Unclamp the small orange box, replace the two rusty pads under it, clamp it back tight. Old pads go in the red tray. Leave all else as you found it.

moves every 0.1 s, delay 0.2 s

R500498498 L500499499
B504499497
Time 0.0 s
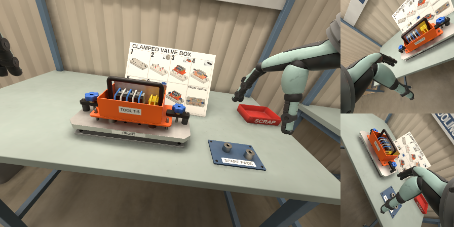C531 R539524301500600500467500595081t513490603i518589604m503590605e612515272 L454515283500600500533500406081t513510603i518411604m503410605e400495226 E479513

B514497490
B527494481
B538491473
R500502506 L500501505 B547488466
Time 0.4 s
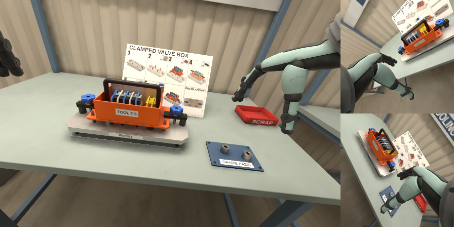C531 R539523302500600500467500594081t513490603i518589604m503590605e611516274 L454515284500600501533501406081t513510603i518411604m503410605e400496226 E479513

B552486462
B553486462
B550487464
B543489468
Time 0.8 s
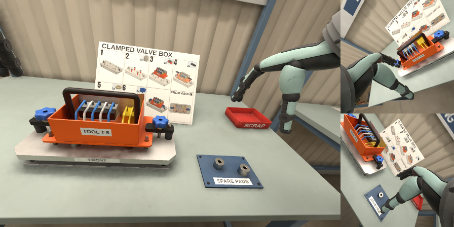C531 R539524302500600499467501595081t513490603i518589604m503590605e611515270 L454516283500600499533499405081t513510603i518411604m503410605e400495221 E479513

B534492475
B523495484
hold
hold
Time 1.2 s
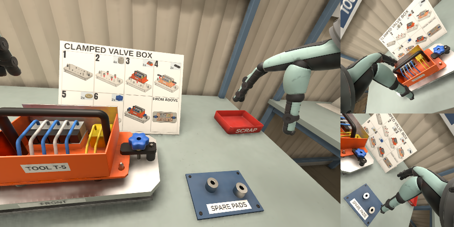C532 R539524301500600499467500595081t513490603i518589604m503590605e612515270 L455515282500600499533500405081t513510603i518411604m503410605e400494222 E479513

hold
hold
hold
hold
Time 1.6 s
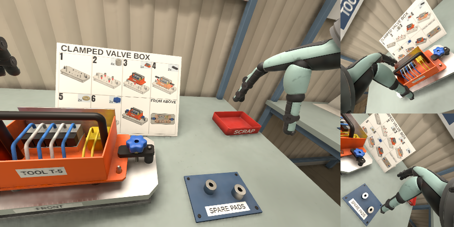C531 R539523301500600500467500594081t513490603i518589604m503590605e612515273 L454515282500600500533500406081t513510603i518411604m503410605e400495226 E479513

hold
hold
hold
hold
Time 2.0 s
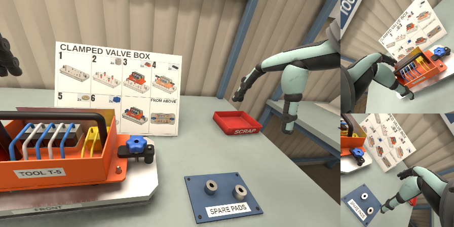C531 R539524301500600500467500595081t513490603i518589604m503590605e612515272 L454515283500600500533500405081t513510603i518411604m503410605e400495226 E479513

hold
R500494498e499496500 L500495498e501495497
R500487496501500500500e500490499 L501488496e503486492
R501481495e501483496 L501481495501500500500e504478489
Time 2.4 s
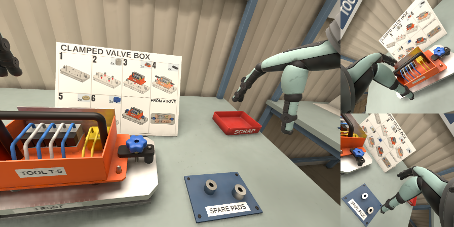C531 R539524301500600500467500595081t513490603i518589604m503590605e612515272 L454515283500600500533500405081t513510603i518411604m503410605e400495226 E479513

R501477495e501478495 L501477495e504475489
R500474497e500475496 L500473496501500500500e505474491
R500474499e500475496 L499474499e505474492
R499477500e501476495 L499478500e504476494
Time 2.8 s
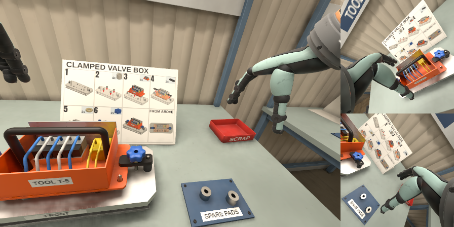C529 R537525306500600501467499594081t513490603i518589604m503590605e610518277 L453516287500600501533501406081t513510603i518411604m503410605e400496226 E479513

R499479499501500500500e501477495 L500480500e503478495
R500479499e501478495 L500479499e504478495
R500480499e501478495 L500480498e503479495
R499480498e500478496 L499480498e503479495
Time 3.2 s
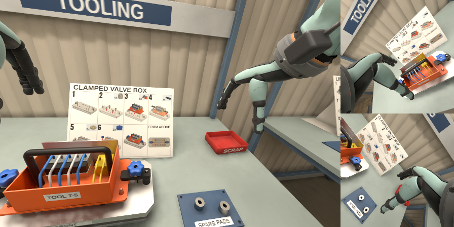C526 R534528313500600501466499594081t513490603i518589604m503590605e608520282 L450519294500600501534501406081t513510603i518411604m503410605e400497229 E479513

R499480498e500478496 L499481499e503479496
R500480499e501478496 L499480500e503479496
R499479499e500478496 L499480500e504478496
R499479500e499478497 L500480499e504479497
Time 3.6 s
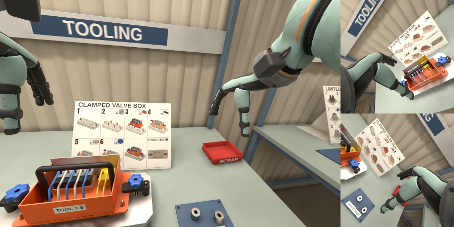C523 R532531320500600501466499594081t513490603i518589604m503590605e605522287 L447522300500600501534501406081t513510603i518411604m503410605e399499232 E479513

R500480500e500479497 L499480499e503480498
R500480499500500500500e500479497 L499480499e503479497
R499480499e499478498 L499480500500500500500e504479497
R499480500e499479498 L499480500e504480498
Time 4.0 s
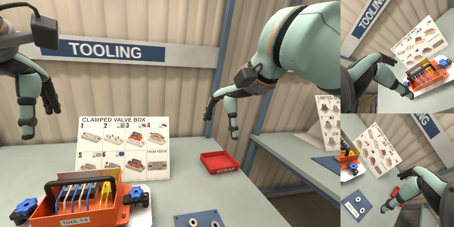C520 R529534327500600501466499594081t513490603i518589604m503590605e603523291 L445525307500600501534501406081t513510603i518411604m503410605e398501236 E479513

R499480500500500500500e499480498 L499481500e503481498
R499484500e499482499 L499484500500500500500e502482499
R499489500e500485499 L499489500e501485500
R499494500500500500500 L499495500e500492500
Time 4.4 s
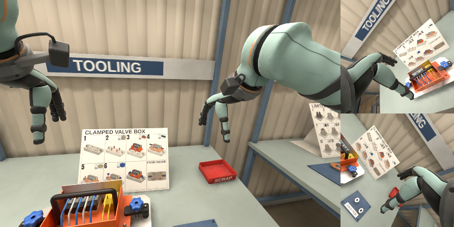C518 R527536332500600500465500594081t513490603i518589604m503590605e601524295 L443528312500600500534501406081t513510603i518411604m503410605e398502239 E479513

R499498499
hold
R500497499500500500500
L500497498500500500500
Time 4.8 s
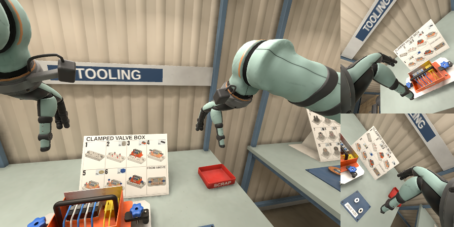C517 R526539335500600500465500594081t513490603i518589604m503590605e601525297 L442531315499600500534500406081t513510603i518411604m503410605e398502241 E479513

Rt500501500i500499500m500499500 Lt500499500i500501500m500501500
R494504498500501500500t500506501i500494501m500493500 L495505499t500494501i500506501m500507500
R485513500t500511501i500493501m500488500 L487515502500501500500t500489501i500507501m500512500
R475521502500502500500t500508501i500493501 L479525505500503499500t500492501i500507501m500510500
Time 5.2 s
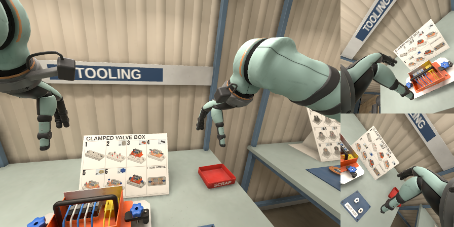C517 R526539335500600500466500594081t513490603i518588605m503589605e601525297 L442531315499600500534500406081t513510603i518412605m503411605e398502241 E479513

R469528503500503500500t500506500i500495500m500495500 L473533507500503499500t500494500i500505500m500505500
R466531503500503500500t500502500i500498500m500499500 L470537507500503500500t500498500i500502500m500501500
R466532503501503500500t500511501i500493501m500497500 L471537507500503500500t500489501i500507501m500503500
R466532502501503501500t500501500i500498500m500499500 L472537506500503500500t500499500i500502500m500501500
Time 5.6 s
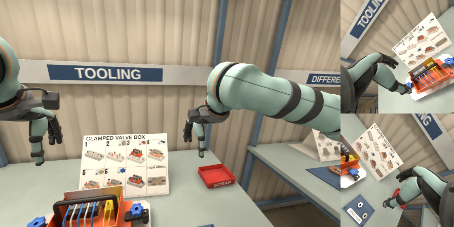C517 R515550336500600499469501595066t513500605i518579605m503578605e595525303 L432544318500600500531500405066t513500605i518420605m503421605e390509240 E479513

R467532502500503501500t500499500i500499500 L473538506500503500500t500501500i500501500
R467533503500504501500m500501500 L473537507500503500500
R466533503501504501500 L472538507501504500500
R466533503501503500500 L471538508501504500500
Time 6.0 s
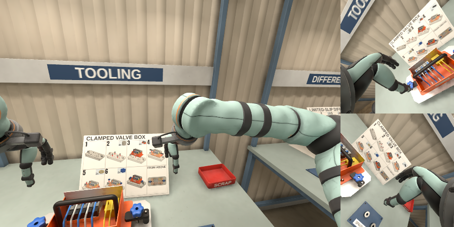C517 R500565338500600499474501597062t513503605i518577606m503577605e583528312 L420561322500600499526499404062t513497605i518423606m503423605e382520239 E479513

R467533504500503500500 L471538508500503500500
R468533504500503501500 L472538507500503500500
R469533503501503501500 L474538507501503500500
R474532502501503501500 L478536505501502500500
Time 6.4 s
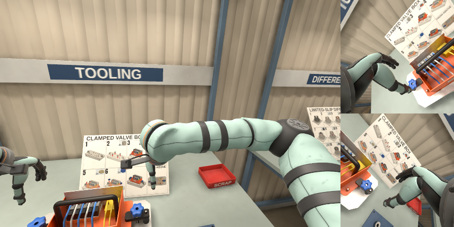C517 R485581341501600499479501598064t513501605i518577606m503578605e567534320 L407579326500600499521499402064t513499605i518423606m503423605e376531238 E479513

R481530502501502501500 L483533504500502500500
R489527501 L490529502
R494525501 L495526501e499510504
R498525500500501501500 L499524500
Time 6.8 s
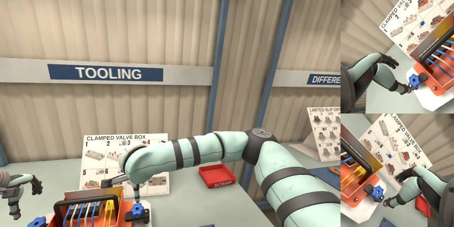C517 R474596342500600500482500598064t513501605i518577606m503578605e554542324 L398596328501600499517499402064t513499605i518422606m503423605e373541237 E479513

R500524499 L500524500
R501524499 L501525499
R501525499 L501525499
R501523499 L501523499
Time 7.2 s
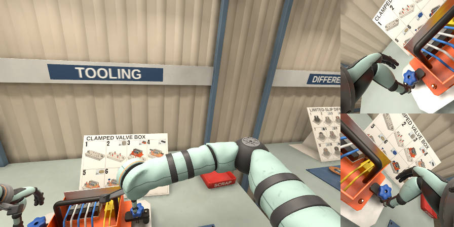C517 R473607342500600500483500599064t513501605i518577606m503578605e551549325 L396607329500600499517499402064t513499605i518422606m503423605e372545239 E479513

R501521500 L501521499
R501514499 L502514499
R501505499 L501505499
R501500499 L501500499
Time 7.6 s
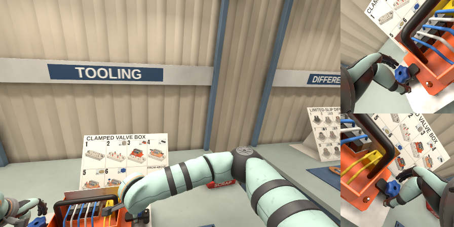C517 R473618342500600500483500599064t513501605i518577606m503578605e550556326 L397618329501600499517499402064t513499605i518422606m503423605e373551240 E479513

hold
L501498499
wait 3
R502498499
R502497499 L502496499
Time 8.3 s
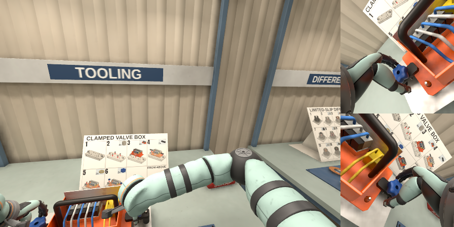C517 R473619342500600500483500599064t513501605i518577606m503578605e550557326 L397619329501600499517499402064t513499605i518422606m503423605e372552240 E479513

R502497499
hold
hold
hold
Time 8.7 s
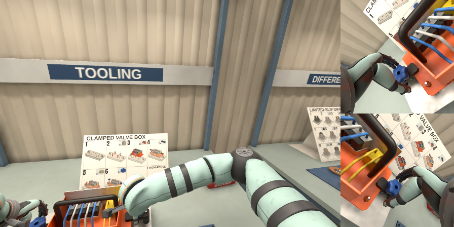C517 R473618342500600500483500599064t513501605i518577606m503578605e550557326 L397618329500600499517499402064t513499605i518422606m503423605e372552240 E479513

E504508
E516532
E532565
E546593
E552605
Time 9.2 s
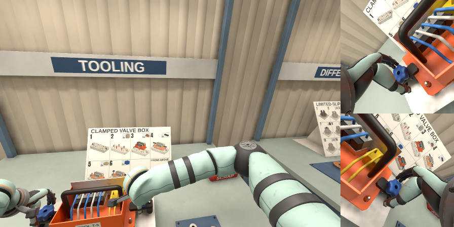C522 R477617343500600500487500599064t513501605i518577606m503578605e554555324 L401617333500600499514499401064t513499605i518422606m503423605e373550245 E481517

E549598
E536572
hold
hold
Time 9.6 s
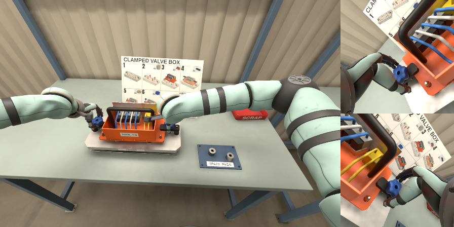C546 R502607349500600500508500600064t513501605i518577606m503578605e573546314 L425608354500600499493499400064t513499605i518422606m503423605e380541274 E493541

hold
hold
hold
hold
hold
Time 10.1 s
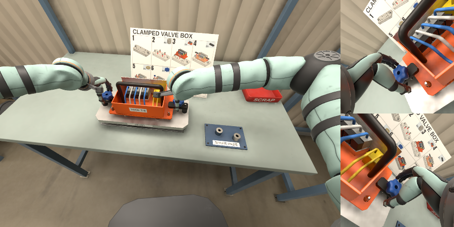C552 R507606350500600500512500599064t513501605i518577606m503578605e576544312 L430606359500600499488499401064t513499605i518422606m503423605e382539281 E496547

Rt500504500i500496500m500496500 L511500512t500496500i500504500m500504500
R501498500t500508500m500497500 L520502526t500492500i500505500m500503500
Rt500501500i500499500m500498500 L517502529t500499500i500501500m500502500
R501499501t500504500i500498500m500498500 L507500526t500492501i500501500m500501500
Rt501516499i500489500m500493500 L493500522t497476500i500510500m500506500
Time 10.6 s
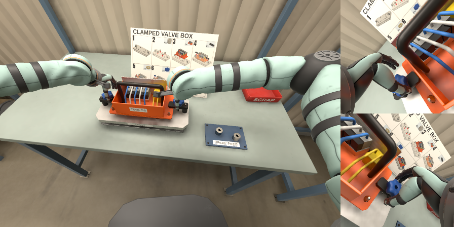C552 R507605350500600500512500599056t513506605i518574606m503575605e577544312 L436607366500600499488499401064t515502604i518426606m504425605e386541287 E496547

R502500503t500503500i500499500m500499500 L481500516t497464496i499519498m500510498
R511501512t500496500 L473500505t496463492i499522497m500512498
R520502521500499499500 L474498494t496512500i500492500m500496500
R518502525t499497500 L485497483501500500500
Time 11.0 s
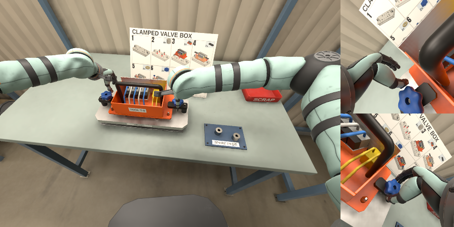C552 R508606352499600500512500599048t513510605i518570606m504572605e576545312 L431607374500600498489498401029t515477604i517438605m504432604e391543291 E496547

R510502526t499505500 L499497476e488492488
R496501523t503508501 L510498479
R483501516t506509501 L519499485t504509500
R475499505t509507501 L524498495t509506500
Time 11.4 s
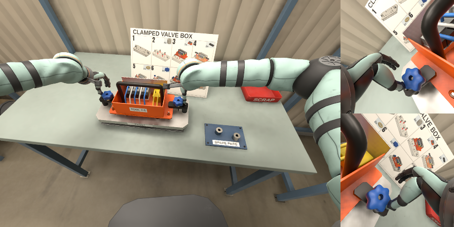C552 R514607363500600499511501599062t507499604i518573606m503574605e580547312 L426607367500600500489500401050t507490604i517428606m504427605e385541286 E496547

R473498492t511503501 L526497505t512501501
R483498481t511496500 L520497515t514494501
R498499476t506492500 L509498524t510489501
R511500478t501490500 L496499523t501487500
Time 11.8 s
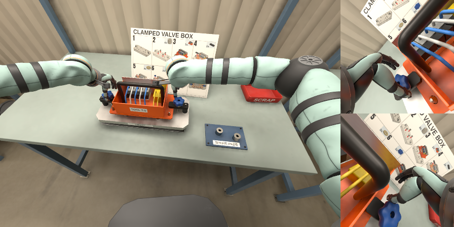C552 R505607363500600499511501599047t514514605i518573606m503574605e572548314 L436607366501600499488499401067t514506604i517427606m504426605e387541287 E496547

R519500483t497490500 L484499517t498489500
R523500493500500500500t495492500 L475499505t496492500
R524499504t490497500 L474498493t493497501
R518499515t489504501 L484499482t491505501
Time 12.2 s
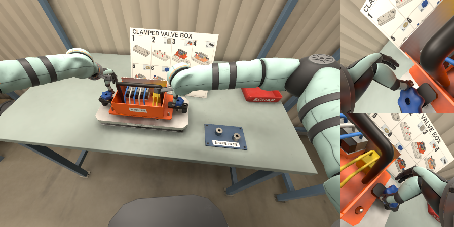C552 R508607355500600500512500599061t527500604i518573606m503574605e575546312 L432607374501600499489499401051t525490604i517427606m504426605e391543290 E496547

R510499524t488510501 L496500475t490511501
R496500525t491515501 L511501478t493516501
R483501518t500514500 L521500485t497517500
R475499506t505510500 L525500494t505513500
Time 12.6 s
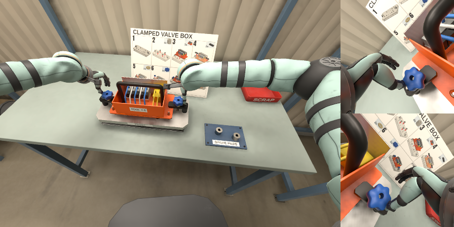C552 R514607363500600500511500599063t507497603i518573606m503574605e581547312 L426606368500600500489500401046t508485604i517427606m504426605e385542286 E496547

R474498493t509506501 L525499504t510506501e515500515
R483498481t509499501 L519498515t513499501
R497499475t508491501 L510499524t512492502
R510501477t503486501 L495500524t504488501
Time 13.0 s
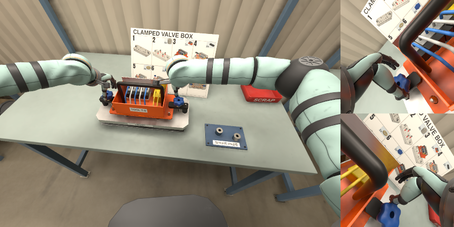C552 R505606364500600499511501599043t509518603i518573606m503574605e572548314 L435606366500600499488499401069t508508603i517427606m504426605e387541287 E496547

R520501483t497484501 L483500518t497487501
R525500493t494485501 L475499505t494489501
R526500504t489492500 L474499493t490494500
R518500516t488501500 L483499482t488503500
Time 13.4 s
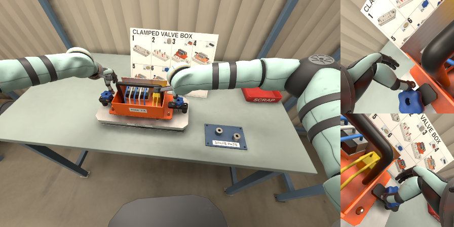C552 R508606355499600500512500599060t526501604i518573606m503574605e575547312 L432606374501600499489499401054t527493604i517427606m504426605e391542291 E496547

R508500523t489508501 L495500475t489510500
R494500522t493512500 L509501476t492516500
R482500516t499511501 L519500483t497517500
R476499505t505509501 L525499494t504514500
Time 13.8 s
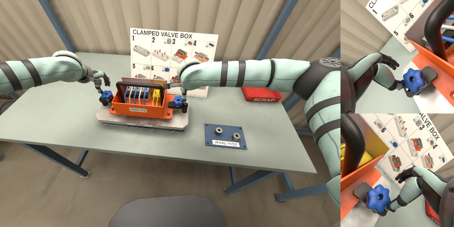C552 R514607362500600499511501599064t507497603i518573606m503574605e580547311 L426606368500600500489500401045t508484603i517427606m504426605e385541285 E496547

R475499493t509505501 L526498505t508507501
R483499481t510498501 L519498515t512500502
R495500475t510489501 L510499523t513493502
R509501476t506482501 L496500524t505487502
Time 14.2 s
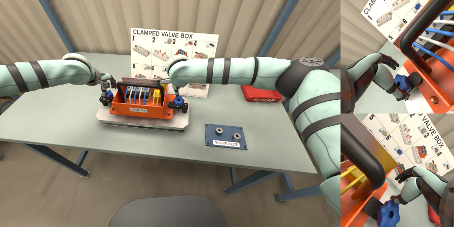C552 R505606364500600499511501599041t507520603i518573606m503574605e572548313 L435606366500600499488499401070t506509602i517427606m504426605e387541287 E496547

R521501482t499479501 L483500518t497486501e504502503
R526500493t494483500 L475499506t492488501
R526500505t489491500 L473499494t487491501
R517500516t488500500 L482500482t486501500
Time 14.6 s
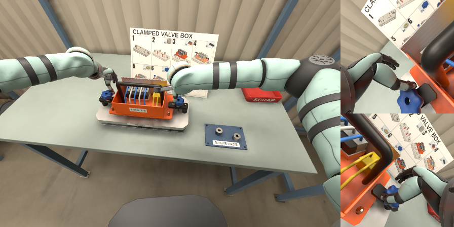C552 R508606355499600500512500599060t526501604i518573606m503574605e576547312 L432606374501600499489499401056t528495604i517427606m504426605e391542291 E496547

R506500522t491506501 L495500475t488507500
R493500522t494510501 L509500477t493511500
R483500516t500511501 L519500484t498513500
R476499505t506509501 L525499495t505511500
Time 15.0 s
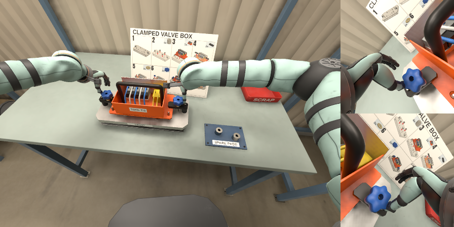C552 R514606362500600499511501599066t507495603i518573606m503574605e581548311 L426605367500600500489500401047t507486604i517427606m504426605e385541285 E496547

R474499493t511506501e476498506 L526499505t509506501
R482499481t512499501 L519498517t512499502
R495500475t512490501 L511499524t513492502
R510501476t506484501 L509499511t502488501
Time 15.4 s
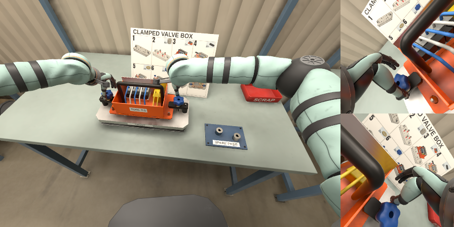C552 R505605364500600500511500599043t507518603i518573606m503574605e572548314 L435606366500600499488499401067t509506603i517427606m504426605e386541287 E496547

R520501482t500483501 L510498492t496488500
R525500492t496485500 L504496477t496492500e491492491
R527499503t493494500 L493496471t497498500e484491484
R520499513t493500500 L483497478t497501500e483497483
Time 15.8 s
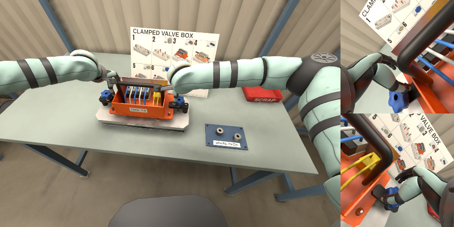C552 R508605355500600500512500599061t523500604i518573606m503574605e576546312 L439606367500600499489499401056t516495604i517427606m504426605e391542289 E496547

R510500516t492505501 L478500489e485499484
R503500497t494507500 L484501497
R498499476t496508500
R487498474t499507500
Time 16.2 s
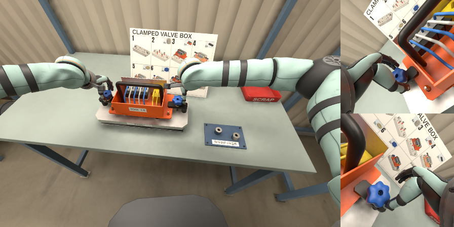C552 R514606360500600500511500599064t513497604i518574606m503574605e581546311 L431605360500600500489500401055t513494604i517427606m504426605e382539283 E496547

R478497483t501503501
R483497492t502501501
hold
hold
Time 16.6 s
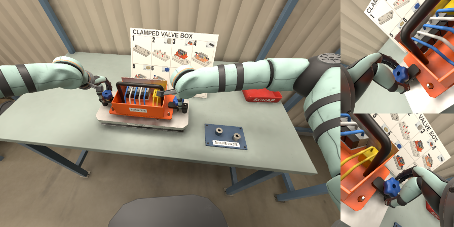C552 R508605351500600500511500599057t511504604i518574606m503574605e579545312 L430605360500600500489500401056t513495604i517427606m504426605e382539282 E496547

hold
hold
hold
R512499510
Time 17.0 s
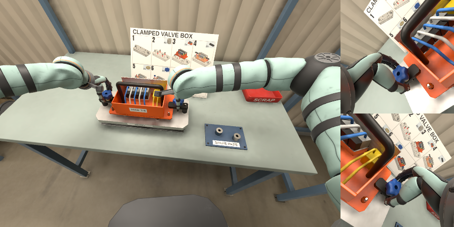C552 R508605351500600500512500599057t512504605i518574606m503574605e577545312 L430605360500600499489499401056t513495604i517427606m504426605e382539282 E496547

R521500522
R517500525
R507500525t502504500
R493500521t505505500
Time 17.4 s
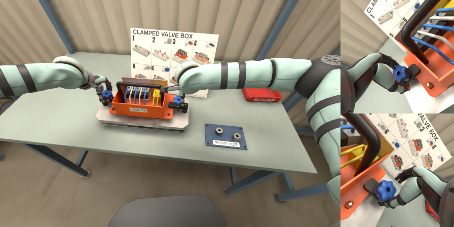C552 R513606357500600499511501599060t510501604i518574606m503574605e580546311 L430605360500600500489500401056t513495604i517427606m504426605e382539282 E496547

R481500514t505504500
R475499503t506502500
R474499492t507498500
R483499480t506494500
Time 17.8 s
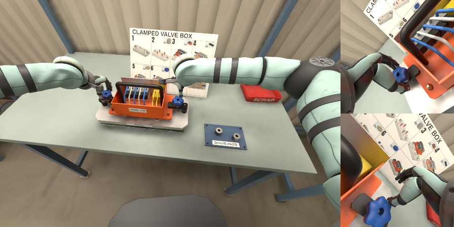C552 R509606365500600499511501599051t509510604i518574606m503574605e576548312 L430606360500600499489499401056t513495604i517427606m504426605e382539281 E496547

R496498472t503492500
R509497469t499493500
R516498470t497495500
R512499481t496497500
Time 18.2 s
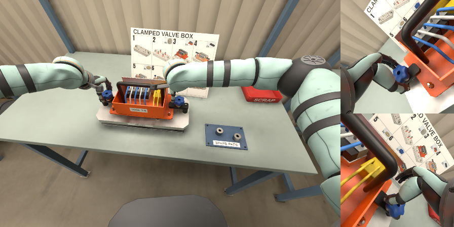C552 R505606357500600500512500599055t518506604i518574606m503574605e573547313 L431605360501600499489500401056t513495604i517427606m504426605e383539282 E496547

Rt497500500
Rt497502500
hold
hold
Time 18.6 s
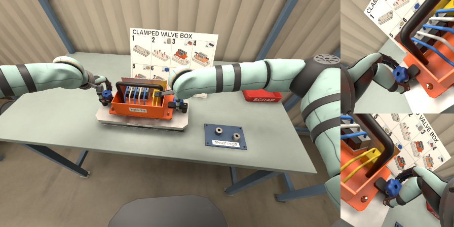C552 R508606351500600500512500599058t514503604i518574606m503574605e577546312 L430605360500600499489499401056t513495604i517427606m504426605e382539282 E496547

hold
R513499510
R522500522 L501498499
R518500526
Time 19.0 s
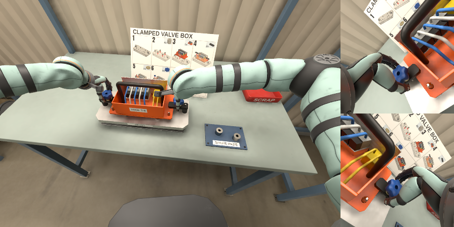C552 R508605351500600500511500599056t513504604i518574606m503574605e577546312 L430605360500600499489499401056t513495604i517427606m504426605e382539282 E496547

R507500525
R493500520t504504501
R481500514t504503501e479501506
R475499503t506502501
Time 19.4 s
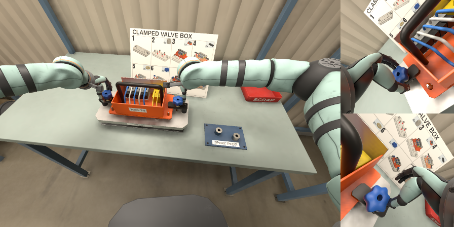C552 R513606363500600499511501599057t510504604i518574606m503574605e580548311 L430605360500600499489499401056t513495604i517427606m504426605e382539282 E496547

R474498492t507499501
R483498480t507494500
R496498474t504493500
R510498477t500493499
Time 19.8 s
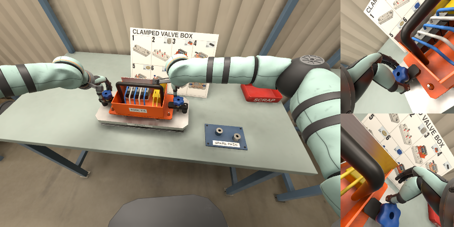C552 R504606363500600499511501599051t514510605i518574606m503574605e572547313 L430606360500600499489499401056t513495604i517427606m504426605e382539281 E496547

R520499483t497495499
R525500495t495498499
R524499507t494502500
R517498515t495505500
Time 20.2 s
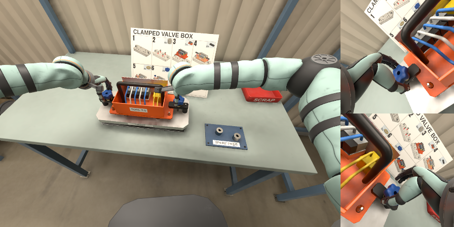C552 R509606355500600500512500599061t518500604i518574606m503574605e577546312 L430605360500600500489500401056t513495604i517427606m504426605e382539282 E496547

R508499515t498506500
R503499495t500506500
R499497474t501505500
R487497474
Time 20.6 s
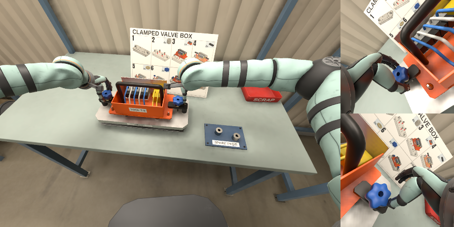C552 R514606359500600499511501599058t511503604i518574606m503574605e581547310 L430605360500600499489499401056t513495604i517427606m504426605e382539282 E496547

R477497484t501500501
R483498493
R494499498
Rt501499500
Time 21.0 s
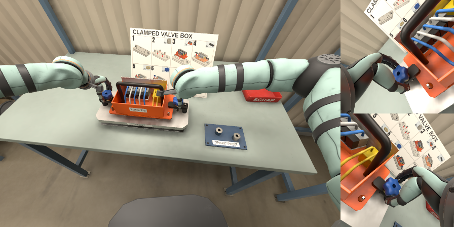C552 R508605351500600500511500599055t512506604i518574606m503574605e579546312 L430605360500600500489500401056t513495604i517427606m504426605e382539282 E496547

hold
R501498498500503500500t501501500i500499500m500499500 L501498498500499500500t500499500i500501500m500501500
R501498498500519500500t501505500i500497500m500498500 L501498498500494500500
R501498499500534500500t500501500i500499500 L500498499500490500500t500496500i500502500m500503500
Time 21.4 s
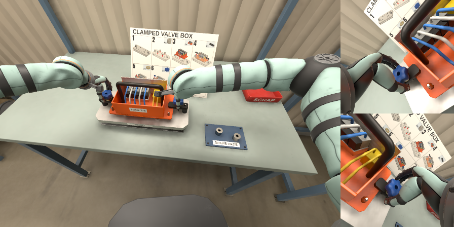C552 R508605351500600500512500599056t512505605i518574606m503574605e577546312 L430605360500600499489499401056t513495604i517427606m504426605e382539282 E496547

R499497499501525500500t500504500i500496500m500495500 L500497499501492500500t500494500i500504500m500505500
R498496498t500504500i500496500m500495500 L501496498i500504500m500505500
Rm500495500 Lt500495500i500504500m500505500
R502497498t500504500i500496500m500495500 L503497498t500496500i500504500m500505500
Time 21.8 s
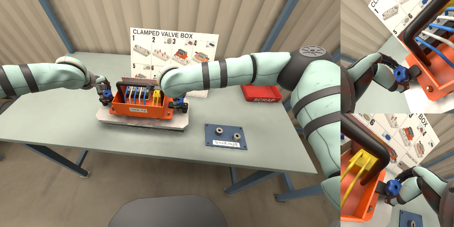C552 R508605351500600500544500590050t513508605i518571606m504570605e569543314 L430605360501600500500500400049t513491604i517429606m504430605e383539282 E496547

Rt500504500i500495500m500495500 Lt500496500i500505500m500505500
Rt500504500i500495500m500495500 Lt500496500i500505500m500505500
Rt500504500i500499500m500498500 Lt500496500i500502500m500499500
Rt500504500i500501500m500501500 Lt500496500i500503500m500501500
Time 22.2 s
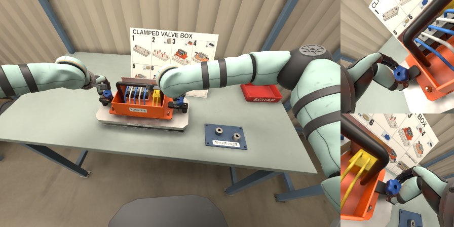C552 R507605350500600500544500590040t513513605i518566606m504565605e568542314 L430604360500600500500500400039t513486604i517434606m504435605e383538282 E496547

R500498498500489500500t500504499i500496499m500498499 L500498498500498500500t501486498i500509499m500504499
R500499498500469500500t501512498i500488498m500494499 L500498499500493500500t502478495i500515497m500508498
R501499499500455500500t502520495i499482496m500489497e540515490 L501499499500489501500t502477494i500517496m500509498
R502499499500450500500t503522494i499481496m500489497 L501499499500487501500t501476494i499518496m500510498
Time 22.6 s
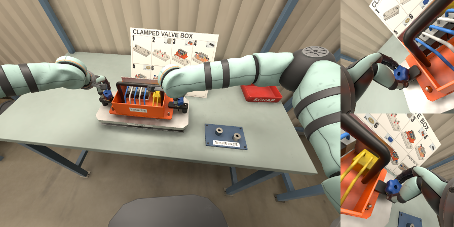C552 R507605350500600500532500595037t512516605i518566606m503565605e570543313 L431604359501600500502500400037t513484604i518435606m504435605e383538282 E496547

R501499498500449500500t503523494m501489497 L501498499500487500500t501476493
R500499498500449501500 L500498499500488500500
R500498498500459501500i500482496 L500498498500489500500
R500497498500474501500 L500498498500489500500
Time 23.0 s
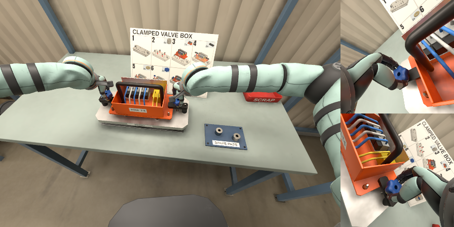C552 R507605350501600500459501591035t513516604i517564605m503563605e586548308 L430605360500600500521500402035t513484604i518436605m503437605e385538284 E496547

R500496498500486501500 L500496499500490500500
R500493498500493501500 L500493499500493500500
R502488497 L499488498500496500500
R504482496500501500500 L498483497
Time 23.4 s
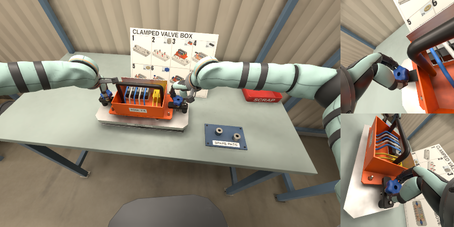C552 R507604350500600500429500570035t513516605i518563605m504563605e592549305 L430604360501600500536499407035t513484604i518436605m503437605e387538286 E496547

R509485495500507500500 L492485494500503501500
R515495492500513500500t502524493m500491498 L482495489500509500500
R519504489500517500500 L474504486500512500500
R521507488500519500500 L469509483500514500500
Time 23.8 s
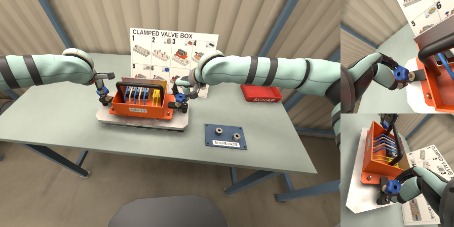C552 R510599349500600500433500575035t513516605i518563605m504562605e594546304 L428599358500600500535500406035t513484604i518436605m503437605e386535285 E496547

R522508488499519500500 L468512482500515500500
R522509488499518500500 L470514484500515500500
R520510489500518500500 L474518487500513500500e488501480
R518512491500519499500 L480523489500512500500
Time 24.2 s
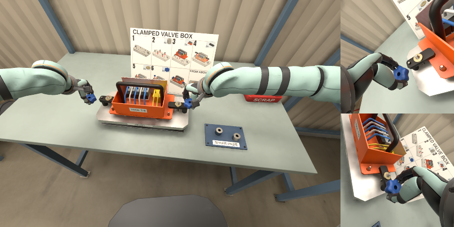C552 R520603344499600500457500590034t513516604i518563605m503562605e600546301 L414604351500600500514500401035t513484604i518436605m503437605e376536273 E496547

R516517492500519499500 L487527492500510499500
R514525492500518500500e499512501 L493532495500507499500
R511533494500517500500 L498532498500506500500
R505538497500517500500 L501528499500505500500
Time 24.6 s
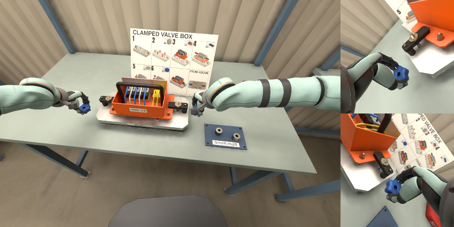C552 R527610341500600500484500599034t513516604i518563605m503562605e602549299 L406616348500600500497500400035t513484604i518436605m503437605e372539266 E496547

R502536498500514500500 L501522498500504500500
R501527498500510500500 L501515498500503500500
R500518498500507500500t501513498i499491499m500495499 L501509499t500487498i500509499m501505499
R500511498t499500500i500499500m500499500 L501506499t500499500i500501500m500501500
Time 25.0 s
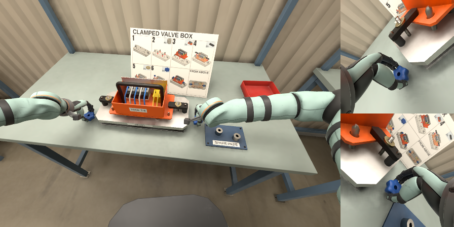C552 R529626339500600500507500600034t513516604i518563605m503562605e599558300 L406628347500600499489499401035t513484604i518436605m503437605e372545268 E496547

R501505499t500499500i500501500m500501500 L501503499t500501500i500499500m500499500
R501501499t500499500i500502500m500502500 Lt500501500i500498500m500498500
Rt500499500i500502500m500503500 Lt500501500i500498500m500497500
Rt500498500i500503500m500503500 Lt500502500i500497500m500497500
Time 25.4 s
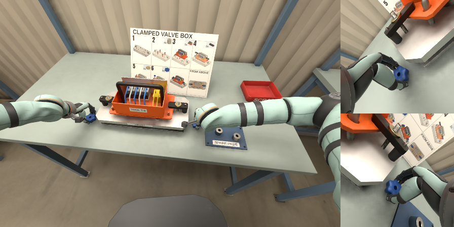C552 R529631339500600500512500599038t513513605i518564606m503563606e597563301 L406631348501600499489499401039t513486605i518435606m503435606e373548269 E496547

Rt500497500m500503500 Lt500502500
Rt500498500i500501500 Li500499500m500499500
R500497499t500497500i500502500m500503500 L501496499t500504500i500498500m500498500
R500487499t500495500i500505500m500505500 L500485498t500506500i500496500m500495500
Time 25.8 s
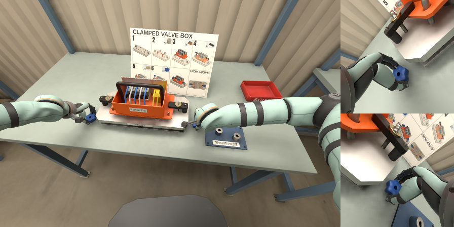C552 R529631339500600500512500599043t513511605i518567606m503567606e597563301 L406631348500600499489499401043t513488605i518432606m503432606e373548269 E496547

R500474499t500496500e501483503 L501473499t500505500m500496500
R500463499e501475504 L503461500
R497457501t500501500i499500500m500500499 L506455502t500499500i500500499m500501500
R486458507t500501500 L517458508t500499500i500501500m500501500
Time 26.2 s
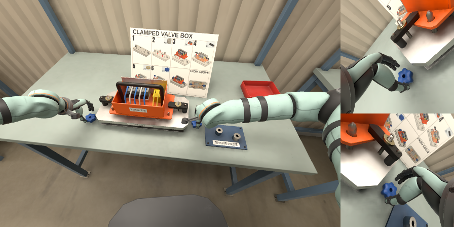C552 R529623339500600500511500599052t513507605i518572606m503571606e597559301 L406623348500600499489499401052t513493605i518429606m503429606e372544268 E496547

R476463513m500499500 L529464515i500501500
R469470517i500499500 L536472520e515491524
R467476519 L538478520e519492528
R471487515 L533487517e518497525
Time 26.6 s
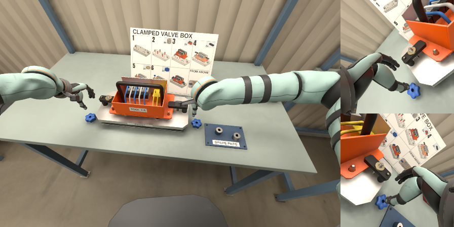C552 R521606344500600500512500599051t513508605i517571606m503571605e593549305 L415606353501600499489499401051t513492605i518429605m503429606e373537270 E496547

R477498510t500502500i500498500m500497500 L527497512t500498500i500502500m500503500e516504522
R486508505501500500500t500505500i500496500m500495500 L518507506t500495500i500505500m500505500
R493516502i500496500m500495500 L510516501m500505500
R497519500t500504500i500495500m500495500 L505519499t500496500i500505500m500505500
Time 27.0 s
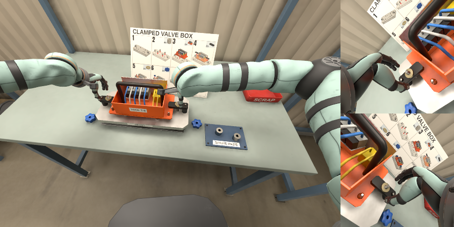C552 R510603350500600499512501599049t513508605i518570606m503569606e581547310 L428603359500600499489499401049t513492605i518430606m503430606e381535280 E496547

R498518499t500504500i500495500m500495500 L503518499t500496500i500505500m500506500
R500511499t500504500i500495500m500494500 L503512499t500496500i500506500m500506500
R500505499t500504500i500494500m500494500 L501505499t500496500i500506500m500506500
Rt500504500i500494500m500494500 Lt500496500i500506500m500506500
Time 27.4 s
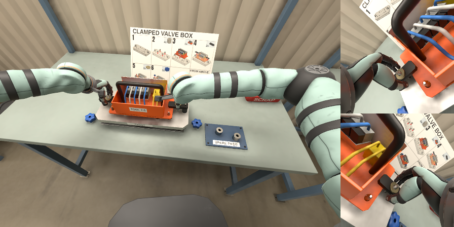C552 R508611350500600500512500599038t513513605i517564606m503563606e578552311 L430611360500600499489499401037t513487605i518436606m503437606e383540283 E496547

R501499498t500504500i500494500m500499500 Lt500496500i500506500m500501500
Rt500505500i500494500 L501498498t500495500i500501500
Rt499505500i500499500 Lt500495500
Rt499502499 Lt500493499i500507499m500504499
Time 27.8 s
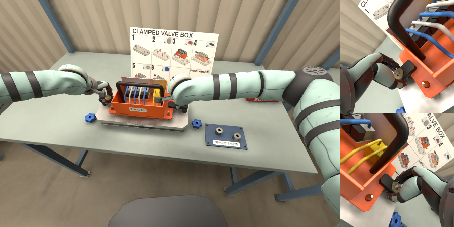C552 R508612350500600500512500599029t513518605i518559606m503559606e577553311 L430612360501600499489499401028t513482605i518442606m503441606e383541283 E496547

R501496498t501512497i500489497m500494498 L501496498t501481494i499517495m501510497
R501493499t502524492i499479493m500489496 L501493499t503471488i499524491m501514495
R501485499t504533486i499473489m501486494 L501485499t504468486i499526489m501514494
R501477498i499475490m501488495 L500477498t504467486m500514495
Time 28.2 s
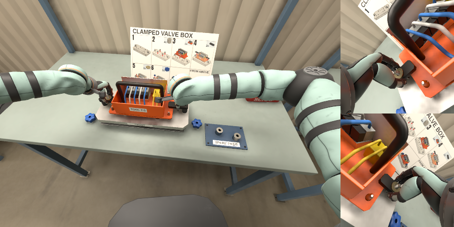C552 R508612350500600500512500599026t513520604i518558606m503559606e578553311 L430612359501600499489499401025t513479604i518442606m503442606e383541282 E496547

R502473498t504533486m501488496 L500474498i500525490
R505474499 L496475499m500512496
R517482503 L484482502t501466485
R531491507 L472490506
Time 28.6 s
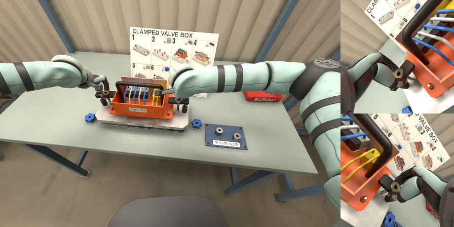C552 R508603350500600500512500599024t513521604i518557605m504558605e578548311 L430603359500600499489499401023t515480605i512444605m503445605e382537281 E496547

R542497510 L461496510
R549502511 L456501511t499466485i504525490m501510496
R545512510 L460512509
R535522507 L469523506501500501500
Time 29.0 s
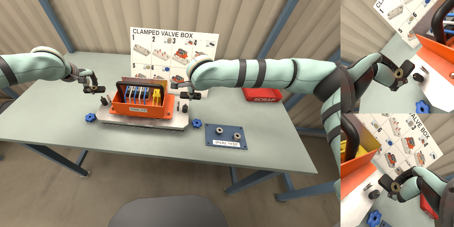C552 R523600354500600500512500599024t513521604i518557605m504558605e589546307 L416600363501600499489499401023t516480605i513444605m502445605e379536278 E496547

R521533504 L482533503t500466485i498524490m501512495e503517506
R508539501 L494539500t503466485i497522491e506519510
R501541499 L500541499e507522510
R500540498 L501539498t511466486i492516493m500515494e507523509
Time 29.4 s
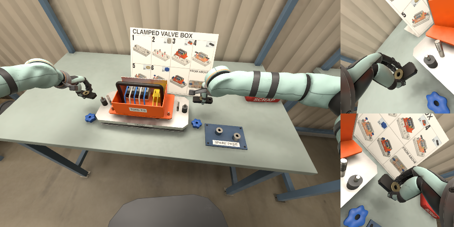C552 R535613357500600500512500599024t513521604i518557605m504557605e599552301 L404613366500600499489499401023t507480604i525447605m504442606e378542277 E496547

R500531498 L501530498t513466486i495518492e507518508
R500522498t503526491i499481494m500491497 L502521498t510473492i497515495m500511496e506515506
R500514498t501509498i500493498m500497499 L502513497t501490498i500506498m500504499
R500508498t500499500i500501500m500501500 L501507498t496500499i501501499m500499500
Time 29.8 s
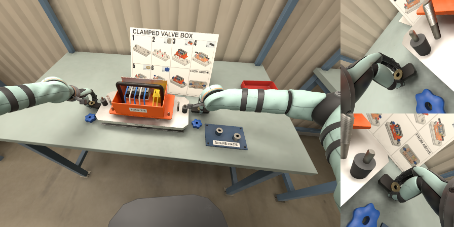C552 R536629357500600500512500599024t513521604i518557605m504557605e597562300 L404629366500600499489499401024t508480604i519445605m504443606e381550280 E496547

Rt500499500i500501500 L501502499t495501499i501501499m500498500
R500502498t500499500i500502500m500502500 Lt497501499i501499500m500496500
Rt500498500i500503500m500502500 Lt499501499i501498500
Rt500494500i500506500m500506500 Lt501504500i501493500m500492501
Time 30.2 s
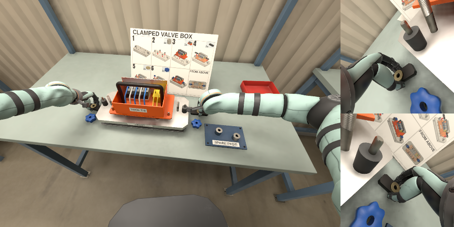C552 R535632358500600500512500599027t513519605i518558606m504559605e596565301 L404632367500600500489500401027t505483604i520445605m503442605e381553282 E496547

Ri500507500m500507500 Lt505503501i500490501m500491501
Rm500507500 Lt506502501i499489501m500490501
R500499499t499492500i500508500m500508500 L501494499t506503501i499488501m500488501
R500495499t499489500i500511500m500510500 L501482499t505505501i498486500m500487500
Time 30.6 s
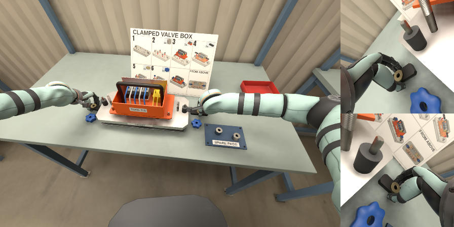C552 R535632358500600500512500599034t513517604i518562605m504564605e596565301 L404632367500600500489500401035t507486604i520440605m504437605e382554282 E496547

R500490500t499490500i500510500 L502467499t503504500i497494499m500495499
R501486499t500497500i500503500m500501500 L502456498i498500500m500502500
R501483497t500502500i500498500m500496500 L505451496t501497500i499505500m500505500
R500482497i500496500e501488502 L510450495t500496500i500505500m500505500
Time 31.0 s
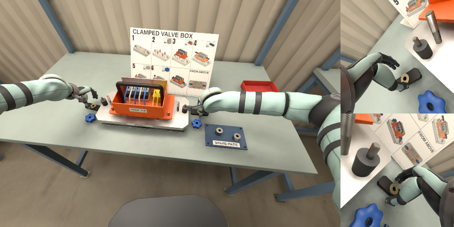C552 R535630357500600500512500599054t512507604i518573605m504574605e597564300 L404623366500600500489500401051t512490605i518428605m503426605e380549279 E496547

R500480499 L518453495i500505500m500505500
R500479499 L526458494t500497500i500502500m500501500e503477500
R499479498 L532461492t501487498i500508499m500504499
R498478497 L535462491t500499500i500501500m500501500
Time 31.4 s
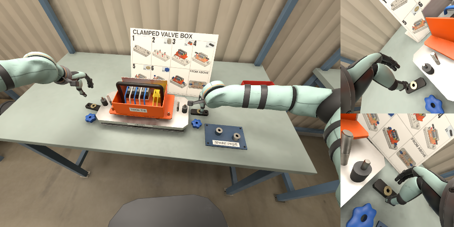C552 R535622357500600500512500599048t512509604i518569605m504569605e598559301 L410602365500600500489500401042t513487605i517434605m504432605e378539277 E496547

R497478495500499500500t500502500i500498500m500499500 L536463491t500502500m500502500
R496478494500497500500t501509500i500494500m500497500 L537465491
R495479493500495500500t500503500i500498500m500499500 L539469490
R494480493500494500500t500499500 L543475491499498500500
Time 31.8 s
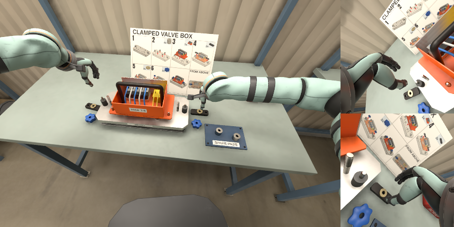C552 R534613356500600500510500599046t512510604i518568605m504569605e599554301 L425586362500600500489500401037t513484604i517436605m504434605e380530277 E496547

R494480492500494500500t500497500i500502500 L546483492499496500500
R493481491500494500500 L548491493500494500500
R493482490499494500500t500499500 L549496493500493500500e530489523
R493482490499494500500 L549499493500493500500e533490523
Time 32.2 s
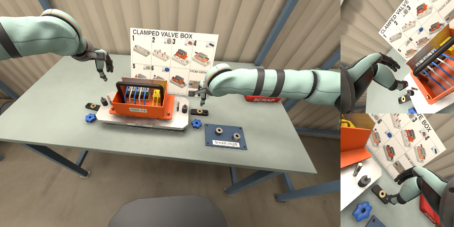C552 R531605353500600501501499600043t513512604i518567605m504568605e600549301 L444577358500600499493499400039t513486604i517435605m504434605e387524283 E496547

R492483491500494500500 L544502494500493500500e532494521
R493485492500495500500 L534507495500495499500e526500517
R493486492500496500500 L522513496500497499500e520503513
R494488493500496500500 L510518497e511508509
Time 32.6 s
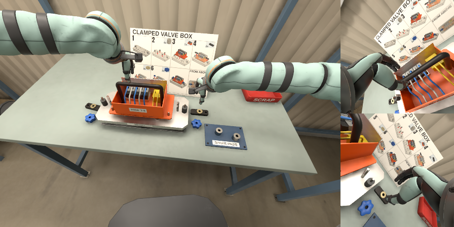C552 R528598349500600500492500600044t513511604i518567605m504568605e600545301 L464578356500600499504499400039t513486604i517435605m504434605e400520292 E496547

R495490494500497500500 L503520498t500495500i500505500m500505500e506511507
R495492495500498500500 L500520499e503513506
R497493496500498500500 L500515499i500505500e501512505
R498495497 L500508498t500496500i500505500m500505500
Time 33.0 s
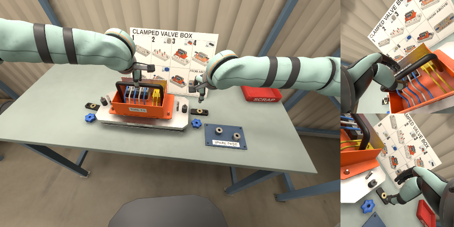C552 R525593347500600500487500599044t513511604i518567605m504568605e600542300 L469587355500600499506499400035t513485604i517437605m504436605e406522296 E496547

L500502498t500496500i500505500m500505500
Li500505500
Lt500496500i500505500m500505500
Lt500496500i500505500m500505500
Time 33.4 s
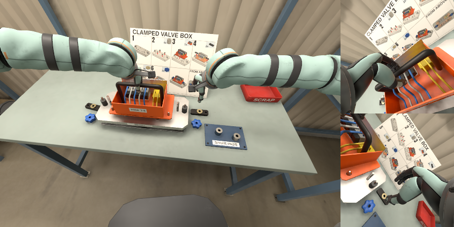C552 R525592346500600500486500599044t513511604i518567605m504568605e600541301 L469590355500600499506499400024t513480604i517443605m504442605e406525297 E496547

Lt500496500i500505500
Lt500496500i500505500m500505500
L499499499t500496500i500505500m500505500
R499499498 Lt500496500i500505500m500505500
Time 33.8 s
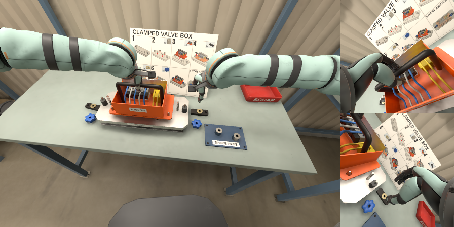C552 R525592346500600500486500599044t513511604i518567605m504568605e600542301 L469590355501600499506499400015t513476604i517449605m504447605e406525297 E496547

Lt499496500i500506500m500505500
R499498499 Lt499495500i500506500m500505500
Lt500495500m500505500
L499499498t500495500i500502499m500504500
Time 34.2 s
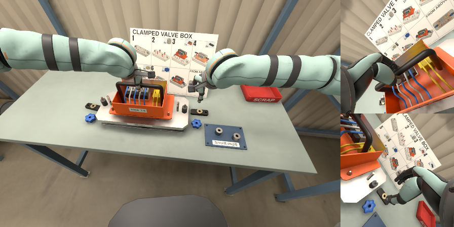C552 R525592346500600500486500599044t513511604i518567605m504568605e600542301 L468591355501600499506499400005t513471605i517454606m504453605e406525297 E496547

L499498499t501488495i499512495m500503498
L500495503t503476488i498520490m500506495
L501492507t505467480i498525486m501509493
L501487509i498522488m501507495
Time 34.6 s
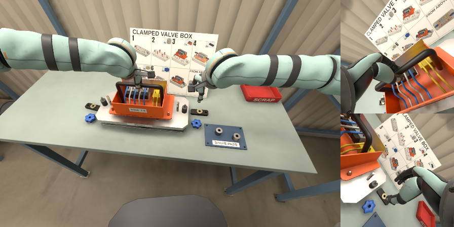C552 R524592346500600500486500599044t513511604i518567605m504568605e599541301 L468591355500600499506499400000t512469605i517457605m504458604e406525297 E496547

R500499499 L501482509t505469482m501505497
L500473505t505470483
L499464500i497523487m499506496
L496455497
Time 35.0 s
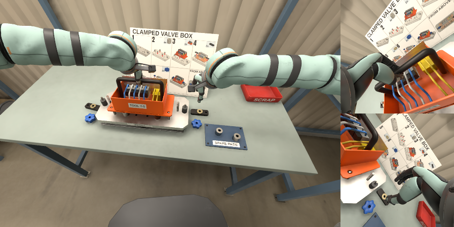C552 R525592346500600500486500599044t513511604i518567605m504568605e600541300 L469588359500600498506498400000t512466603i518457605m505459603e407525297 E496547

L490458498
L476472500
L462487502
L454493504
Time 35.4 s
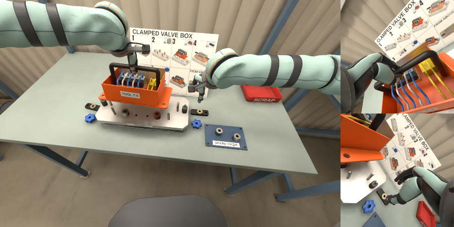C552 R525592345500600500486500599044t513511604i518567605m504568605e600541300 L465574359501600499505499400000t511466603i518458605m502459602e405518294 E496547

L451494505
L452494503
L453493502
L454492502
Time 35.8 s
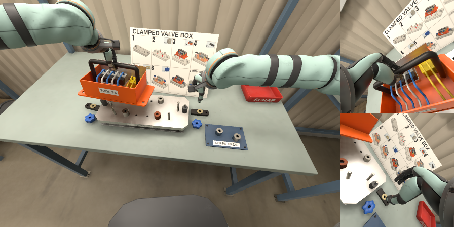C552 R525592345500600500486500599044t513511604i518567605m504568605e600541300 L445574362501600499506499400000t511466603i518458605m502459602e394520287 E496547

R500498497 L454492503501499501500e486504487
R491499497 L454493503e487503486
R481499497 L453493503e488506488
R472499496 L452493504e490507490
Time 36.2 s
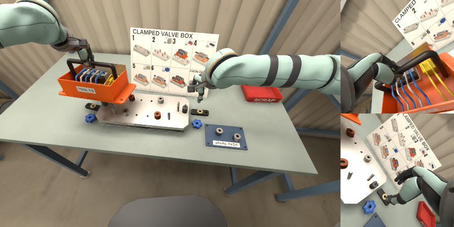C552 R524592345500600500486500599044t513511604i518567605m504568605e600541300 L424574364500600499506499400000t511466603i518458605m502459602e385523279 E496547

R466500494 L453493503e493505493
R465500494 L456493502e495504495
R467499494 L459492502e496506497
R473499495 L467492501e498506500
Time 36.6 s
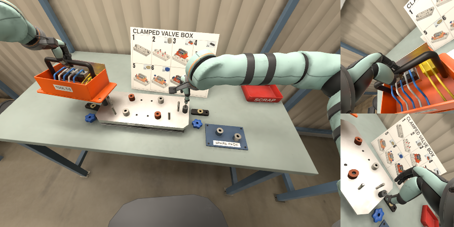C552 R511593344501600500486501599044t513511604i518567605m504568605e590542306 L402574367500600499506499400000t511466603i518458605m502459602e380526273 E496547

R480500496 L477492500e500505503
R490498497 L491490499e502500503
R498498497 L501491498e502501503
R502498497 Le502502504
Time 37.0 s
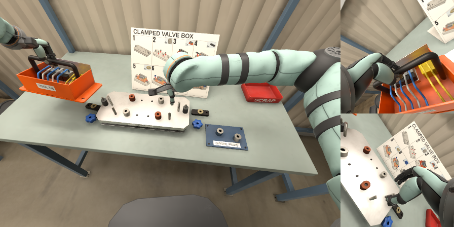C552 R499593344501600500486500599044t513511604i518567605m504568605e578542311 L389575368500600499506499400000t511466603i518458605m502459602e378528271 E496547

hold
hold
hold
hold
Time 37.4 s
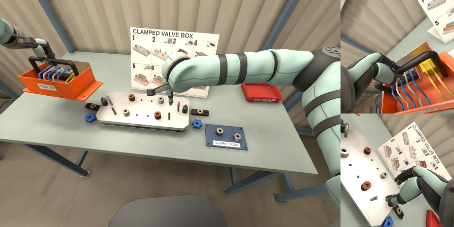C552 R498593343500600500486500599044t513511604i518567605m504568605e577542311 L389575368500600499506499400000t511466603i518458605m502459603e378529271 E496547

hold
L504490497
R505497497 L506489496
hold
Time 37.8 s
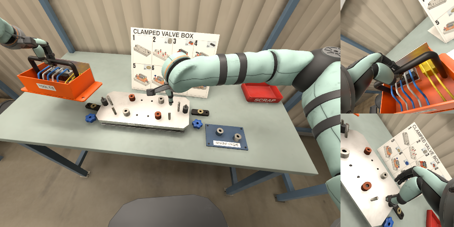C552 R498593343500600500486500599044t513511604i518567605m504568605e577542311 L389575368500600499506499400000t511466603i518458605m502459602e378529271 E496547

hold
hold
R492501502500498500500
R481504508500496500500
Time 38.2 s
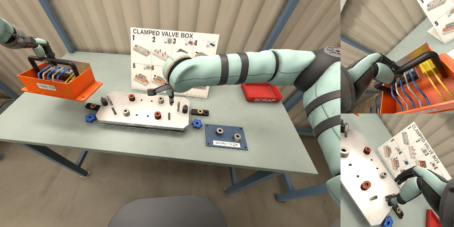C552 R499593343500600500486500599044t513511604i518567605m504568605e577542311 L389574368500600499506499400000t511466603i518458605m502459602e378528271 E496547

R472507513500495501500
R466509517501494501500
R463509518501493500500
R462509518501493501500
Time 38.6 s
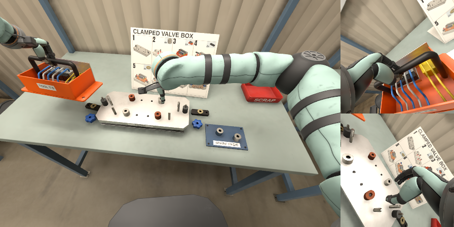C552 R489596349500600499480501598044t513511604i518567605m504568605e570545313 L389574368500600499506499400000t511466603i518458605m502459602e378528271 E496547

R462509518501493501500
R462509519502493501500
R462509518502493501500
R464509517502494501500
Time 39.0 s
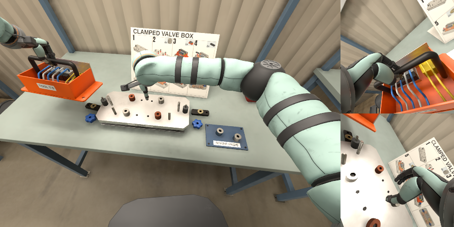C552 R471602358501600498470502595044t513511604i518567605m504568605e553551314 L389574368500600499506499400000t511466603i518458605m502459602e378528271 E496547

R472511513501495501500
R481513509501496501500t500503500i500497500m500497500
R491515504t500505500i500495500m500495500
R498517500502499501500t500505500i500495500
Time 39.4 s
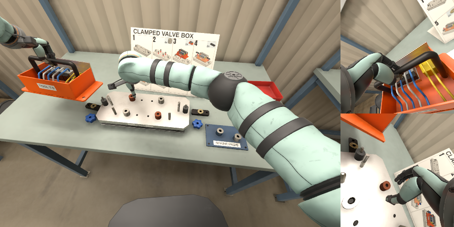C552 R457607366501600498462502592044t513511604i518567605m504568605e534555310 L390575368500600499506499400000t511466603i518458605m502459602e378528271 E496547

R502518498t500505500i500495500m500495500
R503516497t500504500i500495500m500495500
R502509497t500504500i500495500m500495500
R502502497t500504500i500497500m500495500
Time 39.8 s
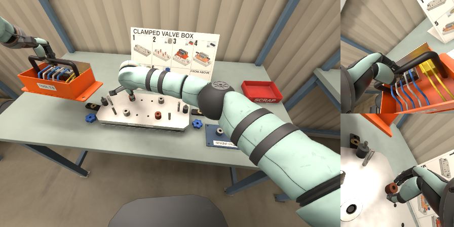C552 R455616367500600499460501592033t513516605i517561605m504562605e528560307 L390574368500600499506499400000t511466603i518458605m502459602e378528271 E496547

Rt500504500i500501500m500495500
Rt500504500m500498500
Rt500505500m499500500
Rt500501500i500499500m500499500
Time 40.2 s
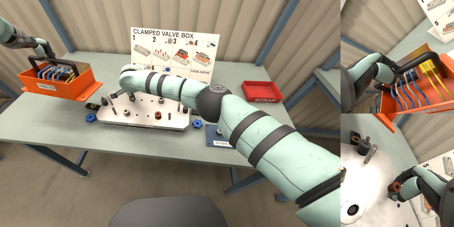C552 R454619367500600500460500592025t513521605i518559606m504558606e527562306 L390575368500600499506499400000t511466603i518458605m502459602e378528271 E496547

Rt500505499i500495499m500497499
Rt500509497i500492498m500494498
R503497496t501513496i500490498m500493498
Rt500510497i500493498m500494498
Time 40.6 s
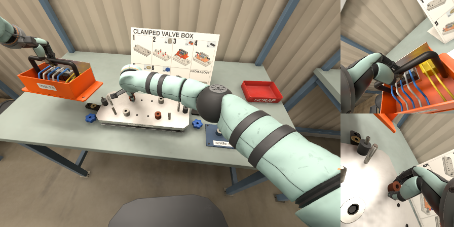C552 R454618367500600500460500592023t513522605i518559605m504558606e527562306 L390574368500600499506499400000t511466603i518458605m502459602e378528271 E496547

R504496496t500507498i500495499m500495498
hold
Rt500508498i499494499
Rt500509498i499493499
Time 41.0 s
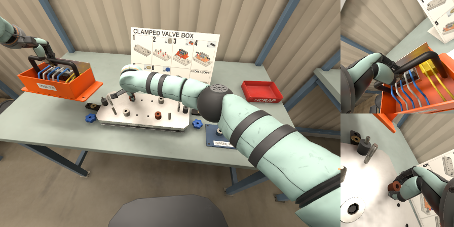C552 R455618367500600500460500592022t513523604i518558605m503557605e528562306 L390575368500600499506499400000t511466603i518458605m502459602e378528271 E496547

R503496496t500511497i499491498m501495498
R503494496
R503486496
R503474496e500486503
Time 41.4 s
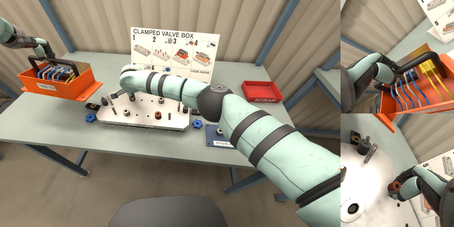C552 R455618367500600500460500592021t513524604i518559605m503557605e528562306 L390574368500600499506499400000t511466603i518458605m502459602e378528271 E496547

R505463496 Le503499505
R508455497
R518458499500502500500
R534470502500506500500
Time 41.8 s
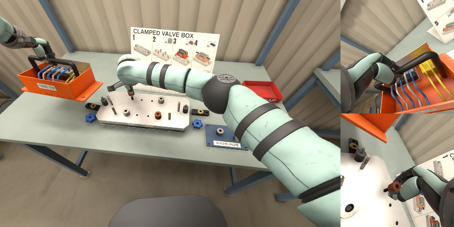C552 R455607367500600500460500592021t513523604i518558605m503557605e530556308 L390574368500600499506499400000t511466603i518458605m502459602e378528271 E496547

R546483504500508500500
R553494505499508501500
R556499505499509501500
R555501504500509500500e539499502
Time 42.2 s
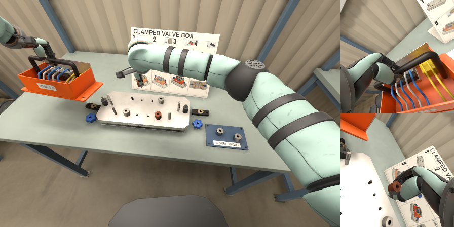C552 R470597369500600500468500595021t513523604i518558605m503557605e544550313 L390575368500600499506499400000t511466603i518458605m502459602e378528271 E496547

R555501504500509499500e537498500
R555501504499509499500e536500497
R555501505499509500500e535501495
R555501506500509500500e534500493
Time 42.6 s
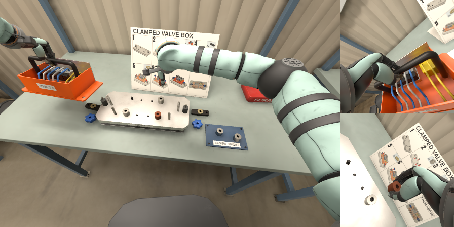C552 R493598371500600500481500598021t513523604i518558605m503557605e563550313 L389574368500600499506499400000t511466603i518458605m502459602e378528271 E496547

R555502505500509500500
R555501504500509500500
R555501505500509500500
R554501505500509500500
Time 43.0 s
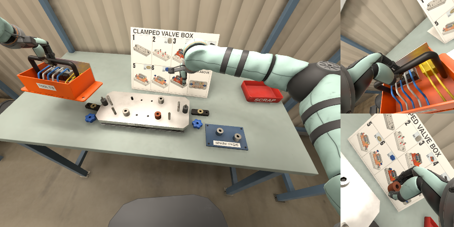C552 R517600375499600500495500600021t513523604i518558605m503557605e580550310 L389574368500600499506499400000t511466603i518458605m502459602e378528271 E496547

R554501504500508499500
R554501504500508499500
R554501505500509500500
R554501505500509500500
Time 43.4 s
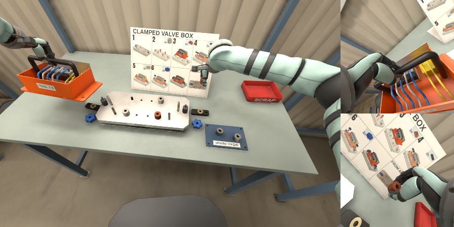C552 R540601378500600500508500600021t512523604i518558605m503557605e594550304 L389574368500600499506499400000t511466603i518458605m502459602e378528271 E496547

R554501505500509500500e516497488
R554501505500509500500
R553501504500509500500
R553501504500508500500
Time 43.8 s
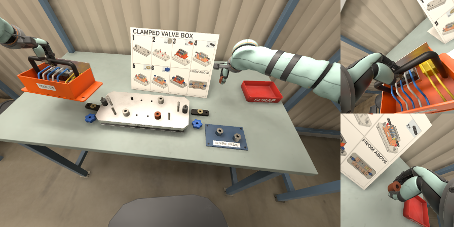C552 R563603381500600500521500598021t512523604i518558605m503557605e603549298 L389574368500600499506499400000t511466603i518458605m502459602e377528271 E496547

R554501505500508500500
R555501505501509499500
R554501504501509500500
R554501504501509500500
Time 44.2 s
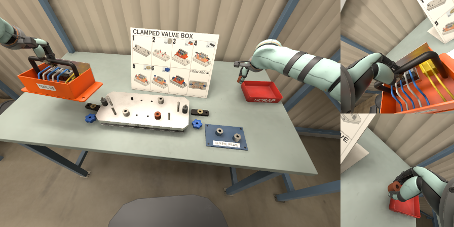C552 R586604384499600499534501594021t512523604i518558605m503557605e608549293 L389575368500600499506499400000t511466603i518458605m502459602e377528271 E496547

R552501504500509499500
R551502504500508499500
R544507504501507500500
R533514502501506500500
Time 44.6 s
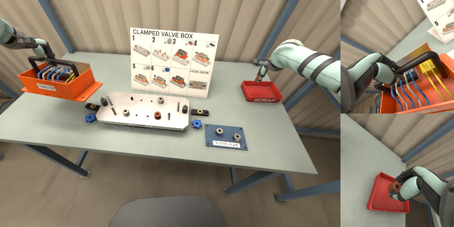C552 R609606387500600499546501589021t512523604i518558605m503557605e610551292 L389575368500600499506499400000t511466603i518458605m502459602e377528271 E496547

R519520500
R509522498501501499500
R503517498t502512497m500495499
R501508497
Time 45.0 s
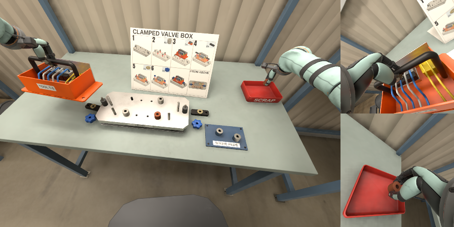C552 R622613388499600499552501585021t512523604i518558605m503557605e607555294 L389575368500600499506499400000t511466603i518458605m502459602e377528271 E496547

hold
R500498497
hold
hold
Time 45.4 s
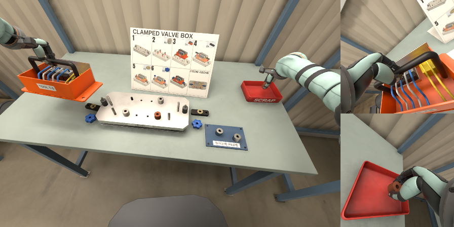C552 R622618388500600500552500585021t513523604i518558605m503557605e606558294 L389575368500600499506499400000t511466603i518458605m502459602e377528271 E496547

hold
hold
R500498497
R499498497
hold
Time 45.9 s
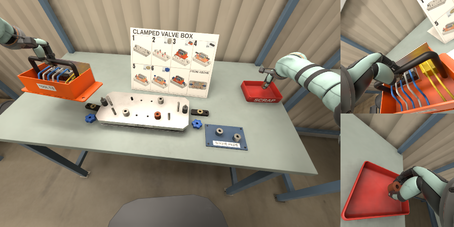C552 R622618389500600500552500585021t513523604i518558605m503557605e606558294 L389575368500600499506499400000t511466603i518458605m502459602e377528271 E496547

hold
R502511497
R502523496
R502524496
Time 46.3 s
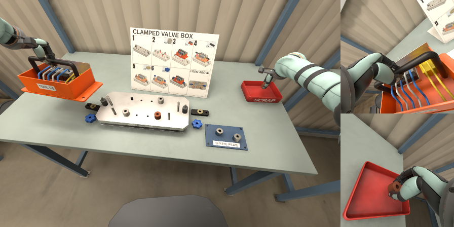C552 R621618389500600500552500585021t513523604i518558605m503557605e606558295 L389575368500600499506499400000t511466603i518458605m502459602e377528271 E496547

R502520497t500509498i499494499m501496499
R502513497t500503500i500498500m500499500
R501507496t500499500i500501500m500501500
Rt500499500i500501500m500501500
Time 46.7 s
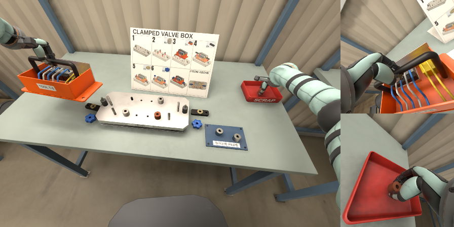C552 R622629388500600500552500585022t513523604i517558605m503557605e602564296 L389575368500600499506499400000t511466603i518458605m502459602e377528271 E496547

R501499496t500498500i500502500m500502500
Rt500498500i500502500m500502500
Rt500496500i500504500m500504500
hold
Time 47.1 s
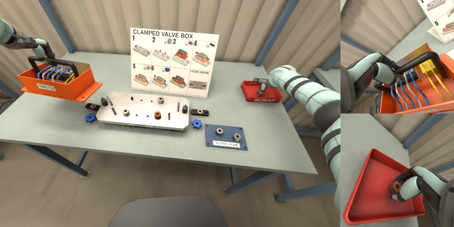C552 R622631389500600500552500585026t513521605i518560606m503559606e601566297 L389575368500600499506499400000t511466603i518458605m502459602e377528271 E496547

Rt500497500i500501500
Rt500499500i500498500m500500499
R501489496t500495500i500503500m500504500e500493502
R501477496e506486500
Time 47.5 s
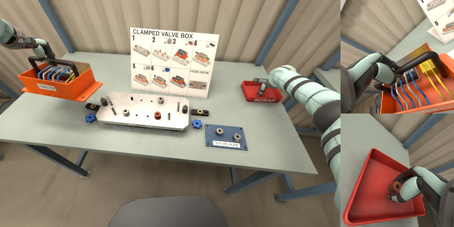C552 R622631389500600500552500585032t513518605i518563606m503562606e600566297 L389575368500600499506499400000t511466603i518458605m502459602e377528271 E496547

R499466495
R497459494t501500500i500499500m500499500
R490464488500496501500t500497500i500502500m500502500
R481476478500489501500
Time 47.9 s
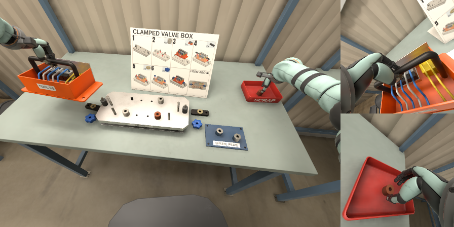C552 R622620388501600500552500585039t513513605i518565606m503566606e605560295 L389575368500600499506499400000t511466603i518458605m502459602e377528271 E496547

R473487470500484501500
R468494467500482501500t500499500
R466498465499481501500
R466499465499481501500
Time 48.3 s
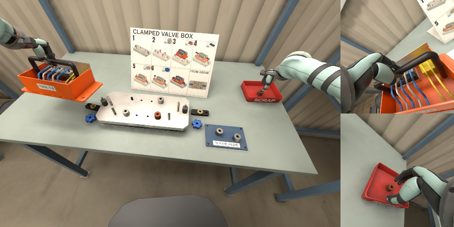C552 R612612379501600501537499593043t513511605i518567606m503567606e615552286 L389575368500600499506499400000t511466603i518458605m502459602e377528271 E496547

R465499465499482501500
R465499465499482501500e508490487
R466499465499481501500
R466499465499481501500
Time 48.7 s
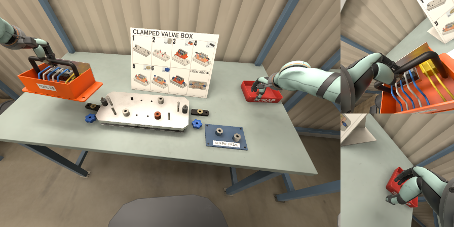C552 R596611365501600501510499600043t513511605i518567606m503567606e622547276 L389575368500600499506499400000t511466603i518458605m502459602e377528271 E496547

R465498465499481501500
R465499465499481501500
R465499465500482501500
R466499465500482501500
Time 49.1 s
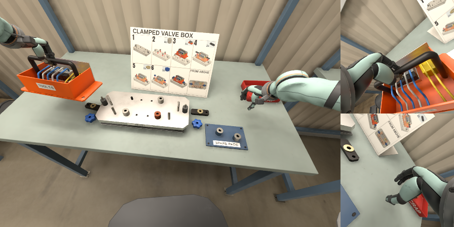C552 R580611350501600500481500598043t513511605i518567606m503567606e625543270 L389574368500600499506499400000t511466603i518458605m502459602e377528271 E496547

R466499465499481501500
R465498465499481501500
R467501468500482501500
R472506472500483501500
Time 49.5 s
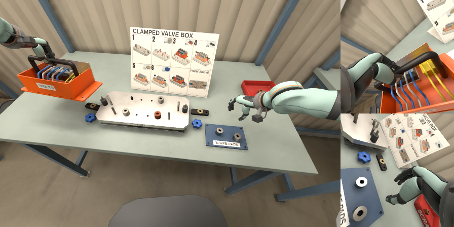C552 R564611336501600500455500589043t513511605i518567606m503567606e627542267 L389574368500600499506499400000t511466603i518458605m502459602e377528271 E496547

R481512479499488501500
R491518488
R497516494
R501508497
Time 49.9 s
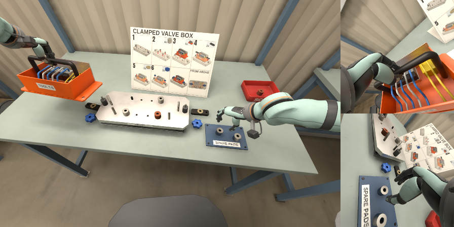C552 R553615326501600500438500578043t513511605i518567606m503567606e626545269 L389574368500600499506499400000t511466603i518458605m502459602e378528271 E496547

hold
hold
hold
hold
hold
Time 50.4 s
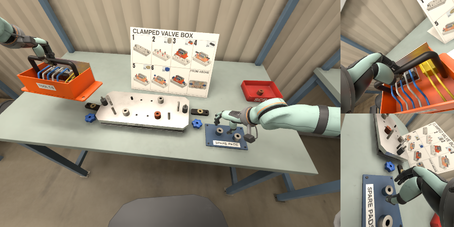C552 R553619326500600500438500578043t513511605i518567606m503567606e626548270 L389574368500600499506499400000t511466603i518458605m502459602e377528271 E496547

R502499499
hold
R502499498
hold
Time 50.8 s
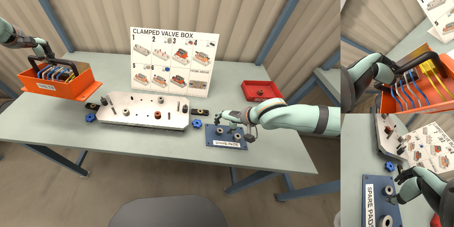C552 R553619326500600500438500578043t513511605i518567606m503567606e626548270 L389574368500600499506499400000t511466603i518458605m502459602e378528271 E496547

hold
R502504498
R502511499t500503500i500497500m500497500
R502513499t500506500i500495500m500494500
R502513499i500495500
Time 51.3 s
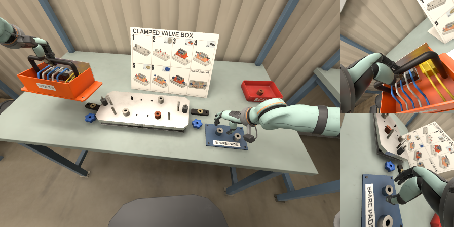C552 R553620326500600500438500578043t513511605i518567606m503567606e626549270 L389574368500600499506499400000t511466603i518458605m502459602e378528271 E496547

R502513499t500505500i500494500m500494500
R501511498t500504500i500494500m500494500
R501507498t500504500i500494500m500494500
R502503499t500504500i500499500m500494500
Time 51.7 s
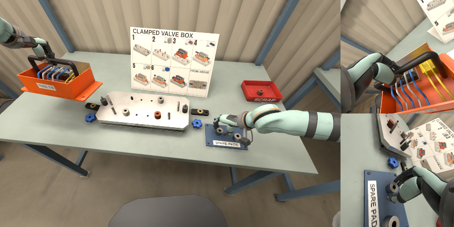C552 R553627327500600499438501578033t513516605i518562606m503561606e625554271 L389574368500600499506499400000t511466603i518458605m502459602e378528271 E496547

R502500498t500505500m500494500
Rt500505500m500494500
Rt500503499i500496499m501498499
Rt500507498i500493499m501497498
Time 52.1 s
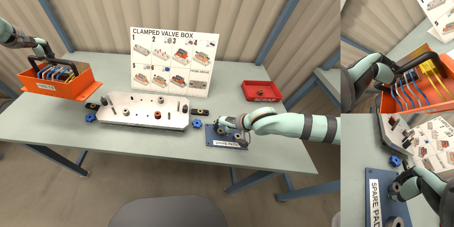C552 R553629327500600500438500578024t513520605i518559606m503555606e625555271 L389574368500600499506499400000t511466603i518458605m502459602e378528271 E496547

Rt501511497i500490498m501496497
R502496498t500510498i500493499
R502492498t500509498i499495499
R501482498m500497499
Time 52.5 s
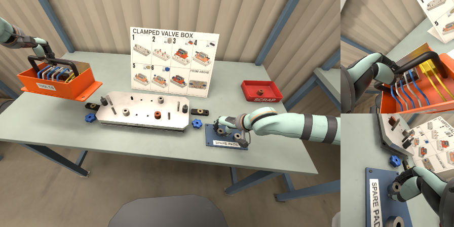C552 R553629327500600500438500578021t513521604i518556605m504554605e625555271 L389574368500600499506499400000t511466603i518458605m502459602e377528271 E496547

R499471499
R493463501
R484461505500501500500t501511497i500494498m500496498e494484513
R472465510500503501500t501513497i500493498
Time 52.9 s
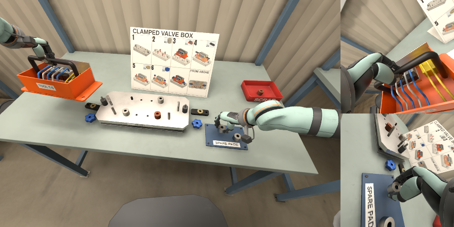C552 R552620327500600500438500578021t513521604i518556606m503554605e625551271 L389574368500600499506499400000t511466603i518458605m502459602e377528271 E496547

R463470514500503501500i500492497m500495498
R458474515500503500500
R457475516501504500500
R457478516501504500500
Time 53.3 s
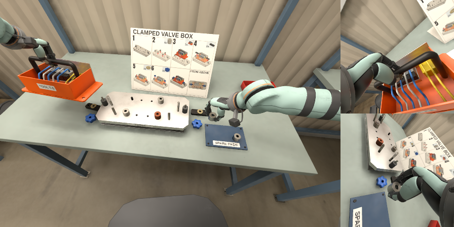C552 R538607333500600499441501581021t513521604i518555605m503554605e620548280 L389575368500600499506499400000t511466603i518458605m502459602e378528272 E496547

R455482516501503501500
R454488516501503501500
R454494516501504500500
R453498517501504500500
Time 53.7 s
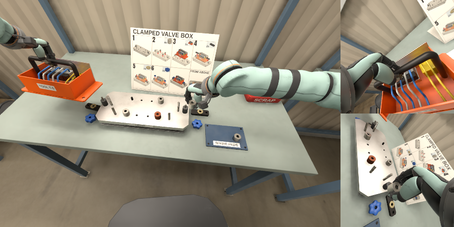C552 R518599341500600499445500584021t513521604i518555605m503554605e605549297 L389575368500600499506499400000t511466603i518458605m502459602e378528271 E496547

R453499517501504501500
R453500517501504501500
R453500517501504501500
R454499517501503501500
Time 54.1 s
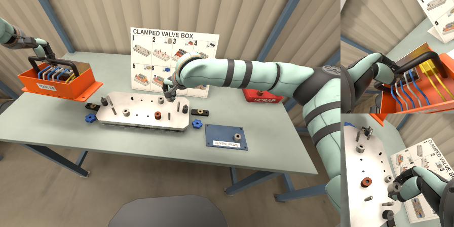C552 R496599350500600499451501587021t513521604i518555605m503554605e583551309 L389575368500600499506499400000t511466603i518458605m502459602e378528271 E496547

R454499517501503501500
R453500518502504501500
R454500518502504501500
R459503516502504501500
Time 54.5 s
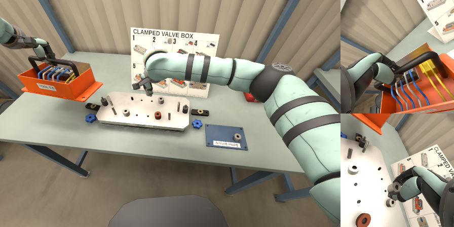C552 R474600359501600498455502589021t513521604i518555605m503554605e560553313 L389575368500600499506499400000t511466603i518458605m502459602e378528271 E496547

R466508512502503501500
R479514507502502501500
R491519503
R498520501
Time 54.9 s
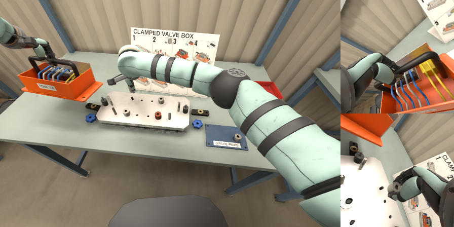C552 R457603366501600499460501592021t513521604i518555605m503554605e535554310 L390575368500600499506499400000t511466603i518458605m502459602e378528271 E496547

R502518499501500501500
R504510498t502513496i499493498m500496499
hold
hold
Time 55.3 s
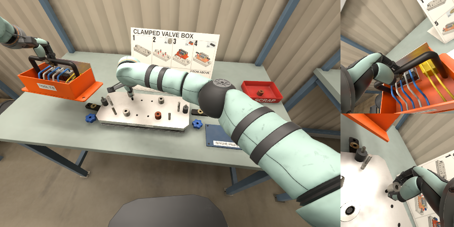C552 R454612367500600499460501592021t513521604i518555605m503554605e528559307 L390575368500600499506499400000t511466603i518458605m502459602e378528271 E496547

hold
hold
hold
R504496496
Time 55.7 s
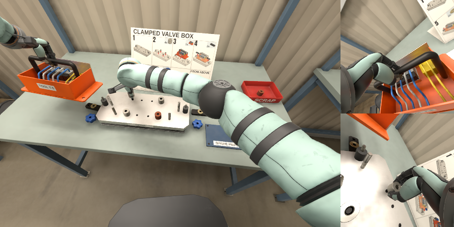C552 R454613367500600500460500592021t514522604i518556605m503554605e528559307 L390575368500600499506499400000t511466603i518458605m502459602e378528271 E496547

hold
hold
hold
R503500497t500512497i500492498
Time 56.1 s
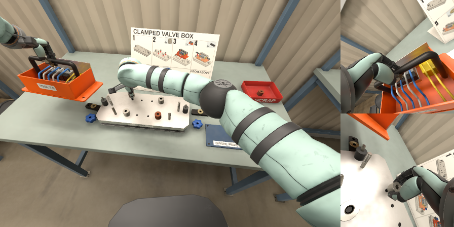C552 R455612367500600500460500592021t514522604i518556605m503554605e529559307 L390575368500600499506499400000t511466603i518458605m502459602e378528271 E496547

R502503497
R502504497
R503504497
R503504496
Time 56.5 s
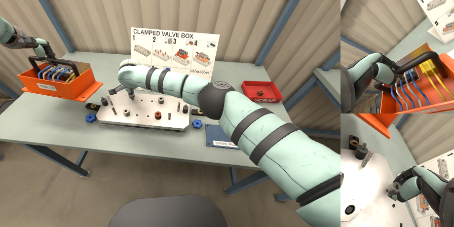C552 R454614367500600500460500592021t513522604i518556605m503554605e528560307 L390575368500600499506499400000t511466603i518458605m502459602e378528271 E496547

R503503496
R503501496
hold
hold
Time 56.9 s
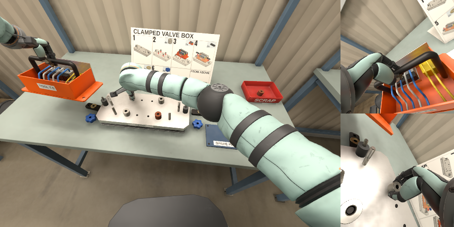C552 R455617367500600500460500592020t513522604i518556605m503555606e528562306 L390575368500600499506499400000t511466603i518458605m502459602e378528271 E496547

R503499496
R503502496t500509498i499493498
R503501496t500503500i500498500m500499500
R503499496t500499500i500501500m500501500
Rt500499500i500501500m500501500
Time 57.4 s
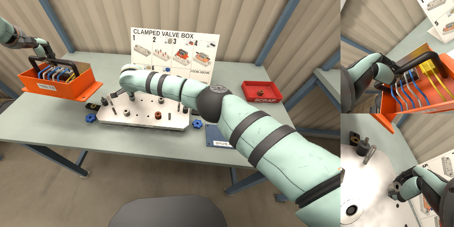C552 R454618367500600500460500592021t513522604i518556605m503555606e527562306 L390575368500600499506499400000t511466603i518458605m502459602e378528271 E496547

Rt500498500i500502500m500502500
Rt500498500i500502500m500502500
R503494497t500496500i500504500m500506500
R503484497i500504500m501506499e498491502
R504475496t500498500i500502500m501503499e502486504
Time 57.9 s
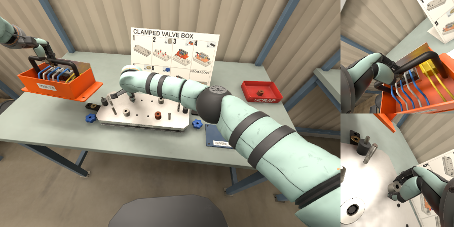C552 R454619367500600500460500592026t513520604i518559605m503557606e527563306 L390575368500600499506499400000t511466603i518458605m502459602e378528271 E496547

R507470494t500494500i500506500m501506500e507486506
R512471490500502500500t500494500m500506500
R522480481500505500500m500505500
R532490473500507500500
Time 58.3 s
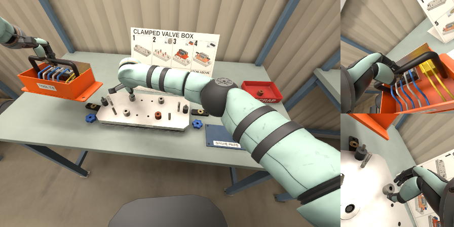C552 R455611367500600500460500592034t513517604i518563605m503563605e531558308 L390575368500600499506499400000t511466603i518458605m502459602e378528271 E496547

R539496469500508500500
R541499467499509500500t500499500
R541499466499509500500e535496504
R539500466499509499500e531494502
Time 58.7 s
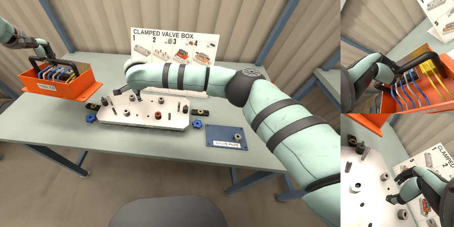C552 R467606357500600501469499595043t513512604i518568605m503568605e547555313 L390575368500600499506499400000t511466603i518458605m502459602e378528271 E496547

R534503471499508499500
R527507477499507499500t500503500i499497500m500497500
R517513485t500505500i499495500m500495500
R509518492i500495500
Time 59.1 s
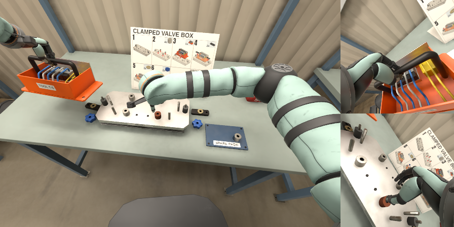C552 R483606344499600501482499598044t513511604i518568605m503568605e562553313 L389574368500600499506499400000t511466603i518458605m502459602e378528271 E496547

R504519496499500500500t500505500i500495500m500495500
R502518497t500504500i500495500m500495500
R502511498t500504500i500495500m500495500
R502504498t500503500i500500499m500495500
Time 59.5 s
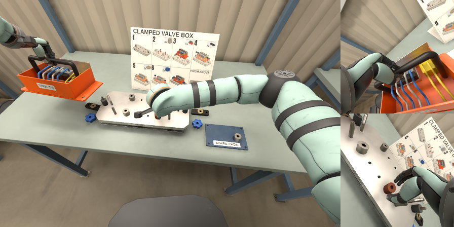C552 R487614340500600500485500599034t513516604i518563605m503563605e565557313 L389574368500600499506499400000t511466603i518458605m502459602e378528271 E496547

R502500497t500504500i500501500m500495500
Rm500495500
Rt499504500m500500499
Rt499504500m500501500
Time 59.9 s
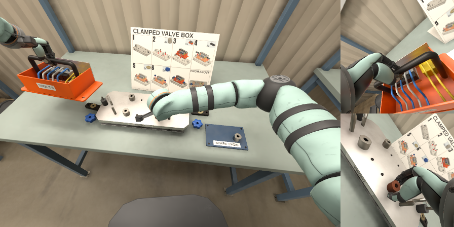C552 R487618340500600500485500599027t513520604i518561605m503557605e565560312 L389574368500600499506499400000t511466603i518458605m502459602e378528271 E496547

Rt500504500
Rt500504500
R502496498t500501499i500497499m500498499
R502495498t500505499i500494499m500497499
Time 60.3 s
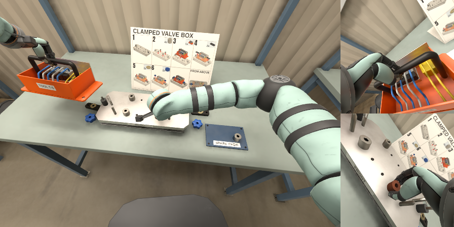C552 R487618340500600500485500599024t513524604i518562606m503558605e565560312 L389574368500600499506499400000t511466603i518458605m502459602e378528271 E496547

R502487498t501508497i500492498m500495498
R502475497i500493499m500496499
R503464498t501509498
R506456499t501509498
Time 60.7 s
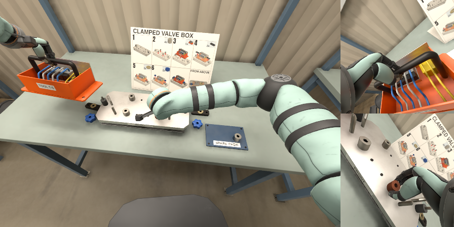C552 R487616340500600500485500599022t513525604i518561605m503557605e565559312 L389574368500600499506499400000t511466603i518458605m502459602e378528271 E496547

R517460503500502500500t501511497i499493498
R532472510500506500500t501512496i499492498m501496498
R544484515500508500500
R549494517500508500500i500491498
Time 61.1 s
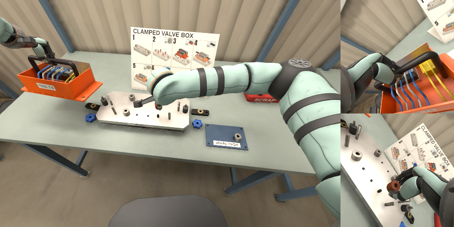C552 R490600341500600500486500599021t513525604i518560605m503556605e569549313 L389574368500600499506499400000t511466603i518458605m502459602e378528271 E496547

R551501517500508500500
R551502516500508500500
R551501517500508500500
R551502517501508500500
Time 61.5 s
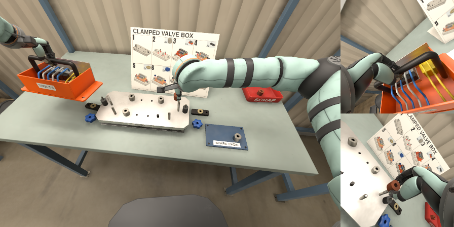C552 R510598349500600500498500600020t513525604i518560605m504556604e584546309 L389574368500600499506499400000t511466603i518458605m502459602e378528271 E496547

R551502516501508499500
R551502517500508499500
R551502517500508500500e520498486
R551502517500508500500e517498487
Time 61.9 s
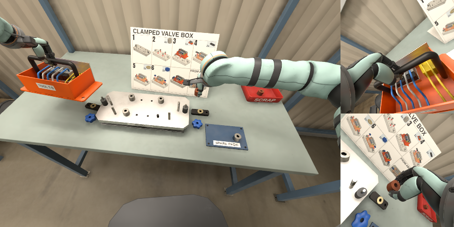C552 R532599357500600500510500599020t513525604i518560605m504556604e598547302 L389574368500600499506499400000t511466603i518458605m502459602e378528271 E496547

R550501517501508500500e515500488
R550502516501508500500e512501490
R551502516501508500500
R551501517501508500500
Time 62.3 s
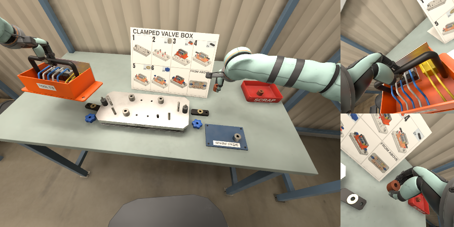C552 R554601366500600500522500597020t513525604i518560605m504556604e607546295 L389574368500600499506499400000t511465603i518458605m502459602e377528271 E496547

R551502517500508500500
R551502517500508500500
R551502516501508500500
R551502516501508499500
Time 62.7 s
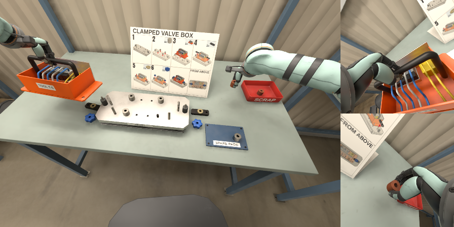C552 R575603374500600499534501594020t513525604i518560605m504556604e611546291 L389574368500600499506499400000t511466603i518458605m502459602e377528271 E496547

R550503516501508499500
R548504516501508500500
R541508514501507500500
R530514509501505499500
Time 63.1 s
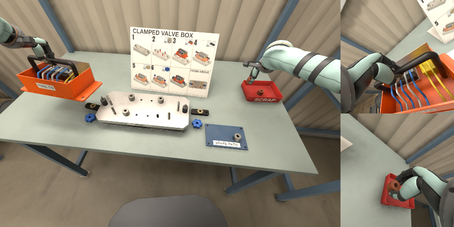C552 R598605383500600499545501589020t513525604i518560605m504556604e611549290 L389574368500600499506499400000t511466603i518458605m502459602e377528271 E496547

R518519504501503499500
R508522501
R503518499
R501508497
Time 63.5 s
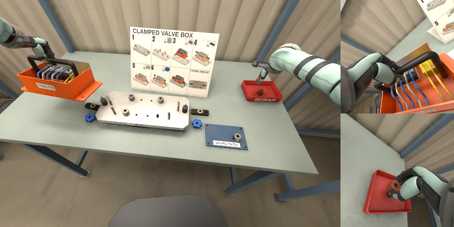C552 R611611388500600499552501585020t513525604i518560605m504556604e607554293 L389574368500600499506499400000t511466603i518458605m502459602e377528271 E496547

R500501497
Rt502512496m500496499
hold
hold
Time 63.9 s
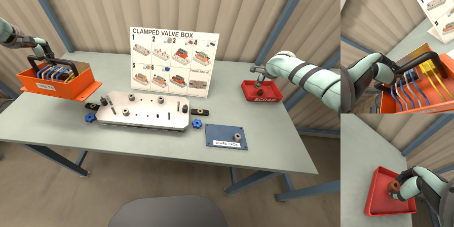C552 R612617388500600500552500585020t513525604i518560605m504556604e606557294 L389574368500600499506499400000t511466603i518458605m502459602e377528271 E496547

hold
hold
R500498497
R499498497
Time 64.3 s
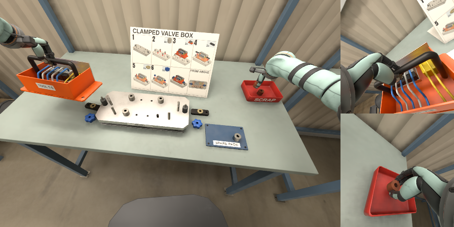C552 R612617388500600500552500585020t513525604i518560605m504556605e606557294 L389574368500600499506499400000t511466603i518458605m502459602e377528271 E496547

hold
hold
R502510497e492505505
R503522496e490511505
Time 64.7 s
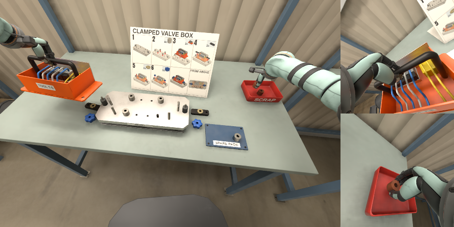C552 R611617388500600500552500585020t513525604i518560605m504556605e606557294 L389574368500600499506499400000t511466603i518458605m502459602e377528271 E496547

R504522495e491513504
R503518495t501509498i499493499m500497500
R502512496t500503500i500498500m500499500
R501507497t500499500i500501500m500501500
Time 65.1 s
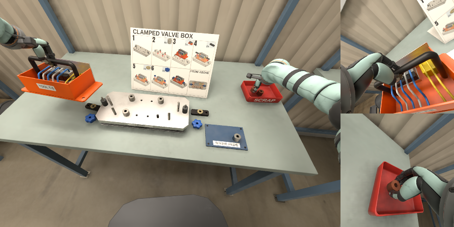C552 R612625388500600500552500585020t513525604i518560605m504556605e604560295 L389575368500600499506499400000t511466603i518458605m502459602e377528271 E496547

Rt500499500i500501500
R501498497t500499500i500502500m500502500
Rt500498500i500503500m500503500
Rt500497500i500503500m500503500
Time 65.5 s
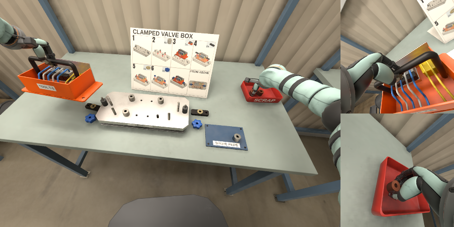C552 R612630388500600500552500585023t513523604i518561605m504557605e603563296 L389575368500600499506499400000t511466603i518458605m502459602e377528271 E496547

Rm500503500
Rt500497500i500498500m500501500
R501489497t500493500i500503500m500505500
R501476497t500493500i500502500m500505500
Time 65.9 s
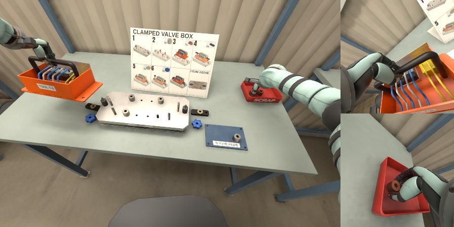C552 R612630388500600500552500585029t513521604i518564605m504561605e603563296 L389575368500600499506499400000t511466603i518458605m502459602e377528271 E496547

R500465495t500494500
R498460491t500498500i499499500m500501500
R494467484500495501500t500496500i499502500m500503500
R489480476500487501500t500497500m500502500
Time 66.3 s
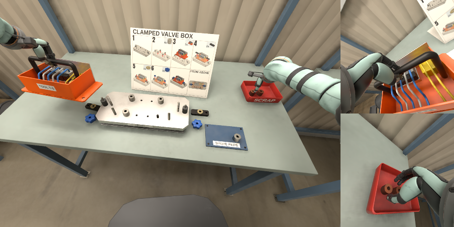C552 R611619387501600500552499585039t512514604i518566605m503565605e606558294 L389575368500600499506499400000t511466603i518458605m502459602e377528271 E496547

R484490469500483501500i500502500
R482496464499482501500
R481498463499482501500e517488478
R480499463499482501500
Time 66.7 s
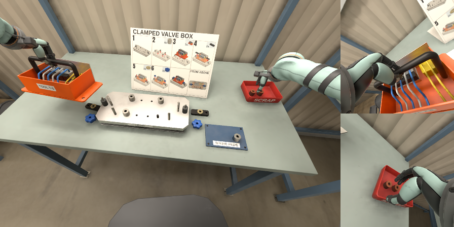C552 R605612377501600501535499594043t512511604i517567605m503567605e616551285 L389575368500600499506499400000t511466603i518458605m502459602e377528271 E496547

R480499462499481501500
R480499462499481501500
R480499462499482501500
R480499462500482501500
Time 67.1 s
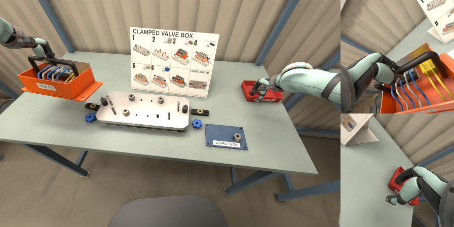C552 R596611361501600500508500600044t512511604i518567605m503567605e623545274 L389574368500600499506499400000t511465603i518458605m502459602e377528271 E496547

R480499463500482501500
R480500463499481501500
R480500462499481501500
R480500462499482501500
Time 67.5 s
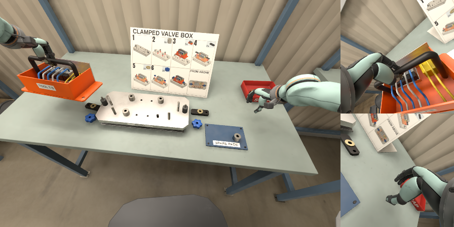C552 R586611346501600501481499598044t512511604i518567605m503567605e627540265 L389574368500600499506499400000t511466603i518458605m502459602e377528271 E496547

R480499462499482501500
R480499462499482501500
R482503465499482501500
R484508470499483501500
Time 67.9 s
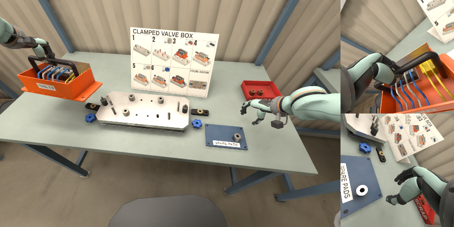C552 R577611331501600500455500589044t512511604i518567605m503567605e629535258 L389574368500600499506499400000t511466603i518458605m502459602e377528271 E496547

R489514479500489501500
R496519488
R499515493
R501507496
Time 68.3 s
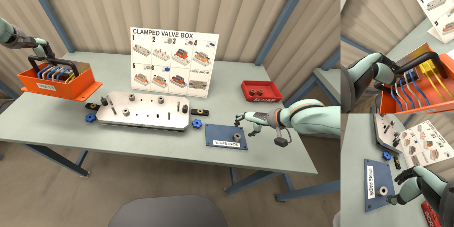C552 R570616321500600500438500579044t512511604i518567605m503567605e630535256 L389574368500600499506499400000t511466603i518458605m502459602e378528272 E496547

R502501498500500500500
R501499498
hold
hold
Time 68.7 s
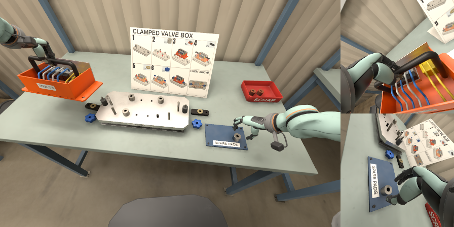C552 R570619320500600500438500579044t512511604i518567605m503567605e630537256 L389574368500600499506499400000t511465603i518458605m502459602e377528271 E496547

hold
hold
R502499498
hold
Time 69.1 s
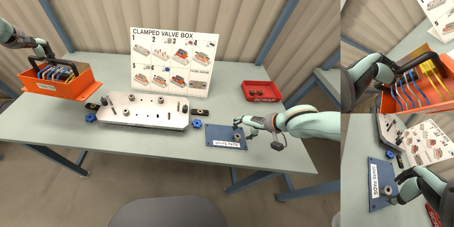C552 R570619320500600500438500579044t512511604i518567605m503567605e630537257 L389574368500600499506499400000t511465603i518458605m502459602e378528272 E496547

R502499498
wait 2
R501505498
R501511498t500503500i500497500m500497500
R502514498t500506500i500495500m500495500
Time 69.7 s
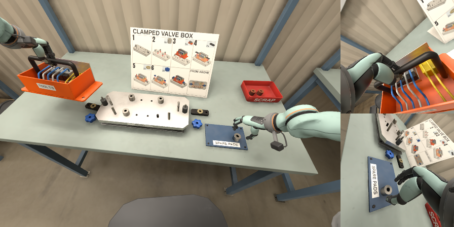C552 R570620320500600500438500579044t512511604i518567605m503567605e630538257 L389574368500600499506499400000t511465603i518458605m502459602e378528272 E496547

R502513498i500495500m500495500
R501513497t500505500i500495500m500495500
R501511498t500504500i500495500m500495500
R501507498t500504500i500495500m500495500
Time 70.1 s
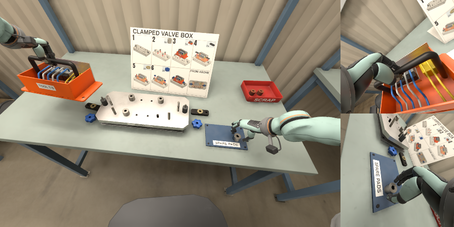C552 R570626320500600500438500579034t512516604i518563605m503563605e630542258 L389574368500600499506499400000t511466603i518458605m502459602e377528272 E496547

R502503498i500494500m500495500
Rt500503500i500500499m500495500
Rt500504500i500502500m500495500
Rt500499500m500495500
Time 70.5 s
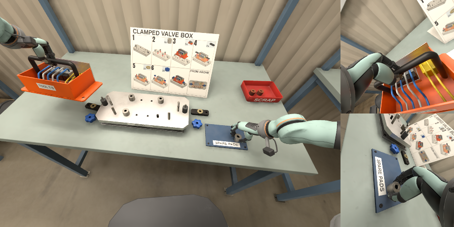C552 R570629320500600500438500579025t512520604i518558606m504557605e630545259 L389574368500600499506499400000t511465603i518458605m502459602e378528271 E496547

Rt501500500i500500501m500499500
Rt501505499i500496499m500499499
R501497498t501511498i500493499m500498499
R501493498t501513497i500492498m500497498
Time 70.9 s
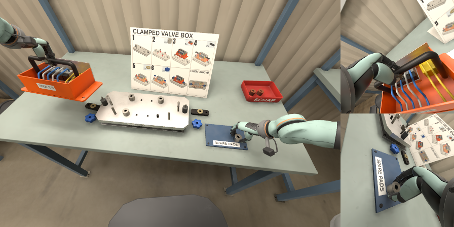C552 R570629320500600500438500579025t513519605i518560606m503554606e630545259 L389574368500600499506499400000t511465603i518458605m502459602e377528272 E496547

R501482498m500496498
R499471498t500509498m500495498
R490464500500501500500
R479463503500504500500t500510498
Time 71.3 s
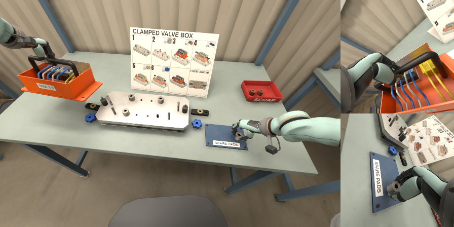C552 R570624320500600500438500579021t513522604i518557605m503554605e630542258 L389574368500600499506499400000t511465603i518458605m502459602e377528271 E496547

R466469506500506500500t500512497i499492498e494503521
R456477509500508501500t500513497m501495499
R453480511501509501500
R452481510501509500500i500492498
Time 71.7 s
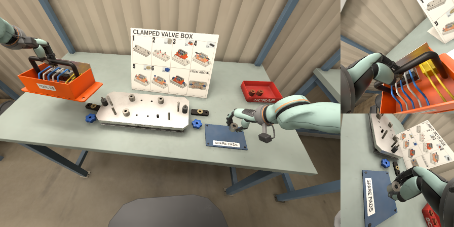C552 R558611324500600500444501583021t513522604i518557605m503554605e628539262 L389575369500600499506499400000t511465603i518458605m502459602e377529272 E496547

R452481510500509500500m500494498
R452481509500509500500
R452483509501509500500
R451486510501509501500e453505545
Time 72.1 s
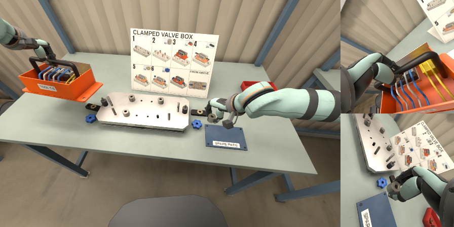C552 R536604329500600499456501590021t512522604i518557605m504554606e619548281 L389575368500600499506499400000t511465603i518458605m502459602e378528272 E496547

R450492510501509501500e449503541
R450496510501509500500
R450499510501509500500
R451501510501509501500
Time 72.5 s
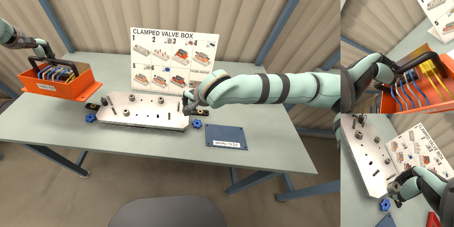C552 R513599334500600499469501595021t512522604i518557605m503554606e599550301 L389575368500600499506499400000t511465603i518458605m502459602e378528271 E496547

R456505508501509501500
R464510507501509501500
R477516504 L503491497
R488520501
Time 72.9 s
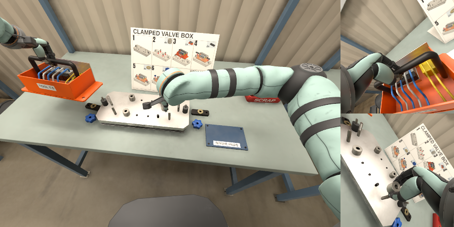C552 R492602339501600499482501598021t512522604i518557605m503554606e574552312 L389575368500600499506499400000t511465603i518458605m502459602e378528271 E496547

R497521499
R502518499
R503510498
R503502497
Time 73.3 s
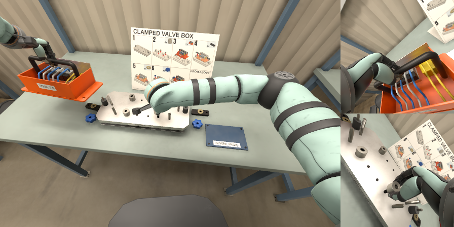C552 R486611341500600500485500599021t512522604i518557605m503554606e565558312 L389575368500600499506499400000t511465603i518458605m502459602e378528271 E496547

hold
hold
hold
hold
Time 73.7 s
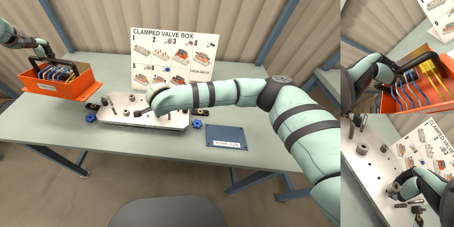C552 R486613341500600500485500599021t512522604i518557605m503554606e565560312 L389575368500600499506499400000t511465603i518458605m502459602e378528271 E496547

R502497498500501500500
R503497498
hold
hold
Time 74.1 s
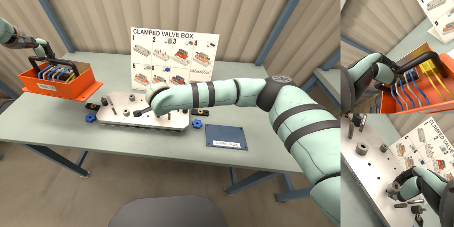C552 R486613341500600500486500599021t512522604i518557605m503554606e565560312 L389575368500600499506499400000t511465603i518458605m502459602e378528271 E496547

hold
R502500499
R502503500
R502504499
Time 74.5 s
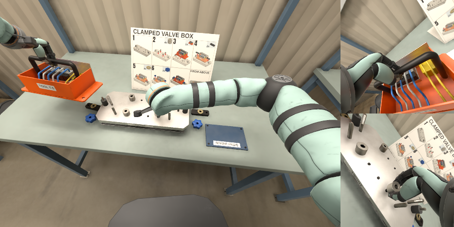C552 R487613341500600500486500599021t512522604i518557605m503554606e565560312 L389575368500600499506499400000t511465603i518458605m502459602e378528271 E496547

R502505498
R502505498
R502504498t502514496
hold
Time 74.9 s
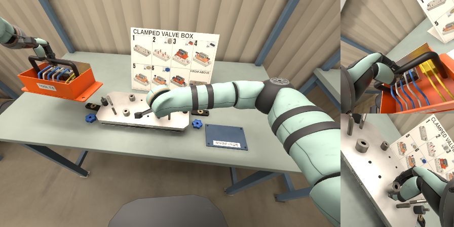C552 R487616342500600500486500599020t512522605i518556605m503554606e565562312 L389575368500600499506499400000t511465603i518458605m502459602e378528271 E496547

hold
hold
R502500498
R502502498t501510497i500495498m500496498
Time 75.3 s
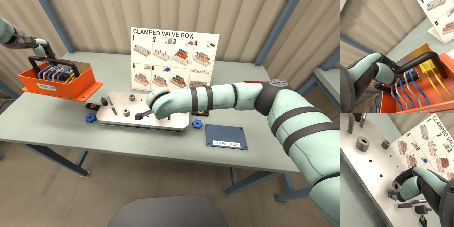C552 R487617342500600500486500599020t513522604i518556605m503553605e565563312 L389575368500600499506499400000t511465603i518458605m502459602e378528271 E496547

R502501498t500504499i500498499m500499499
R502499498t500499500i500501500m500501500
R502499498t500499500i500501500m500502500
Rt500498500i500502500m500502500
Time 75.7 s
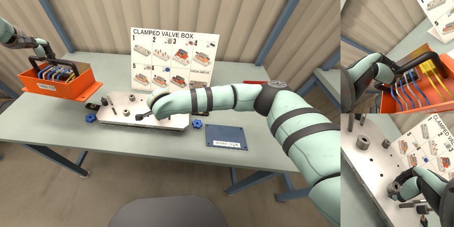C552 R487619342500600500486500599022t513521604i518557605m503554605e565563311 L389575368500600499506499400000t511465603i518458605m502459602e378528271 E496547

R502497498t500498500i500503500m500503500
R502494498t500495500i500506500m500507500
R502484498t500496500i500504500m500507500
R502473498t500498500i500502500 L504491497
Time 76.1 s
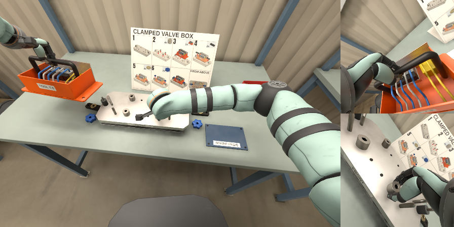C552 R487619342500600500486500599027t513519604i518559605m503556605e565564311 L389575368500600499506499400000t511465603i518458605m502459602e378528271 E496547

R503464498 L510491496
R506459498t500498500i500502500m500503500 L518491495
R518463502500502500500t500493500i500508500m500508500 L527491495
R531472507500504500500t500492500 L535491494501499500500
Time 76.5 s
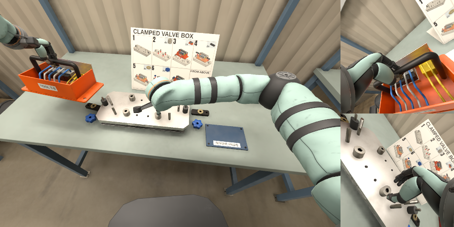C552 R487607342500600500486500599034t513516604i518563605m503563605e566558312 L392575368500600499506499400000t511465603i518458605m502459602e378528271 E496547

R542485510500506500500 L542491493e508493509
R548496512500507500500 L547491493500499500500e511493513
R549500513500508500500t500499500 L548491493500498500500e512494514
R549500513500508500500 L547491492e514492515
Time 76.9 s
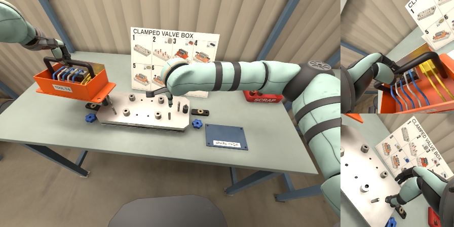C552 R501597346500600500493500600049t513509605i518570605m503570605e576550311 L407574366500600500508500400000t511465603i518458605m502459602e380525273 E496547

R549501512500507499500 L547492492500499500500e516494517
R548502511500507499500 L547492492500499500500e518496519
R543507511500507500500 L547491492500499500500e521492519
R537514509500506500500 L547491492500499500500e523491519
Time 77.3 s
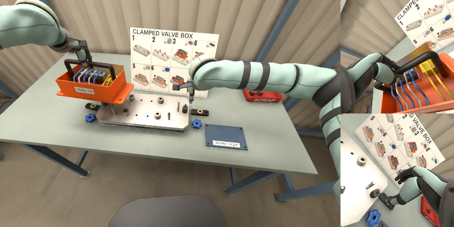C552 R522599352500600500504500600050t513508604i518570605m503570605e591550305 L427574364500600499510499401000t511465603i518458605m502459602e384523279 E496547

R526520505501504500500 L547491493501499500500e525493520
R514525501 L547492493501499500500e529493521
R506528499 L546492493500498500500e530494520
R502529498 L543492493e530495518
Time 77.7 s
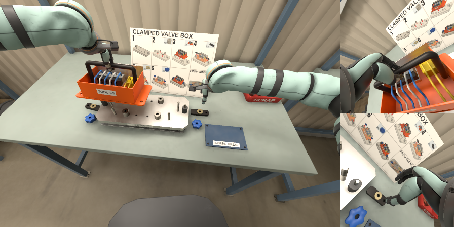C552 R535607357499600500511500599050t513508604i518570605m503570605e600553300 L447574361500600499512499401000t511465603i518458605m502459602e393520286 E496547

R500526498 L538493493501499500500e528495515
R500522497 L531496493e524497512
R500512498 L522498495e518499509
R499503498 L513502495e513504508
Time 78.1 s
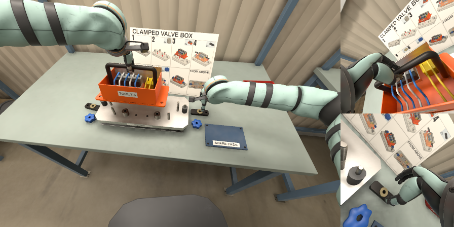C552 R536620357500600500511500599050t513508604i518570605m503570605e599560299 L465575359500600499514499401000t511465603i518458605m502459603e405518293 E496547

R499499498 L506504496e507507506
L502507497e505507505
L501506498e505507505
L500505497e503507504
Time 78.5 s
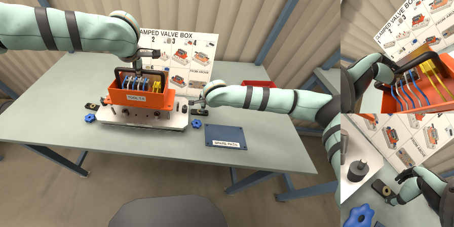C552 R536623357500600500511500599050t513508604i518570605m503570605e599562299 L471579358500600499514499401000t511465603i518458605m502459603e410519297 E496547

L500501497e502503502
Le503500502
L500492498
hold
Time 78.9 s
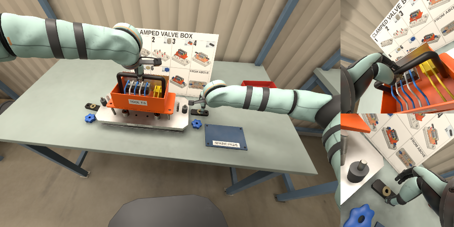C552 R536623357500600500511500599050t513508604i518570605m503570605e599562298 L471584358500600499514499401000t511465603i518458605m502459603e411522298 E496547

hold
hold
L500492497
R499497497
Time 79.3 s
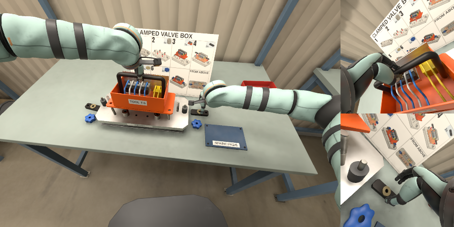C552 R536623357500600500511500599050t513508604i518570605m503570605e599562299 L471584359500600499514499401000t511465603i518458605m502459603e411522298 E496547

R498497497
hold
hold
L499495498500498500500
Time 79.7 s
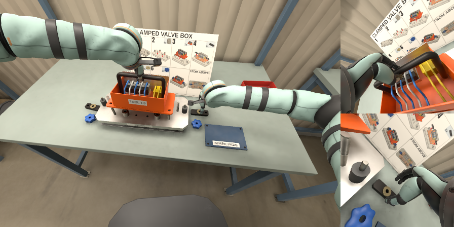C552 R535623357500600500511500599050t513508604i518570605m503570605e598563299 L471584359500600499514499401000t511465603i518458605m502459603e411522298 E496547

L498497498
L498499497501499501500
L499500497
L499500497
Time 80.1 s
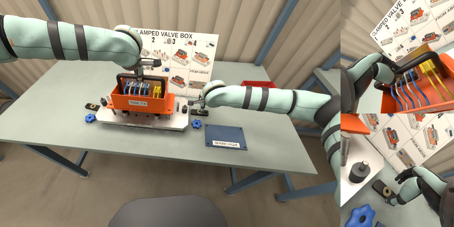C552 R535623357500600500511500599050t513508604i518570605m503570605e598563299 L470586359500600499516499401000t511465603i518458605m502459603e411522298 E496547

L498500497
L497498496
L497497494
L498497492
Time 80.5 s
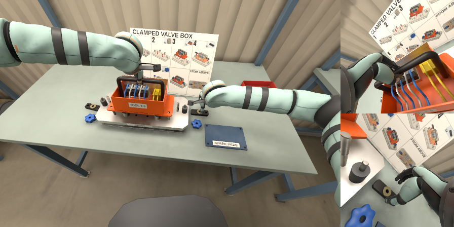C552 R535623357500600500511500599050t513508604i518570605m503570605e598562299 L470589358500600500516500401000t511465603i518458605m502459603e411524298 E496547

L499504490t505477489i497517492m502506498
L499504490t502492497i499506498m501502499
L499503491t500501500i500499500m500499500
L499501496499500500500t500501500i500499500m499498500
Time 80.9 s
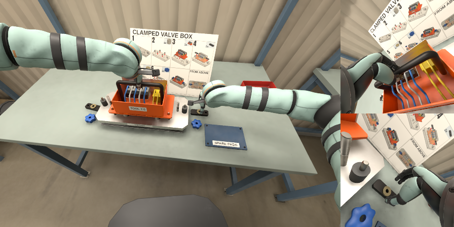C552 R535622357500600500511500599050t513508604i518570605m503570605e598563300 L469591356500600500516500401000t511466603i518458605m503460603e409525299 E496547

Lt500501500i500499499m499498500
Lt500502500i500498500m499497500
Lt500506500i500492500m499493500
Lt501513500i500486500m500486501
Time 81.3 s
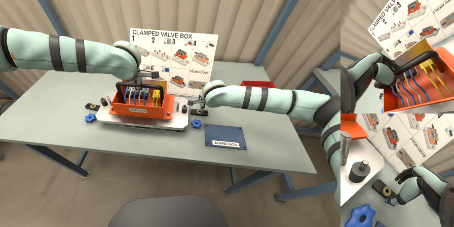C552 R535623357500600500511500599050t513508604i518570605m503570605e598563300 L468592355500600500516500401000t510468603i519456605m502457603e408525298 E496547

L500499498t502518501i499482500m500484502
Li499485500m500484502
Lt501508501m502489501
hold
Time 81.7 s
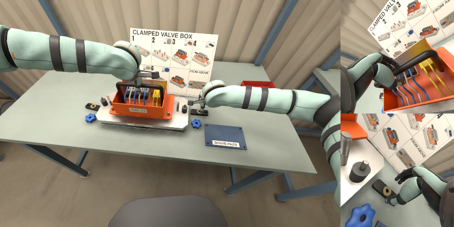C552 R535623357500600500511500599050t513508604i518570605m503570605e598563300 L469592355500600500516500401027t512481604i518441605m501443604e408525299 E496547

hold
L499486499
L498474499
L494470499
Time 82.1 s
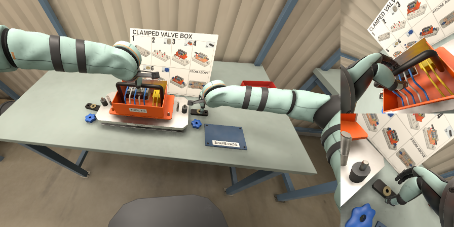C552 R535623357500600500511500599050t513508604i518570605m503570605e598563300 L469591355500600500516500401039t512486604i518435605m503435605e408525299 E496547

L486472500
L471480503
L457490504
L450495505e471503481
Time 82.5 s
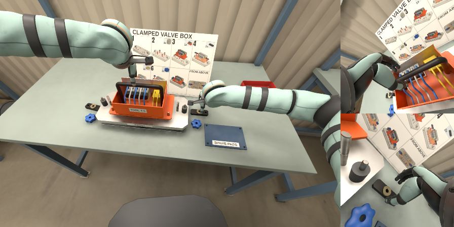C552 R535623357499600500511500599050t513508604i518570605m503570605e598563300 L464580355500600500516500401039t512486604i518435605m503434605e405519295 E496547

L449497505t500503500i500498500m500498500e473503480
L449502505t500506500i500494500m500495500
R500498499 L450508506500501500500
L453515507500505500500
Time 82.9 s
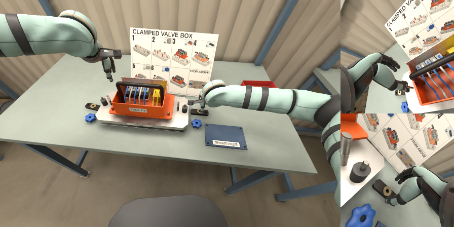C552 R535622357500600500511500599050t513508604i518570605m503570605e598563300 L442578358500600500516500401041t512487604i518434605m503434605e393519286 E496547

L456522507500509500500i500499500
L459528506501510500500
L461531506501510500500
L464534506500511500500
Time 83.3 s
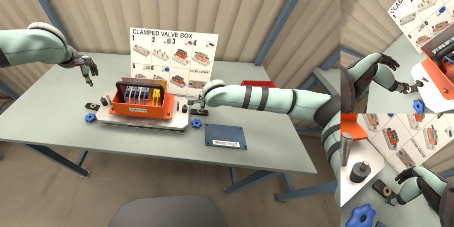C552 R535622357500600500511500599050t513508604i518570605m503570605e598563300 L422587362501600499507499400050t512492604i518429605m503430605e382526279 E496547

L468534506501510500500
L476533504501507500500
L485531502500504501500e502514505
L493530500500502501500
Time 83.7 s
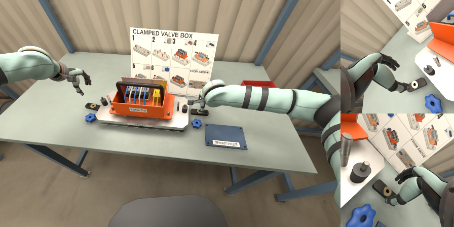C552 R535622357500600500511500599050t513508604i518570605m503570605e599563300 L407602365501600499491499400050t512492604i518429605m503430605e378535276 E496547

L498529499
L499527499501500500500
L500523499
L501514499
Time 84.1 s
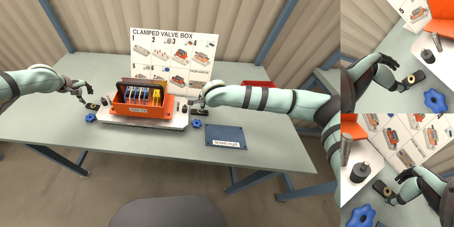C552 R535622357500600500511500599050t513508604i518570605m503570605e598563300 L403616365500600499489499401050t512492604i518429605m503430605e378542278 E496547

L501505499
hold
hold
hold
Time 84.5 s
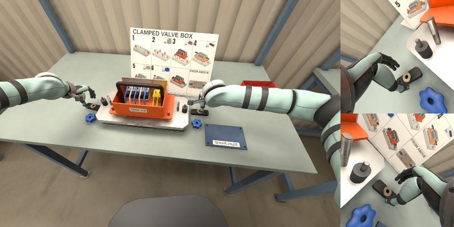C552 R535622357500600500511500599050t513508604i518570605m503570605e598563300 L403622365500600500489500401050t512492604i518429605m503430605e379546279 E496547

hold
L500498499
L499499500
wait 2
R501504498 L501501499500506500500
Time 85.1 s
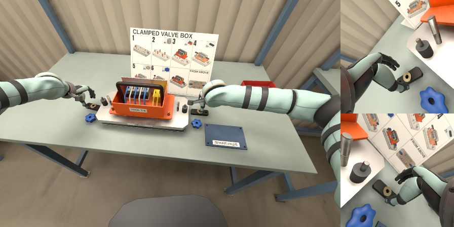C552 R535622357500600500511500599050t513508604i518570605m503570605e598563300 L403623366500600500489500401050t512492604i518429605m503430605e379546279 E496547

R500510498500501500500t500503500i500496500m500497500 L500505498500512500500t500497500i500503500m500502500
R500513498t500505500i500494500m500495500 L500509498500511500500t500495500i500505500m500505500
R500513498500501500500t500505500 L500512499500507500500i500505500
R500512498t500505500i500495500m500495500e496505501 L500515498500504500500t500495500i500505500m500505500
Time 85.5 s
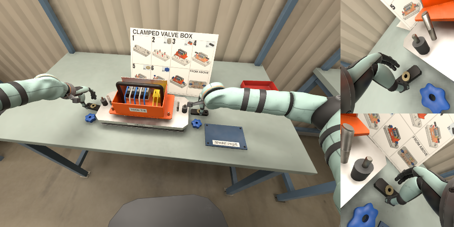C552 R535626357500600500512500599047t513509605i518569605m503569605e598564300 L403625366500600499478499403048t512491604i518431605m503430605e379548279 E496547

R500511498t500504500i500495500m500495500 L501514499t500496500i500505500m500505500
R500506498t500504500m500495500 L501509499t500496500i500505500m500505500
R501503498t500504500i500496500m500495500 L501503498t500496500i500505500m500504500
Rt500504500i500501500m500495500 Lt500496500i500505500m500504500
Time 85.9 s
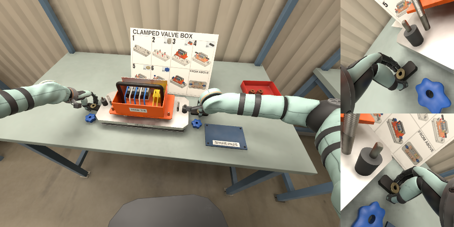C552 R535631357500600500513500599036t513514605i518562605m503563605e597567300 L403631366500600499472499404037t512486604i518437605m503437605e380553280 E496547

Rt500504500m500501500 Lt500496500i500505500m500504500
Rt500504500m500501500 Lt500496500i500499500m500499500
Rt500505500 Lt500495500
Rt500505500 Lt501488497i500508498m500504499
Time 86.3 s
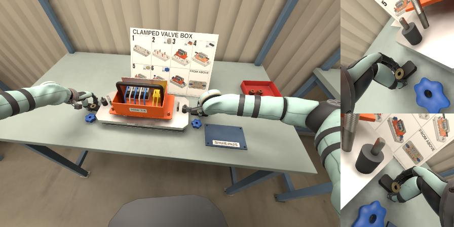C552 R535632356500600500513500599030t513519605i518562605m503560605e597567299 L403632365500600499473499404028t512482605i518441605m503441605e381554280 E496547

Rt500505499i500497500m500498499 L501499499t502476492i499518495m500509497
R500499500t501518495i499489498m500493498 Lt504468486i499524491m501513496
R501500501t503529488i499481495m500489496 L501500499i499523492
Rt504532485i499480494m501488496 Lt504468486i500523491m501512496
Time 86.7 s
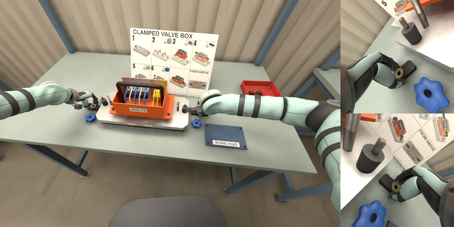C552 R535632356500600500513500599027t513521605i518562605m503561605e597568300 L403632366500600499473499404025t513479604i517442605m503441605e381554280 E496547

Rt504533485i499479493m501487496 L501499499i500523492
Rt503532486 Lm500512496
Rt503531486
R500498500 L501498499
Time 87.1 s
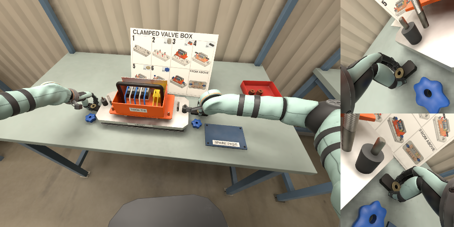C552 R535632357500600500513500599024t513524604i517560605m504560605e597568300 L403632366500600499473499404024t513478604i520443605m504441605e381554280 E496547

R500496499 L501497499
R501488499 L501489499
R501476499 L501476499
R500464498 L501463498
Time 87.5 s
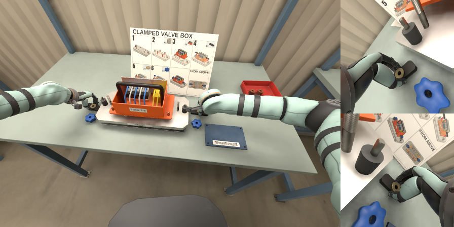C552 R535631357500600500513500599024t513523604i517560605m503560605e597567299 L403631365500600499473499404024t513479604i520443605m504441605e381554280 E496547

R501454498 L501453498e496475496
R500449498 L502448498
R498449499 L504448498
R488457497 L514457497500498500500
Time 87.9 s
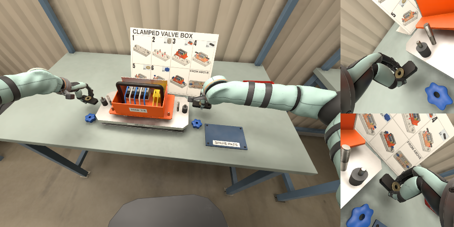C552 R535615356500600500513500599024t513523604i517560605m503560605e599560300 L403615365500600499473500404024t512479604i520443605m504441605e378546277 E496547

R470470493 L531470494500495500500
R458483490 L543482491500492500500t506468486
R453492488500499500500e461495520 L548491489500492500500
R457497488 L544497490500493500500
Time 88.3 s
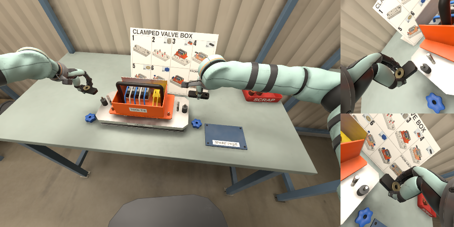C552 R526600355500600500513500599024t513523604i517560605m503560605e595551304 L412600364500600500478500402024t512479604i520443605m504441605e378536276 E496547

R467500491500499500500 L535500492500494499500
R479503494 L524503494500496499500
R490508495 L512508495
R498507497 L505508497
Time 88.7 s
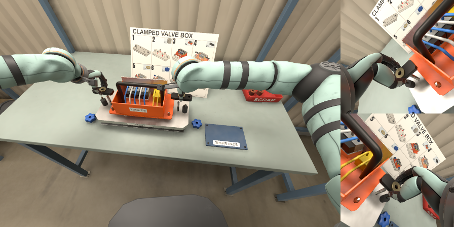C552 R509600351500600500512500599024t513523604i517560605m503560605e581550310 L429600360500600500488500401024t514479604i520443605m504442605e382533280 E496547

hold
R501499499
hold
hold
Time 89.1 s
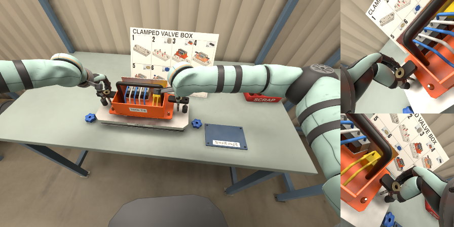C552 R507603350500600500512500599024t513523604i517560605m503560605e578552311 L431603360500600500489500401024t514479604i520443605m504442605e383535281 E496547

hold
hold
Rt502531485i501479493
L500497498
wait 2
Rt503531486i498481494
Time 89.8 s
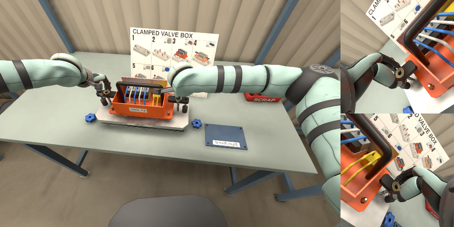C552 R507603350500600500512500599024t512523604i519559605m504560605e578552311 L430603359500600500489500401024t514479604i520443605m504442605e383535281 E496547

hold
R501499498 L500498499500499500500
R502500497500499500500 L499500500500497500500
R502501497t505531486m500486495 L499502500
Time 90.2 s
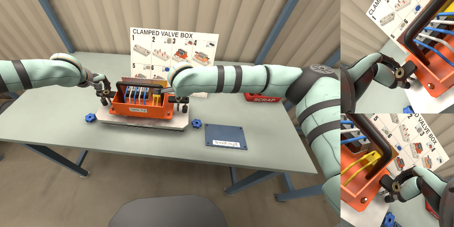C552 R507603350500600500512500599024t511523604i519559605m504560606e578552311 L430603359500600500489500401024t514479604i520443605m504442605e383535281 E496547

R501502498 L500503499
R500504499 L501503498
R501504499 L501504498
R501504498 L501504498i497523491
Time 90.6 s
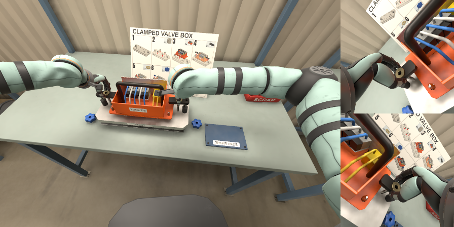C552 R508605350500600499511501599024t511523604i519559605m504560605e579553311 L430605360500600500491500400024t514479604i520443605m504442605e383536282 E496547

R501505498 L501504499
R501506499 L501505499
R501505499t506531486i498480493 L501505498e503503504
R501505499 L501505498e503503504
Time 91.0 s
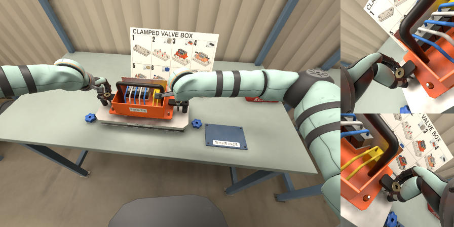C552 R508607350500600500511500599024t512523604i519559605m504560605e579555311 L430607360500600500491500400024t514479604i519443605m504442605e383537282 E496547

R501506499t503525491i499485496m500490497 L501506498t502475491i498518494m500509498e503504504
R501504498t500509498i500495499m500497499 L500504498t501491498i499506499m500503499
R501502498t499500500i501500500m500501500 L500501498t500501500i500499500m500499500
Rt499499500i501501500m500502500 L501499498t500501500
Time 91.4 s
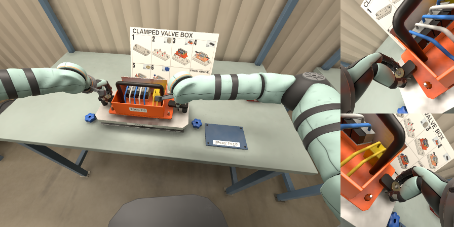C552 R508611350500600499511501599024t514523604i518559605m504559605e578557310 L430611360500600500491500400024t514479604i519443605m504442605e383538283 E496547

Rt499499500i501502500m500502500 Lt500502500i501499500m500499500
Rt499498500i500502500m500502500 Lt500502500i500498500m500498500
Rt499496500i500504500m500504500 Lt500506500i500496500m500495500
Rt499496499 L501499499t499505500i499495500m500495500
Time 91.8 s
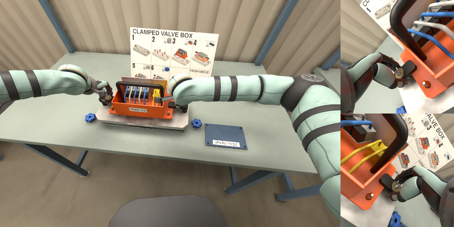C552 R508612350500600500511500599028t513521604i519562605m504562605e578557311 L430611360500600500491500400028t514481605i519440606m504440605e383539283 E496547

Rt500495500i500501500m500501500 Lt499503500i499498500m500497500
R501493499t500493500i499504500m500503500 L501492499t499503500i499497500m500496500
R501483499t500493500i499505500m500504500 L501482499t499505500i499495500m500495500
R502476498t500494500 L500475498
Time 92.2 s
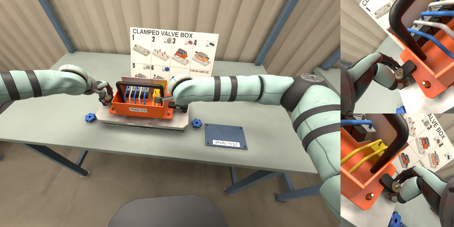C552 R508612350500600499511501599036t512517604i519565605m504565606e578557310 L430612360500600500491500400038t514486605i519436606m504435605e384539283 E496547

R504473497t500491500i500508500m500508500 L498472496t500509500i500491500m500492500
R512479494i500506500 L488479492
R524491488 L475492485500501500500t500506500
R533503483500501500500 L466503481
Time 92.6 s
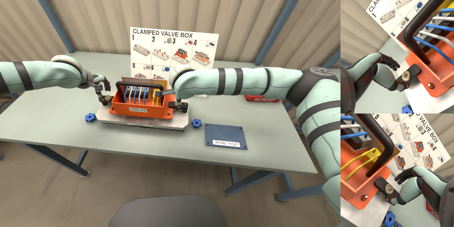C552 R509603350500600500511500599048t512509604i518571605m504570606e580552311 L429603359501600500491500400048t513491605i518430606m504430605e382534281 E496547

R535509481 L464508479500501500500
R532514482 L466513481
R525519486 L474517485499501500500
R517522491 L482521490
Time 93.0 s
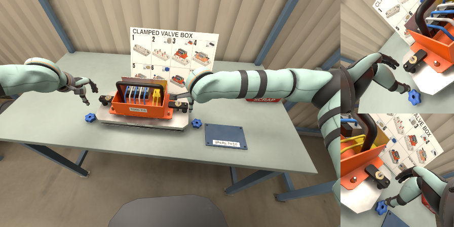C552 R521603344500600500511500599058t512504604i518575605m504575606e592551305 L416603352501600500490500401059t513496605i518426606m504425605e375533270 E496547

R510524495 L489524494e500506501
R506524497 L495524497e501509504
R503522498 L499522498e502513507
R501516499 L500516498e502510506
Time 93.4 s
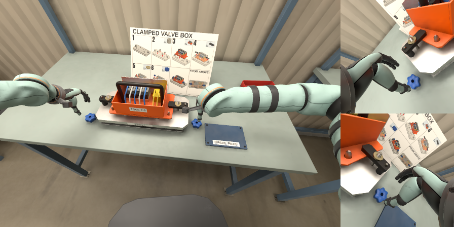C552 R529613340500600500511500599058t512504604i518575605m504575606e599556301 L406613348501600499489499401059t513497605i518426606m504425605e372536266 E496547

R500506499 L501506499
L501501499
hold
R501499499
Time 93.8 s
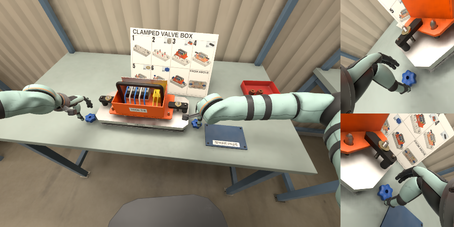C552 R529621339500600500512500599058t512504604i518575605m504575606e599561300 L406620348501600499489499401059t513497605i518426606m504425605e372540268 E496547

hold
hold
R500504499500503500500 L501504499501502500500
R500510498500506500500t500504500i500497500m500497500 L501510498501504500500t500498500i500501500m500503500
R500513498500507500500t500506500i500495500m500495500 L500512499500504501500t500496500i500503500m500505500
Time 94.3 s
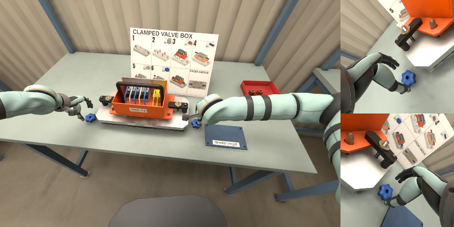C552 R529621339500600500511500599058t512504604i518575605m504575606e599561300 L406621348501600499489499401059t513497605i518426606m504425605e372540268 E496547

R500513499501507500500i500495500 L500513499500503500500
R500512499501507500500t500505500i500495500m500495500 L501512499500503500500t500496500i500503500m500505500
R501511498500506500500t500505500i500495500m500495500 L501510498500504500500t500496500i500503500m500505500
R501507498500504500500i500495500m500495500 L500507498t500496500i500503500m500505500
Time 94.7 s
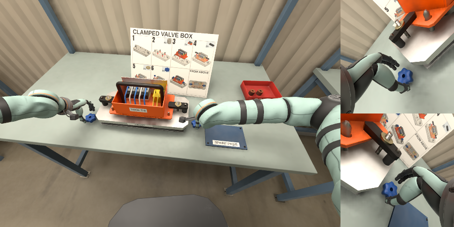C552 R529627339500600500521500598050t512508604i518571605m504571606e596565301 L406627348500600500484500401053t513494605i518428606m504429605e373543269 E496547

R501503499500502500500t500504500i500495500m500495500 L501503499t500496500i500503500m500505500
Rt500504500i500495500m500494500 Lt500496500i500504500m500505500
Rt500499500i500498500m500494500 Lt500496500i500504500m499505500
Rt500501500m500499499 Lt500496500i500505500m499505500
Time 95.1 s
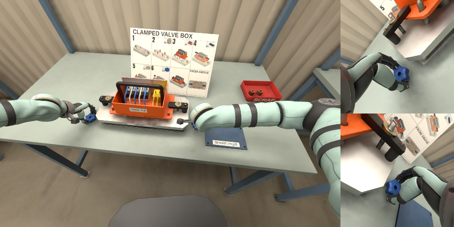C552 R529630339500600500528500596040t512513604i518566605m504565606e594568301 L406630348501600499480500402045t513490605i518431606m504434605e373545270 E496547

R500499498t501509499i499495499m500498499 Lt500501500i500506500m500500499
Rt501518497i499491498m500497498 Li500506500
Rt502522495i499487497m500494498 Lt500499500i500502500m500502500
R501498499m500493498 Lt500489499i499505499m500504500
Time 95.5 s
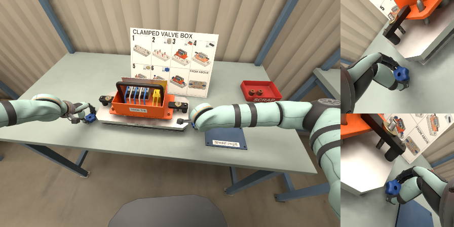C552 R529631339500600500528500596038t512513604i518564605m504563605e594568301 L406630348501600499480500402039t513488605i518436606m503438606e373545270 E496547

R501496500i500486497m500492498 L500496499t501481497i499509498m500507499
R500493500 L500493499t501483497
R500483499500495500500 L501485498500497500500t501483497i500511498m500507498
R501472499500490500500 L501475498500493500500
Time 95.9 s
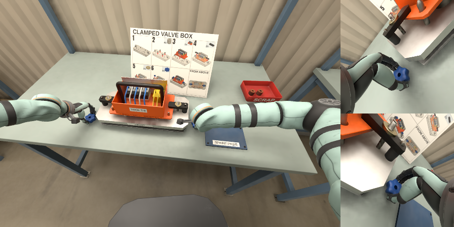C552 R529630339500600500528500596035t513515604i518564605m503563605e594568301 L406630348500600499480500402037t513487605i518438606m503438606e373545270 E496547

R501462498500486500500 L501465499500489501500t501483497i500511497
R501457498500484500500e514470497 L502459499500487501500
R500456500500483500500e513470496 L502457500500486500500t501482496i499512497m501507498
R497459502500482500500e511475495 L504458501500486500500t501480496i499513497m501508498
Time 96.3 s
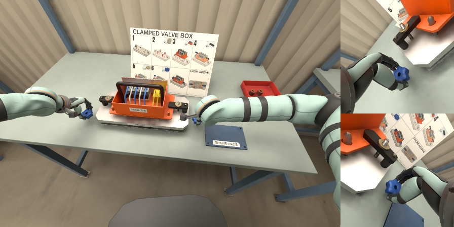C552 R529619339500600500514500599035t513515604i518563605m503563605e598561300 L406620347500600500490500401036t513487605i518438606m503439605e372540267 E496547

R492468504500482501500e505483497 L509466504500485500500t501478495i499514497
R488478506500483501500 L514473507500484500500
R486486508500483500500 L518482509500484500500t501481496i500512498
R484491508500482500500 L520489510500484500500t501483497i500510498m500507498
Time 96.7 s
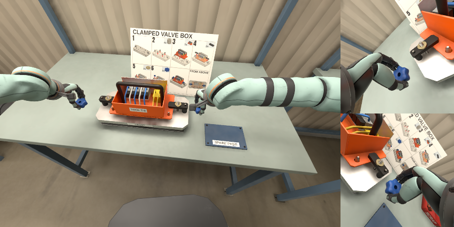C552 R527603340500600500487500599035t513515604i518563605m503563605e603550299 L408604349500600500512500401035t513487605i518438605m504439605e372533267 E496547

R483494509500482500500 L523494511499485501500t501481496i499512497
R481496509500483501500t500520495 L526496511500485501500t501483497i499511498
R480497510500483501500 L527497512500484500500t501481496i499512497e527497532
R480498509501482500500 L526498512500484500500t501479495i500513497m500508497
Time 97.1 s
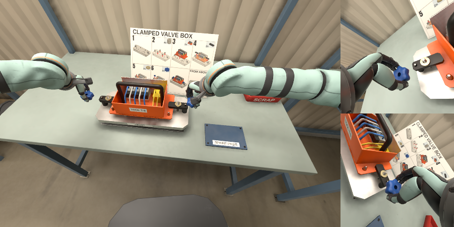C552 R520599344500600500461501592035t513515604i518563605m503563605e600549300 L416599353500600499536499407036t513487605i518438606m503439605e379532276 E496547

R481499509501482500500 L523499510500485501500t501478495i500514496m500509497
R483501508500484501500 L520502508500488501500
R489505505500490501500 L512506505501493500500i499514497
R495509501 L505507501
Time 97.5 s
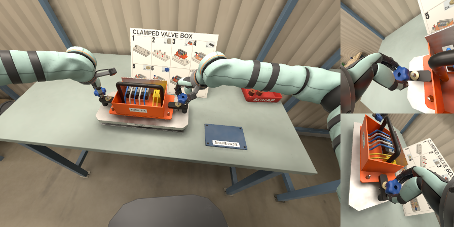C552 R511599349501600500438500578035t512515604i518563605m503563605e595552304 L427598359500600499557499418035t513487605i518438605m503439605e390531288 E496547

R498505499t502517497i499488498m501494499 L501504499
R499501498t501514497i499490498m501495499
hold
hold
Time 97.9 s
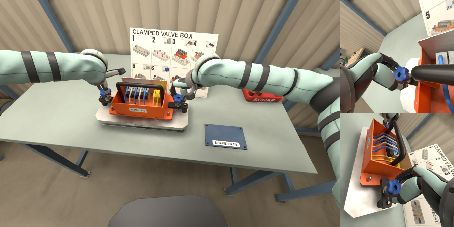C552 R508602350500600500431500572035t512515604i518563605m503563605e592554305 L430602360500600500562500422035t513487605i518438605m503440605e394533292 E496547

R501500500t501514498 L500501499
R501502500 L500503498
R500503499 L500503498
R500503499 L500503499
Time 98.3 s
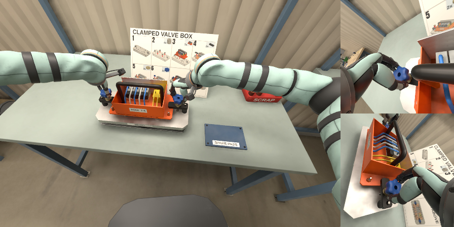C552 R508602351500600500431500573036t512515604i518563605m504563605e592555305 L430602360500600500562500422035t513487605i518438606m503440605e394533292 E496547

R500503499 L500504499
R500503499500503500500 L500503498500502500500
R500502499500516500500 L500501498500514500500t501481496i499512497m501507498
R501500498500530500500t502516497 L500500499500528500500t500484497i500510498m501506498
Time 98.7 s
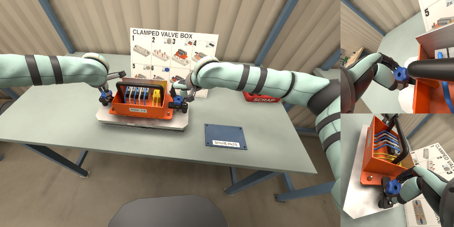C552 R508604351500600500431500573036t512514604i518563605m504563605e592556305 L430604360500600500562500422035t513487605i518438606m503440605e394534292 E496547

R500499498500537499500t503518496i499489498m500494499 L500500499500534500500t500482496i500511497m501507498
R500499499500539499500t503520496i499487498m500493499 L500500498500534500500t500480496i500513497m501508498
R500499499501539500500t503520495i499486497m500492498 L500500498500534499500t500478495i499514497
R501499499501536500500 L500499499500533499500e489502489
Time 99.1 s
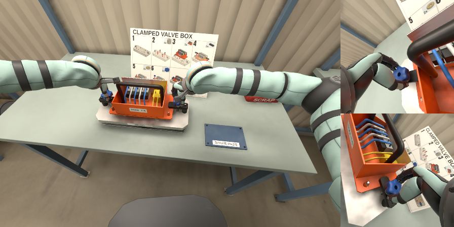C552 R508605351500600499463501593036t512515604i518564605m504563605e588556307 L430605360500600500532500405035t514487605i518438605m503439605e388536287 E496547

R500499499501522499500 L500499499501521500500
hold
R501499499500501500500
hold
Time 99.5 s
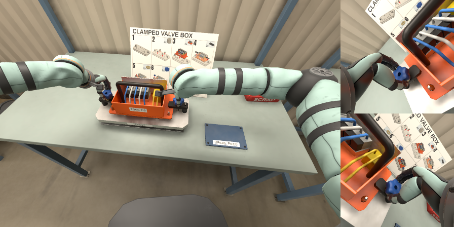C552 R508604351500600500510500599035t512515604i518563605m504563605e579553311 L430604360500600500490500401035t514486604i518438605m503439605e383537282 E496547

Rt502516497i499490498m500495499 Lt499484497i500511498m500506498
Rt500505500i500496500m500498500 L500500498t500494499i500504499m500502499
Rt500499500i500501500m500501500 Lt500501500i500499500m500499500
R501500499t500499500i500501500m500501500 L500500498499500500500t500502500i500499500m500499500
Rt500498500i500502500m500502500 Lt500502500i500499500m500498500
Rt500498500i500502500m500503500 Lt500503500i500498500m500498500
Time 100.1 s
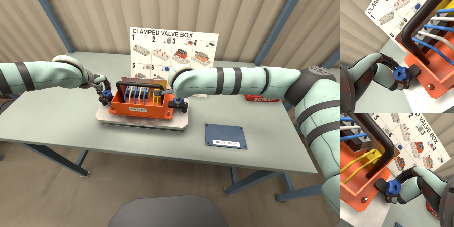C552 R508605351500600500511500599037t512514604i518564605m503563606e578553311 L430604360500600500489500401037t514487604i518437606m503438605e382537282 E496547

Rt500495500i500506500m500506500 Lt500505500i500494500m500493500
Rt501492500i500508500m500509500 Lt499508500i499489499m500489500
Lt499505500i500492500m500491500
Rt501496500 Lt499503500
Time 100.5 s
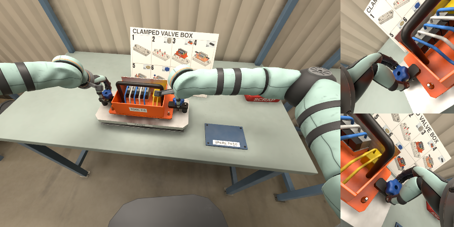C552 R508605351500600500511500599043t512511604i518567605m503567606e579553311 L430605360500600499489499401043t514490604i518434606m503435605e383537282 E496547

hold
Li500501500
hold
L501499499
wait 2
L501498500
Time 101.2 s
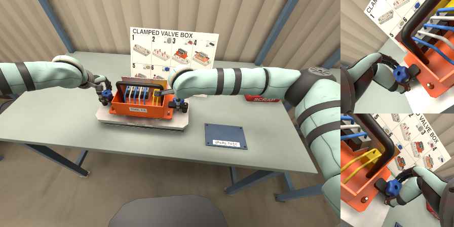C552 R508605351500600500511500599056t513505604i518574605m503574606e579553311 L430605360500600499489499401057t513495604i518426605m503426605e383537282 E496547

L502499507
L501500514
R501499499 L493500516
L485499516501500500500
L489499520t498491501
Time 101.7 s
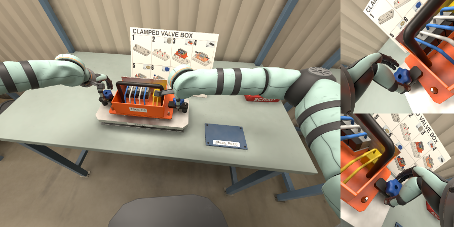C552 R508605351500600500511500599056t513505604i518574605m503574606e579553311 L430605363500600499489499401060t513499604i518426605m503426605e385538284 E496547

R501500502 L500500524t500489501
R503501508 L513500519t502489501
R503500514 L523499511t503491500
R494499515 L527498498t505495500
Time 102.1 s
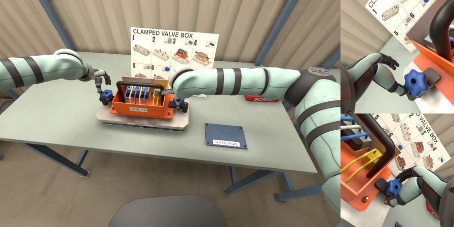C552 R508605351500600500511500599056t513505604i518574605m503574606e579553311 L427606372500600499488499401060t510499604i518426605m503426605e388540288 E496547

R487498515 L525498487t506499500e506495504
R491498520t501509501 L514499479t506505500
R500499524t498512501 L500500476t504509500
R513500520t495513500 L487501479t500511500
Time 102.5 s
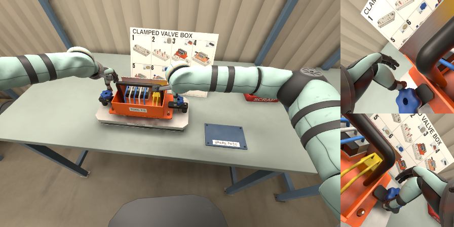C552 R505606357500600500511500599065t515497604i518574605m503574606e574555312 L436606373500600500488500401046t512485604i518426605m503426605e392540291 E496547

R523500511t492512500 L478501486t496513500
R527500498t490506499 L475500498t490511500
R524500487t490500499 L476499509t486506500
R511500480t492496500 L485500519t485497501
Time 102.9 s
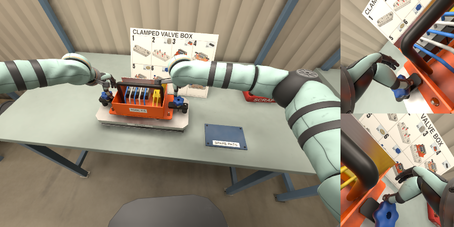C552 R508606365500600500512500599050t519511605i518574605m503574606e575555312 L433606365500600500489500401056t527495604i518426605m503426605e386538286 E496547

R498500479t498494500 L497501526t486491501
R488501484t502494501 L511501522t493489500
R481500489t506492501 L522500513t498489500
R477499497 L527498499t503490500
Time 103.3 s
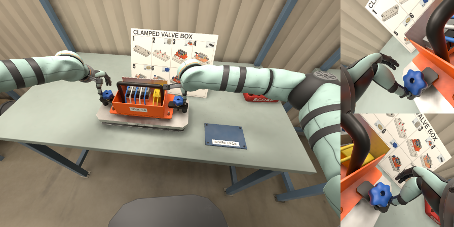C552 R514606359500600501511499599050t507511604i518574605m503574606e582555311 L427607372500600500489500401065t509504603i518426605m503426605e388540289 E496547

R477498507500501500500t515499502 L524498487t508494501
R485498518t518507502 L512498478t509501501
R496500526t517513502 L497500476t508507501e488492489
R511501523t506516501 L485502481t503512501
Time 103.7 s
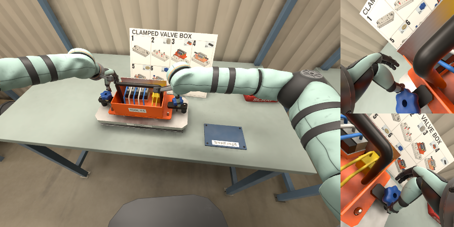C552 R505606357500600499511501599068t504493602i518574605m503574606e574555312 L435606373500600500488500401047t506485603i518426605m503426605e391540292 E496547

R522501513t501513500 L478501487t496515501
R526499499t498510500e522497494 L474500497t493515500
R523498487t495504500 L474501507t487510500
R511500479t492497501 L483501518t486498501
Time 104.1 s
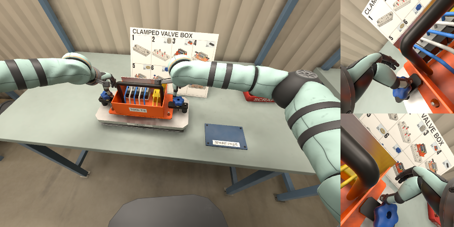C552 R508606365500600499512501599054t526507604i518574605m503574606e574556311 L433606365500600500489500401053t528492604i518426605m503426605e386537286 E496547

R497501476t492490501 L495501525t486491501
R485502480t493484501 L512501522t490487500
R477501486t498482500 L523500513t496488500
R474499496t506483500 L526499499t502491500
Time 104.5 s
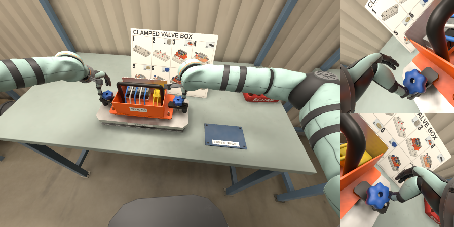C552 R514606359500600500512500599041t513520604i518574605m503574606e582555310 L426607372500600499489499401067t510505603i518426605m503426605e388539289 E496547

R475498507t514491501 L522498487t507496501
R484498518t515499502 L510499478t508502501
R497500526t515507502 L498500475t508509502
R512501522t505511501 L486502480t503515501
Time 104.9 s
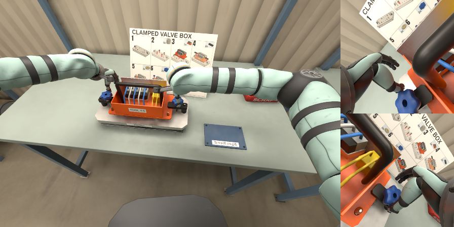C552 R505607357500600499511501599067t503494602i518574605m503574606e574555312 L435606373500600500488500401046t505484603i518426605m503426605e391540292 E496547

R522500512t499511501 L477502486t497519501
R526499499t493509501 L473501496t492518500
R524500488t489504500 L474500508t487512500
R512500479t487495500 L484500518t486500500
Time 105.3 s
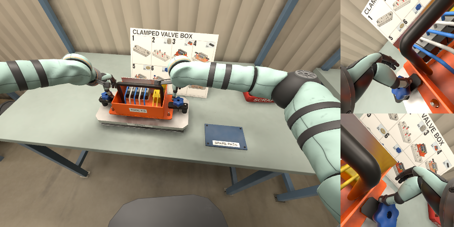C552 R508607365500600499512501599057t527504604i518574605m503574606e574556312 L433606365500600500489500401053t528491604i518426605m503426605e386538286 E496547

R499501475t490489500 L498501524t488493501e515504515
R486501479t494485500 L512501521t491490500
R478500486t499485500 L522500512t497489500
R475499497t506488500 L526499499t503490501
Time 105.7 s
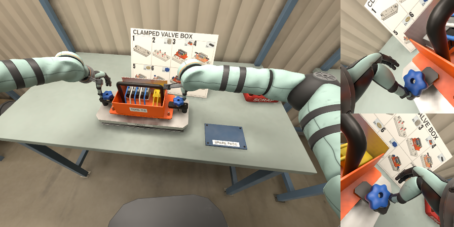C552 R514606359500600500512500599046t510516604i518574605m503574606e582555310 L426607372500600499489499401067t509506603i518426605m503426605e388539288 E496547

R477499508t510495501 L524498488t508494501
R487499519t514501502 L513499479t512502502
R499499525t512508502 L499500475t509509501
R513500521t504511501 L486502478t506516501
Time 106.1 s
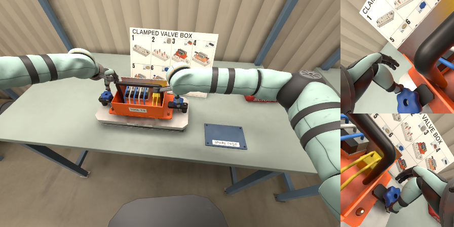C552 R505607357500600499511501599068t505493602i518574605m503574606e574556312 L436606373500600500488500401046t503484603i518426605m503426605e392539292 E496547

R522501512t498512501e514498497 L477502484t499520501
R526500499t492510500 L473501496t493520500
R524499487t488504500 L473501507t488516500
R512500478t487496500 L481500515t484506500
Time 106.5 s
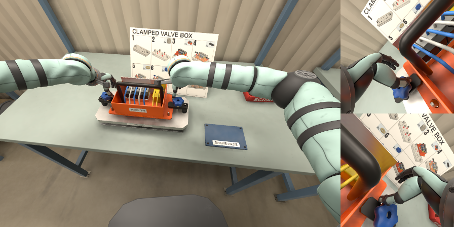C552 R508607365500600499513501599057t527504604i518574605m503574606e574555311 L433606365501600500489500401050t528489604i518426605m503426605e386537286 E496547

R497500475t490492500 L487500516t479497502
R484500482t493492500 L486500500t474489504
R475501491t496493500 L484499482t471482505
R473500502t500494500 L497501478t471480503
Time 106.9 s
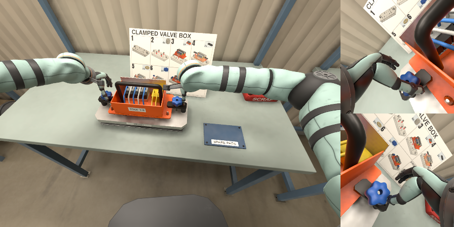C552 R513607359499600501512500599051t513510604i518574605m503574606e580555311 L427607370500600500490500401076t536515599i518426605m503426605e385539289 E496547

R476499510t507498501 L517500481e499495498
R487498517t512504502 L517497489t501495500e503494502
R496498520t514510502 L508498497t505500501
R497499502t511514501
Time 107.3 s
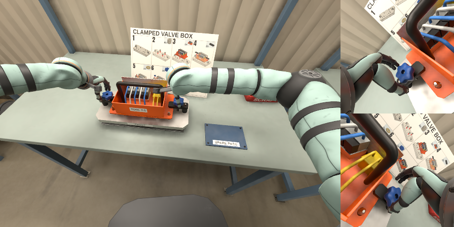C552 R505607357500600499511501599066t501495602i518574605m503574606e575556313 L429607362500600500489500401056t507495603i518426605m503426605e384537284 E496547

R497499481t505516500 Lt503501501
R508497474t501509500
R520496478t498501501
R517497486t496497501
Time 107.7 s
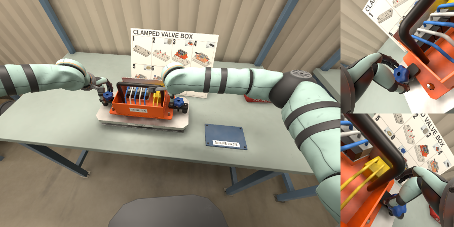C552 R502608356500600500512500599056t516505604i518574605m503574606e572556312 L430608361500600499489500401056t512495604i518426605m503426605e384536283 E496547

R508498495
hold
hold
hold
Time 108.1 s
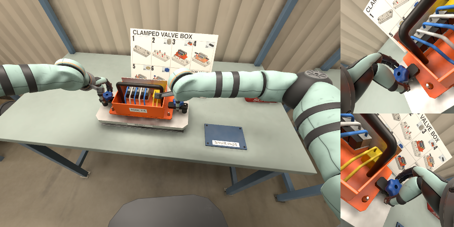C552 R508607351500600500512500599056t513505605i518574605m503574606e578555311 L430607361500600500489500401056t512495605i518426605m503426605e383536283 E496547

hold
hold
R501498497
R501498498
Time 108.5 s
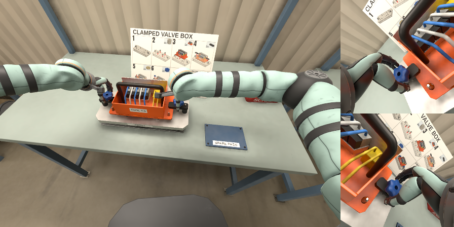C552 R508607351500600500512500599056t513505605i518574605m503574606e578555311 L430607360500600500489500401056t512495605i518426605m503426605e384536283 E496547

hold
hold
hold
R501499499500479500500 L501499498499478500500
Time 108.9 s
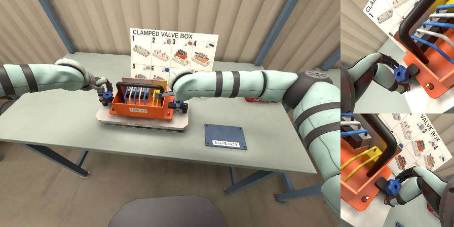C552 R508607351500600500512500599056t513505605i518574605m503574606e578555311 L430607360500600500489500401056t512495605i518426605m503426605e384536283 E496547

R501499499500458500500 L501499498499456500500
R502499499500450501500 L502497499501449501500
R502498499500453501500t500502500i500497500m500497500 L502497500501452502500t500498500i500502500m500503500
R501497499501471501500t500507500i500491500m500492500 L502496500500470502500t500493500i500508500m500508500
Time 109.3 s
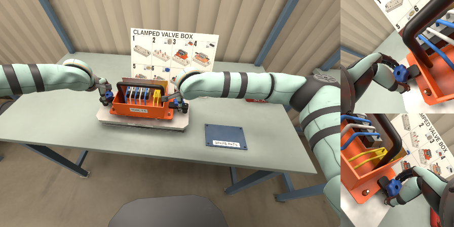C552 R508607351501600499481501598056t513505605i518574605m503574606e585557308 L430608360501600498521498402056t512495605i518426605m503426605e388536286 E496547

R500496498t500511500i500488500m500488500 L501497498500490501500t500489500i500512500m500512500
R498497497500498501500t500510500i500488500m500488500 Lt500489500i500512500m500512500
Rt500510500i499500500m500494500 Lt500490500i500505500m500505500
R500498498t500501499i500498499m500499499 L500497498t500501500i500501500m500500499
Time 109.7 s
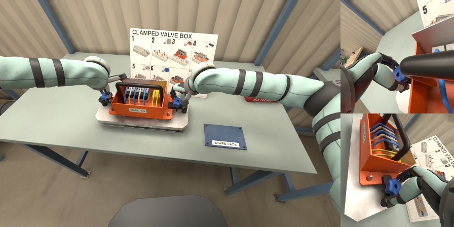C552 R507607350500600500440500580044t513510605i518567605m503567606e590557305 L430607360500600499562499422045t512490605i518433606m503433605e394535292 E496547

R501498498500502500500t501514497i500490498m501495498 L501497498500502500500t501487497i499509498m500503498
R500498498500515500500t502527492i500480495m501490496 L500498499500513500500t502474493i499518495m501509497
R500498498500529500500t503532489i499476494m501487496 L500498499500526500500t503465487i499525492m501513496e485501488
R500498498500534500500 L500497498501532500500
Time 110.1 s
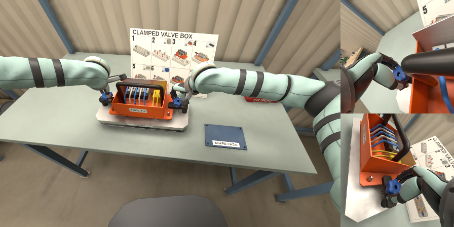C552 R508607350500600500441500581037t513515604i518565605m503564606e591557305 L430607360500600499561499421038t513486605i518436606m503436605e394535292 E496547

R501497499500536500500t508533488i498475493m500483495 L501497498501533500500t500465487i500526492m501513497
R502497499500536500500t511533488 L502497499500533499500t497466488m501512497
R503498499500536499500t514533488i497477493e470490512 L502497499500534499500t494466488m501511497
R503498498500537499500t516530490i496480494 L503497498500534500500t492468489i501524493m501509497
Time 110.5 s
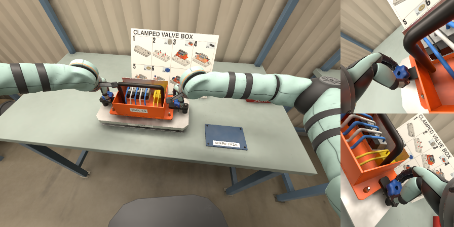C552 R508607350499600500484500599034t505517604i520562605m504565605e585557308 L431607360500600500522500402033t520484604i516437605m503440604e388536286 E496547

R503497498500535499500t518526492i495482495m499485496 L503497498500531500500t489471491i501521494m501507498
R504497498500522499500t519521494i495485496m499489497 L504497498501520500500t486475492i501519495m501506498
Rt519518496i495488497m499490498 Lt484477493i501518496m501505499
R503497497500503500500t517515497i497489497m499492498 L505497497500503500500t483479494i501516496m502503499
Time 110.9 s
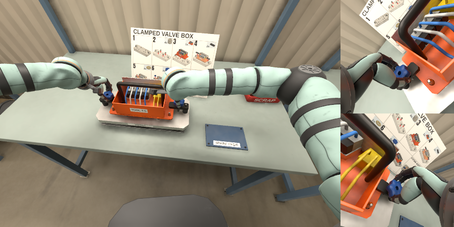C552 R508607350499600500535500594033t503518603i521561605m504564606e573552312 L431607360500600499474499403032t523484604i517437605m502441605e384536281 E496547

Rt516514498m499491498 L504497497t483480495
Rt516516497i497487497 Lt485481495i502515497
Rt511514498i498489498m500492498 Lt494486497i501512498m501503499
Rt504505500i499496500m500498500 L504497497t497495500i501504500m500501500
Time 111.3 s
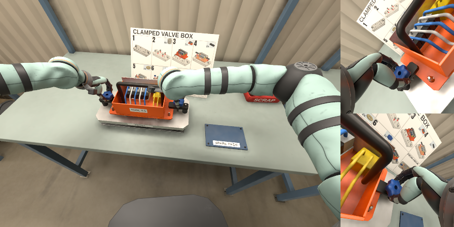C552 R508606350500600500541500591034t506517604i520563605m503563606e572551313 L430607360500600499469500405033t520485605i516437605m502441605e382537281 E496547

Rt499500500i500501500m501501500 L504496497t501500500i500499500m499500500
Rt500499500i500501500m500502500 Lt500501500i500499500m500499500
Rt500498500i500502500m500502500 Lt500501500i500498500m500498500
R502497498t500498500i500502500m500502500 Lt500502500i500498500m501498500
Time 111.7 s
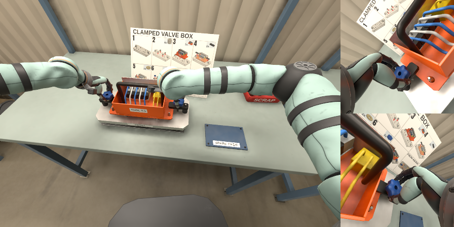C552 R508606350500600500541500591037t505515604i520565606m503565606e571551313 L430606360500600499468500405036t521486605i516435606m502440605e383537281 E496547

R502496498t501493500i500505500m500505500 L502496498t499505500i500495500m501494500
R501487499t504489500i499511499m500509499 L501487498t496509499i501490499m501488499
R501478499t505497500i498504499m500501499 L500478498t494502499i501498499m501494499
R503472495500499500500t505495500i498505499m500504499 L498472496500499500500t494504500i501495500m501494500
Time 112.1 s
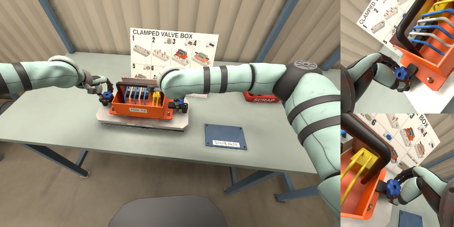C552 R508605350500600500542500591045t506512604i520569606m503569606e571550313 L431605360500600499467500405044t520489605i516432606m502435606e382537281 E496547

R505468490500496500500t503495500i499504500m500504500e504490499 L494469491500497500500t496505500i501495500m501495500e496483490
R510466481500491500500t502494500i500503500e519481495 L488466483500494500500i501495500e492480482
R515466473500487500500e528475491 L483465477500491500500
R517466469499485500500t501499500e528481489 L480466473500490500500
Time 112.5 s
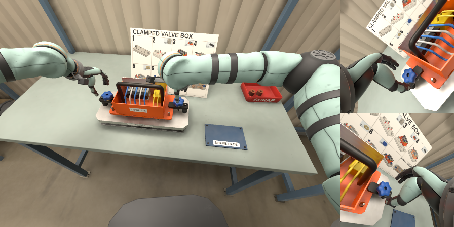C552 R509593347500600500538500593058t511505604i518576605m503574605e573544313 L428593357500600500471500404058t514495605i517425605m503426605e381531277 E496547

R516468470499485500500 L480468473499490501500t499501500
R513475476499488500500 L483475478499492501500t499500500
R509481483499492499500 L488481486499494500500
R505490491499496499500 L494490493
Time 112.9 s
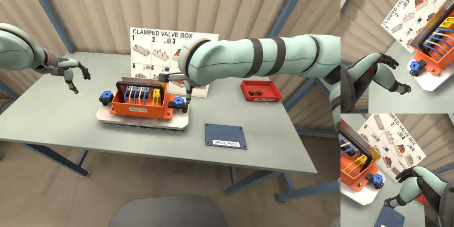C552 R515579335499600501517499599061t512502604i518576605m503576605e585535308 L419579347500600500485500401062t513498604i518423605m504424605e374523265 E496547

hold
hold
hold
L501498498
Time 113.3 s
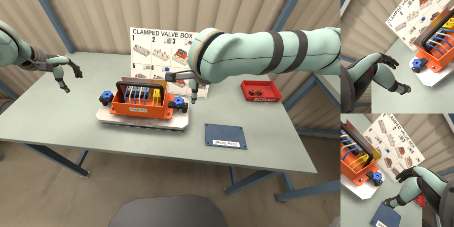C552 R517575332500600500512500599061t512502604i518576605m503576605e589532306 L417576344500600499488499401062t513498604i518423605m504424605e373521260 E496547

hold
hold
hold
hold
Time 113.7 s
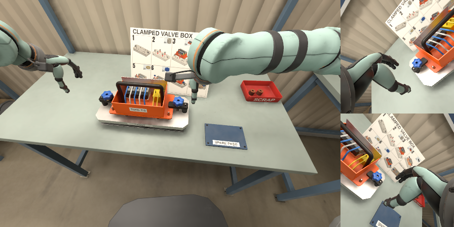C552 R517575332500600500512500599061t512502604i518576605m503576605e589532306 L417576344500600499488499401062t513498604i518423605m504424605e373521260 E496547

hold
hold
hold
hold
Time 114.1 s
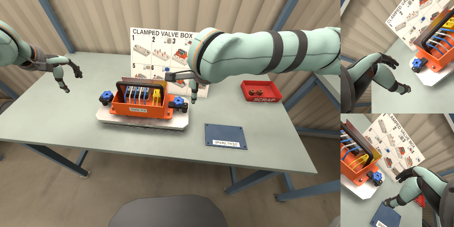C552 R517575332500600500512500599061t512502604i518576605m503576605e589532306 L417576344500600499488499401062t513498604i518423605m504424605e373521260 E496547

hold
hold
hold
hold
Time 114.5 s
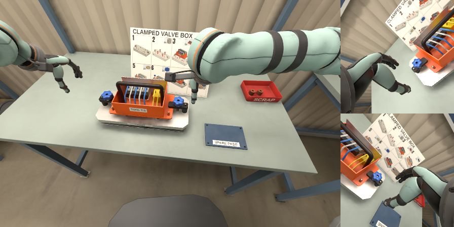C552 R517575332500600500512500599061t512502604i518576605m503576605e589532306 L417576344500600499488499401062t513498604i518423605m504424605e373521260 E496547

done
